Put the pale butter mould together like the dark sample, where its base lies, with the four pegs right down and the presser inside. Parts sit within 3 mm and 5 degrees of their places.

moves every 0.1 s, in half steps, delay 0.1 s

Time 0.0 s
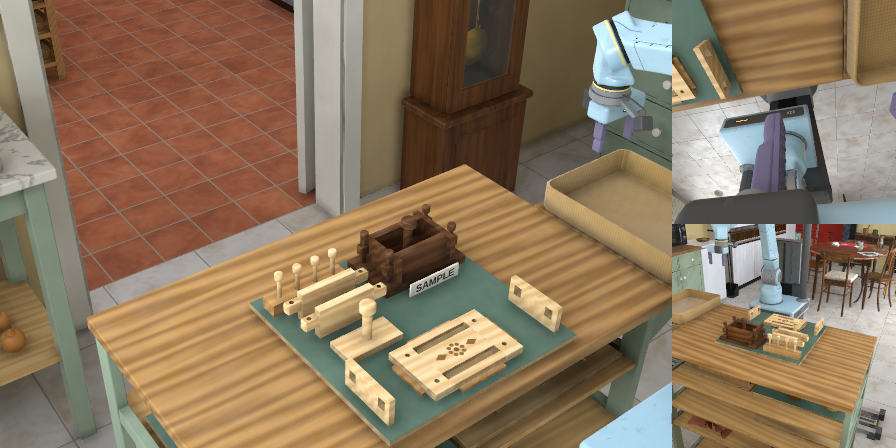C534 R618700601500600499581500559072e648634526

hold
B500503500
B500512500
B500524500
B500536500
B500545500
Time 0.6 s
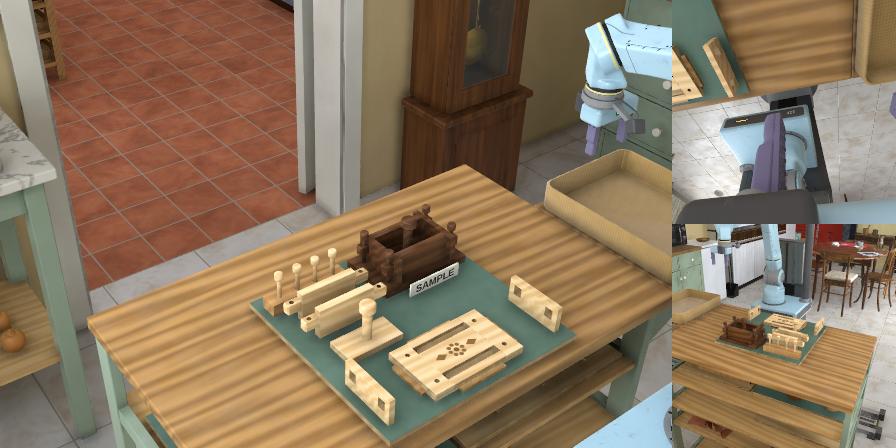C534 R612700597500600499581500559072e644634523

B500554500
B500559500
B500562500
B500562501
B500562501
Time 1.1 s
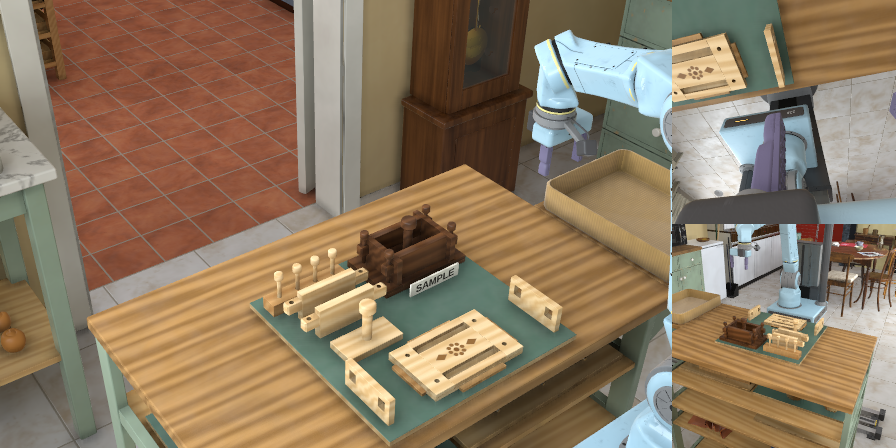C534 R585700577500600499581500559072e615634501

B500558500
B500550500
B500542500
B500532500
B500521500
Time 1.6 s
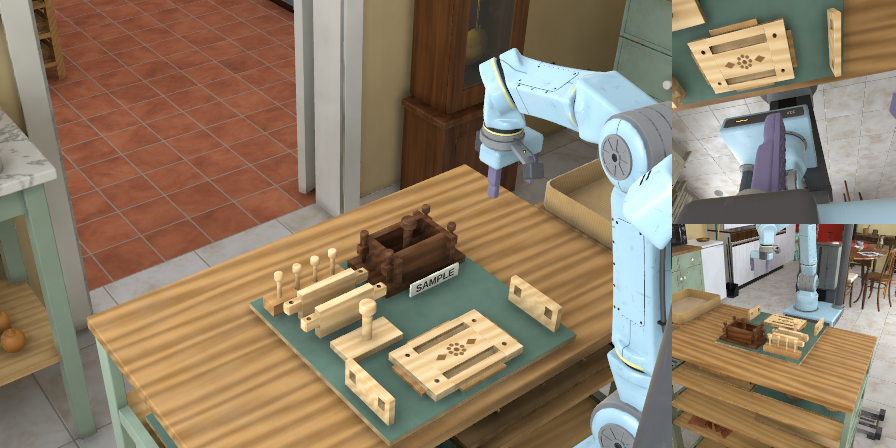C534 R563700561500600499581500559072e594634486

B500510500
hold
hold
hold
hold
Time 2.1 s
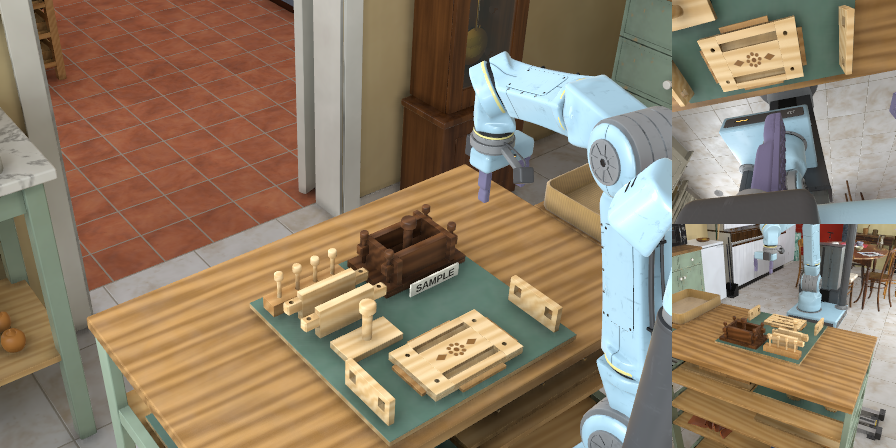C534 R562700560500600499581500559072e592634484

hold
R491508501500506500460
R480516500500516500460
R462530503500528500460
R445544503500542500464
R431556503500552500500
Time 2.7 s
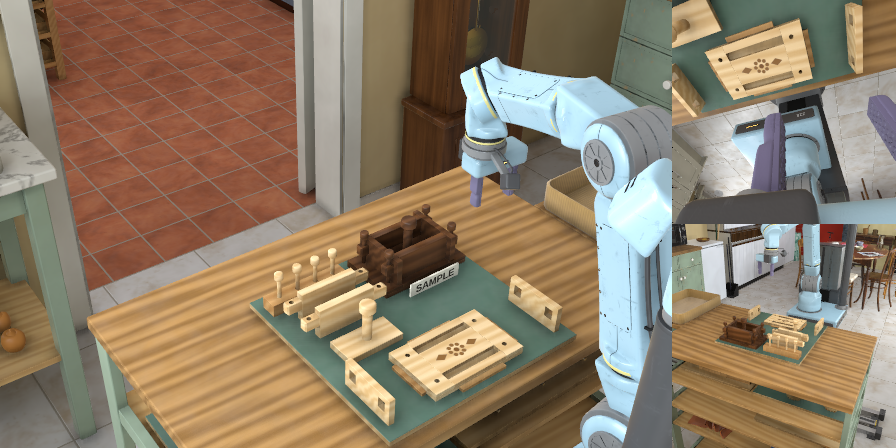C534 R556705560500600499589500546044e587636487

R426560506500556500500
R423562507500558500500
R421564506502560501500
R422564504502560501500
R422562504499560502500
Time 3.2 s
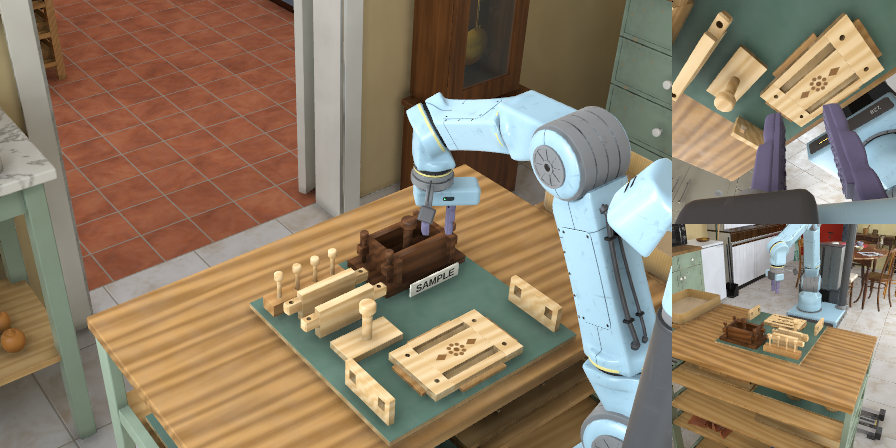C534 R535722561501600500600499494027e571642495

R422562504499560502500
R422562504500560500500
R422564504500562500500
R422564504500560500500
R430556505500554500500
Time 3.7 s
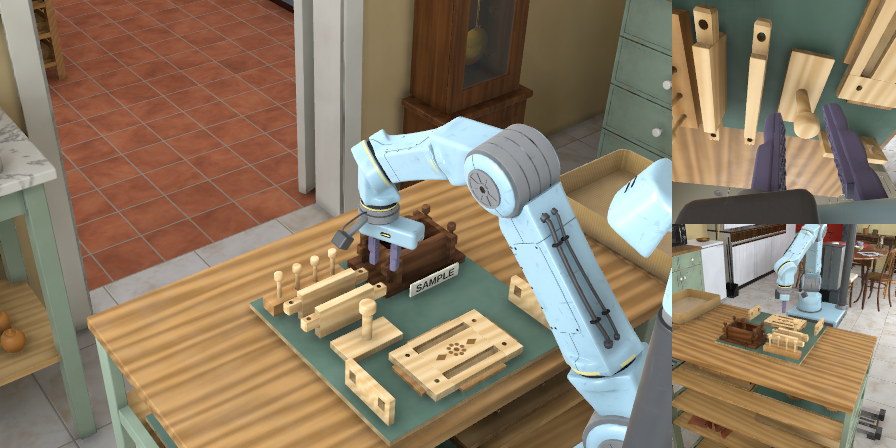C534 R514740563501600499581499441027e551654500

R439548505499546502500e436548501
R460538503499532502500e456534501
R478528500502516501500
R495514502502506501500
hold
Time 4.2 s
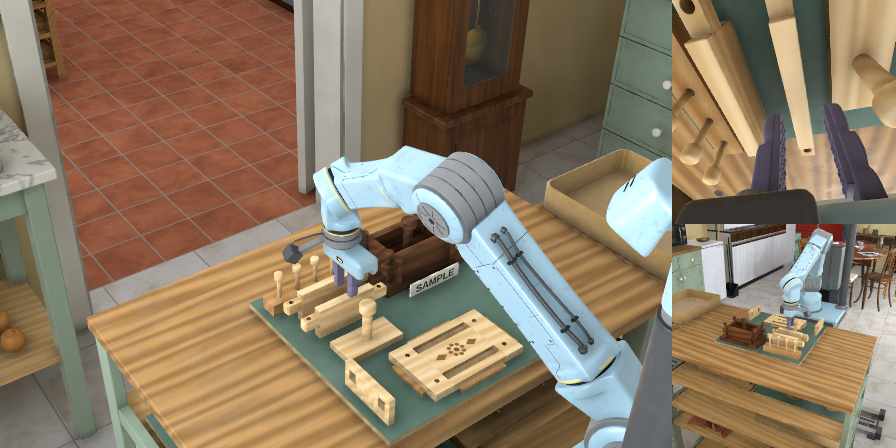C534 R503750563501600500559499419027e541662501

hold
hold
hold
hold
R501512498
R502526496498498499500
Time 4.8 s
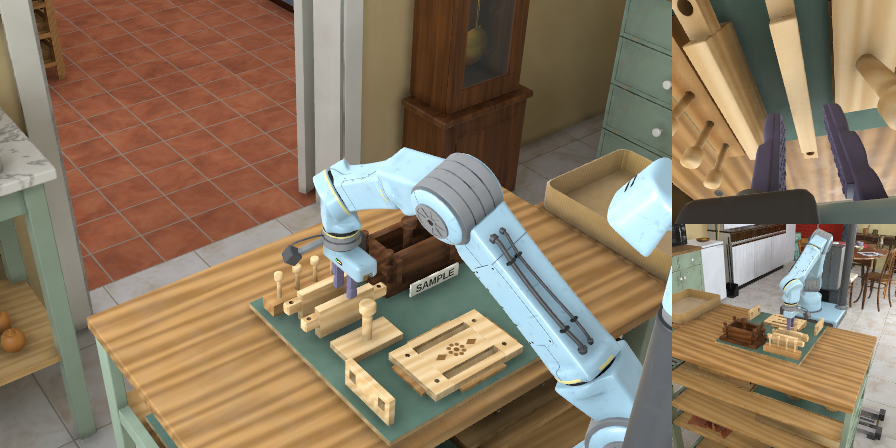C534 R503751563500600500559500419027e541662501

R502536496
R501534498500500500500
R502526496
R502516496
R501508498
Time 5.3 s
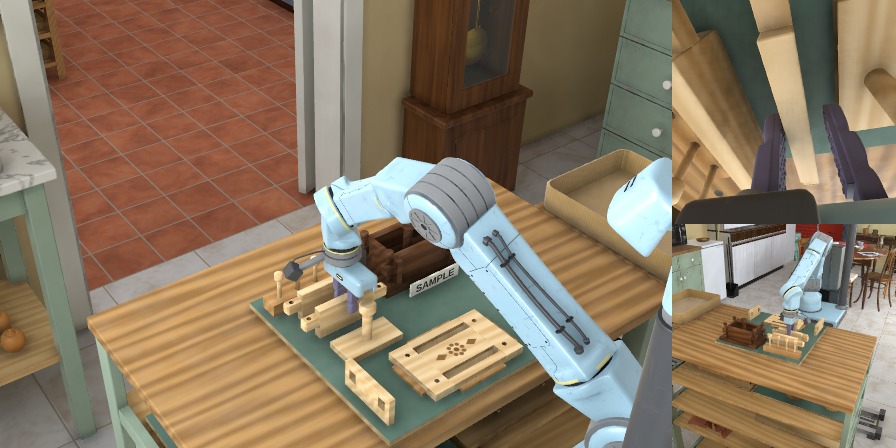C534 R503759563501600499559499419027e539664502

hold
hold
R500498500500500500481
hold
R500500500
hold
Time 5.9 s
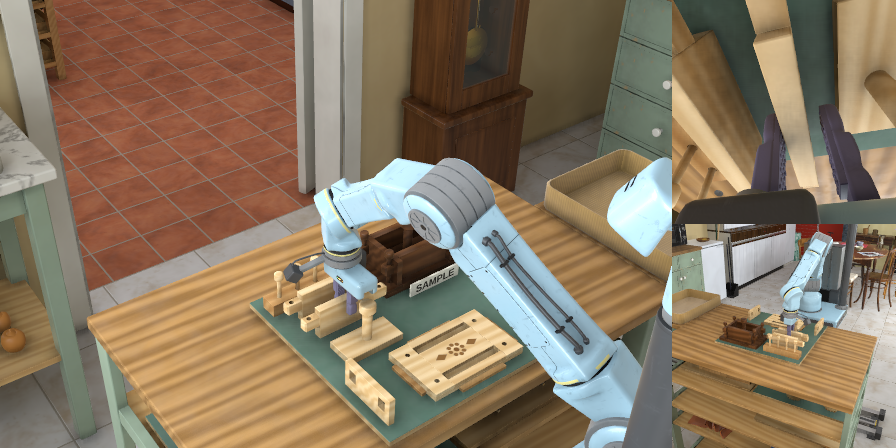C534 R503759563501600499559499419020e539665503

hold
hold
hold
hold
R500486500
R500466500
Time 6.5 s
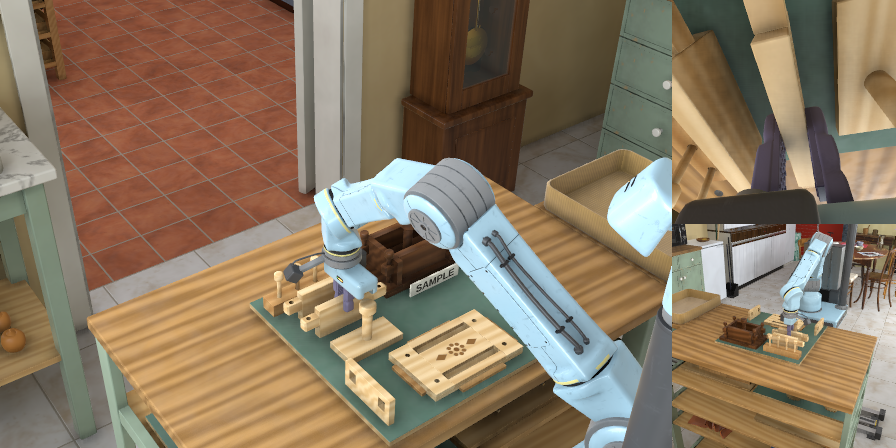C534 R503759563501600499559499419015e539665503

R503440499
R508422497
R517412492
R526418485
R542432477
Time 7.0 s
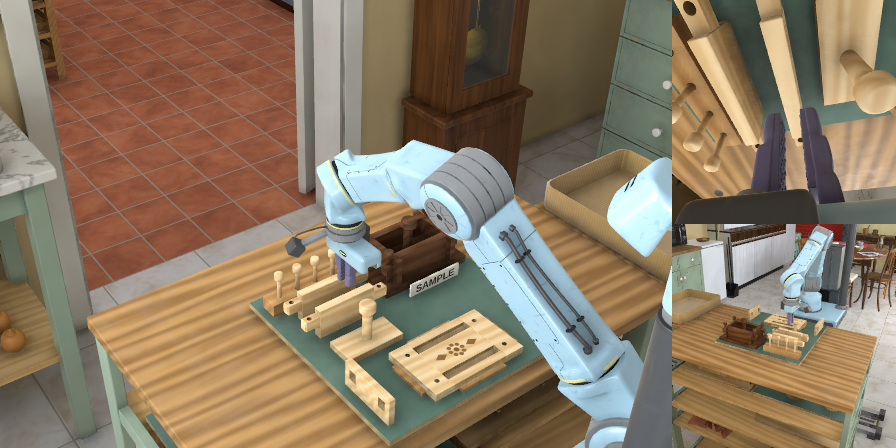C534 R506740561500600499559499419007e547655497

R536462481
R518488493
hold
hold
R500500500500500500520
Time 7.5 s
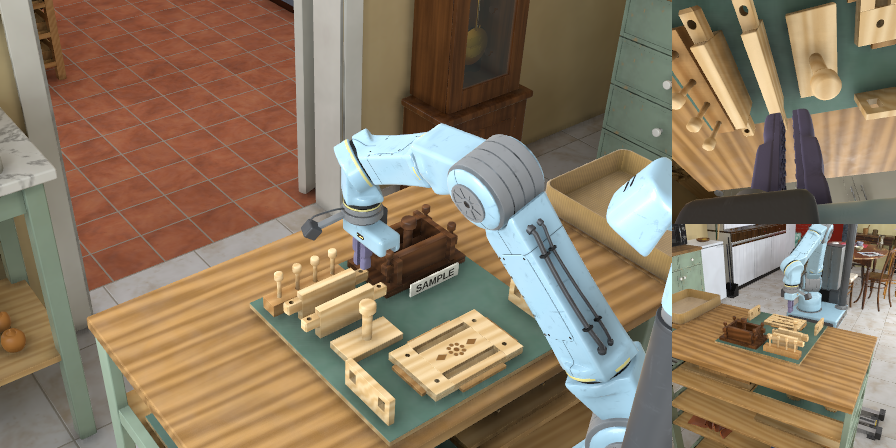C534 R511733558500600499559499419007e552651494

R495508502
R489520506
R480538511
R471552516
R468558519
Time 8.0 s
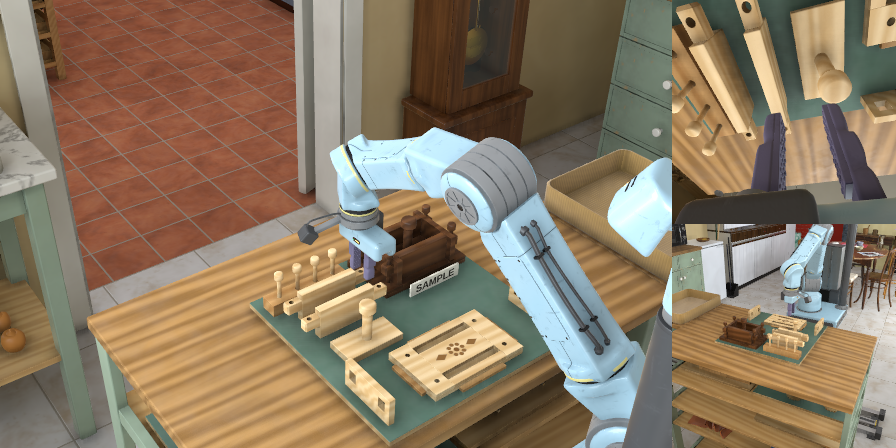C534 R508739560501600499559499419027e547655497

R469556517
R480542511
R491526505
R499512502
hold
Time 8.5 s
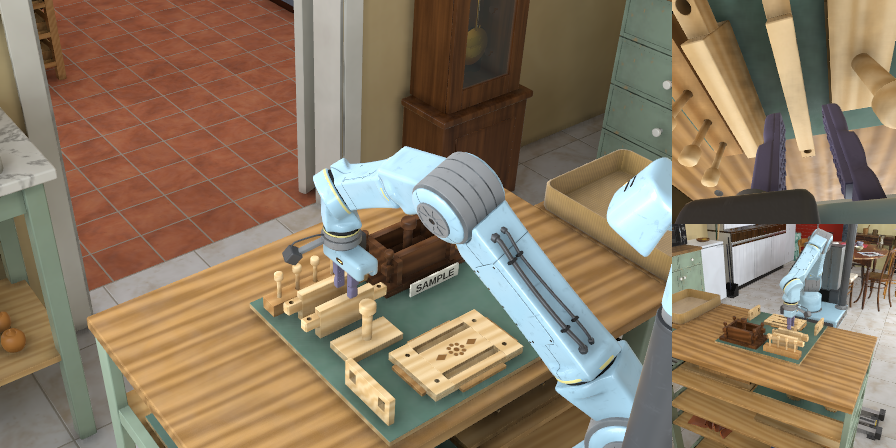C534 R503751563501600499559499419027e541662501

hold
hold
R500512500
R500526500
R501534498
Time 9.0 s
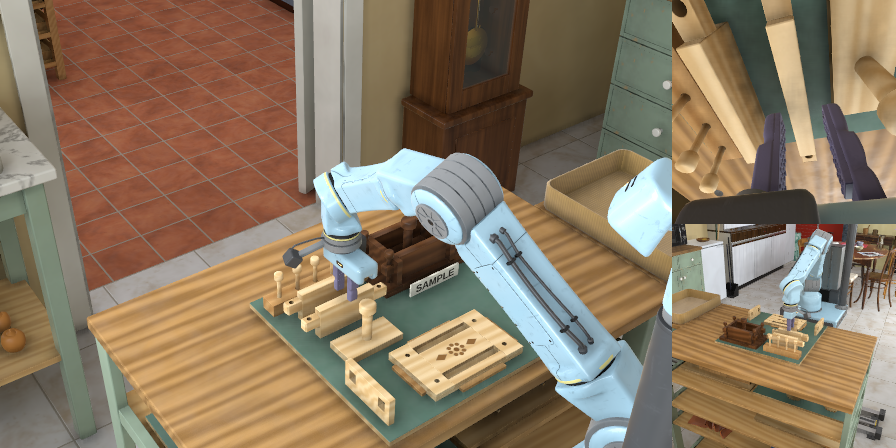C534 R503754563501600499559499419027e541663502

R501532498
R502524496
R502516496
hold
R500502500
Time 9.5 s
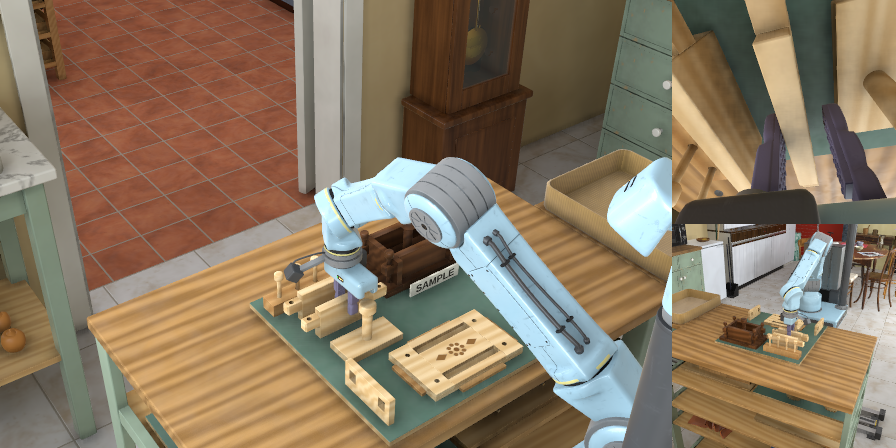C534 R503759562501600499559499419027e539664503

R500502500502500501482
hold
hold
hold
hold
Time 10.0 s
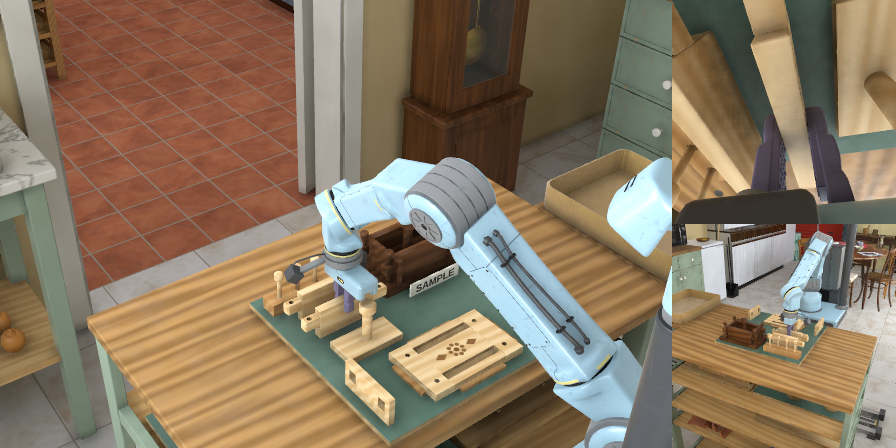C534 R503759562500600500559500419015e539664502

hold
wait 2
R500484500
R502464501
R503440499
R506422496
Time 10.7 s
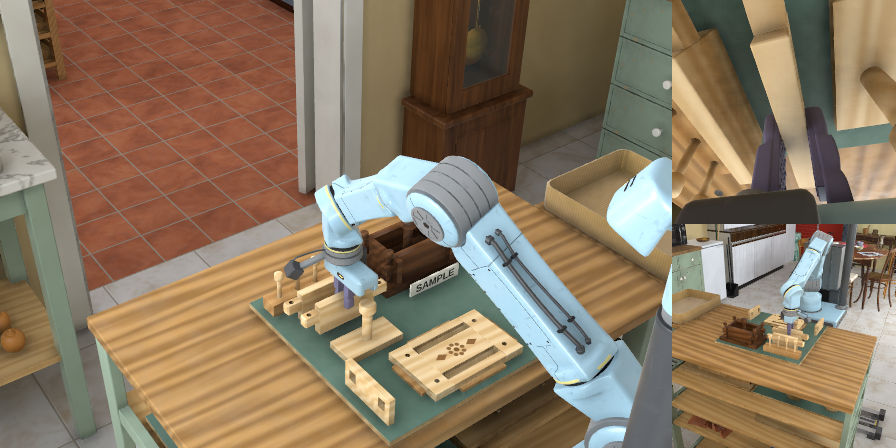C534 R504756562500600500559500419015e540663501

R515412491
R527414488
R544430478
R564448466
R583476457
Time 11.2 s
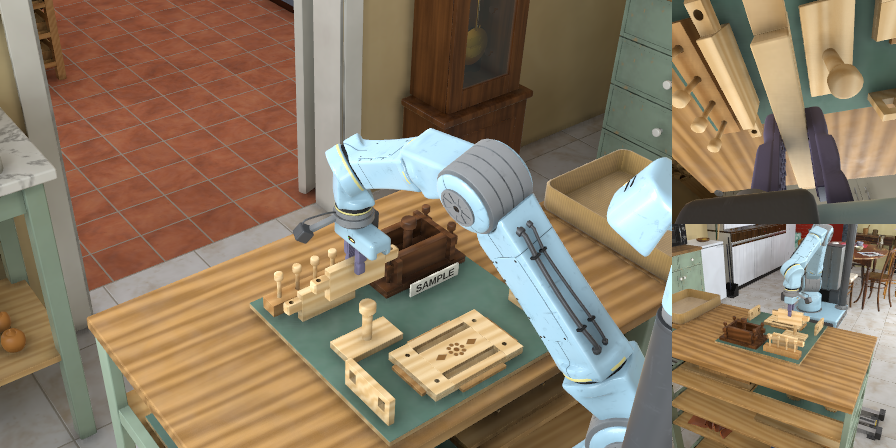C534 R511733558500600500559500419015e554649493

R592504452
R590526451
R589536453499500497500
R589542453
R588542452
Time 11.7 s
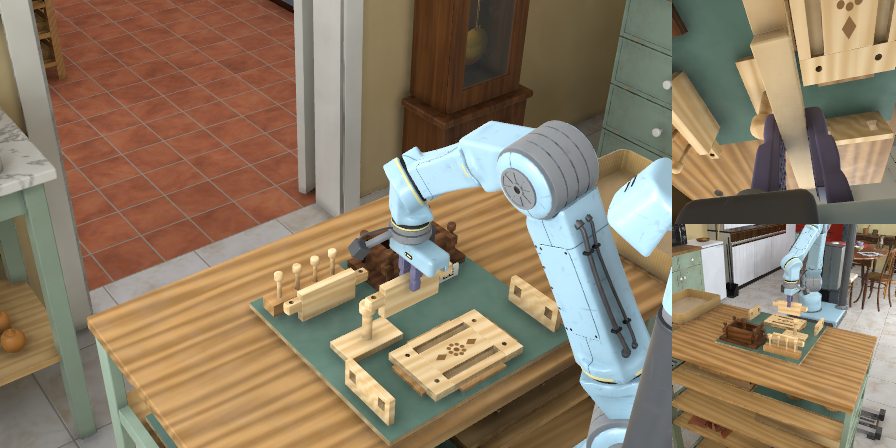C534 R533736547500600500559500419015e567641486

R587542454
R583542457
R562540467
R540538478
R520536489498500499500
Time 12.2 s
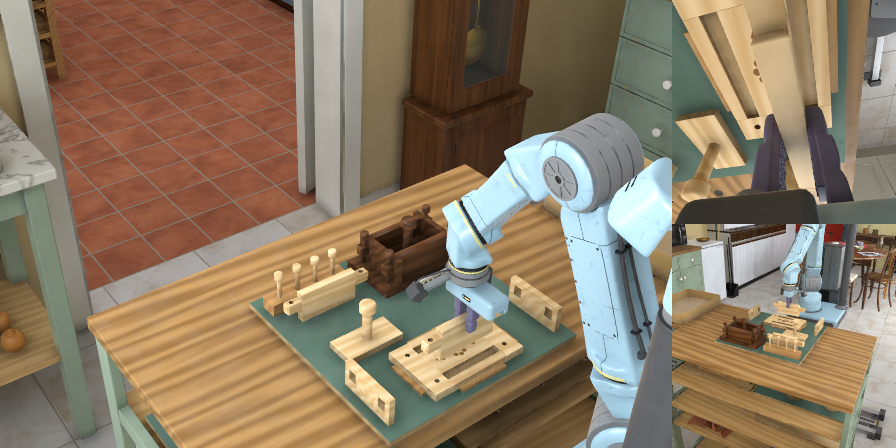C534 R554747535501600500559500419015e578637483

R508530497
R502518501
hold
hold
hold
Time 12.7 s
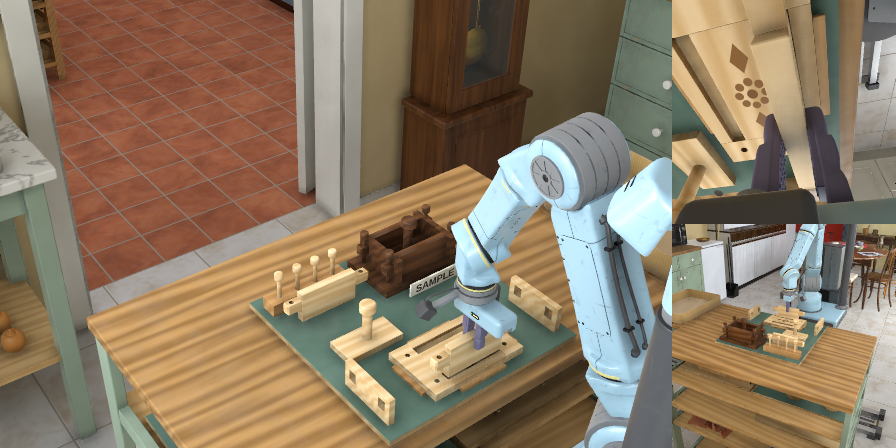C534 R557754534501600499559499419015e575638486

hold
R500502500
R500506500
R500508500
R500508500
R500508500
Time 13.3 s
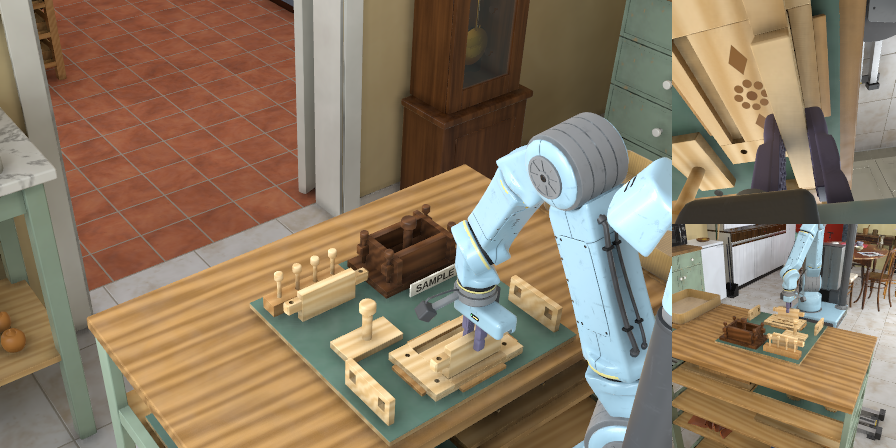C534 R557755534501600499559499419015e574639487

R500508500
hold
R500502500
hold
hold
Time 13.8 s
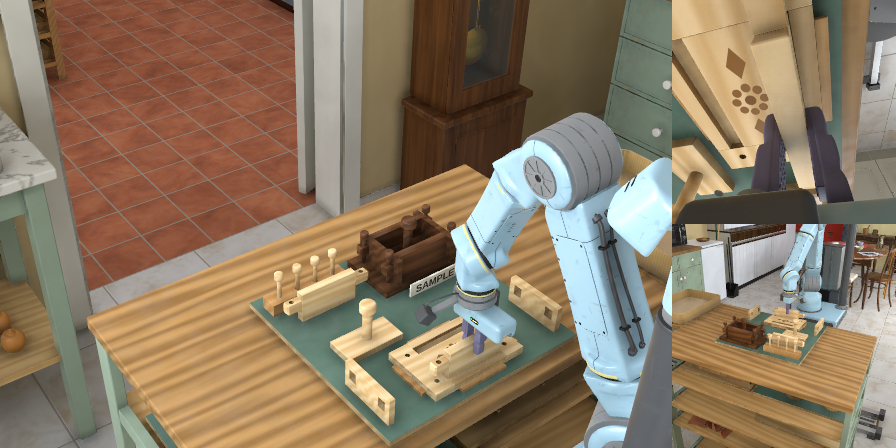C534 R557757534501600499559499419015e573639488

R500500500502500501512
hold
R500500500500500500500
hold
hold
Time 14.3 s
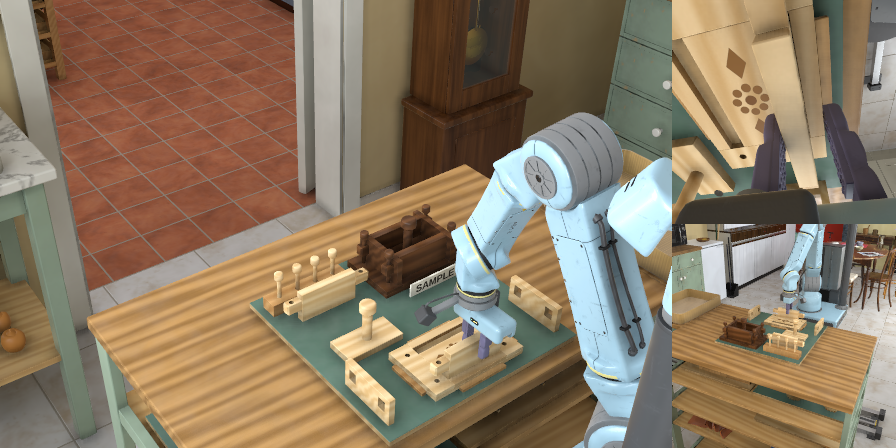C534 R557757534501600500559499419027e573639487

hold
R499488502
R498474504
R496450505
R488436508
R461450525
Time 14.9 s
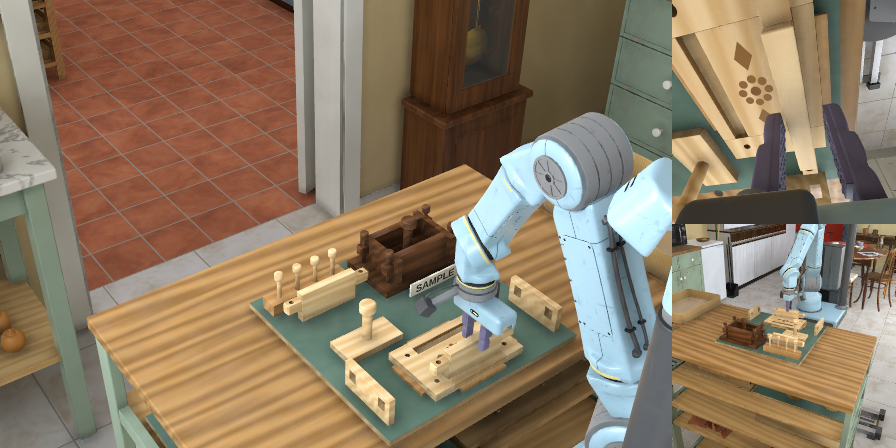C534 R556749534501600500559499419027e579636483

R429478544
R409500557
R408506559
R405508560
R403510559
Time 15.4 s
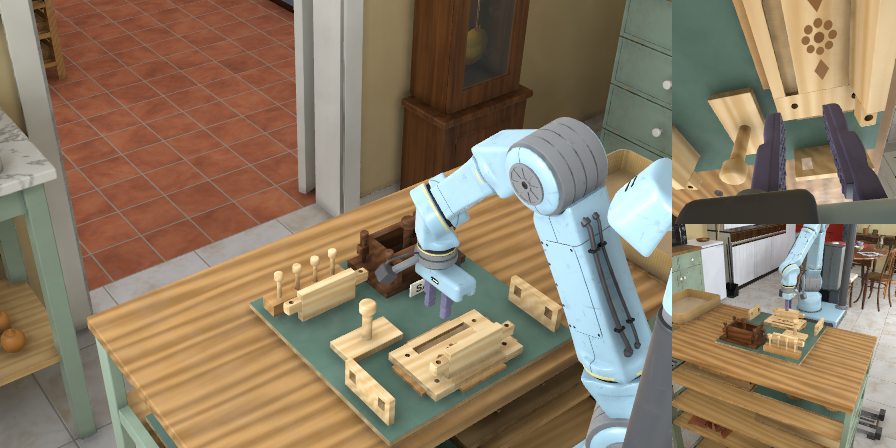C534 R536745548501600499559499419027e562644490

R408508559
R404508562
R405510560
R408510559
R410508559
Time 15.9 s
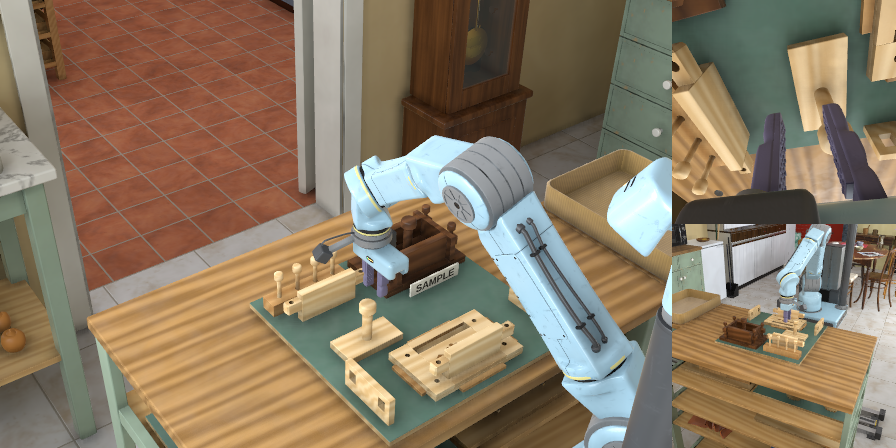C534 R513747562501600499559499419027e548656499

R416508555
R440512540
R466516523
R487510510
hold
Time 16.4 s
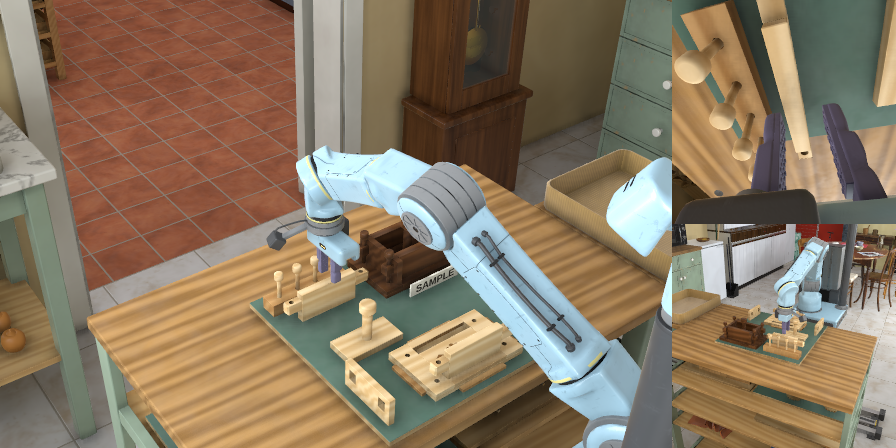C534 R495750574501600499559499419027e537671510

hold
hold
R501514498
R503526499
R501534498
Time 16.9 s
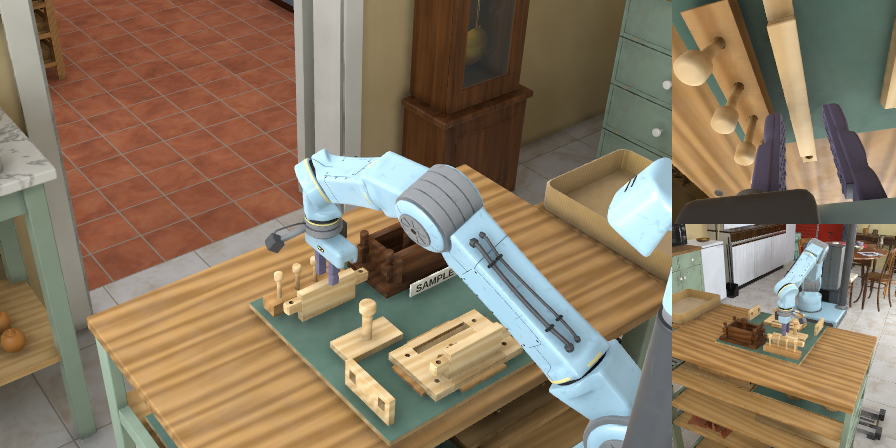C534 R495754574500600500559499419027e536672510

R501532498
R502526496
R503516497
hold
hold
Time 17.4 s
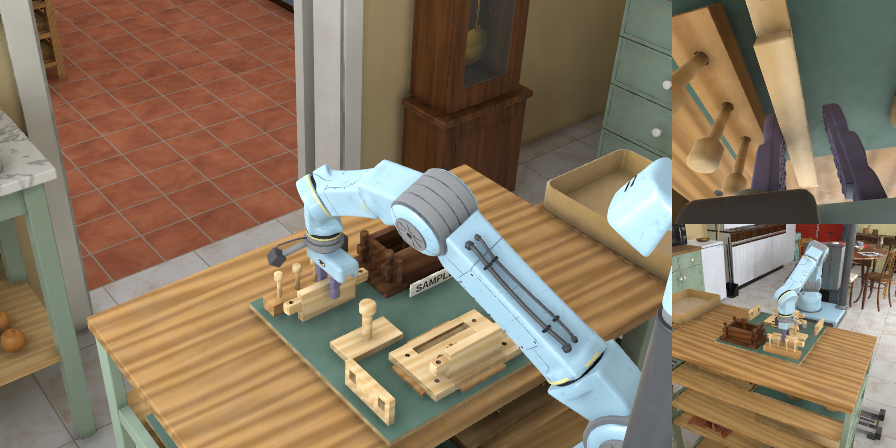C534 R496759574501600500559499419027e535673511

R500500500500500500481
hold
hold
hold
hold
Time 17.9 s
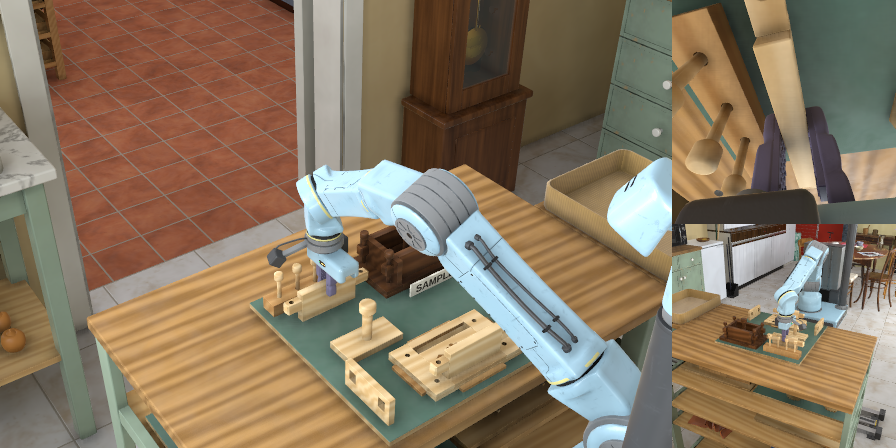C534 R496759574501600500559499419015e535673511

hold
hold
hold
R500486500
R500470500
R503444499
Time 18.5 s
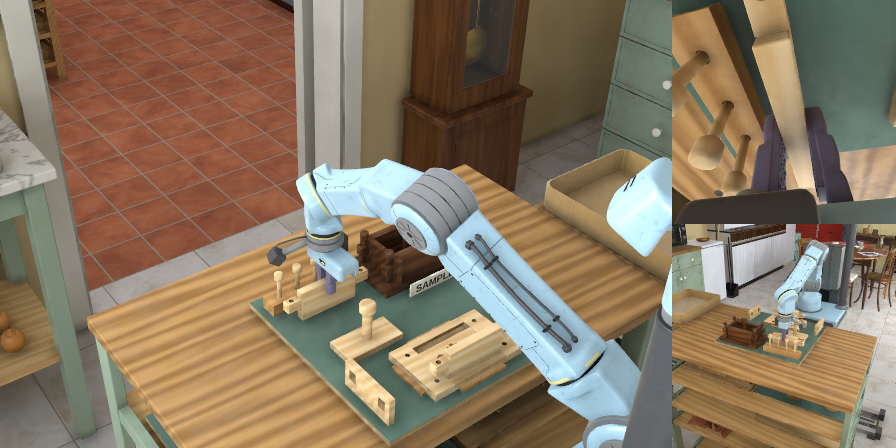C534 R495756574500600500559499419015e536672510

R508428497
R519422491
R535424484
R554436475
R573448466
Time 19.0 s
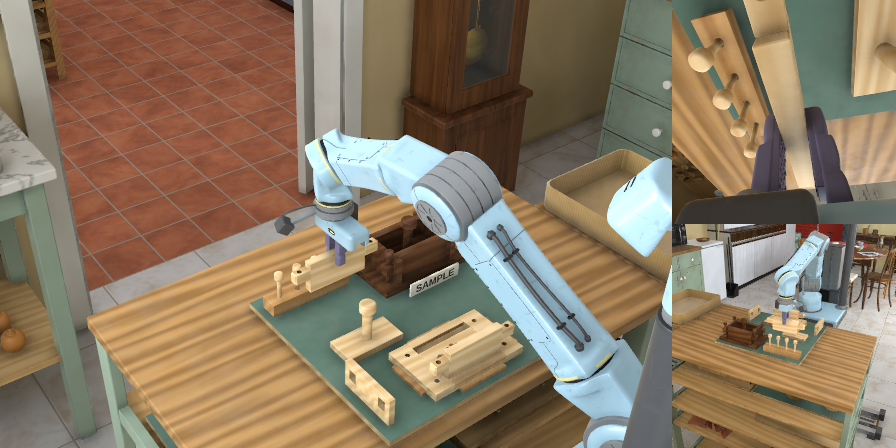C534 R501739571500600500559500419015e542664506

R584468460
R590484458
R592492457
R592496457
R592506458
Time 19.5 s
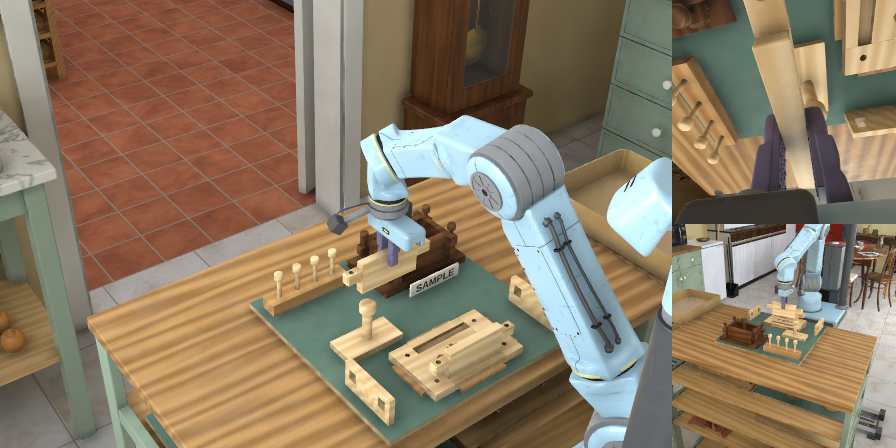C534 R524732560500600500559500419015e558648495

R584518460
R566526467
R546530478
R531534487
R524536490
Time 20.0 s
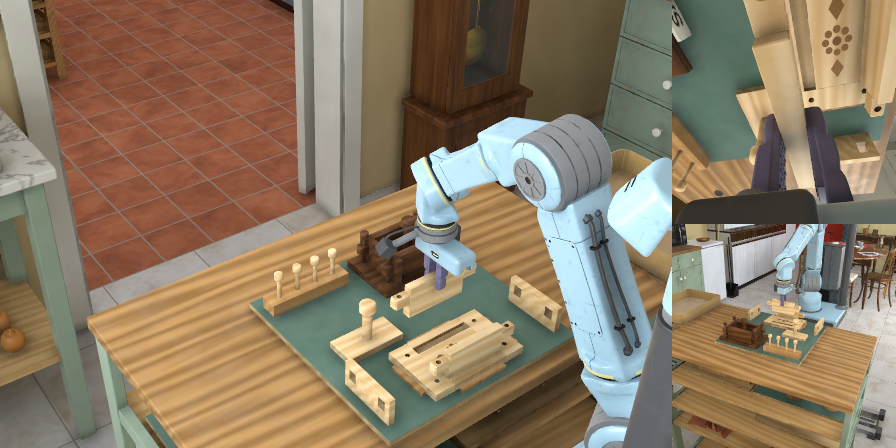C534 R543739551500600500559500419015e570640489

R517538492
R511540494e482510507
R509540495
R506540496
R504536500
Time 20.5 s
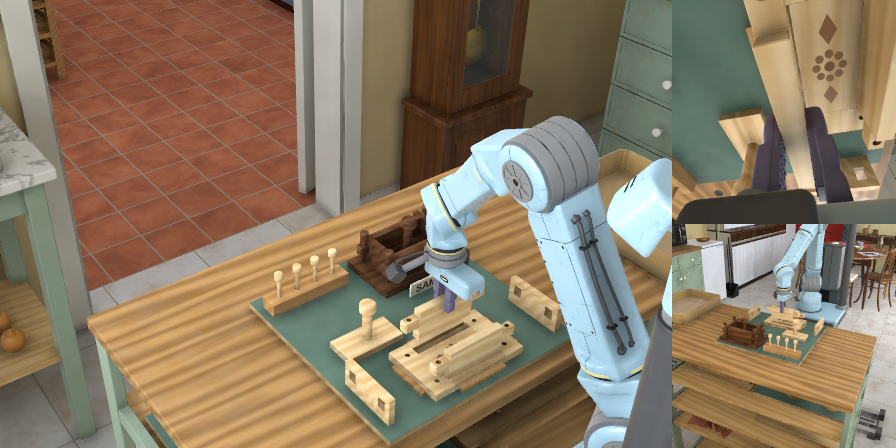C534 R546750549501600500559500419015e566643492

R502528501
R500516500
hold
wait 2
R500500500
R498504499
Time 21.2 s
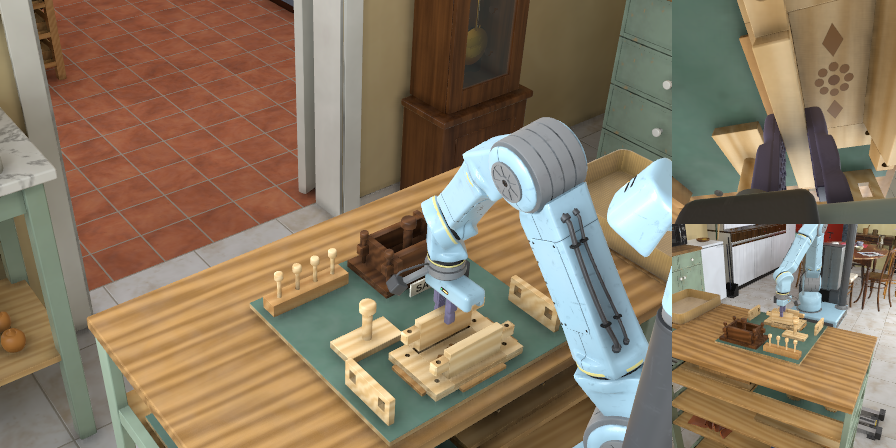C534 R546754549501600500559499419015e564644494

R498508499
R498510499
R501510498
R500508500
R500506500
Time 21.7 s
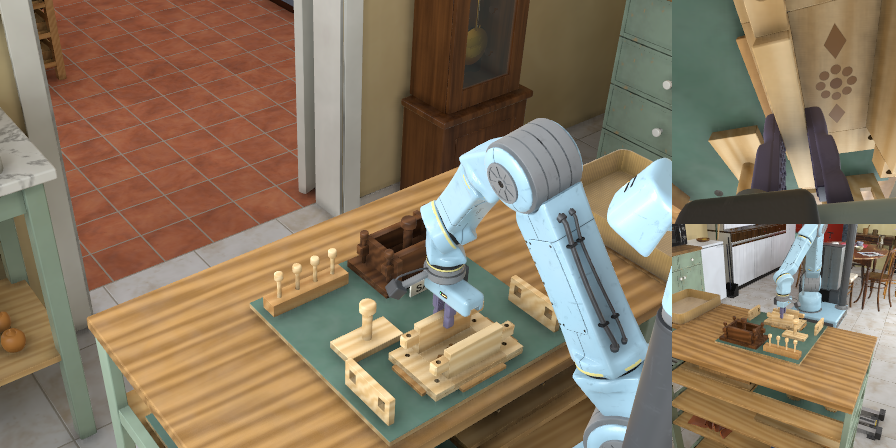C534 R546756549501600500559499419015e563645495

hold
hold
hold
R500500500500500500512
hold
hold
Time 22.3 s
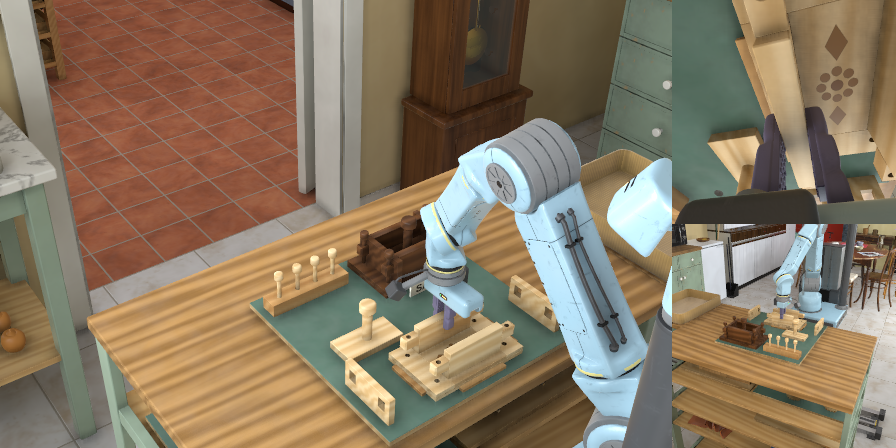C534 R546757549501600500559499419022e563645495

hold
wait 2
R499492502
R498478504
R498456504
R503442503500496500500
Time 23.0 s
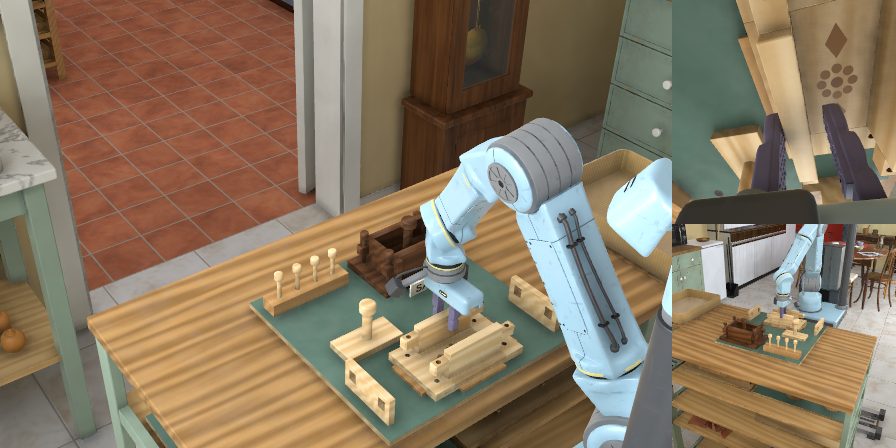C534 R546755549501600500559499419027e564645494

R520450509500478500500
R539470515500458500496
R552492522500448500500
R555504523500444500500
R555510523500442500500
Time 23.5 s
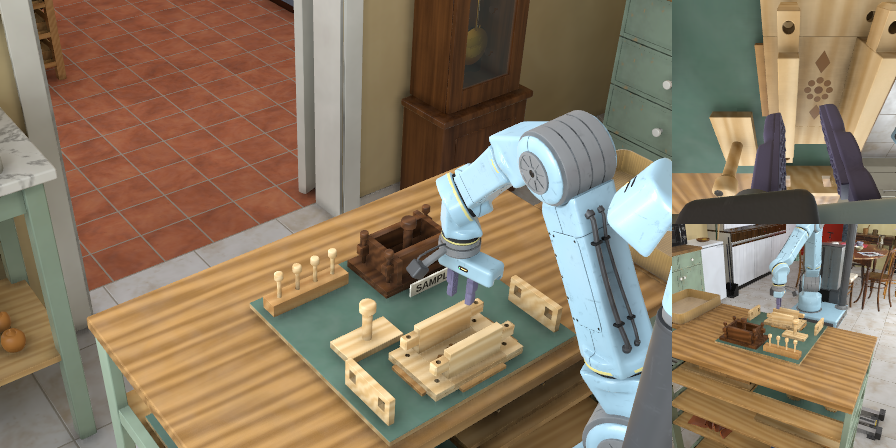C534 R555745553500600500581500442023e575640494

R556510522500440500500
R556510522502440501500
R557508524502440501500
R555508523500442500500
R557510524500440500500
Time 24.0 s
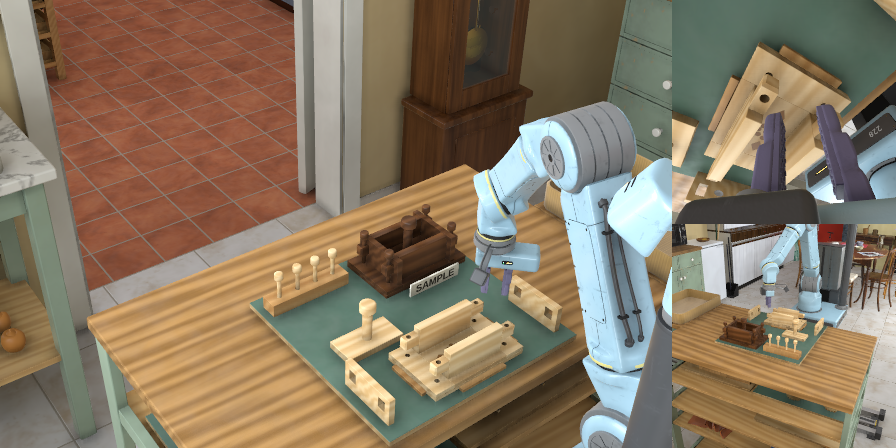C534 R570747559499600500600501494023e583640500

R556510522501440498500
R556510522501440498500
R553508523500444500500
R552510522500448500500
R535512515500462500500
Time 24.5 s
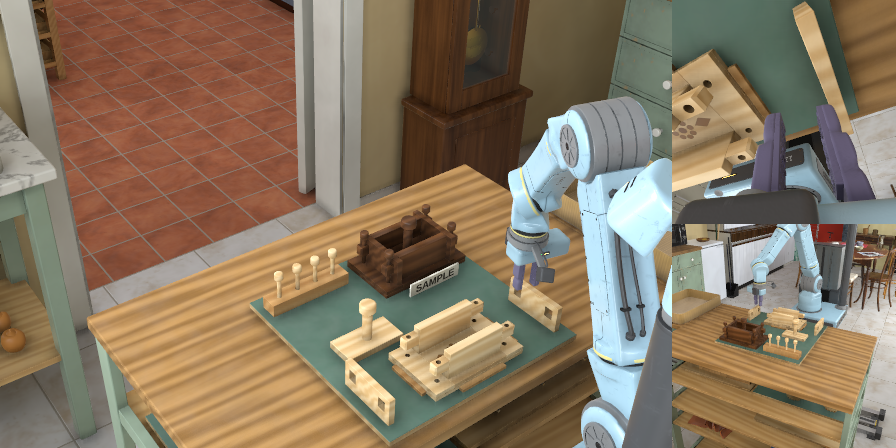C534 R585750565499600499589501546023e590642507

R518514508500480500500
R507510503501492498500
hold
R500500500500500500500
R500500500
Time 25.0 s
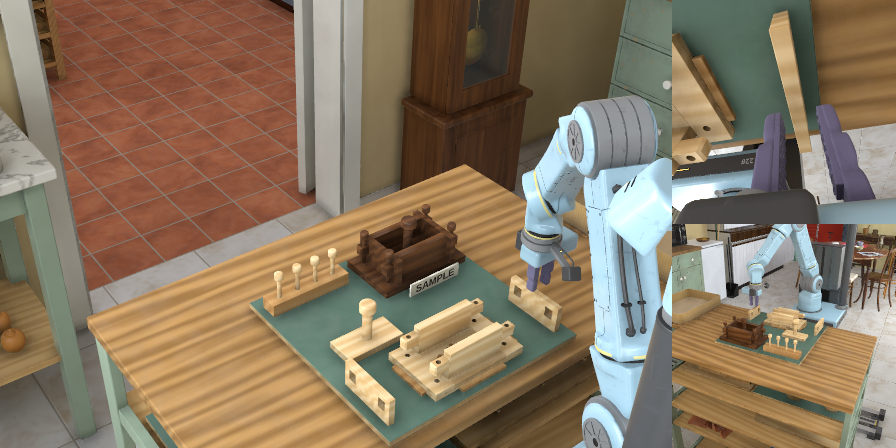C534 R589752566500600499581501559023e591642509

hold
R500502500
R502512501
R502524501
R502530501
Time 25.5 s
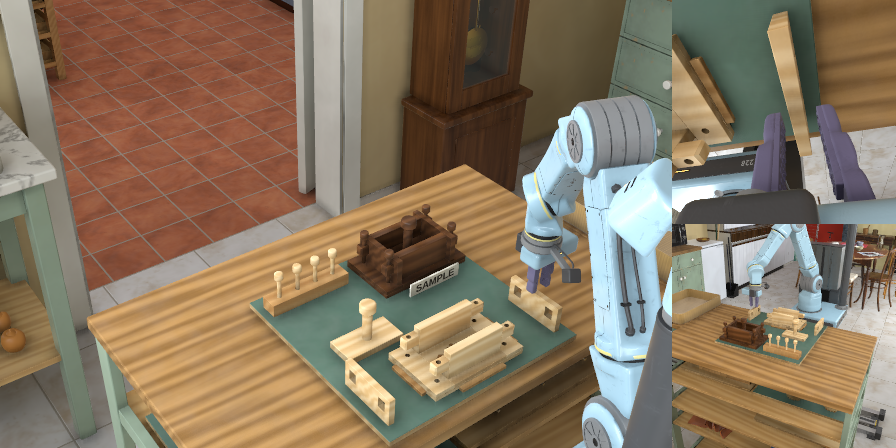C534 R589755567500600499581501559023e591643511

R502530501
R504524502
R504514502
R502508501
hold
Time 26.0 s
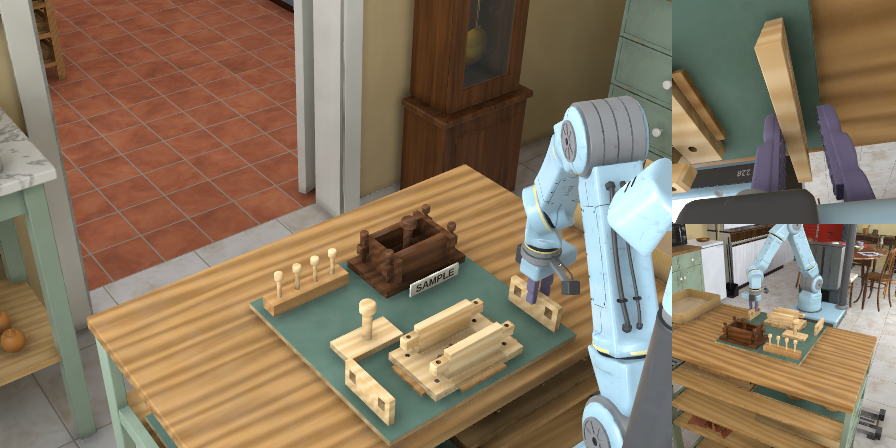C534 R590760567500600499581501559023e591645514

R500500500
R500498500500500500483
hold
hold
hold
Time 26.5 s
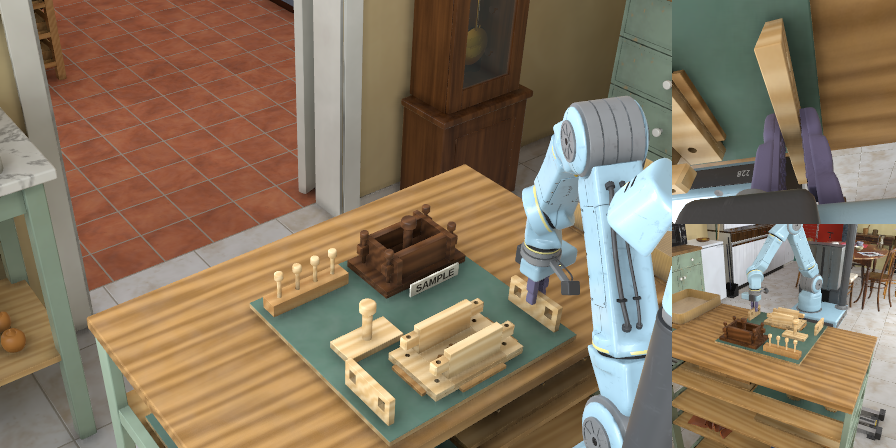C534 R590760567500600499581501559011e591645515

hold
hold
hold
hold
R500488500
R498472499
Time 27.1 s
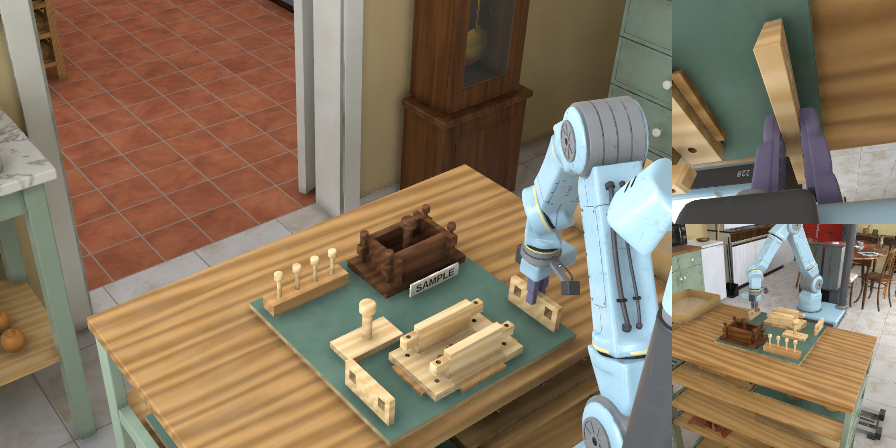C534 R590760567500600499581501559011e591645515

R493452495
R486440487
R462442471
R442456458
R435476453
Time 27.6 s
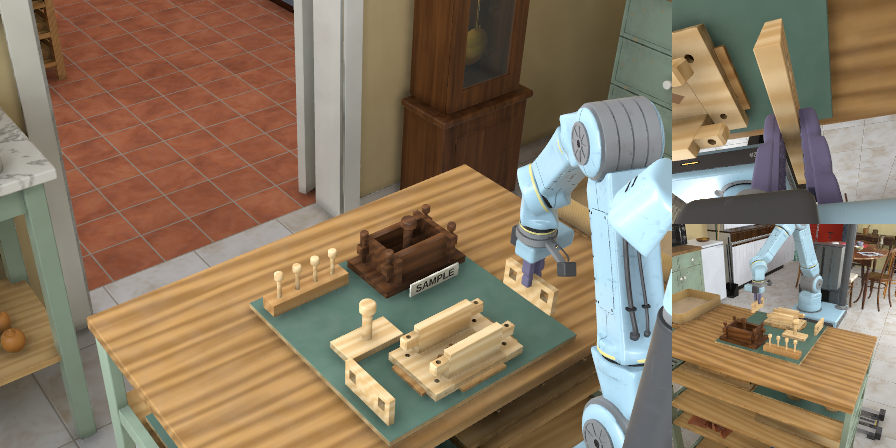C534 R582746561500600499581501559011e591639501

R444494457
R459512468
R476528481
R488538493
R494538498
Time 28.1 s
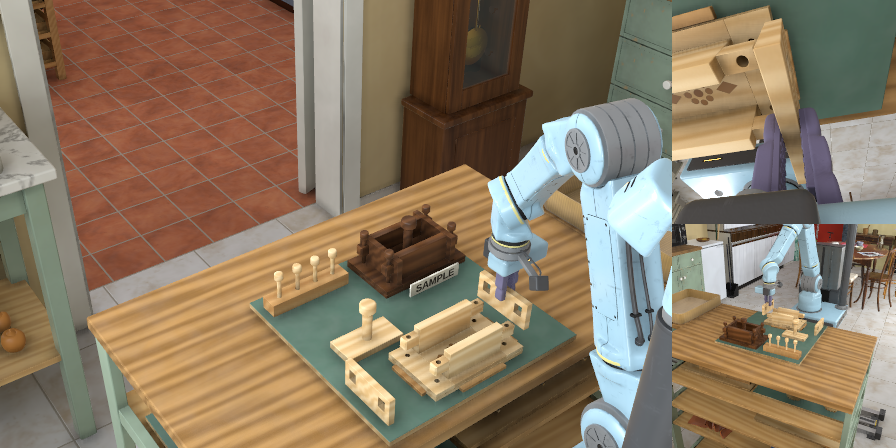C534 R573749554500600499581501559011e588638498

R498534499
R500526500
R500514500
hold
hold
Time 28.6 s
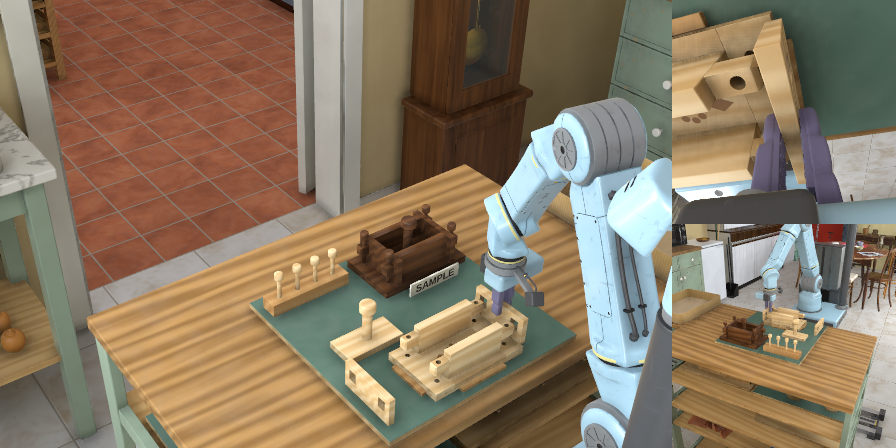C534 R572756554500600499581501559011e585641503

hold
R498500499
R495502496
R493502495
R493502495
R492500494
R492500494
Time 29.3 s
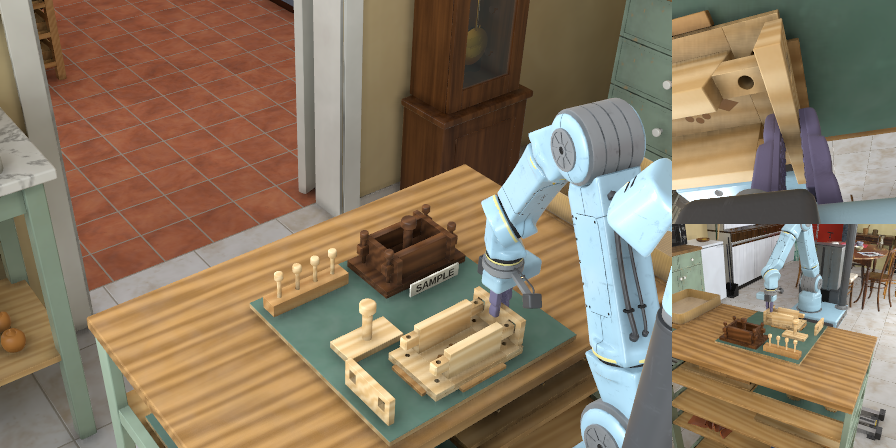C534 R571756553500600499581501559011e584641503

R492500494
R492500494
R491498492
R491500492
R492500494
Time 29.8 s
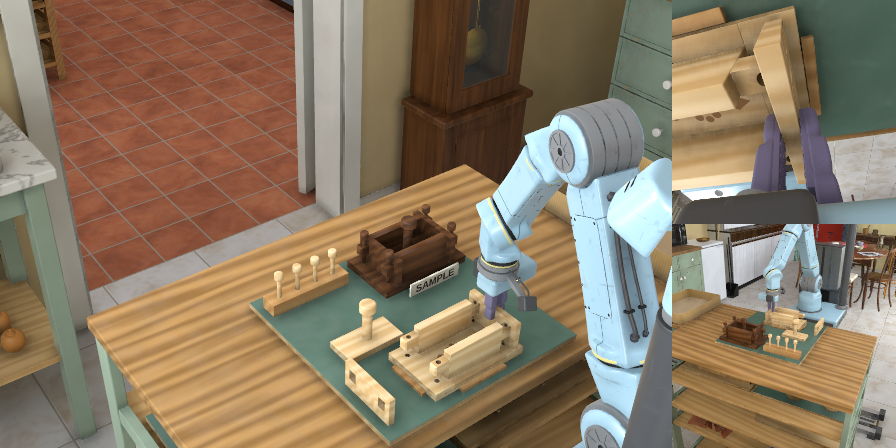C534 R568756551500600499581501559011e584641502

R492500494
R492500494
R492500494
R492500492
R492498492
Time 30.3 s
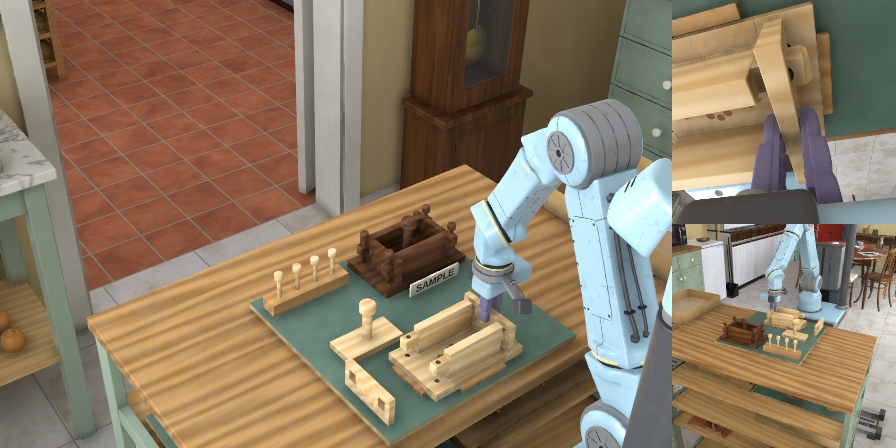C534 R566756550500600499581501559011e583641501

hold
R498500499
hold
hold
R500500500500500500512
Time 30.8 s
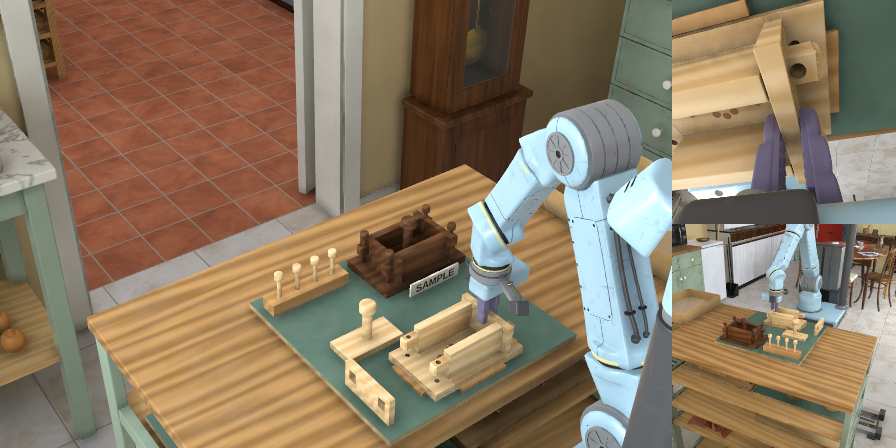C534 R565756549500600499581501559011e583640501

hold
hold
hold
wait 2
R498490499
R497478497
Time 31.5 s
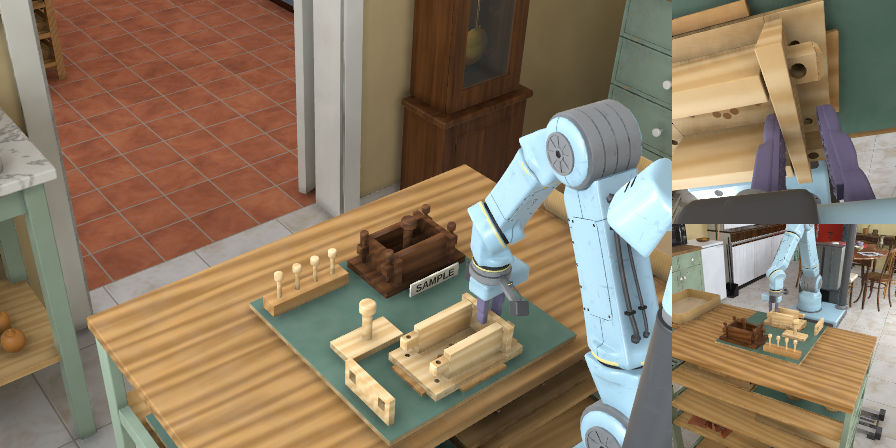C534 R565756549500600499581501559023e583640501

R495454496
R490438493
R470440479
R449454461
R431480447
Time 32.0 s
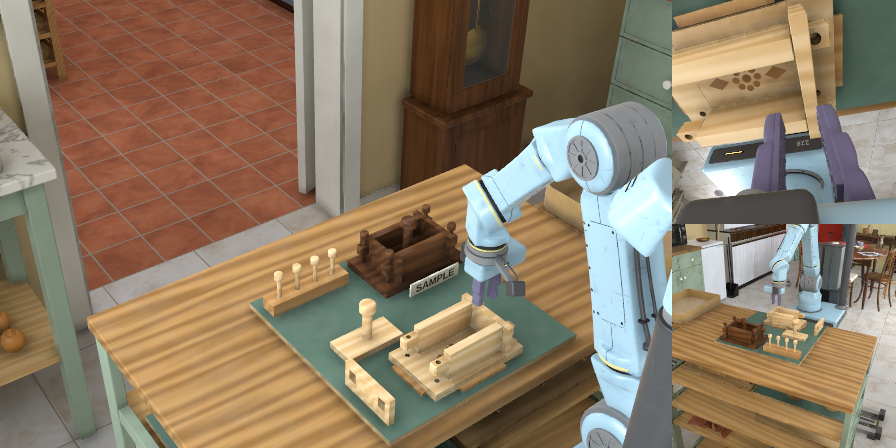C534 R558742544500600499581501559023e587636489

R425506442
R417516439
R417516439
R418516437500500500500
R418516437
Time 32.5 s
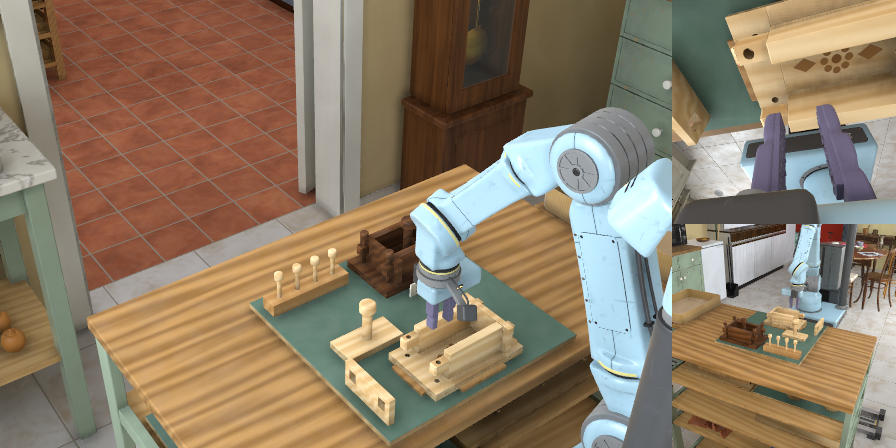C534 R537745528501600499581500559023e579637486

R418516437
R419516440
R424516444
R431516447
R454520465
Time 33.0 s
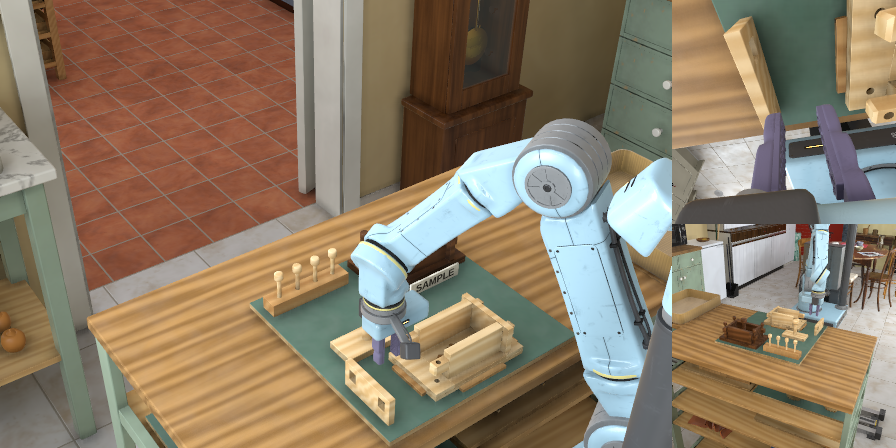C534 R516749512501600499581500559023e567640484

R478524484
R493516495
hold
hold
R501500503
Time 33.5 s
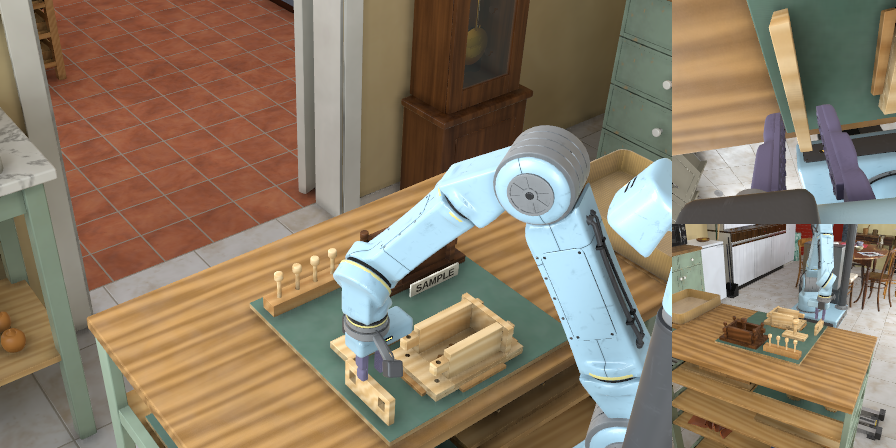C534 R513753510501600499581500559023e564642484

hold
hold
R500512500
R502524501
R502532501
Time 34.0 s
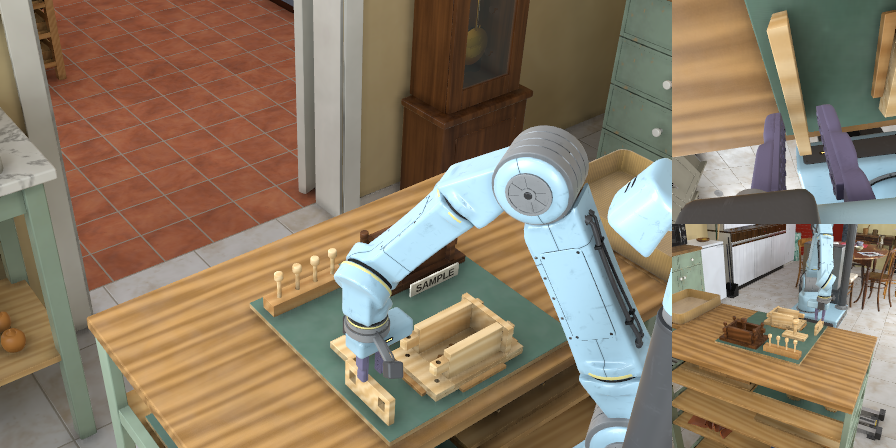C534 R513754510501600499581500559023e563642485

R502532501
R502524501
R503514503
R503506503
hold
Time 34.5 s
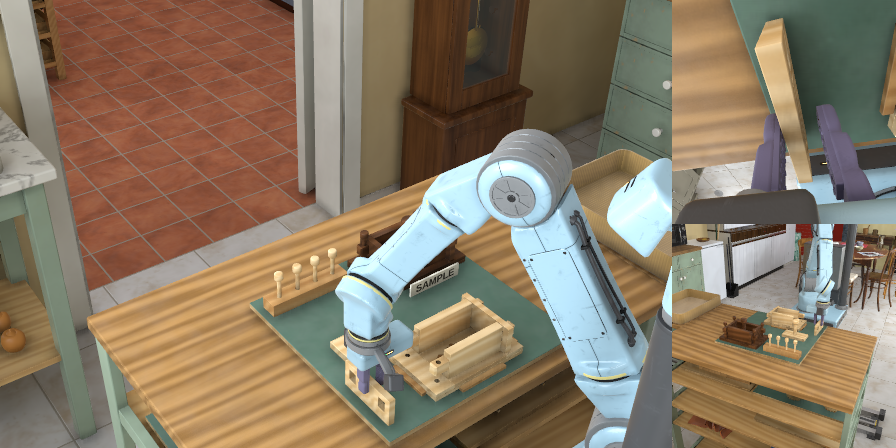C534 R514760511501600499581500559023e559645487

hold
R500500500500500500483
hold
hold
hold
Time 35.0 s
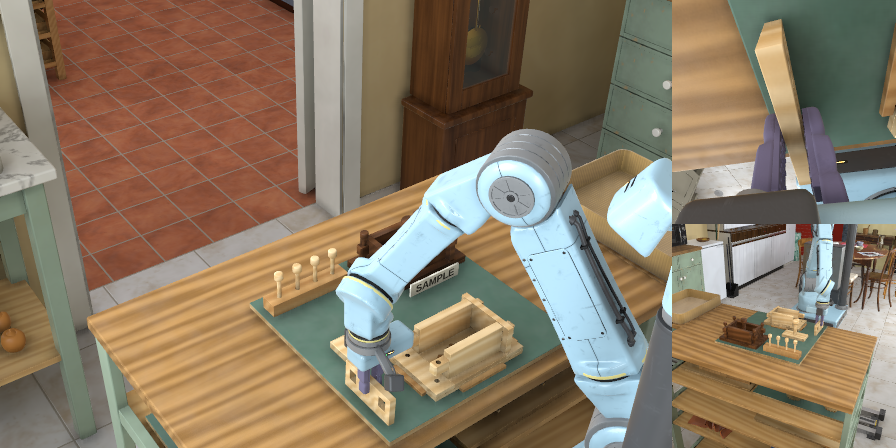C534 R514761511501600499581500559012e559645487

hold
hold
hold
hold
R500488500
R500472500
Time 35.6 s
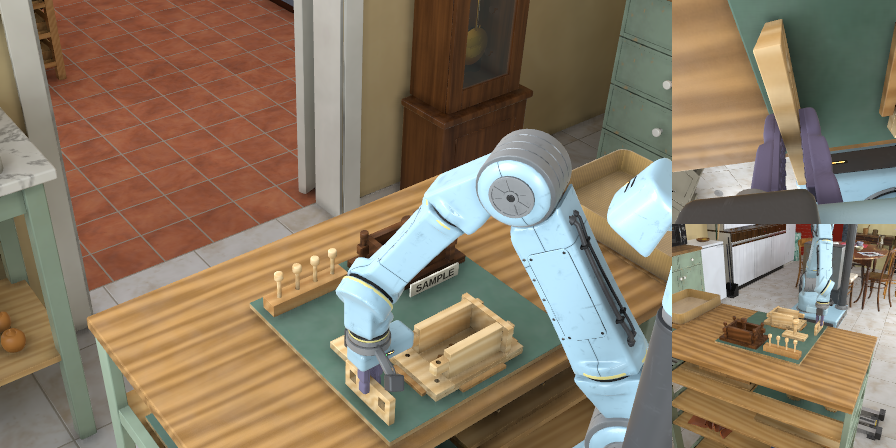C534 R514760511501600499581500559011e560645487

R507452505
R517438511
R540442528
R557456544
R562478548
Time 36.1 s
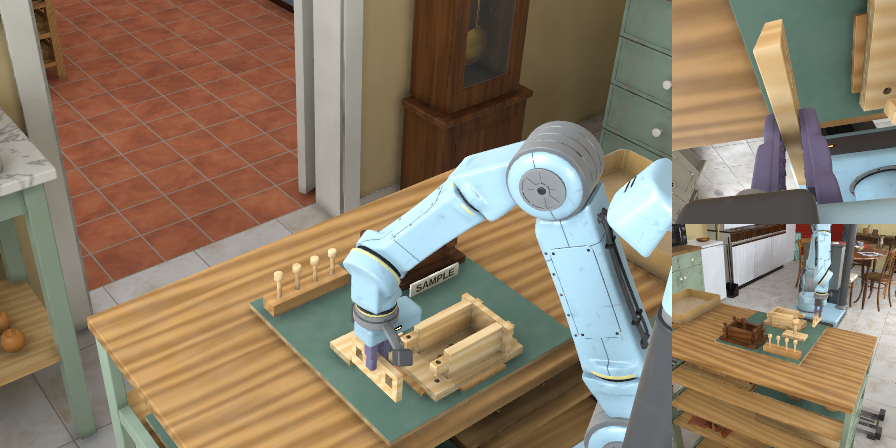C534 R518748514500600499581500559011e569640484

R556494543
R541514531
R524528519
R511536509
R505538504
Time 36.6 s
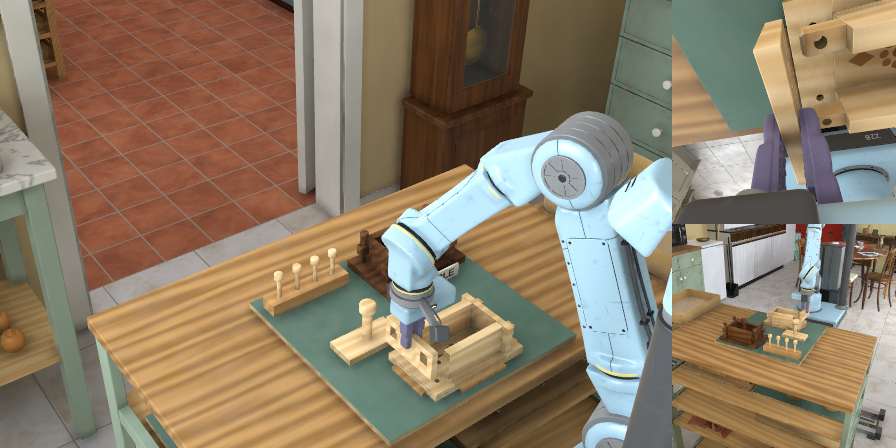C534 R531749524500600499581500559011e574639488

R502532501
R501526498
R500516500
hold
hold
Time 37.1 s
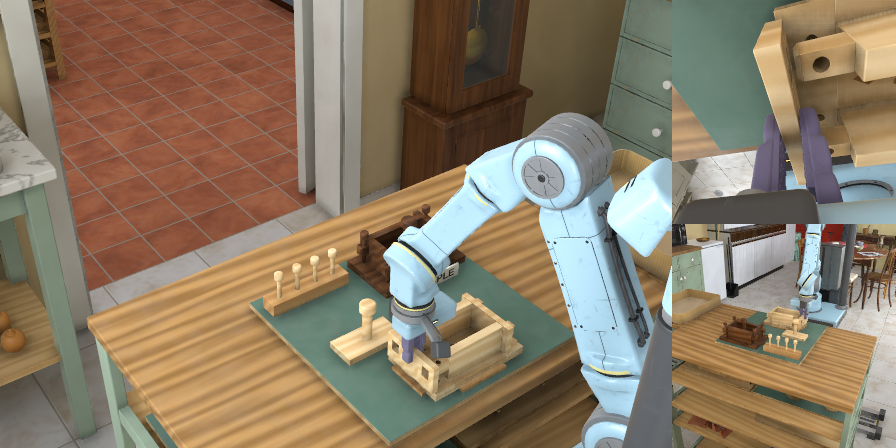C534 R531756524500600499581500559011e571641490

hold
R502500501
R503502503
R507502505
R508502506
R508500506
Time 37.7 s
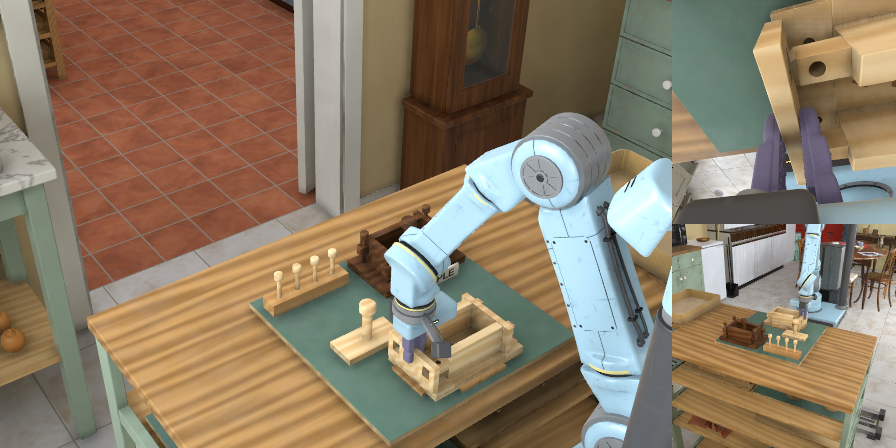C534 R532757525500600499581500559011e571641491

R508500508
R508500508
R508500506
R508500506
R510500507
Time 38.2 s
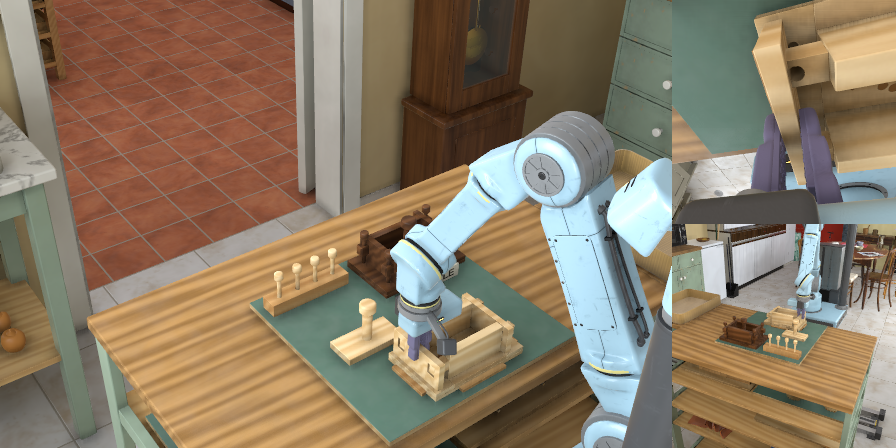C534 R534757526500600499581500559011e572641492

R510500507
R508500506
R508500508
R508500508
R508500506
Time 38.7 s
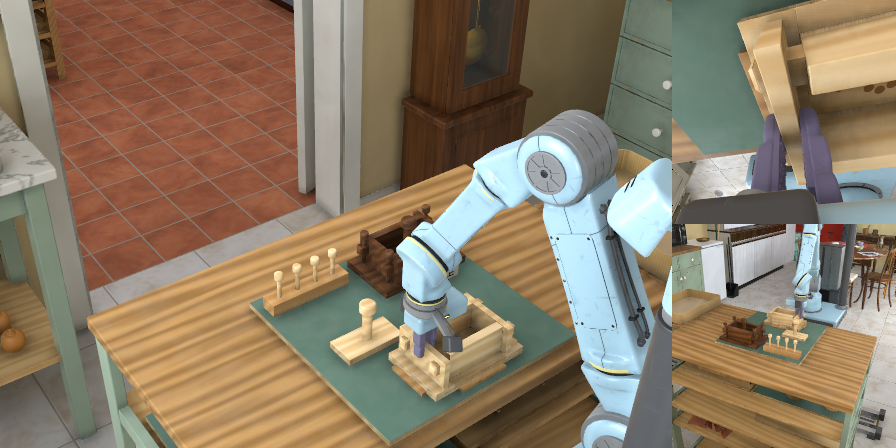C534 R537757528500600499581500559011e573640492

R508500506
R507500505
hold
hold
R500500500500500500512
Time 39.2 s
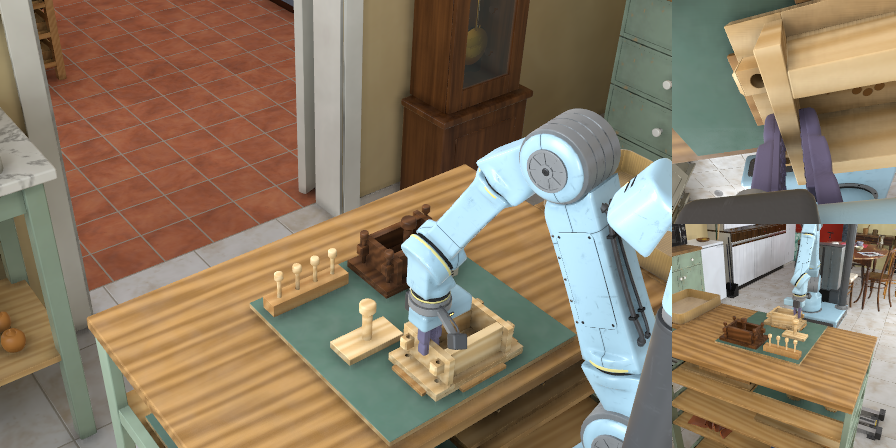C534 R538757529500600499581500559011e574640493

hold
hold
hold
hold
hold
R498490499
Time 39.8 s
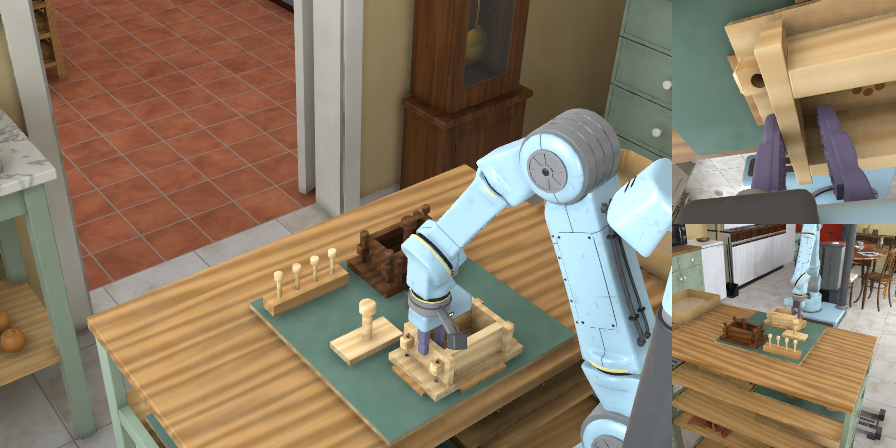C534 R538757529500600499581500559023e574640493

R497476497
R496452498
R492436508
R473448538
R451474568500500500503
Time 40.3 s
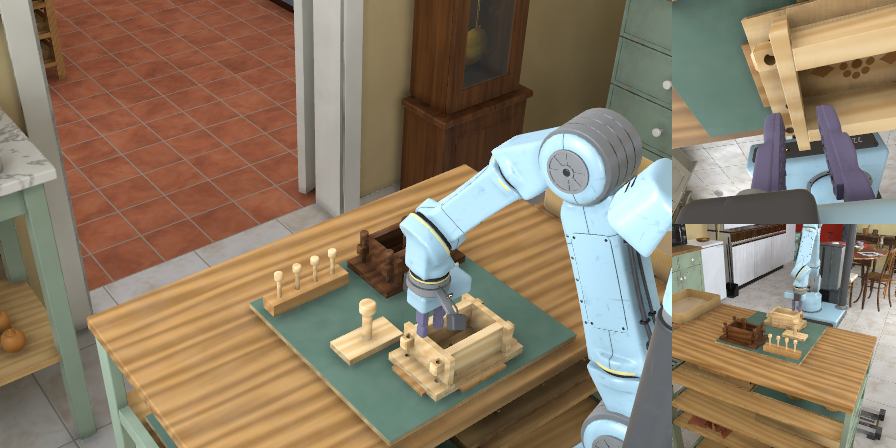C534 R536745532500600499581500559023e578638489

R437494586498500499503e445530548
R437500586
R435502586
R436502590
R436502588
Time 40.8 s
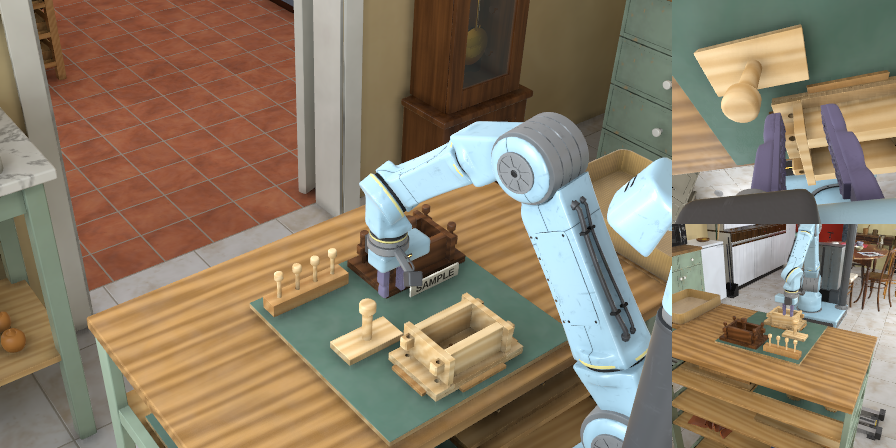C534 R519744556501600498581501559026e564648504

R436502590502500501500
R436502588
R436502588
R438502585
R446502577
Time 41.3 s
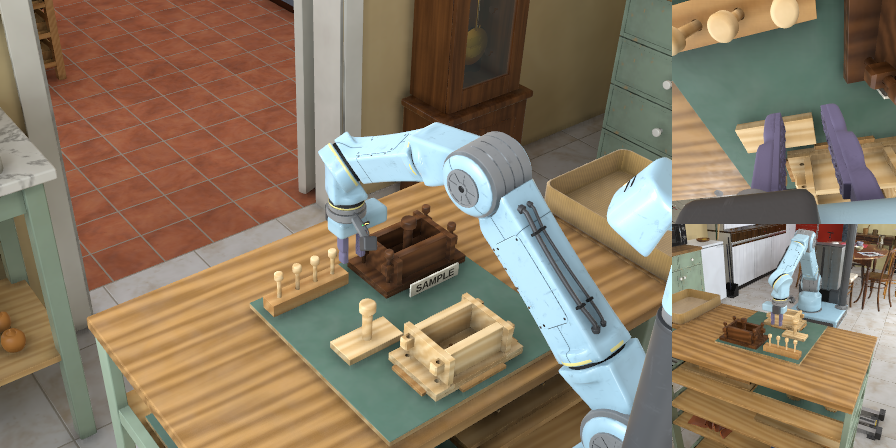C534 R502745580501600498581500559026e551666520

R459508556
R479514530
R493508512
hold
hold
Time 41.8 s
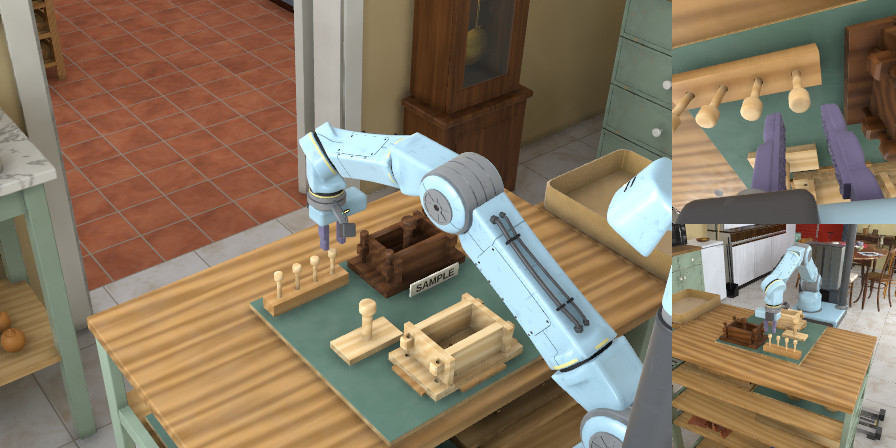C534 R497747588500600499581501559026e547676526

R500500500
hold
R500510500
R502520501
R501526503
R501524503
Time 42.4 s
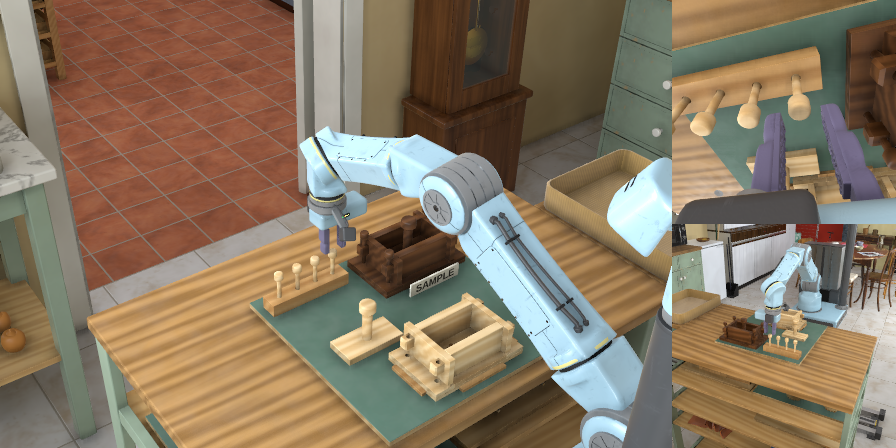C534 R497750588500600499581500559026e546676527

R502520501
R504512502
R504506502
hold
hold
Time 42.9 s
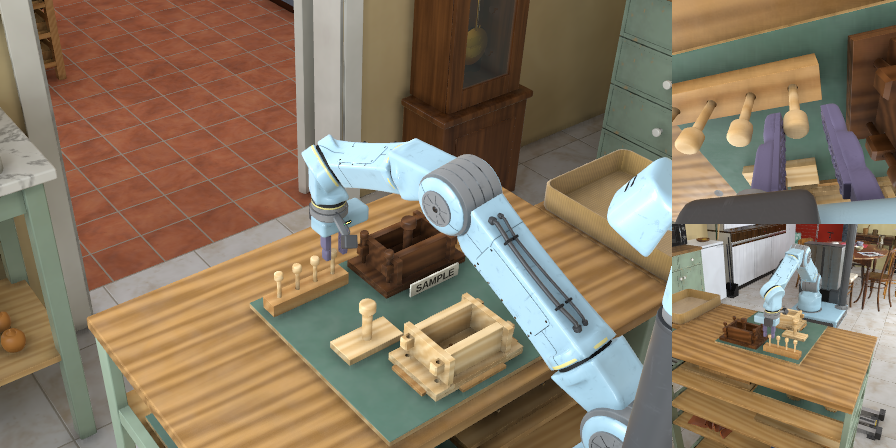C534 R497753589500600499581501559026e546677528

R500500500500500500480
hold
hold
hold
hold
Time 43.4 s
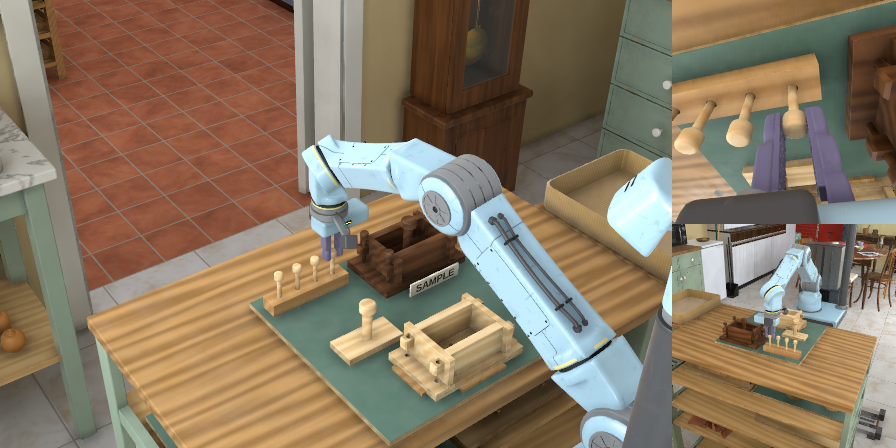C534 R497753589500600499581501559015e546677528

hold
hold
hold
R498484499
R498464499
R500438500
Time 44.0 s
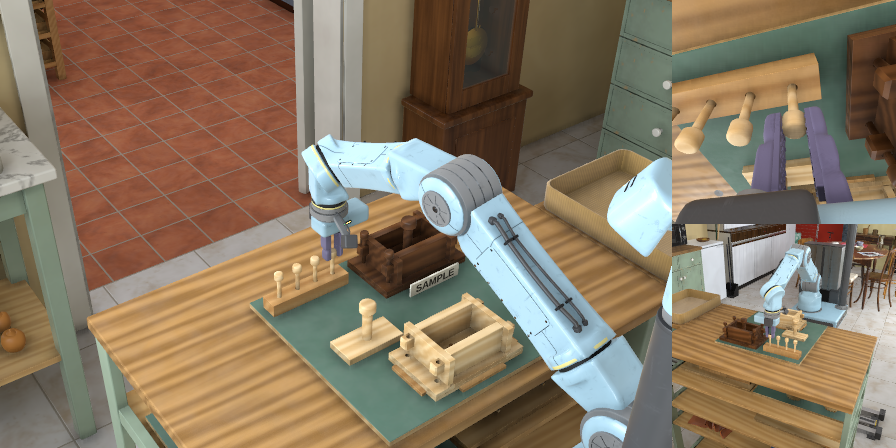C534 R497751589500600499581500559015e547676527

R506422496
R531426483
R558446466
R578466455
R588482446
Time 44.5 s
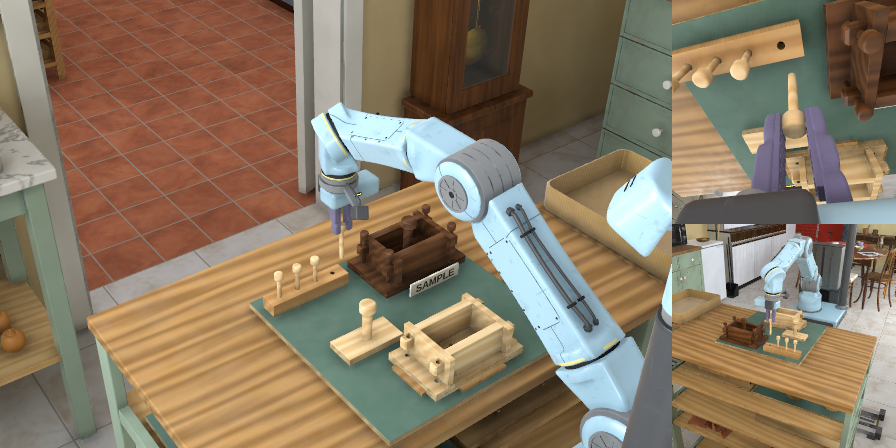C534 R504735585500600499581501559015e553666522

R595488445
R598488444
R595488445
R596488443
R596488443
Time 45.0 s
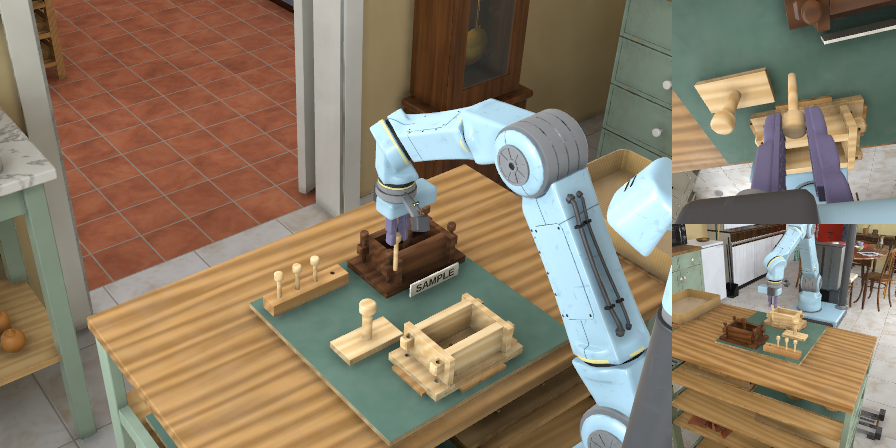C534 R531730568500600499581501559015e574644504

R596490443
R595488445
R597488446
R593488446
R590492447
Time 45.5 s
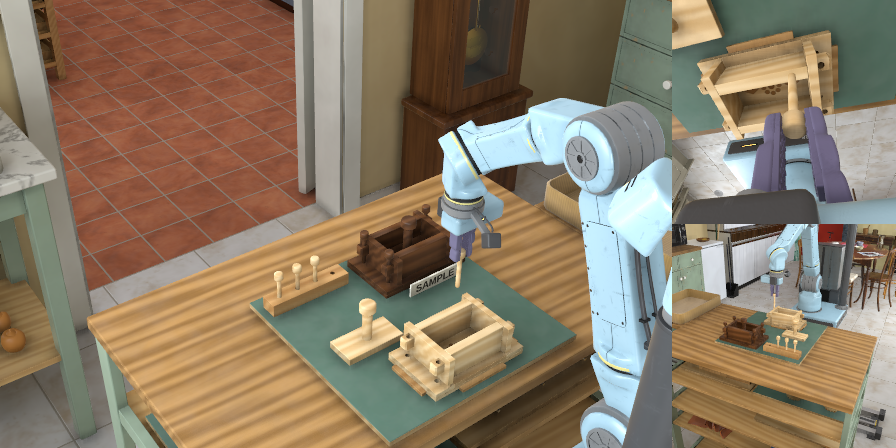C534 R557727553500600499581501559015e591635487

R575504456
R555518469
R534532482
R520538489
R506538496
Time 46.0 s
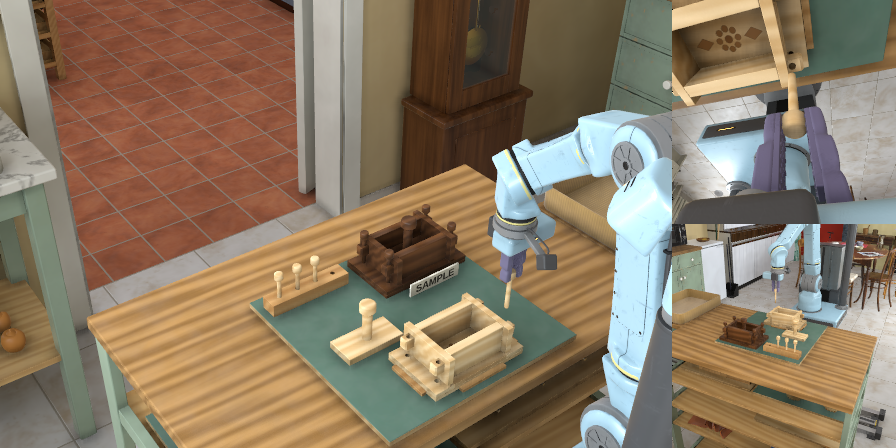C534 R572730543500600499581501559015e597633480

R501532498
R500518500
hold
R500500500
hold
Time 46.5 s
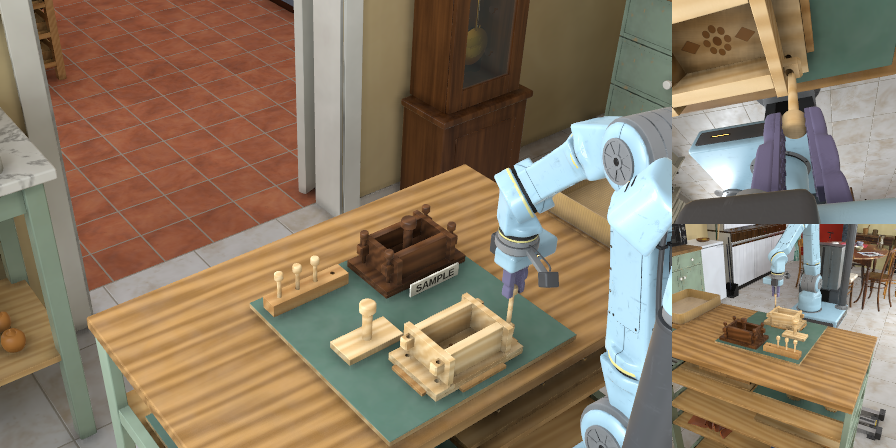C534 R573737543500600499581501559015e595634483

R500502500
R498504499
R498508499499502502500
R498510499
R500510500
R498512499
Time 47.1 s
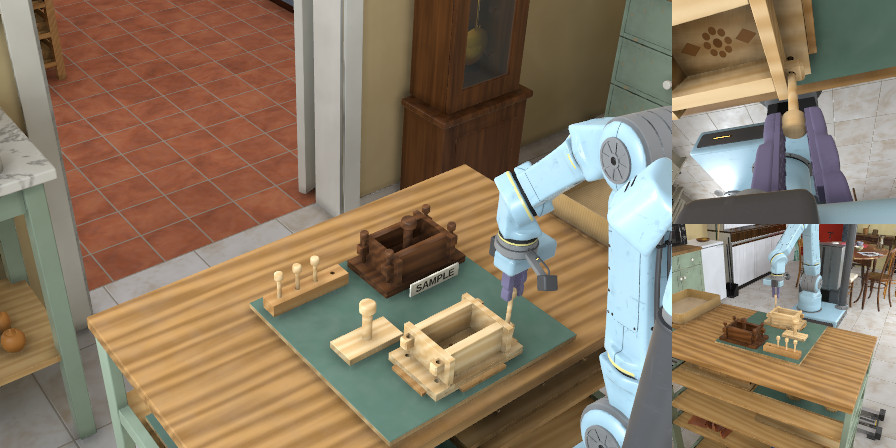C534 R573739542499600498581501558015e595634484

R500512500
R500514500
R500514500
R498516499
R499518497
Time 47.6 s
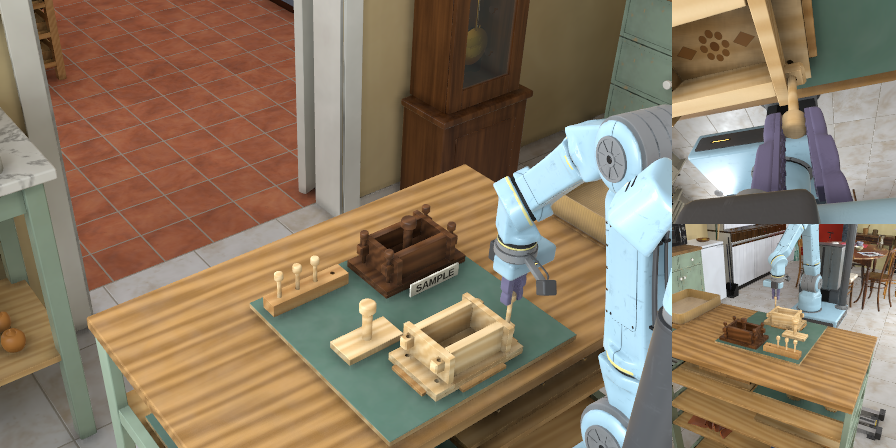C534 R573741543500600499581501558015e594634486

R499518497
R498518499
R498518499
R500518500
R500518500
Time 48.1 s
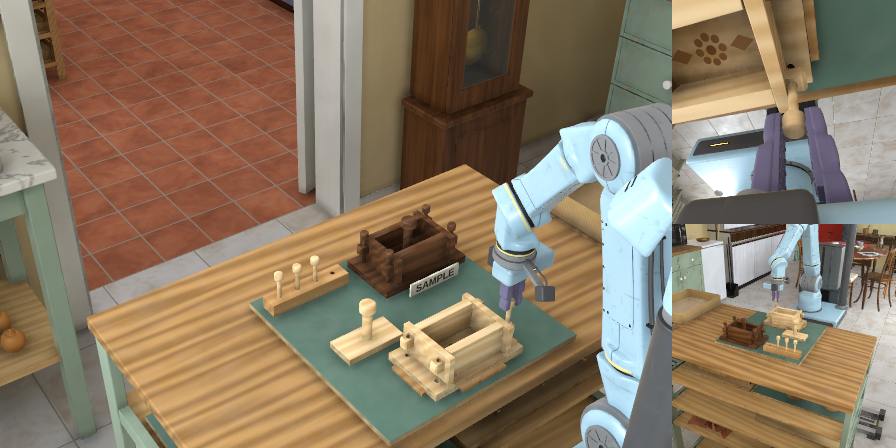C534 R573744543500600499581501558015e593635488

R498518499
R499518497
R499518497
R500518500
R500518500
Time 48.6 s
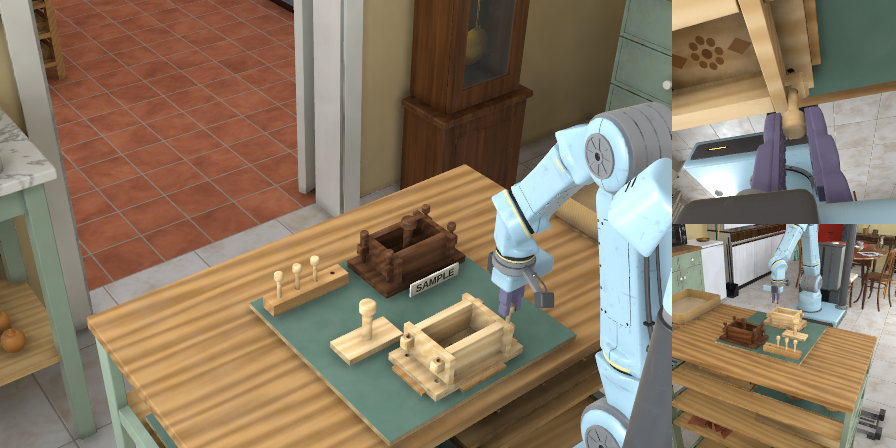C534 R573747543500600499581501558015e591635490

R498518499
R498520499
R499520497
R499518497
R498516499
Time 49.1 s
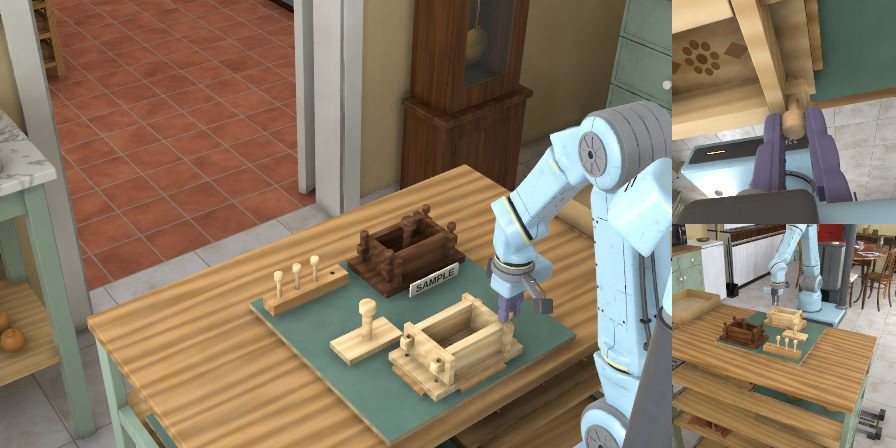C534 R573750542500600499581501558015e590636492

R498516499
hold
R500500500
hold
hold
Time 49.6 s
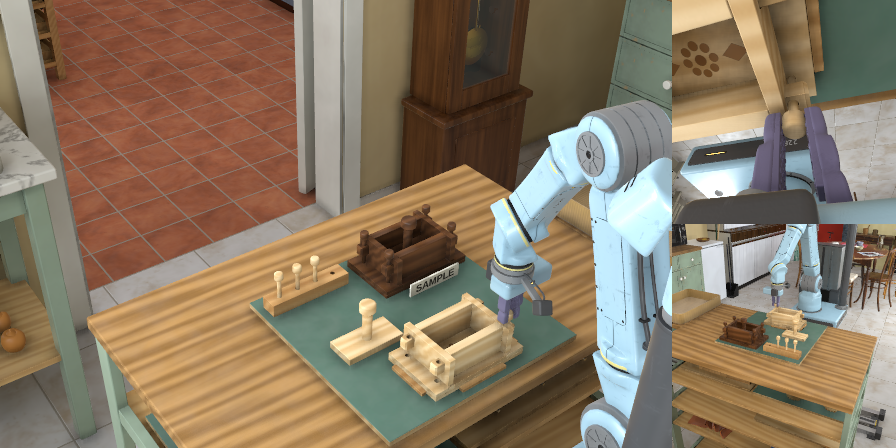C534 R573750542499600499581501558015e590636492

hold
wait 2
R498502499500500500510
hold
R500500500
hold
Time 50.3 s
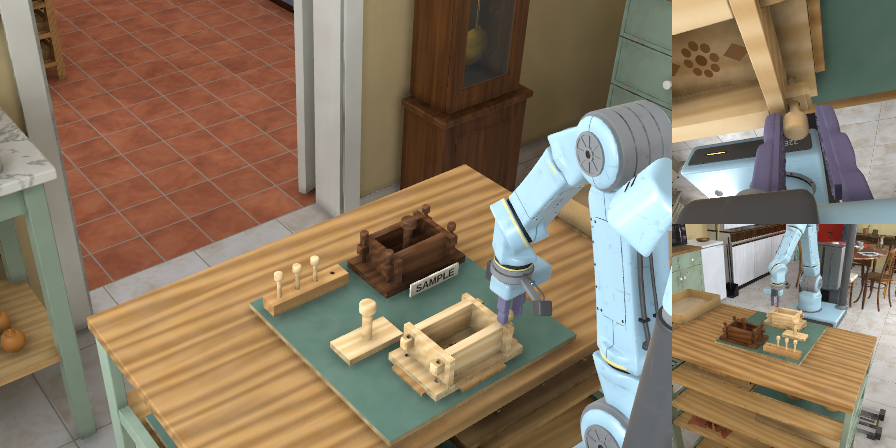C534 R573751542499600499581501558025e590636493

hold
hold
R499490497
R494478498
R488458502
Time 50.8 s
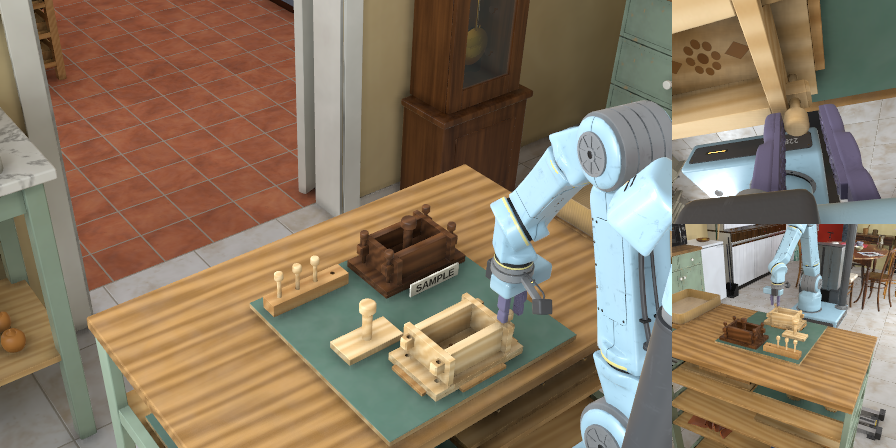C534 R572748542499600499582501558025e591636491

R479446508
R452458521
R422480536
R407498545498498499500
R405502544
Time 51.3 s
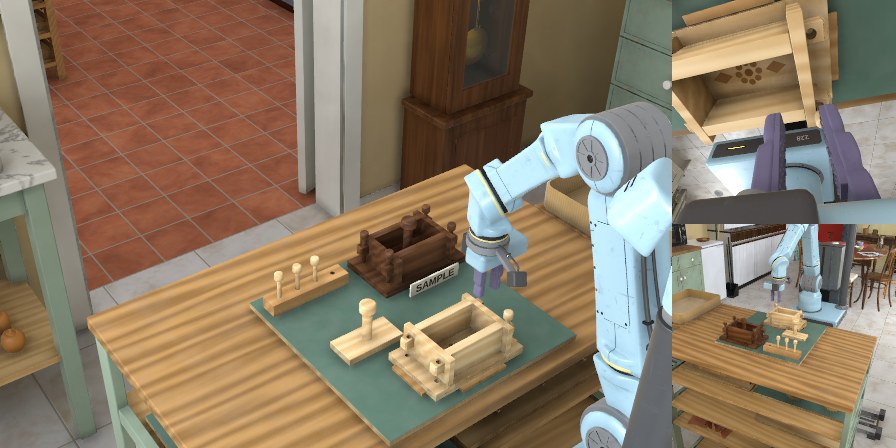C534 R559740548500600498581501558025e589636490

R406504543500500500500
R406506543
R405506544
R405506544
R406504543
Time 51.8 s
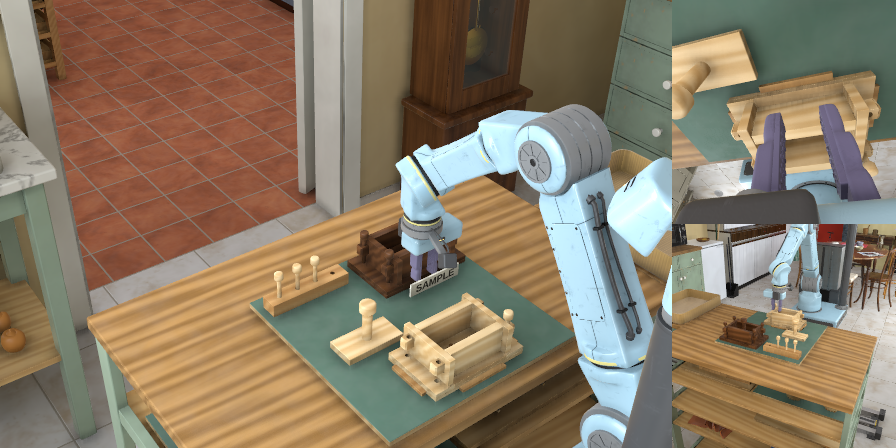C534 R531741562500600498581501559025e571646505

R405504544
R405506544
R405506544
R406504543503500499500
R407504545
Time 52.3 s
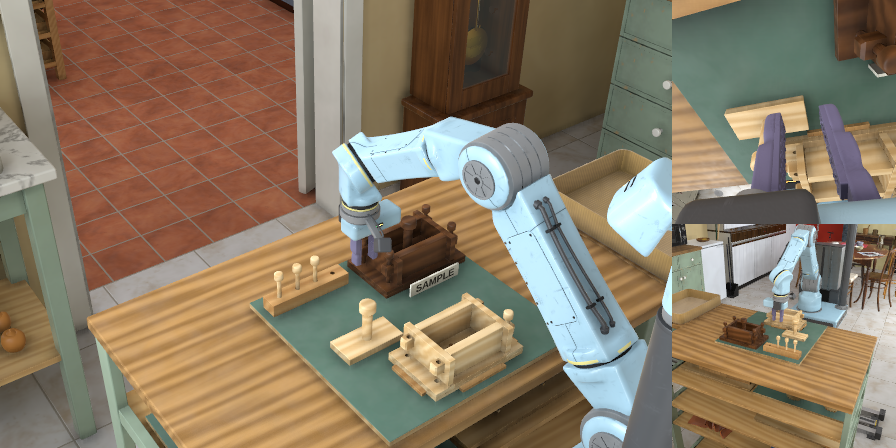C534 R508743572500600498581501559025e558657514

R408506542
R418508539
R448514526
R475520513
R491514505
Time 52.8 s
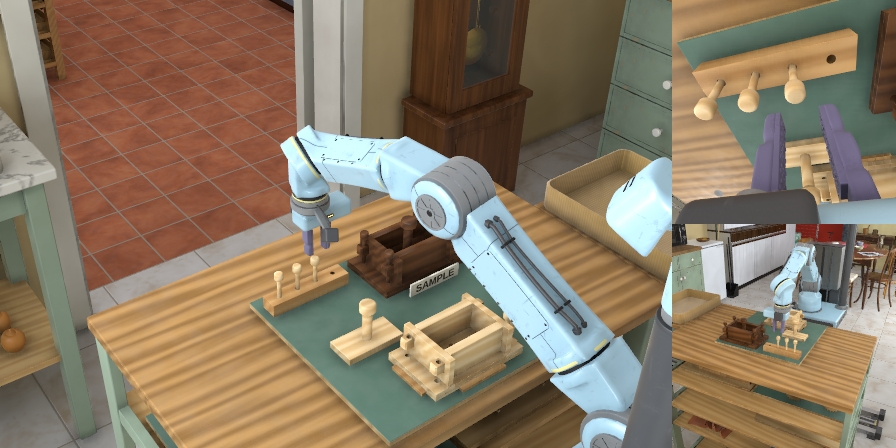C534 R489746582501600499581500559025e543677523

hold
hold
hold
R502512501
R504522502
R504526502
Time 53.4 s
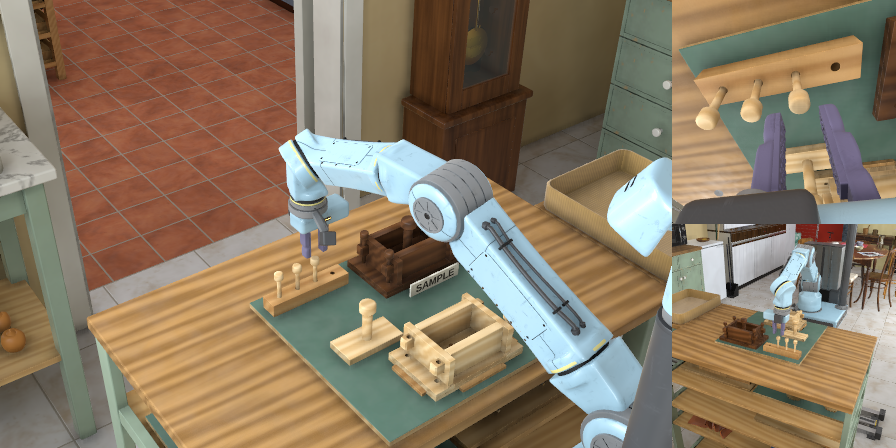C534 R488748582501600499581500559025e543677524

R502524501
R502518501
R503512503
hold
R500502500
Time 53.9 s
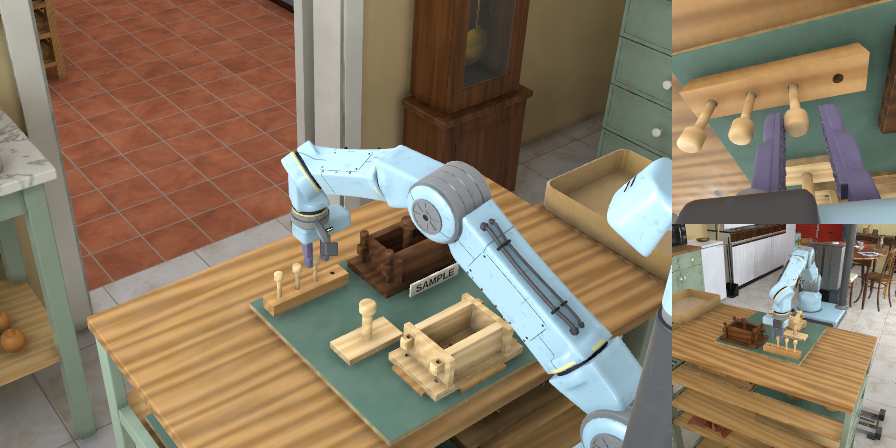C534 R489753583501600499581500559025e542678525

R500500500499498502482
R500500500
R500500500500500500500
hold
hold
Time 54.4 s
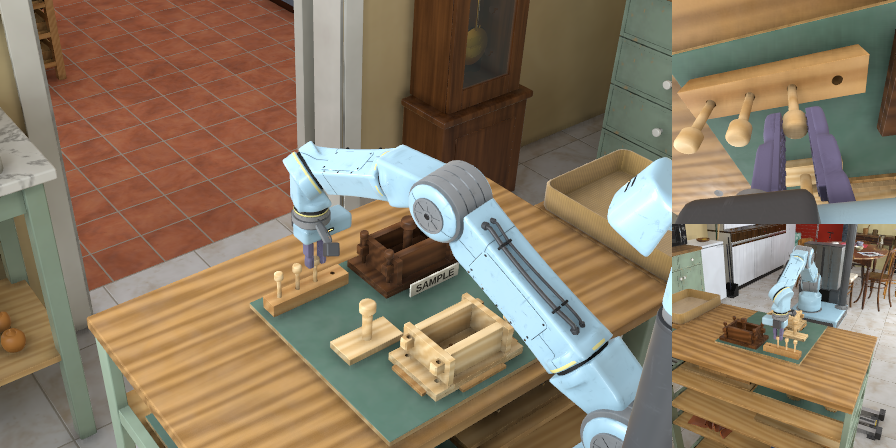C534 R489753583500600499581500559015e542678525

R500500500
hold
hold
R500484500
R500464500
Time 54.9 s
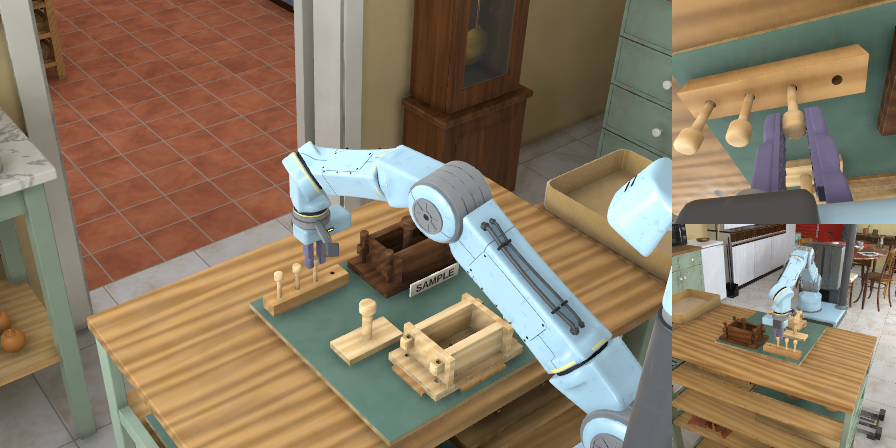C534 R489752583500600499581500559015e543678525

R500438500
R507424499
R533428490
R563442479
R589462470
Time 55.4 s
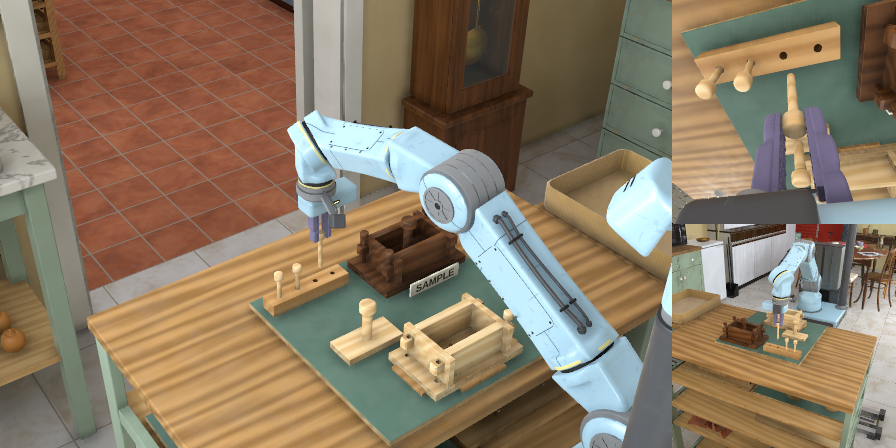C534 R496735580500600499581501559015e549667520

R601480467
R603488468
R603488468
R606486465
R604486466
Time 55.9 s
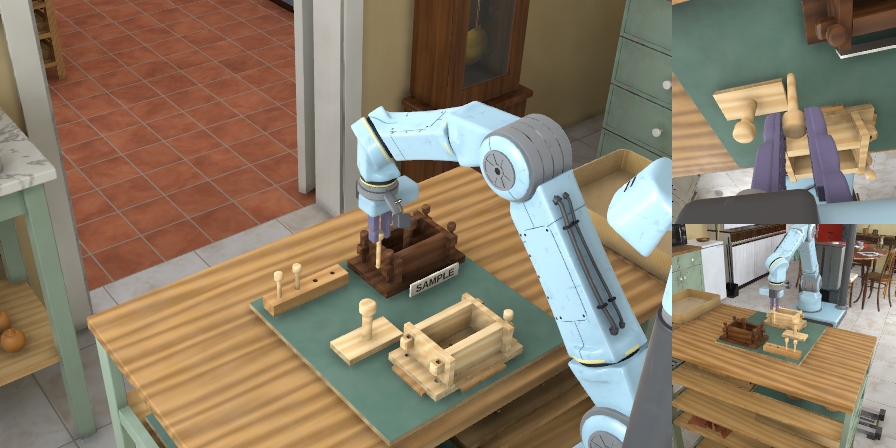C534 R521731572500600499581501559014e564652511

R604486466
R605486467
R605488467
R600490469500500500500
R583502472
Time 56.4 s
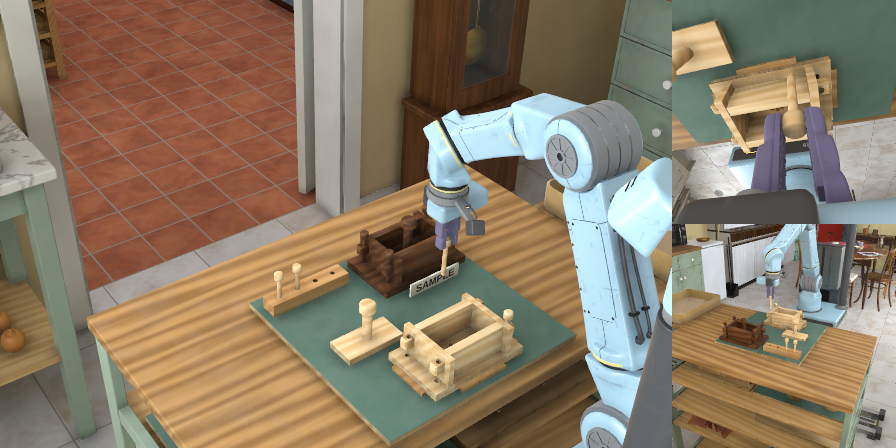C534 R552727562500600499581501559014e585638496

R563516479
R538532488
R520540493
R505538498
R502532501
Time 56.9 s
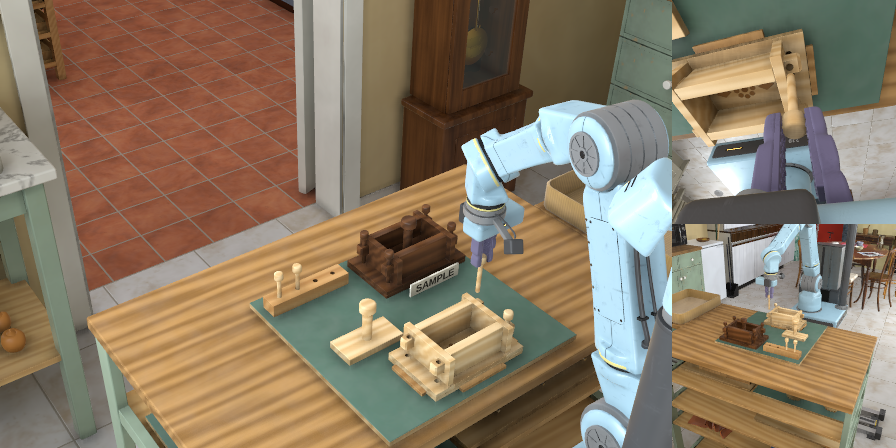C534 R562734558500600499581501559014e588637494

R500518500
hold
hold
hold
hold
R498504499
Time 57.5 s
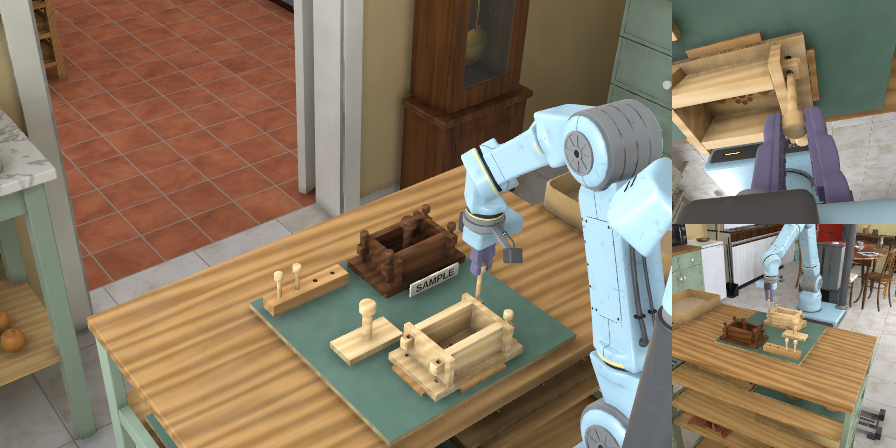C534 R562737558500600499581501559014e587638496

R496508498
R498510499
R500510500
R500512500
R500512500
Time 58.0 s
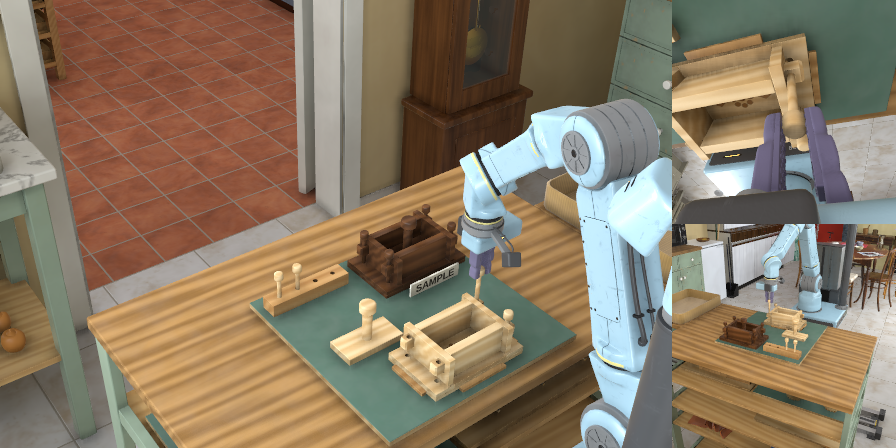C534 R561739558500600499581501559015e586638497

R500514500
R498514499
R498516499
R498516499500500500500
R500516500
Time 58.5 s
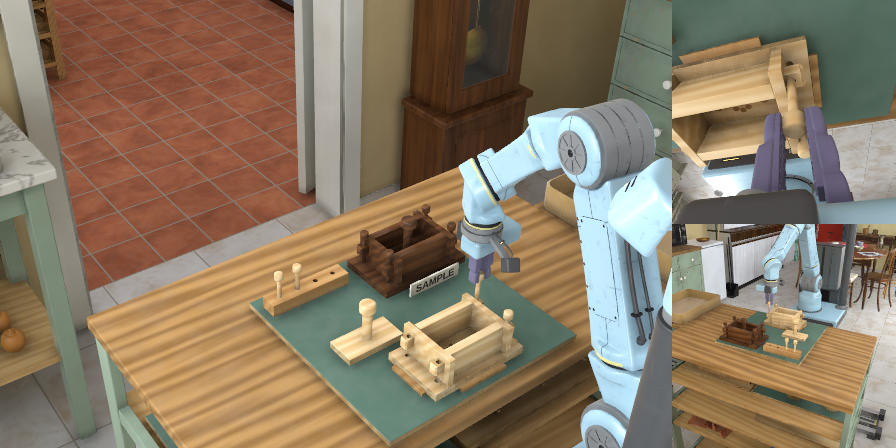C534 R561742558500600499581500559015e585639498

R500516500
R498518499
R498518499
R498516499
R500516500
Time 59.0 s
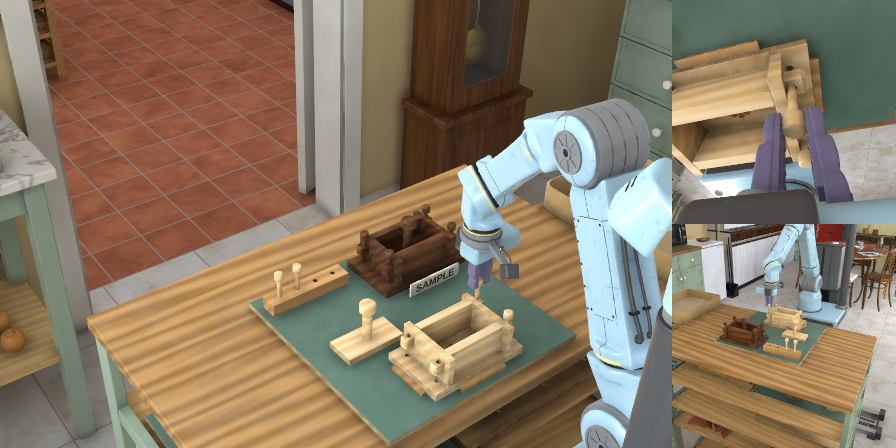C534 R561745558500600500581500559015e584640500

R500516500
R500516500
R498516499
R498518499
R498518499
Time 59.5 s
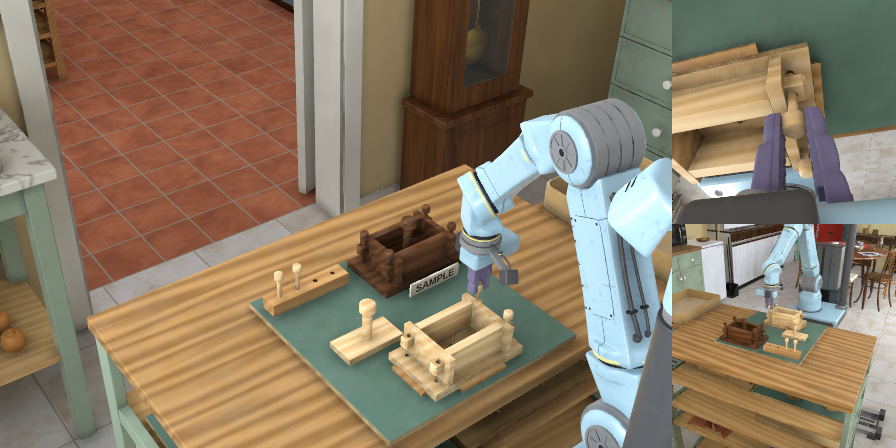C534 R561748558500600500581500559015e583641502

R500516500
R500516500
R498518499
R498518499
R500514500
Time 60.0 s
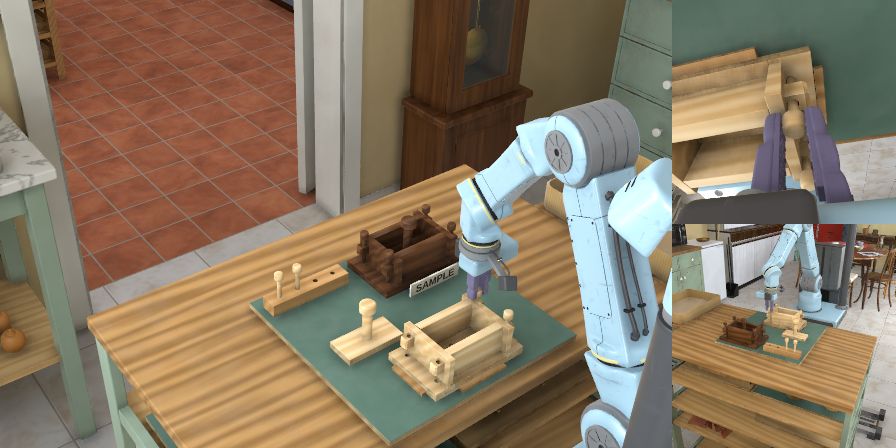C534 R561751558500600500581500559015e582641503

hold
hold
R500508500
R500502500498500499510
hold
R500500500
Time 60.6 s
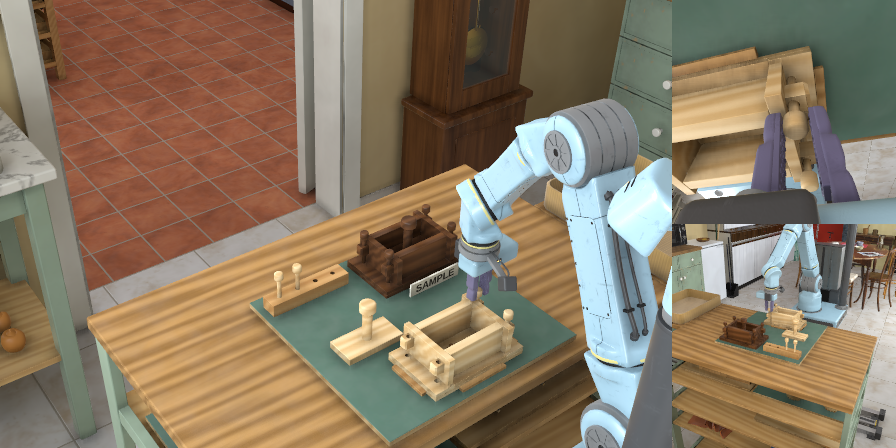C534 R561751558501600499581500559022e582641503

hold
hold
hold
R498490499
R494478498
R487456499
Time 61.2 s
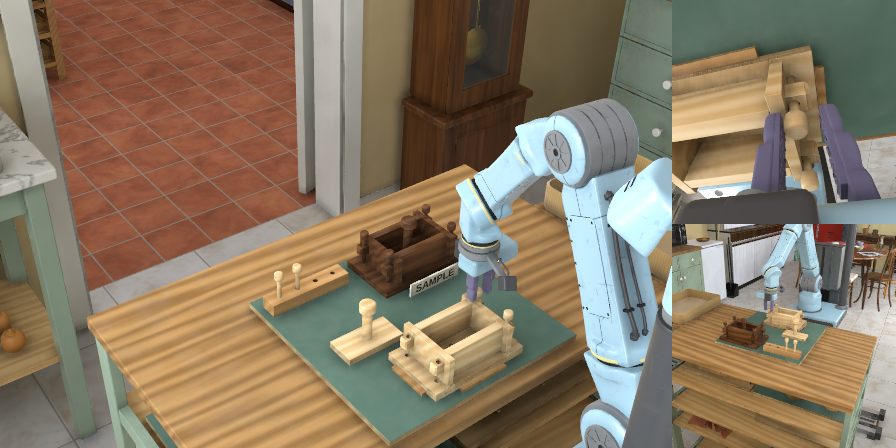C534 R561749558501600499581500559025e583641502

R476444505
R445460511
R416484519
R401500523
R399504522
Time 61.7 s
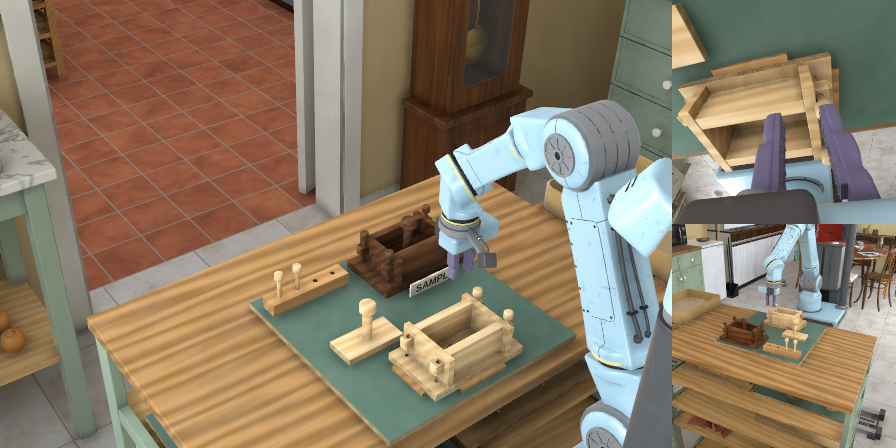C534 R547740561501600499581500559025e577642502

R397508522
R397508522
R399508522
R397506523
R399508522
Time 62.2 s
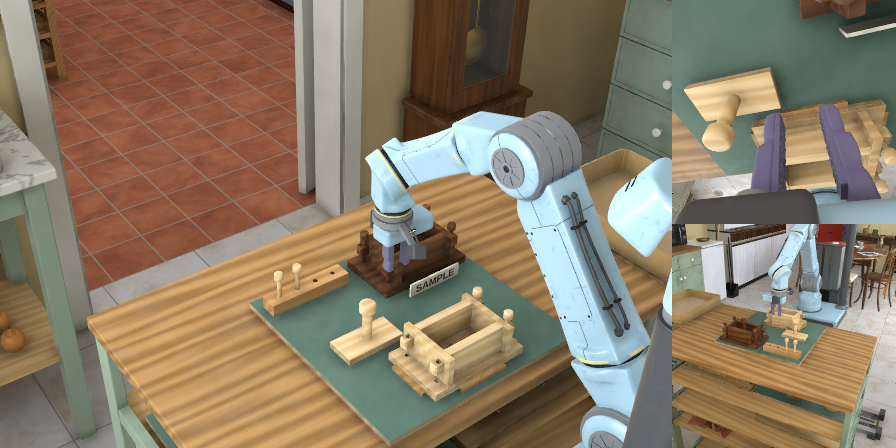C534 R522742567501600499581500559025e565650509

R400506521
R397508522
R398508524
R401506523
R413506520501502503500
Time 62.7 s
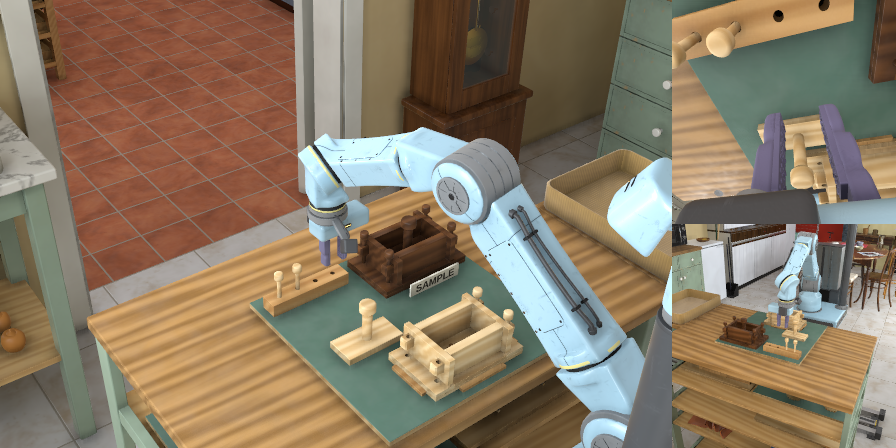C534 R492744574501600499581500559025e544670518

R438512513
R466514507
R488510503
hold
hold
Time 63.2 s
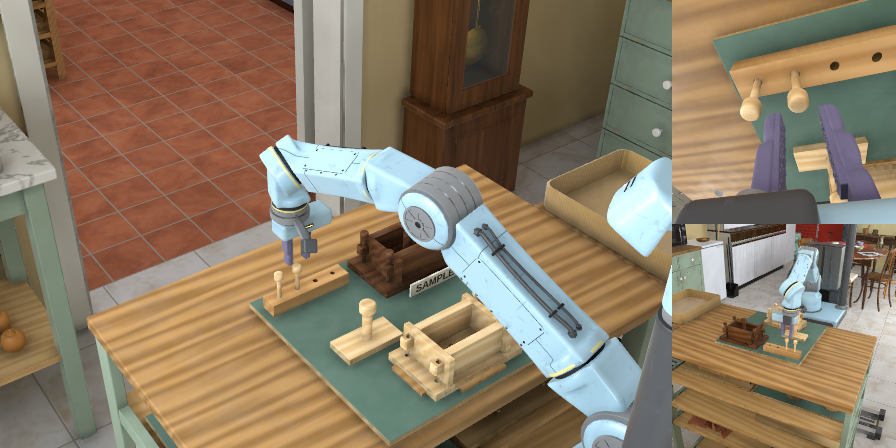C534 R480747576500600499581500558025e539679521

hold
R501510503
R501520503500498500500
R502524501
R502524501
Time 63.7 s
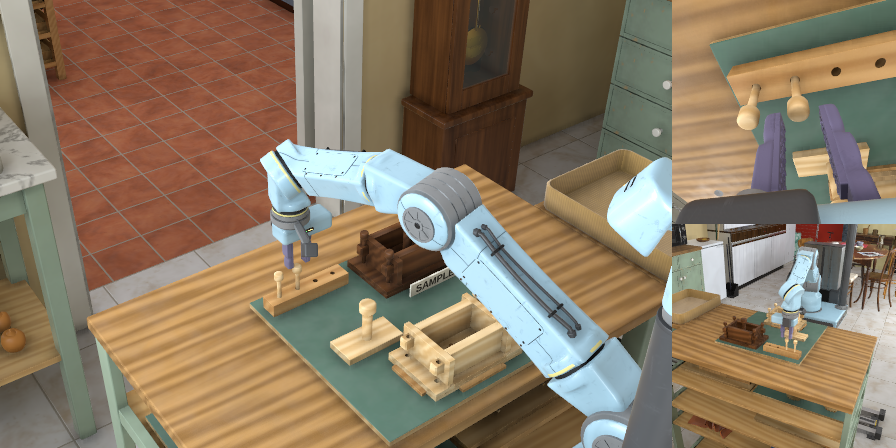C534 R481750576500600499581500559025e538679521

R503518503
R503514503
hold
hold
hold
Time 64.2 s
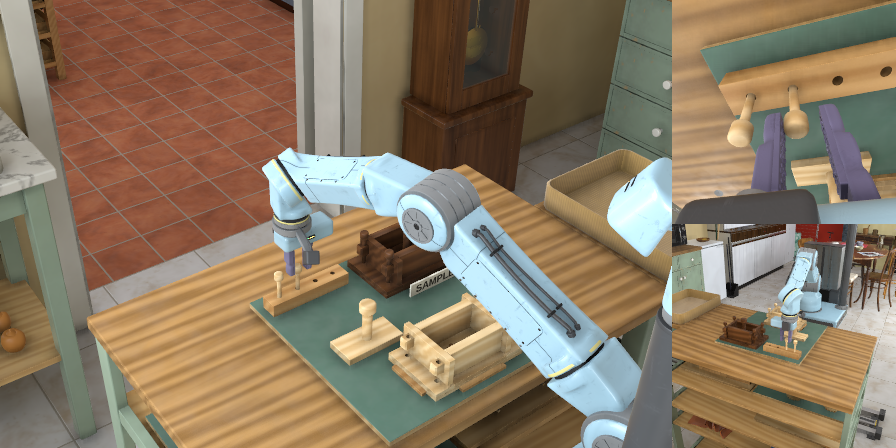C534 R481753577500600499581500559025e538680522

R500500500500500500482
hold
hold
hold
hold
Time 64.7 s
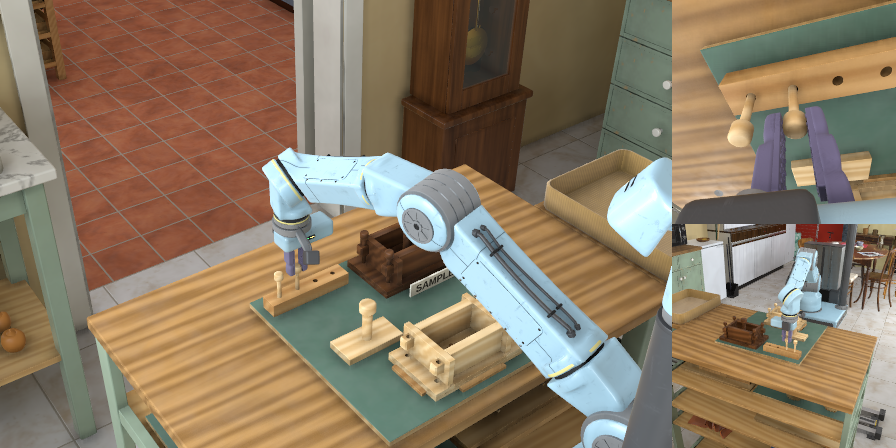C534 R481753577500600499581500559015e538680522

hold
hold
hold
R500484500
R500466500
R503440497
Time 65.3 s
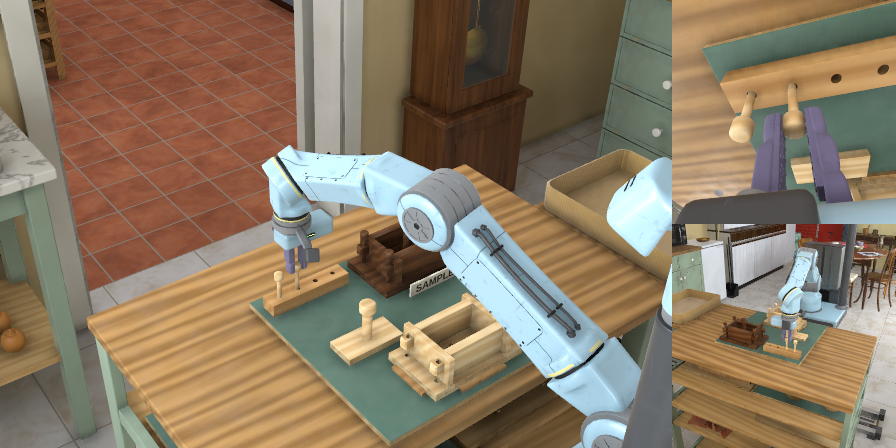C534 R481750577500600499581500559015e539679522

R506420496
R515414485
R527420472
R547436455
R564452440
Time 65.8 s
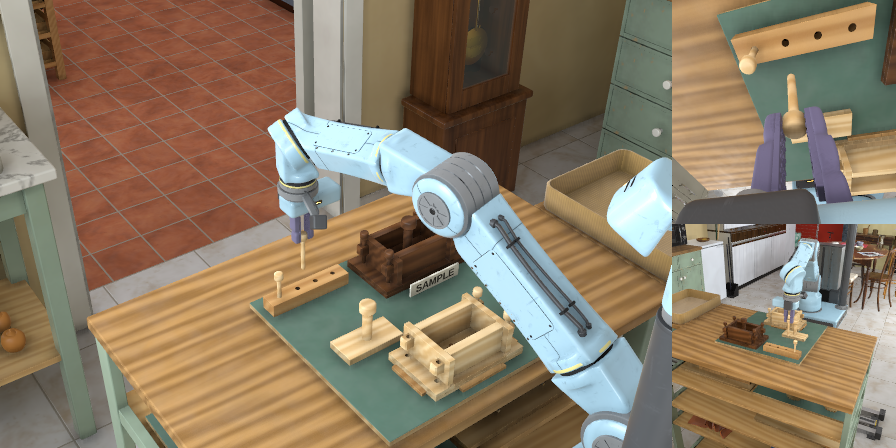C534 R486731573500600499581500559015e543671517

R575474430
R580490425e562422431
R580498425
R580500425
R584498425
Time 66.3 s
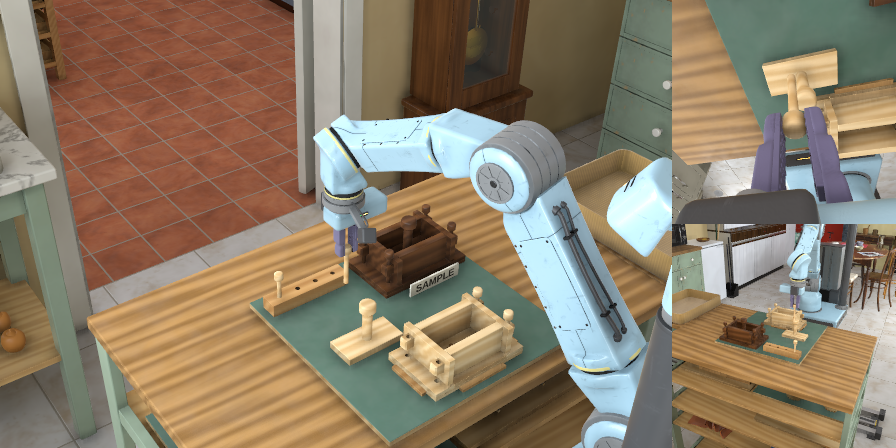C534 R508726551500600500581501559014e564645497

R581498426
R580500423
R581500421
R580500425
R578502429
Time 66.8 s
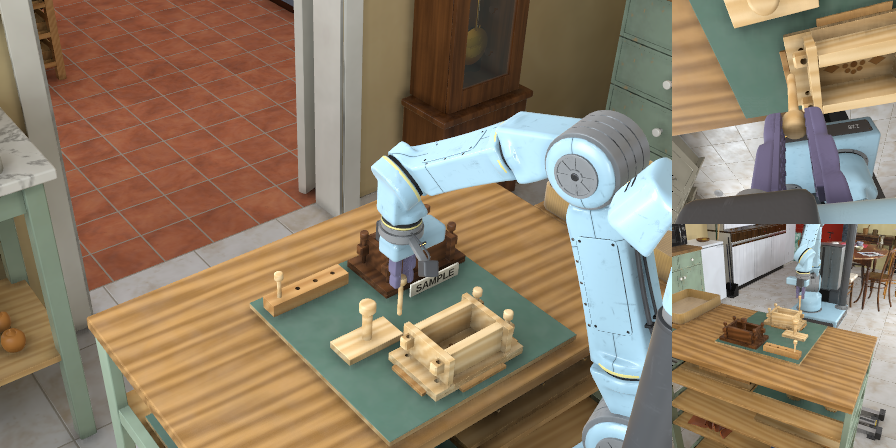C534 R528725532500600500581500559014e580636484

R564514442
R543526460
R525536476
R514540487
R504538495
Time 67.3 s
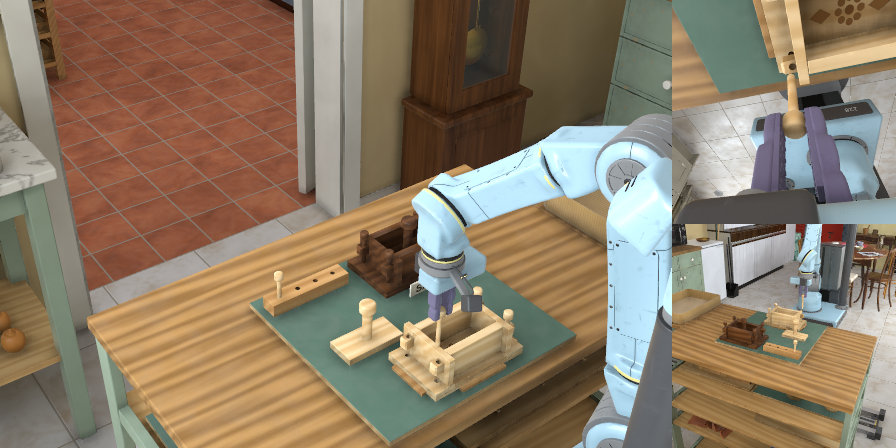C534 R541731520500600499581500559014e592633475

R501532498
R500518500
hold
hold
R500500500
R502504501
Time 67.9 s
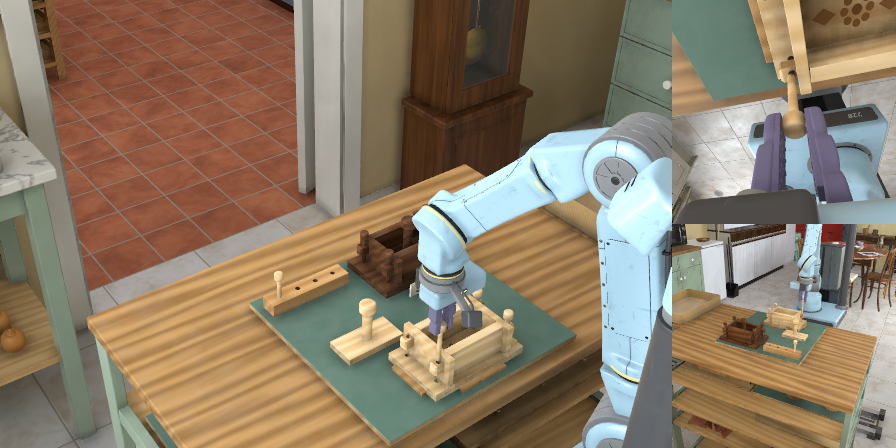C534 R541737519500600499581500559014e589633477

R501508503499502497500
R501510503
R500510500
R501510498
R500512500
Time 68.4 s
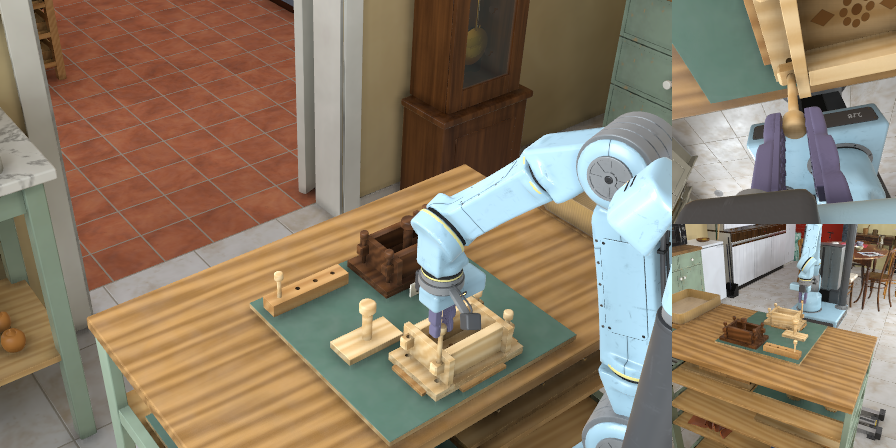C534 R541738520501600499581500558014e587634478

R500514500
R500514500
R500516500
R500516500
R500516500
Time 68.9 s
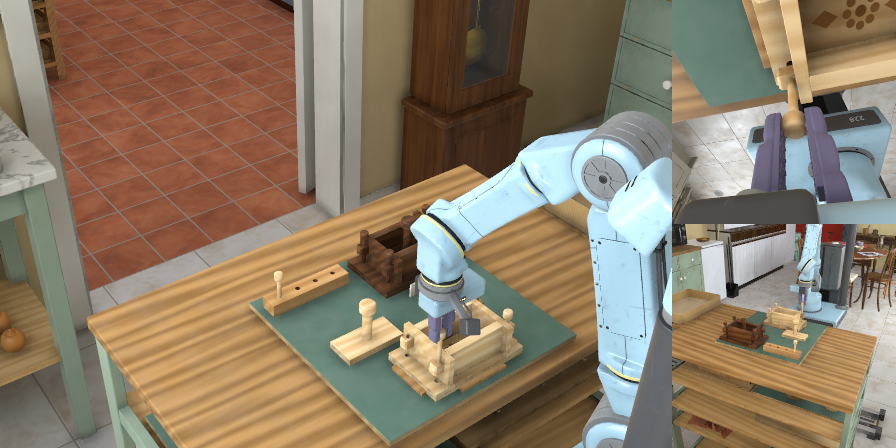C534 R541741520501600499581500558014e586634479

R500516500
R500516500
R502516501
R500516500
R500516500
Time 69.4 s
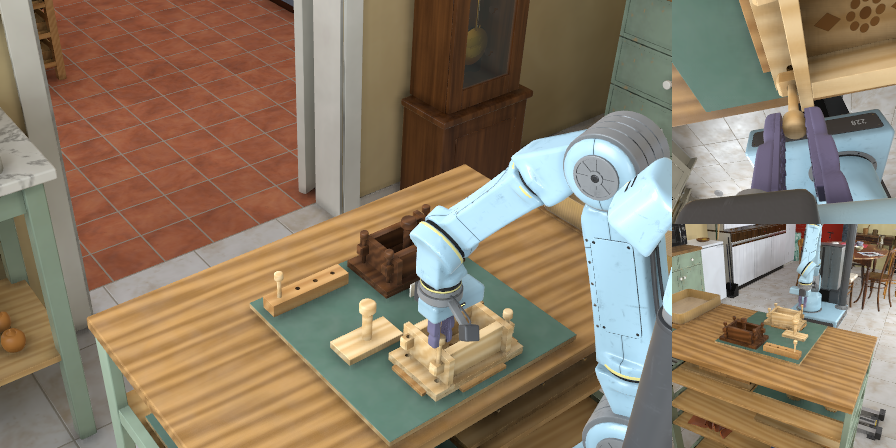C534 R541744520501600499581500558014e584635481

R500516500
R500516500
R500518500
R500518500
R500516500
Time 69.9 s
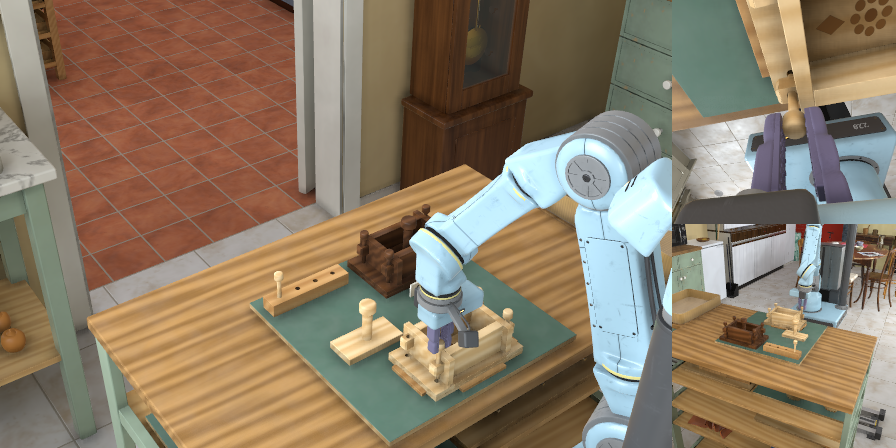C534 R541747520501600499581499558014e582635482

R500516500
R500516500
R500516500
R500516500
R500514500
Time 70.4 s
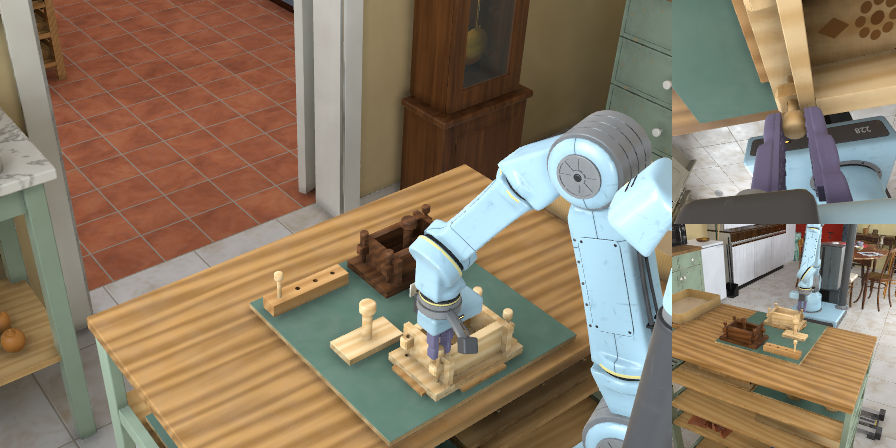C534 R541750520501600499581499558015e580636484

hold
R499500502
hold
hold
R500502500
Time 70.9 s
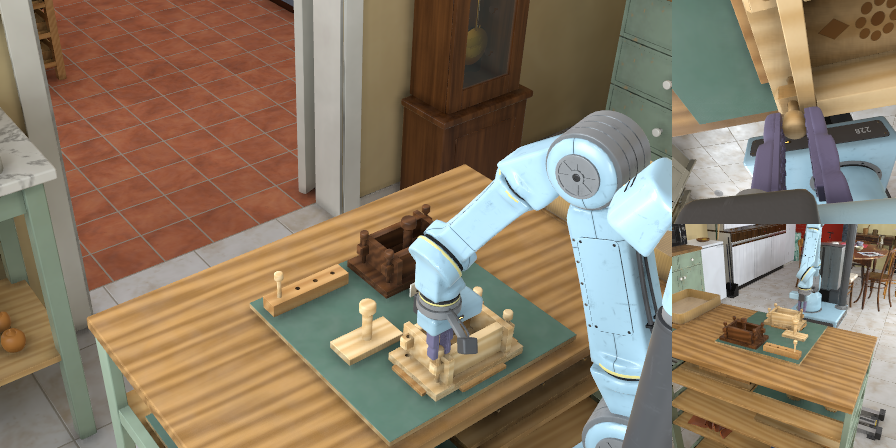C534 R541750520501600499581499558014e580636484

hold
hold
R500502500500500500510
hold
hold
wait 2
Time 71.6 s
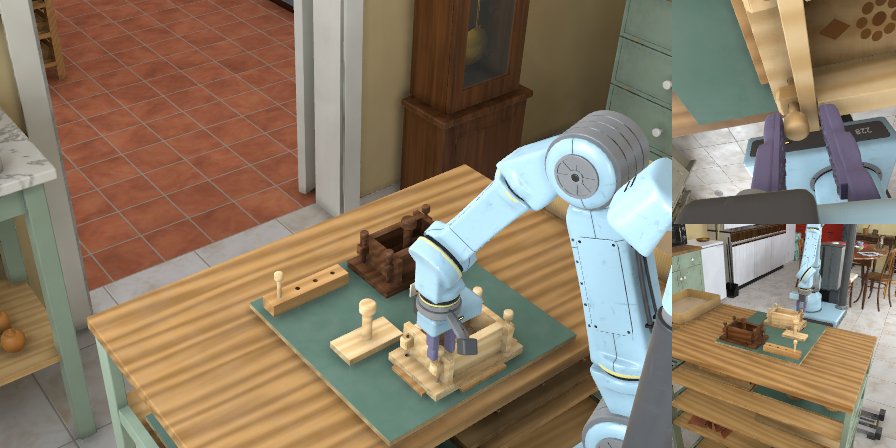C534 R541751520501600499581499558025e580636484

hold
R498490499
R496476498
R488456503
R477444514
R450458535
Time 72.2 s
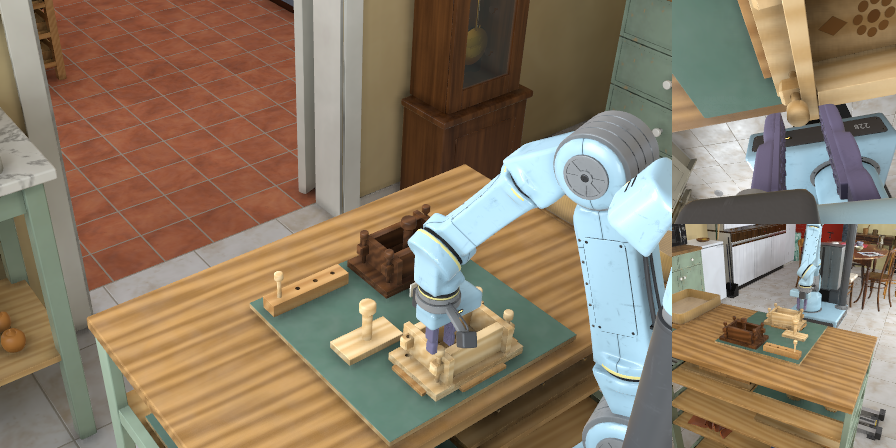C534 R540745520501600499582499558025e582635482

R427484554
R415502562
R415506562499498502500
R415508562
R414508564
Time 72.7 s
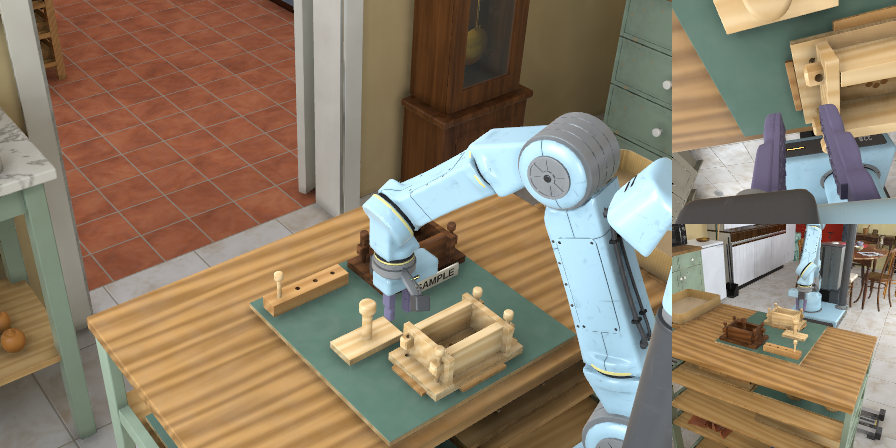C534 R519741535501600498581500559025e567643493

R415506562
R415506562
R415508562
R413508563
R412508565
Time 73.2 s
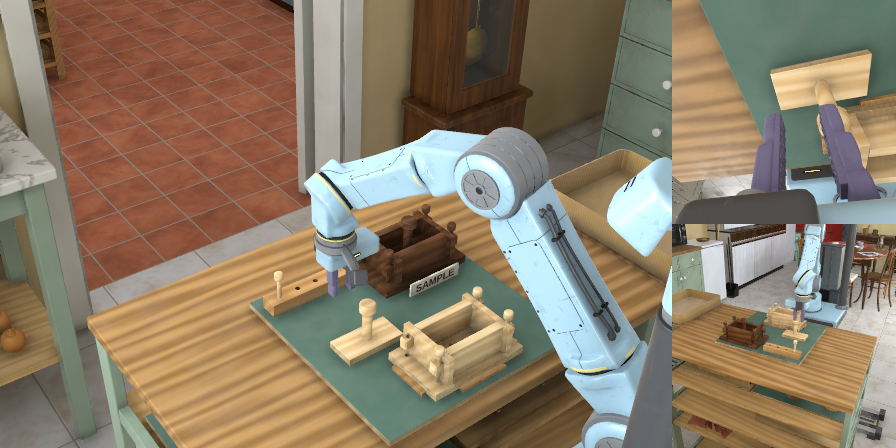C534 R496743553501600498581500559025e550657506

R414508564
R422506556
R429506550501500503500
R447510538
R468514523
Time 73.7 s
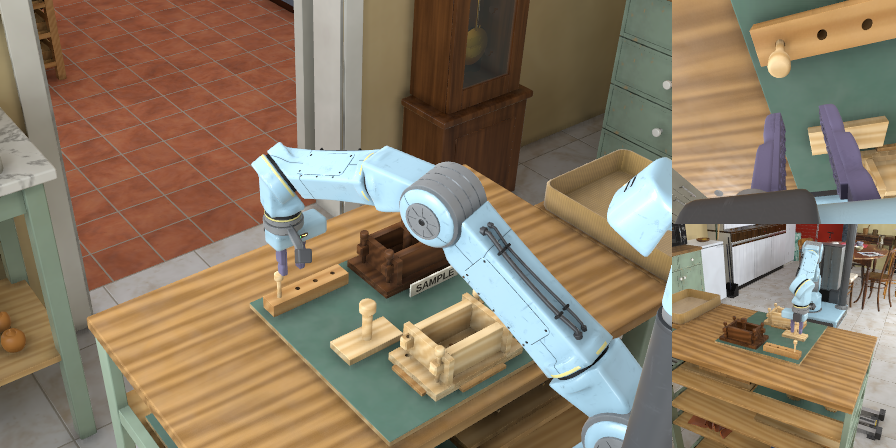C534 R475745568501600498581500559025e536679517

R486510512
hold
hold
hold
R500510500
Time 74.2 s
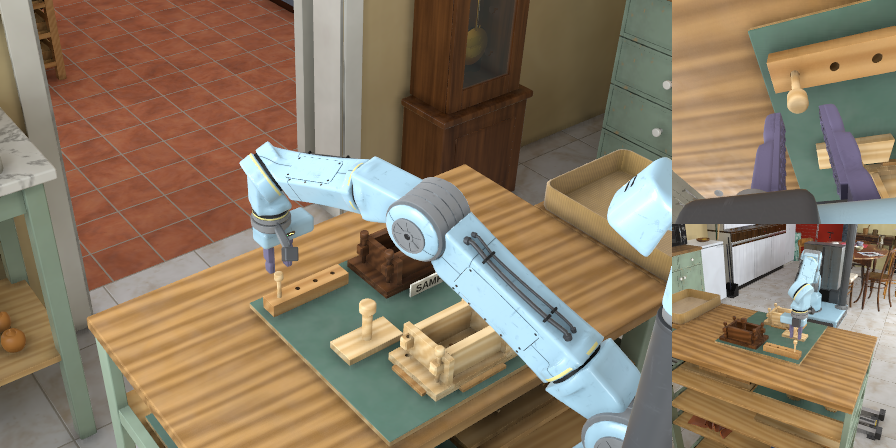C534 R473747570500600499581501559025e534682518

R499520502
R499526502
R502526501
R504520502
R503512503
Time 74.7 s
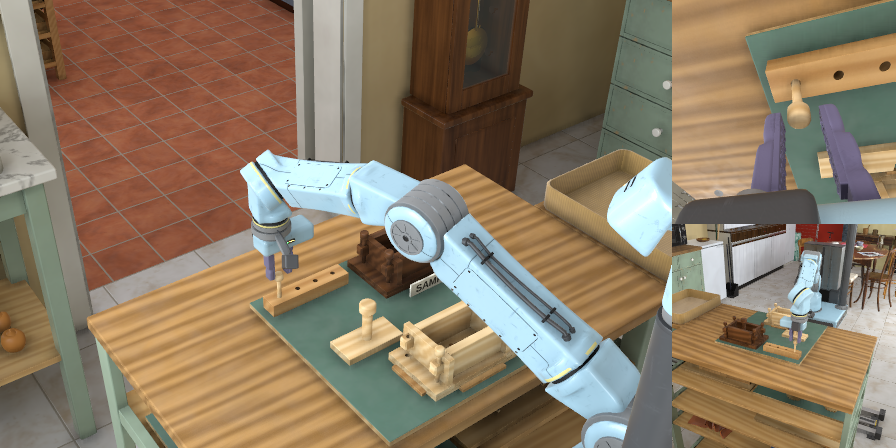C534 R473752571500600499581501559025e534683519

R501506503
hold
hold
R501500498500500500482
hold
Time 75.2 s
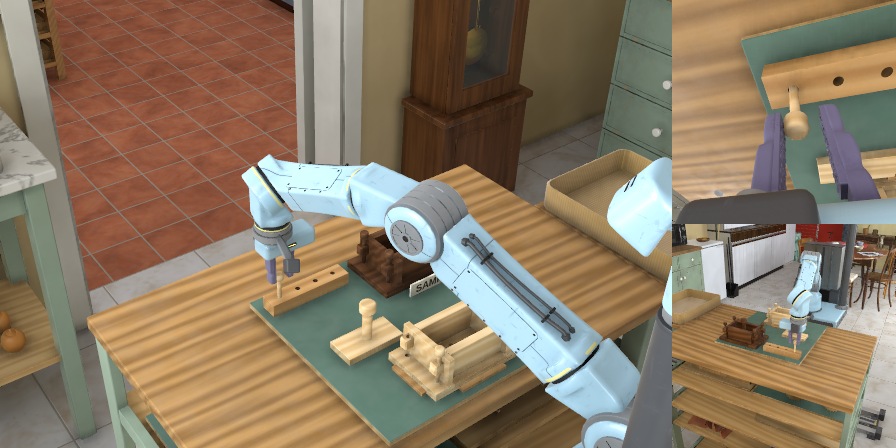C534 R473753571500600499581501559025e534683519

hold
hold
hold
hold
hold
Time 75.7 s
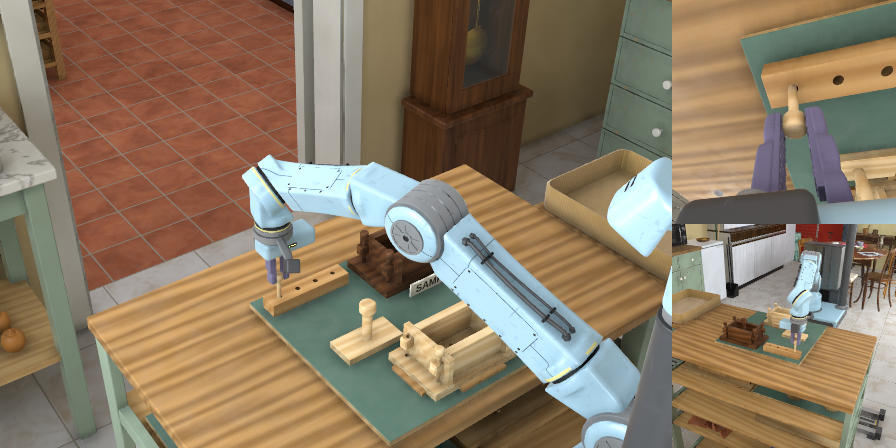C534 R473753571500600499581501559015e534683519

hold
R500486500
R500468500
R500442500
R503424499
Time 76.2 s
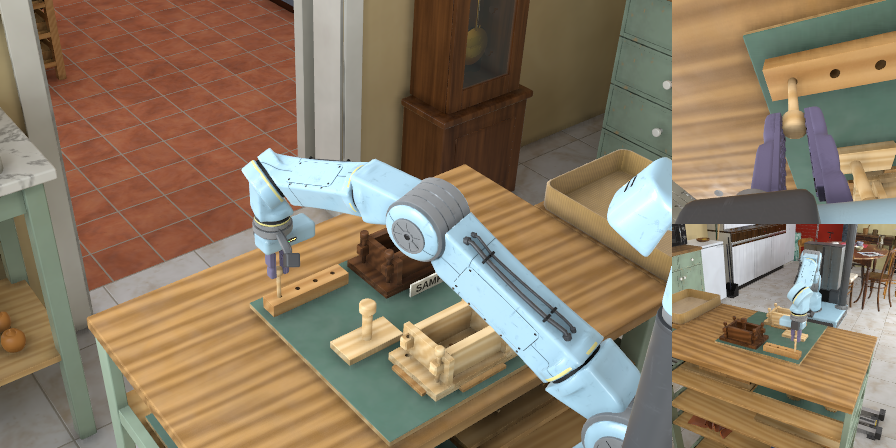C534 R473747571500600499581501559015e535681519

R512418492
R527424483
R547448470
R567472459
R577486452
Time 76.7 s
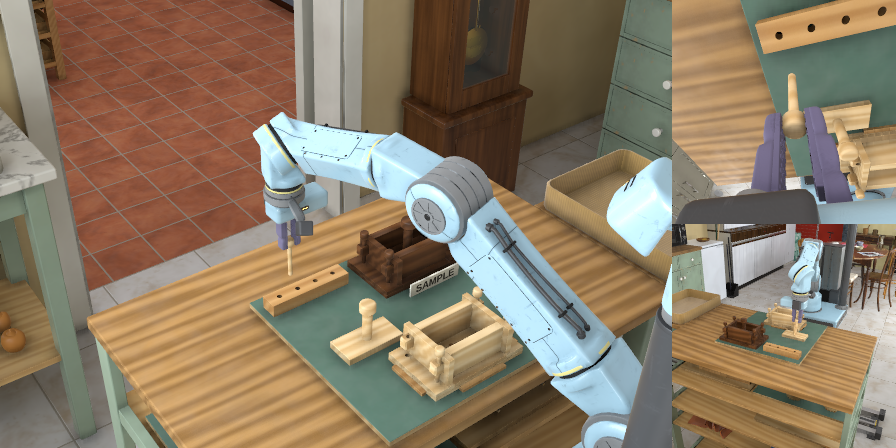C534 R481731566500600499581501559015e541670514

R585490447
R589492444
R591492443
R591492445
R591492445
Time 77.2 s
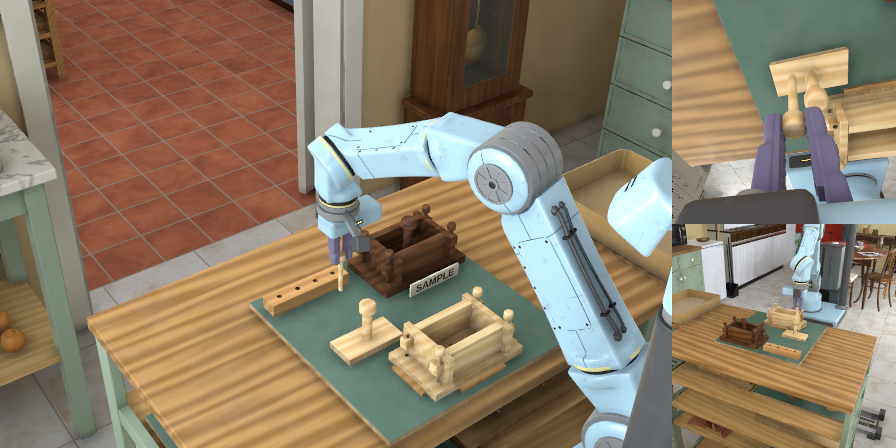C534 R504728551499600499581501559015e559649500

R591492445
R589494444
R577502452
R555516467501500498500
R533530479
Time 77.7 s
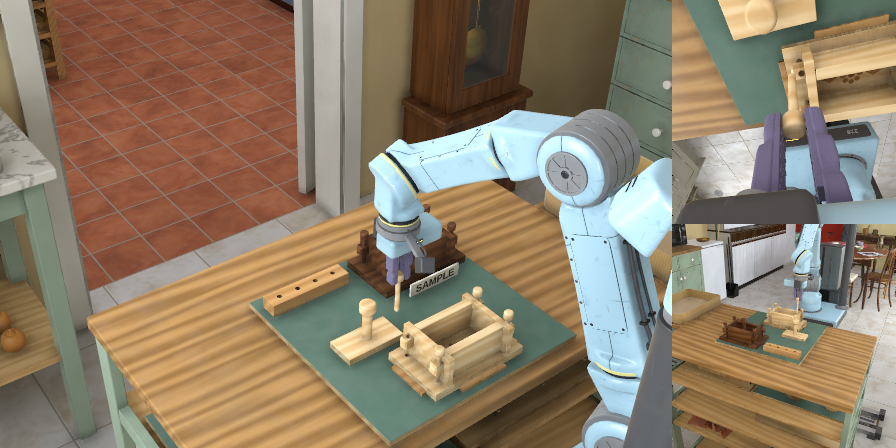C534 R526727537500600499581501559015e578638487

R518538488
R509540495
R503536499
R500522500
R500508500
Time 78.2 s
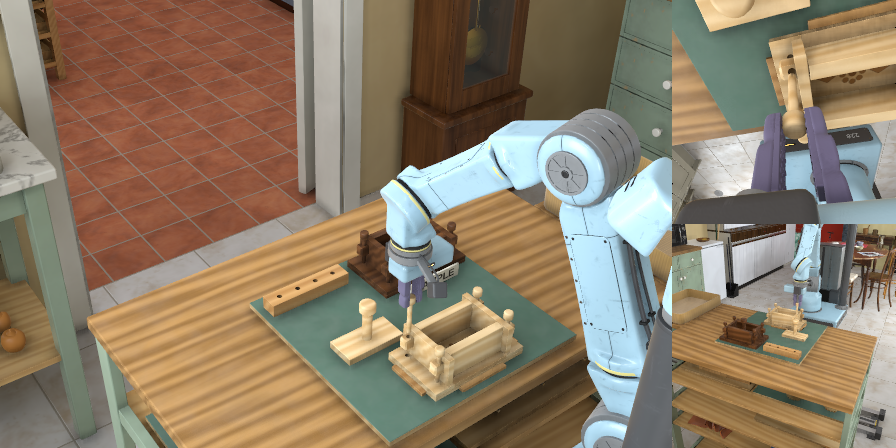C534 R530737535500600499581500559015e577638487

hold
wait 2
R500502500
R502506501497500501500
R502510501
R501510503
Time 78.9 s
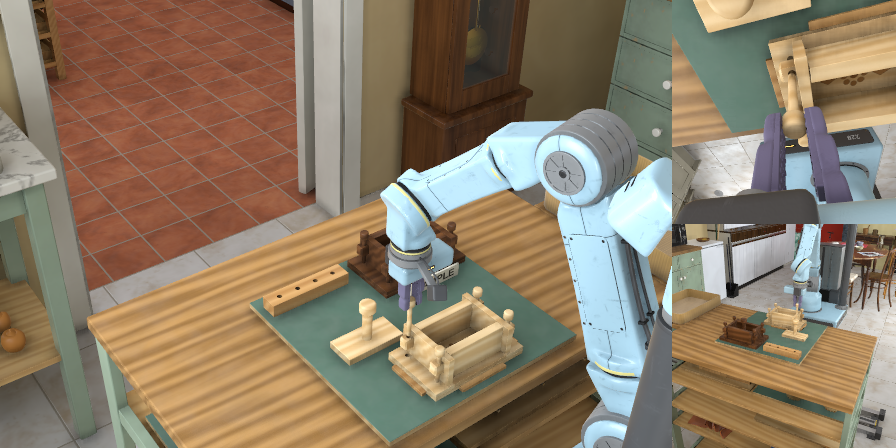C534 R530738535500600498581501559015e577638488

R500510500
R500512500
R500514500
R500514500
R502516501
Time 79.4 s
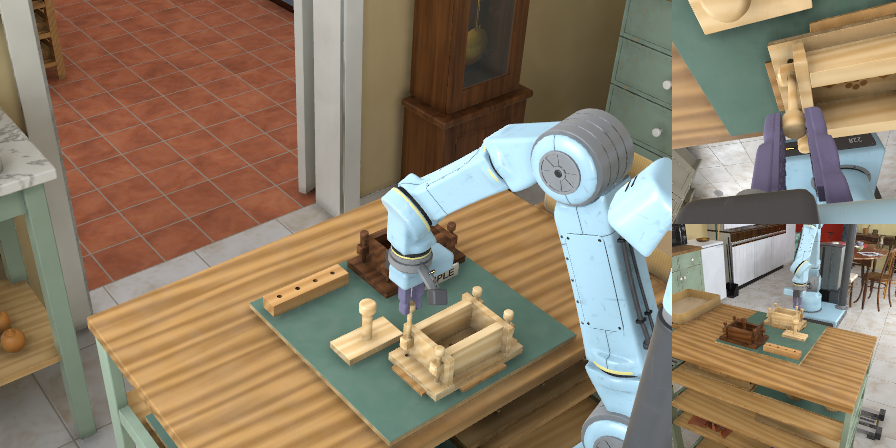C534 R530740535500600498581501559014e576638489

R502518501
R500520500
R500518500
R500518500
R502518501
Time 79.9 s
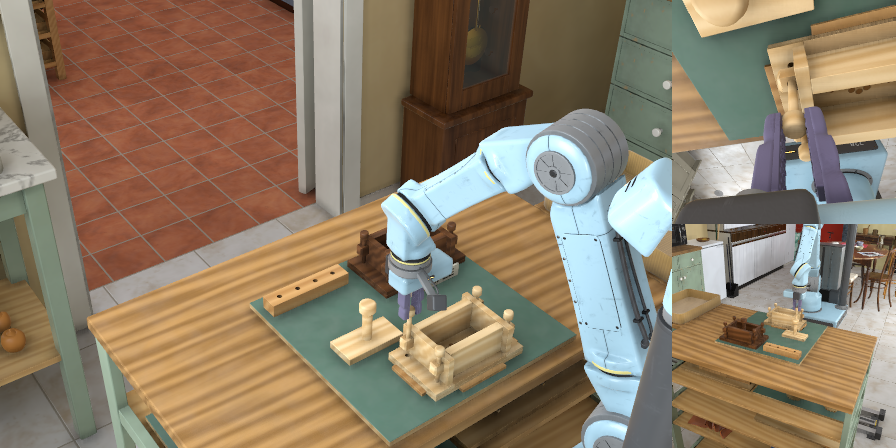C534 R530743535500600498581501559014e575639490

R502520501
R502520501
R500520500
R500518500
R500518500
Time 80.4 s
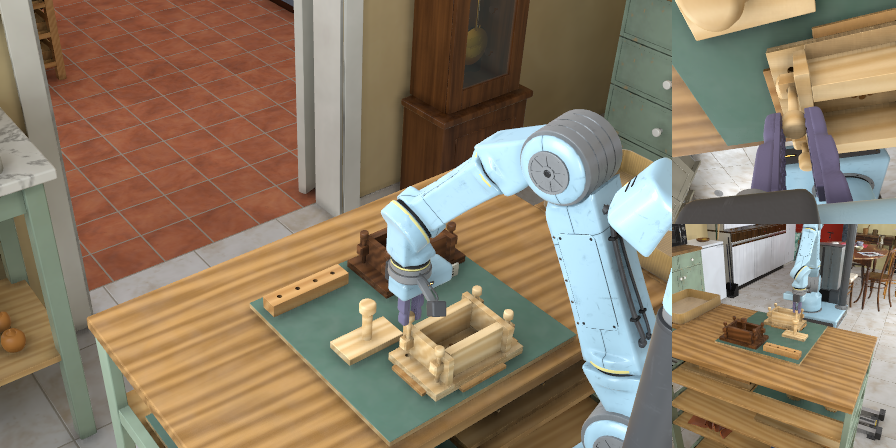C534 R530746535500600499581501559014e573640491

R500520500
R502520501
R502520501
R502520501
R500520500
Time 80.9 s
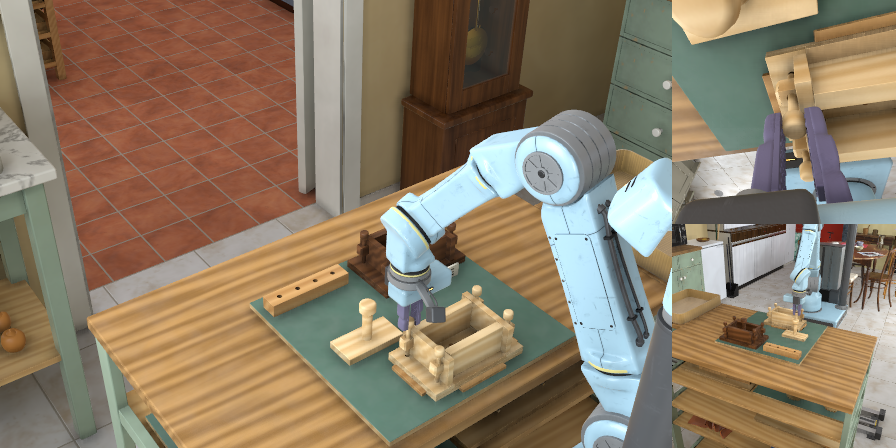C534 R530749535500600499581501559014e572641493

R500520500
R500520500
R500514500
R500500500
hold
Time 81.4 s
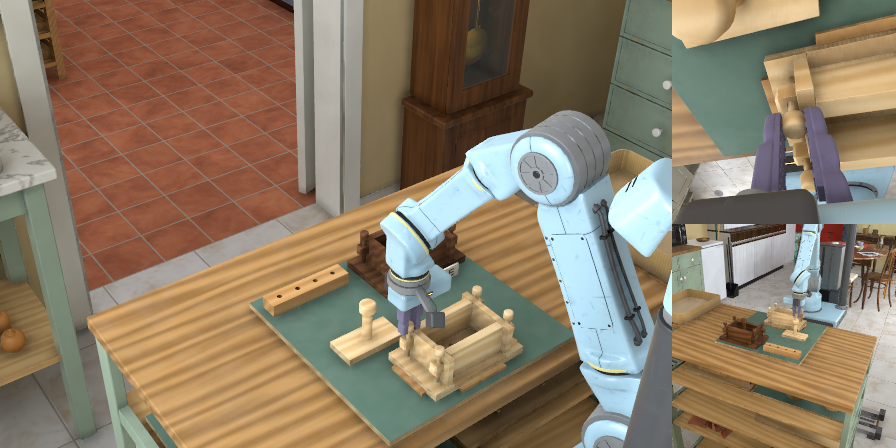C534 R530751535500600499581501559015e571641493

hold
hold
hold
hold
R500502500500500500510
hold
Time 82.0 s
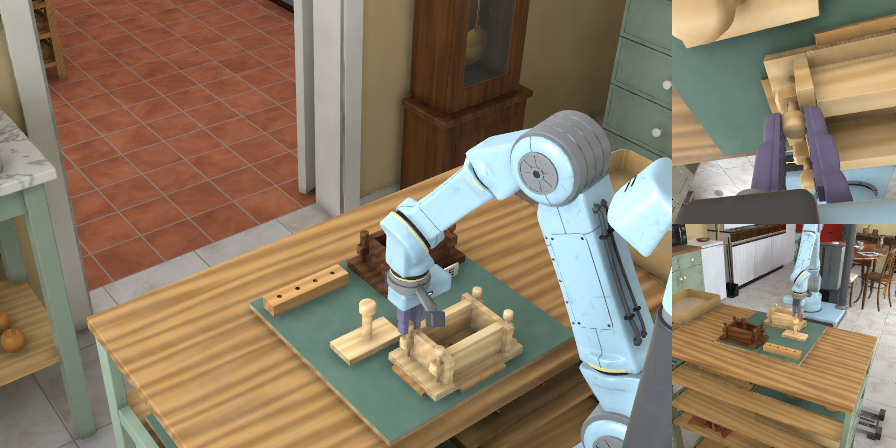C534 R530751535500600498581501559015e571641493

hold
hold
hold
hold
R498490499
R496480498
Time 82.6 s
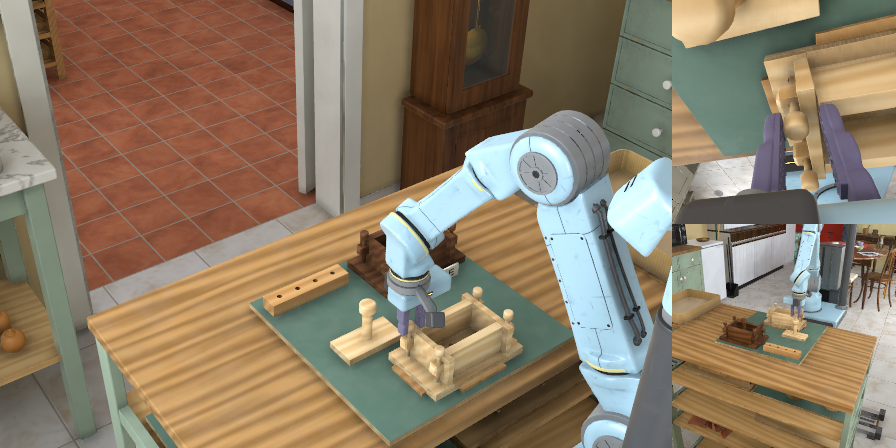C534 R530751535500600498581501559025e571641493

R496460498
R490446504
R464458519
R435480535500500500516
R424500541
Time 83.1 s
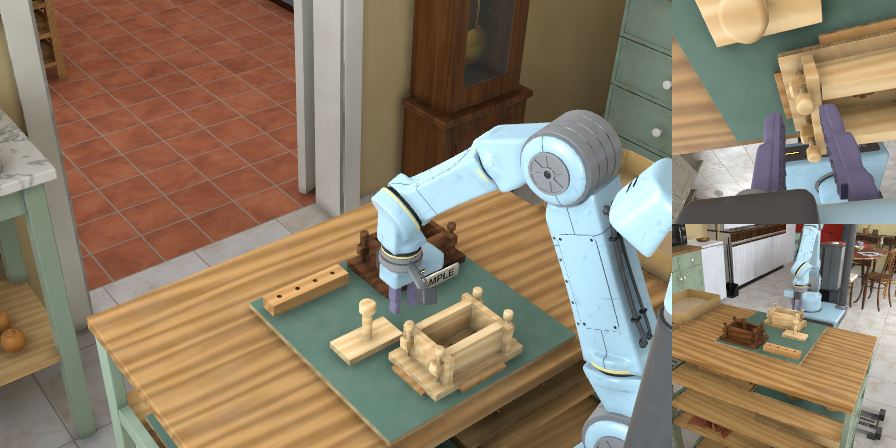C534 R524740538500600499581501559025e573640491

R427508539
R450514526
R472516514
R491508505502502501500
R497504501
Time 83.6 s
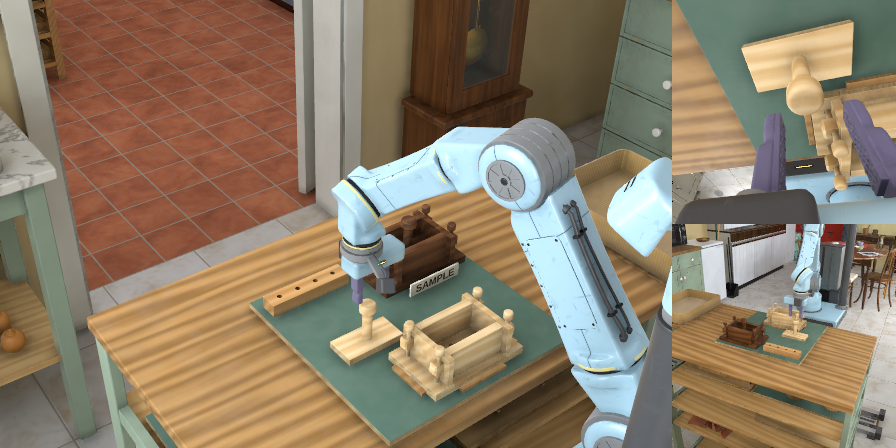C534 R511743545500600498581501559041e562647498

hold
hold
R502514501
R502526501
R502534501
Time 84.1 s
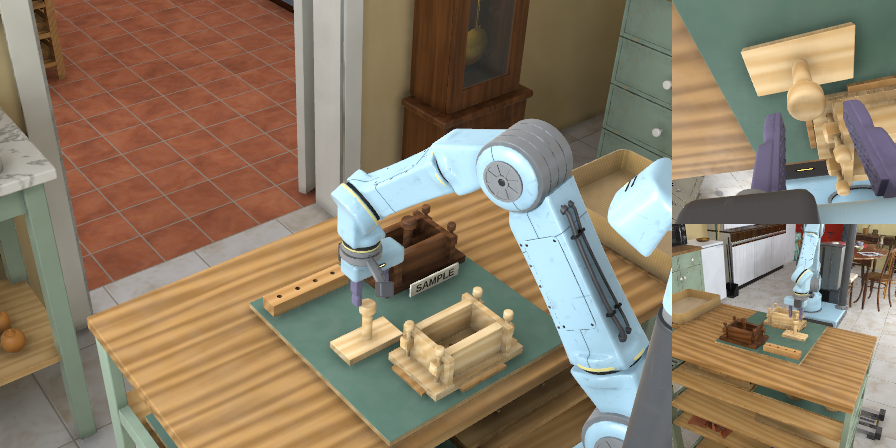C534 R511746545500600499581501558041e561648499

R502532501
R502526501
R504516502
hold
hold
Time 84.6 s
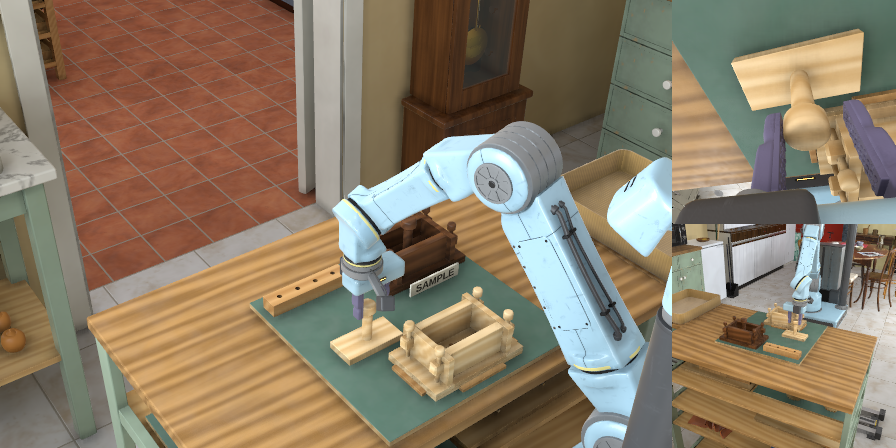C534 R512752545500600499581501558041e559649501

R499500502500498500475
hold
R500500500
hold
hold
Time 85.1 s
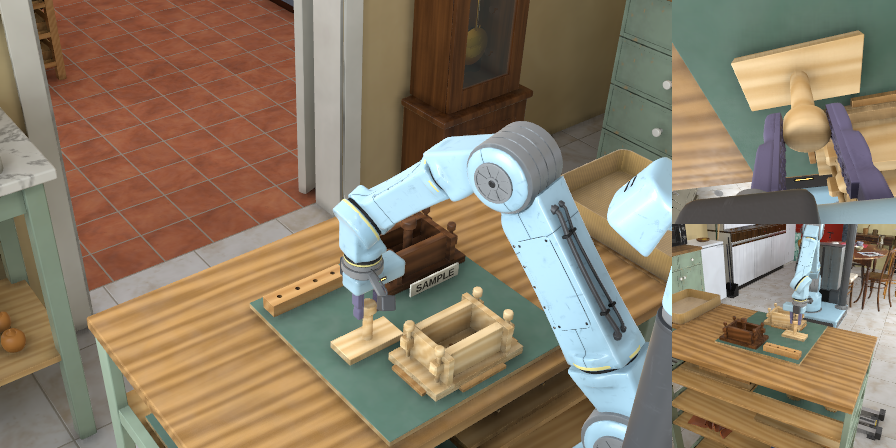C534 R512752546500600499581501559029e559650501

hold
hold
hold
R500488500
R500472500
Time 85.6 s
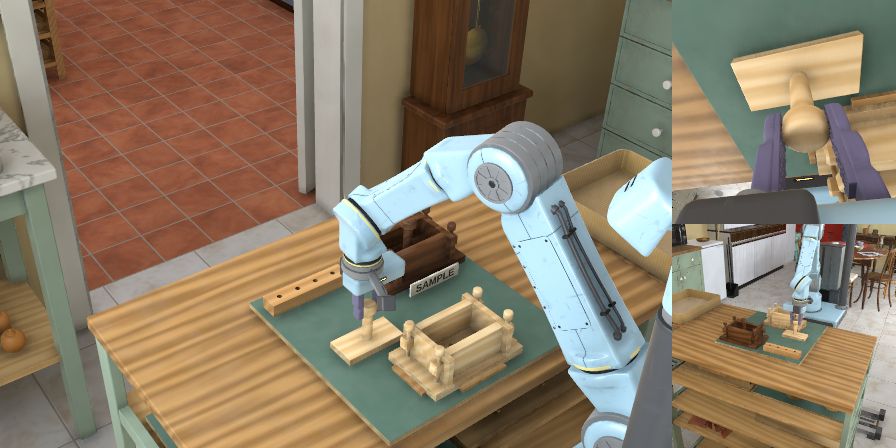C534 R512752546500600499581501559028e559649501

R504448500
R510428498
R521422496
R534426493
R554434490
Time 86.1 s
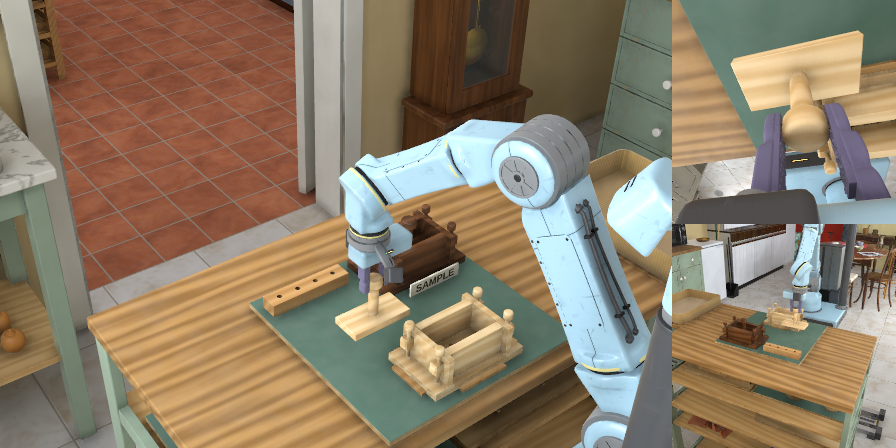C534 R516733545500600499581501559028e569643494

R573444487
R587456485
R590470482501500498500
R592484483
R585496484
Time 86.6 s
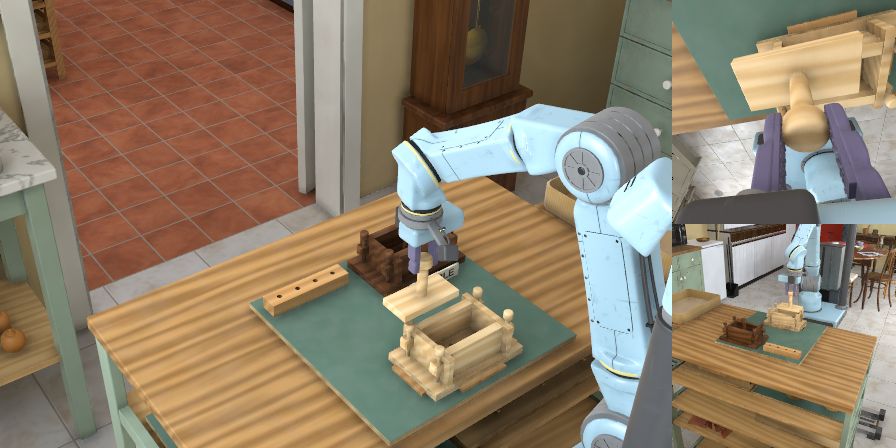C534 R536723541500600499581500559028e583636486

R566510489
R545524491
R524534495
R514536497
R507534499
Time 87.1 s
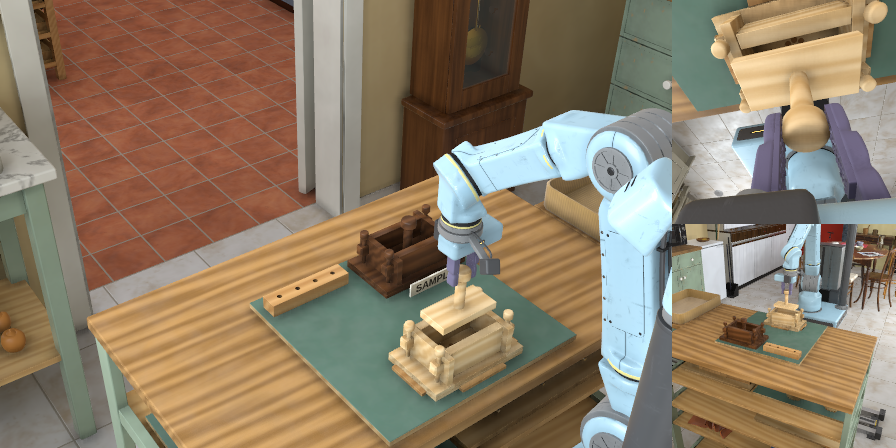C534 R550729538500600499581500559028e590634481

R503528499
R500516500
hold
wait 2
R500502500
R500506500
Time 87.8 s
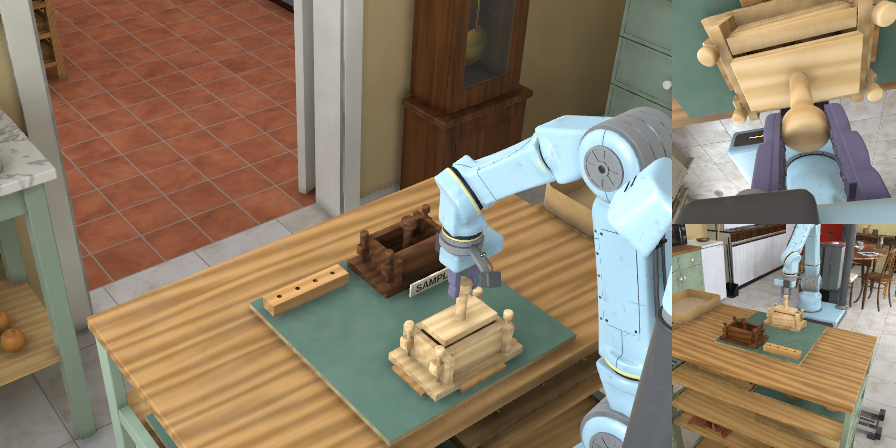C534 R550733538500600499581500559028e589634483

R498510499
R498510499
R500512500
R500512500
R500510500
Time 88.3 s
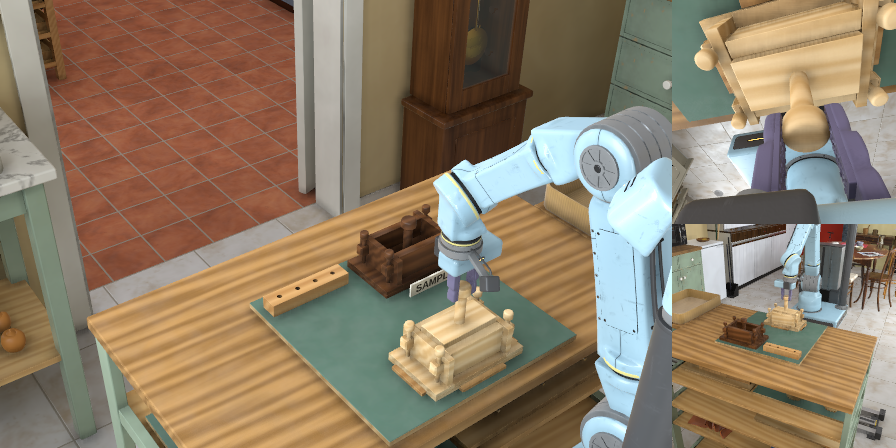C534 R550736538501600499581500559028e588635484

R500510500
R500510500
R500510500
R500510500
R500512500
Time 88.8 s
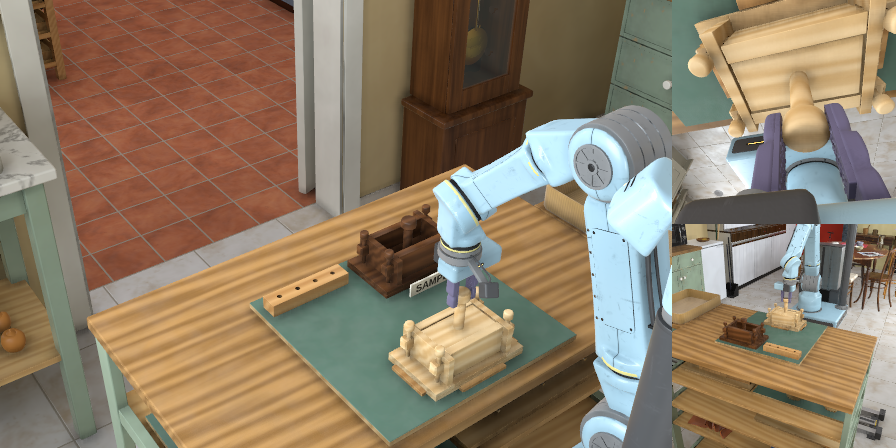C534 R550739538500600499581500559028e586635486

R500512500
R500512500
R500510500
R500510500
R500510500
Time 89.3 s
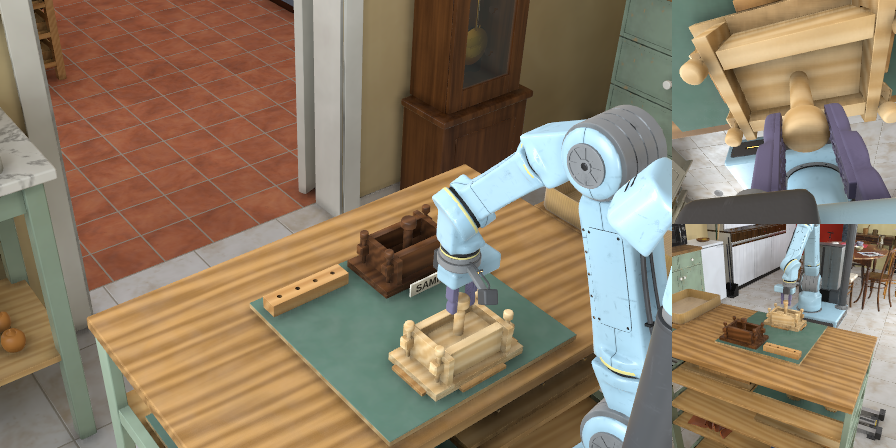C534 R550742538501600499581500559028e585636487

R500512500
R500512500
R500510500
R500510500
R500510500
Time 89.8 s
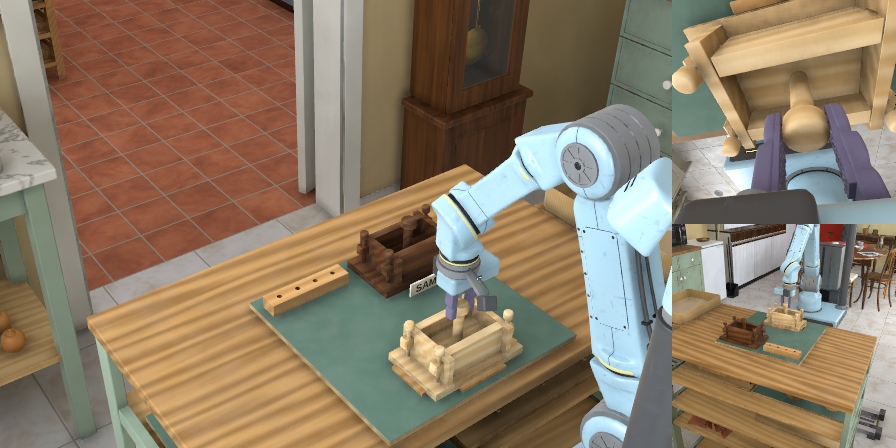C534 R550745538501600499581500559028e583636489

R500510500
R500510500
R500508500
hold
hold
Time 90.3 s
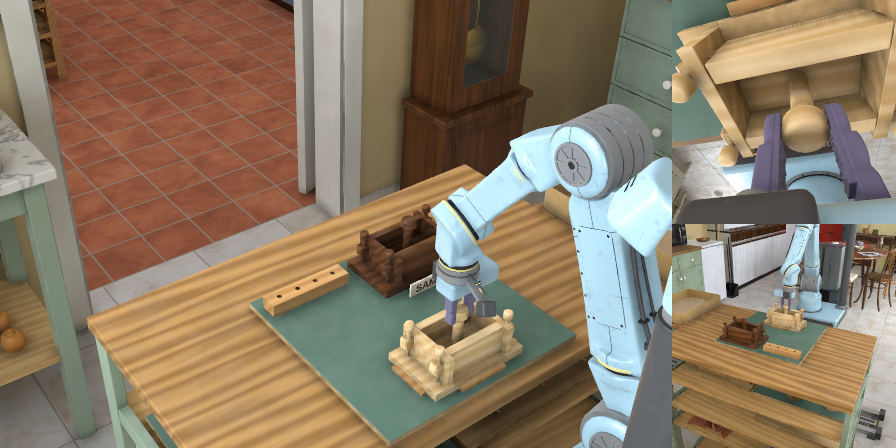C534 R550747538500600499581500559028e582637490

R500500500500500500513
hold
hold
hold
R500498500
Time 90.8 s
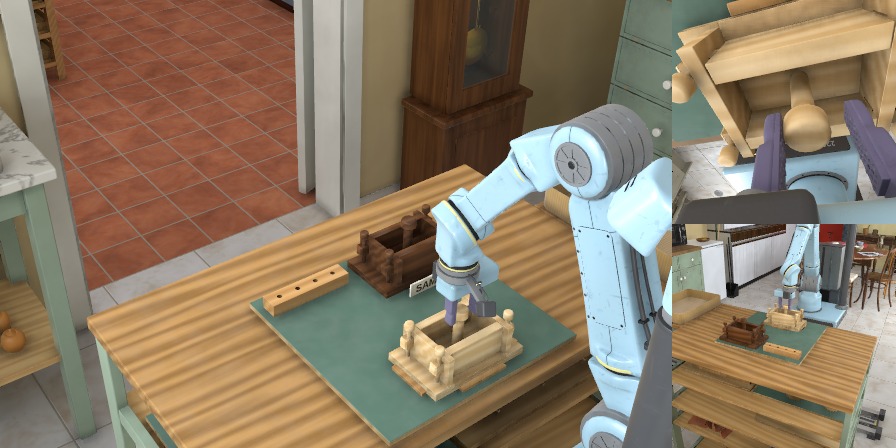C534 R550747538500600499581500559041e582637490

R496490498
R496474498
R498454499
R502436496
R507424490
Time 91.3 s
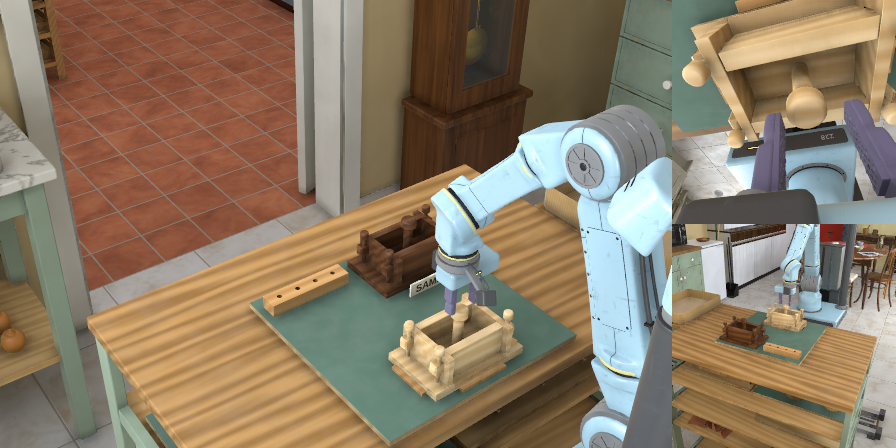C534 R549740538500600499581500559041e585636487

R514420482500500500519
R519422476
R519436476
R512458481
R506478492
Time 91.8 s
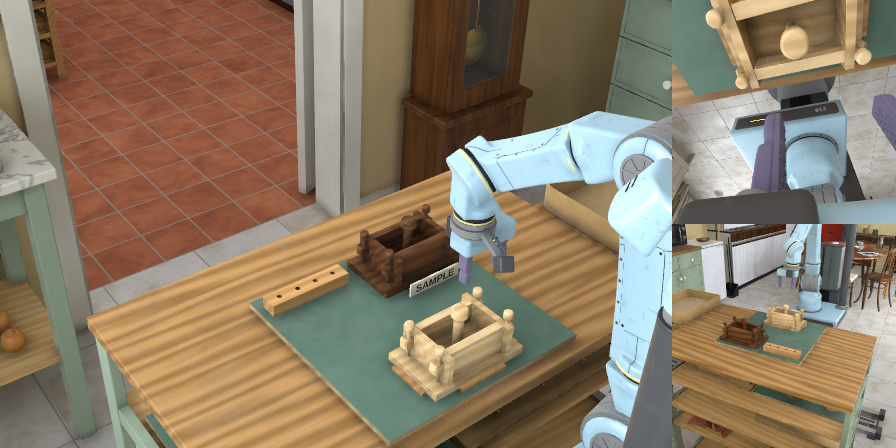C534 R553720532500600500581500559060e598632473

hold
hold
hold
hold
hold
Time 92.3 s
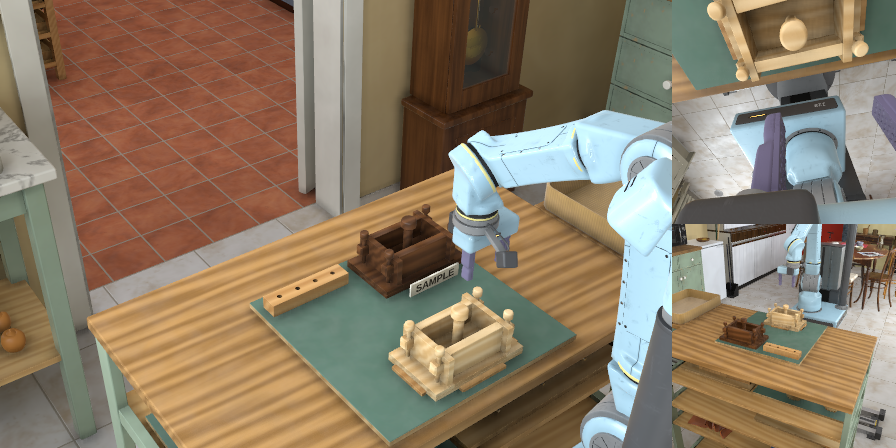C534 R553719532500600499581500559060e599632473

hold
hold
hold
hold
hold
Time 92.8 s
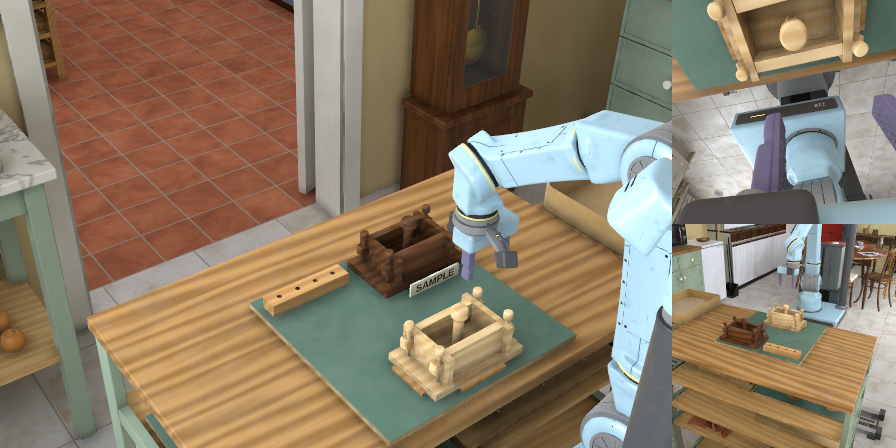C534 R553719532500600499581500559060e599632473

done
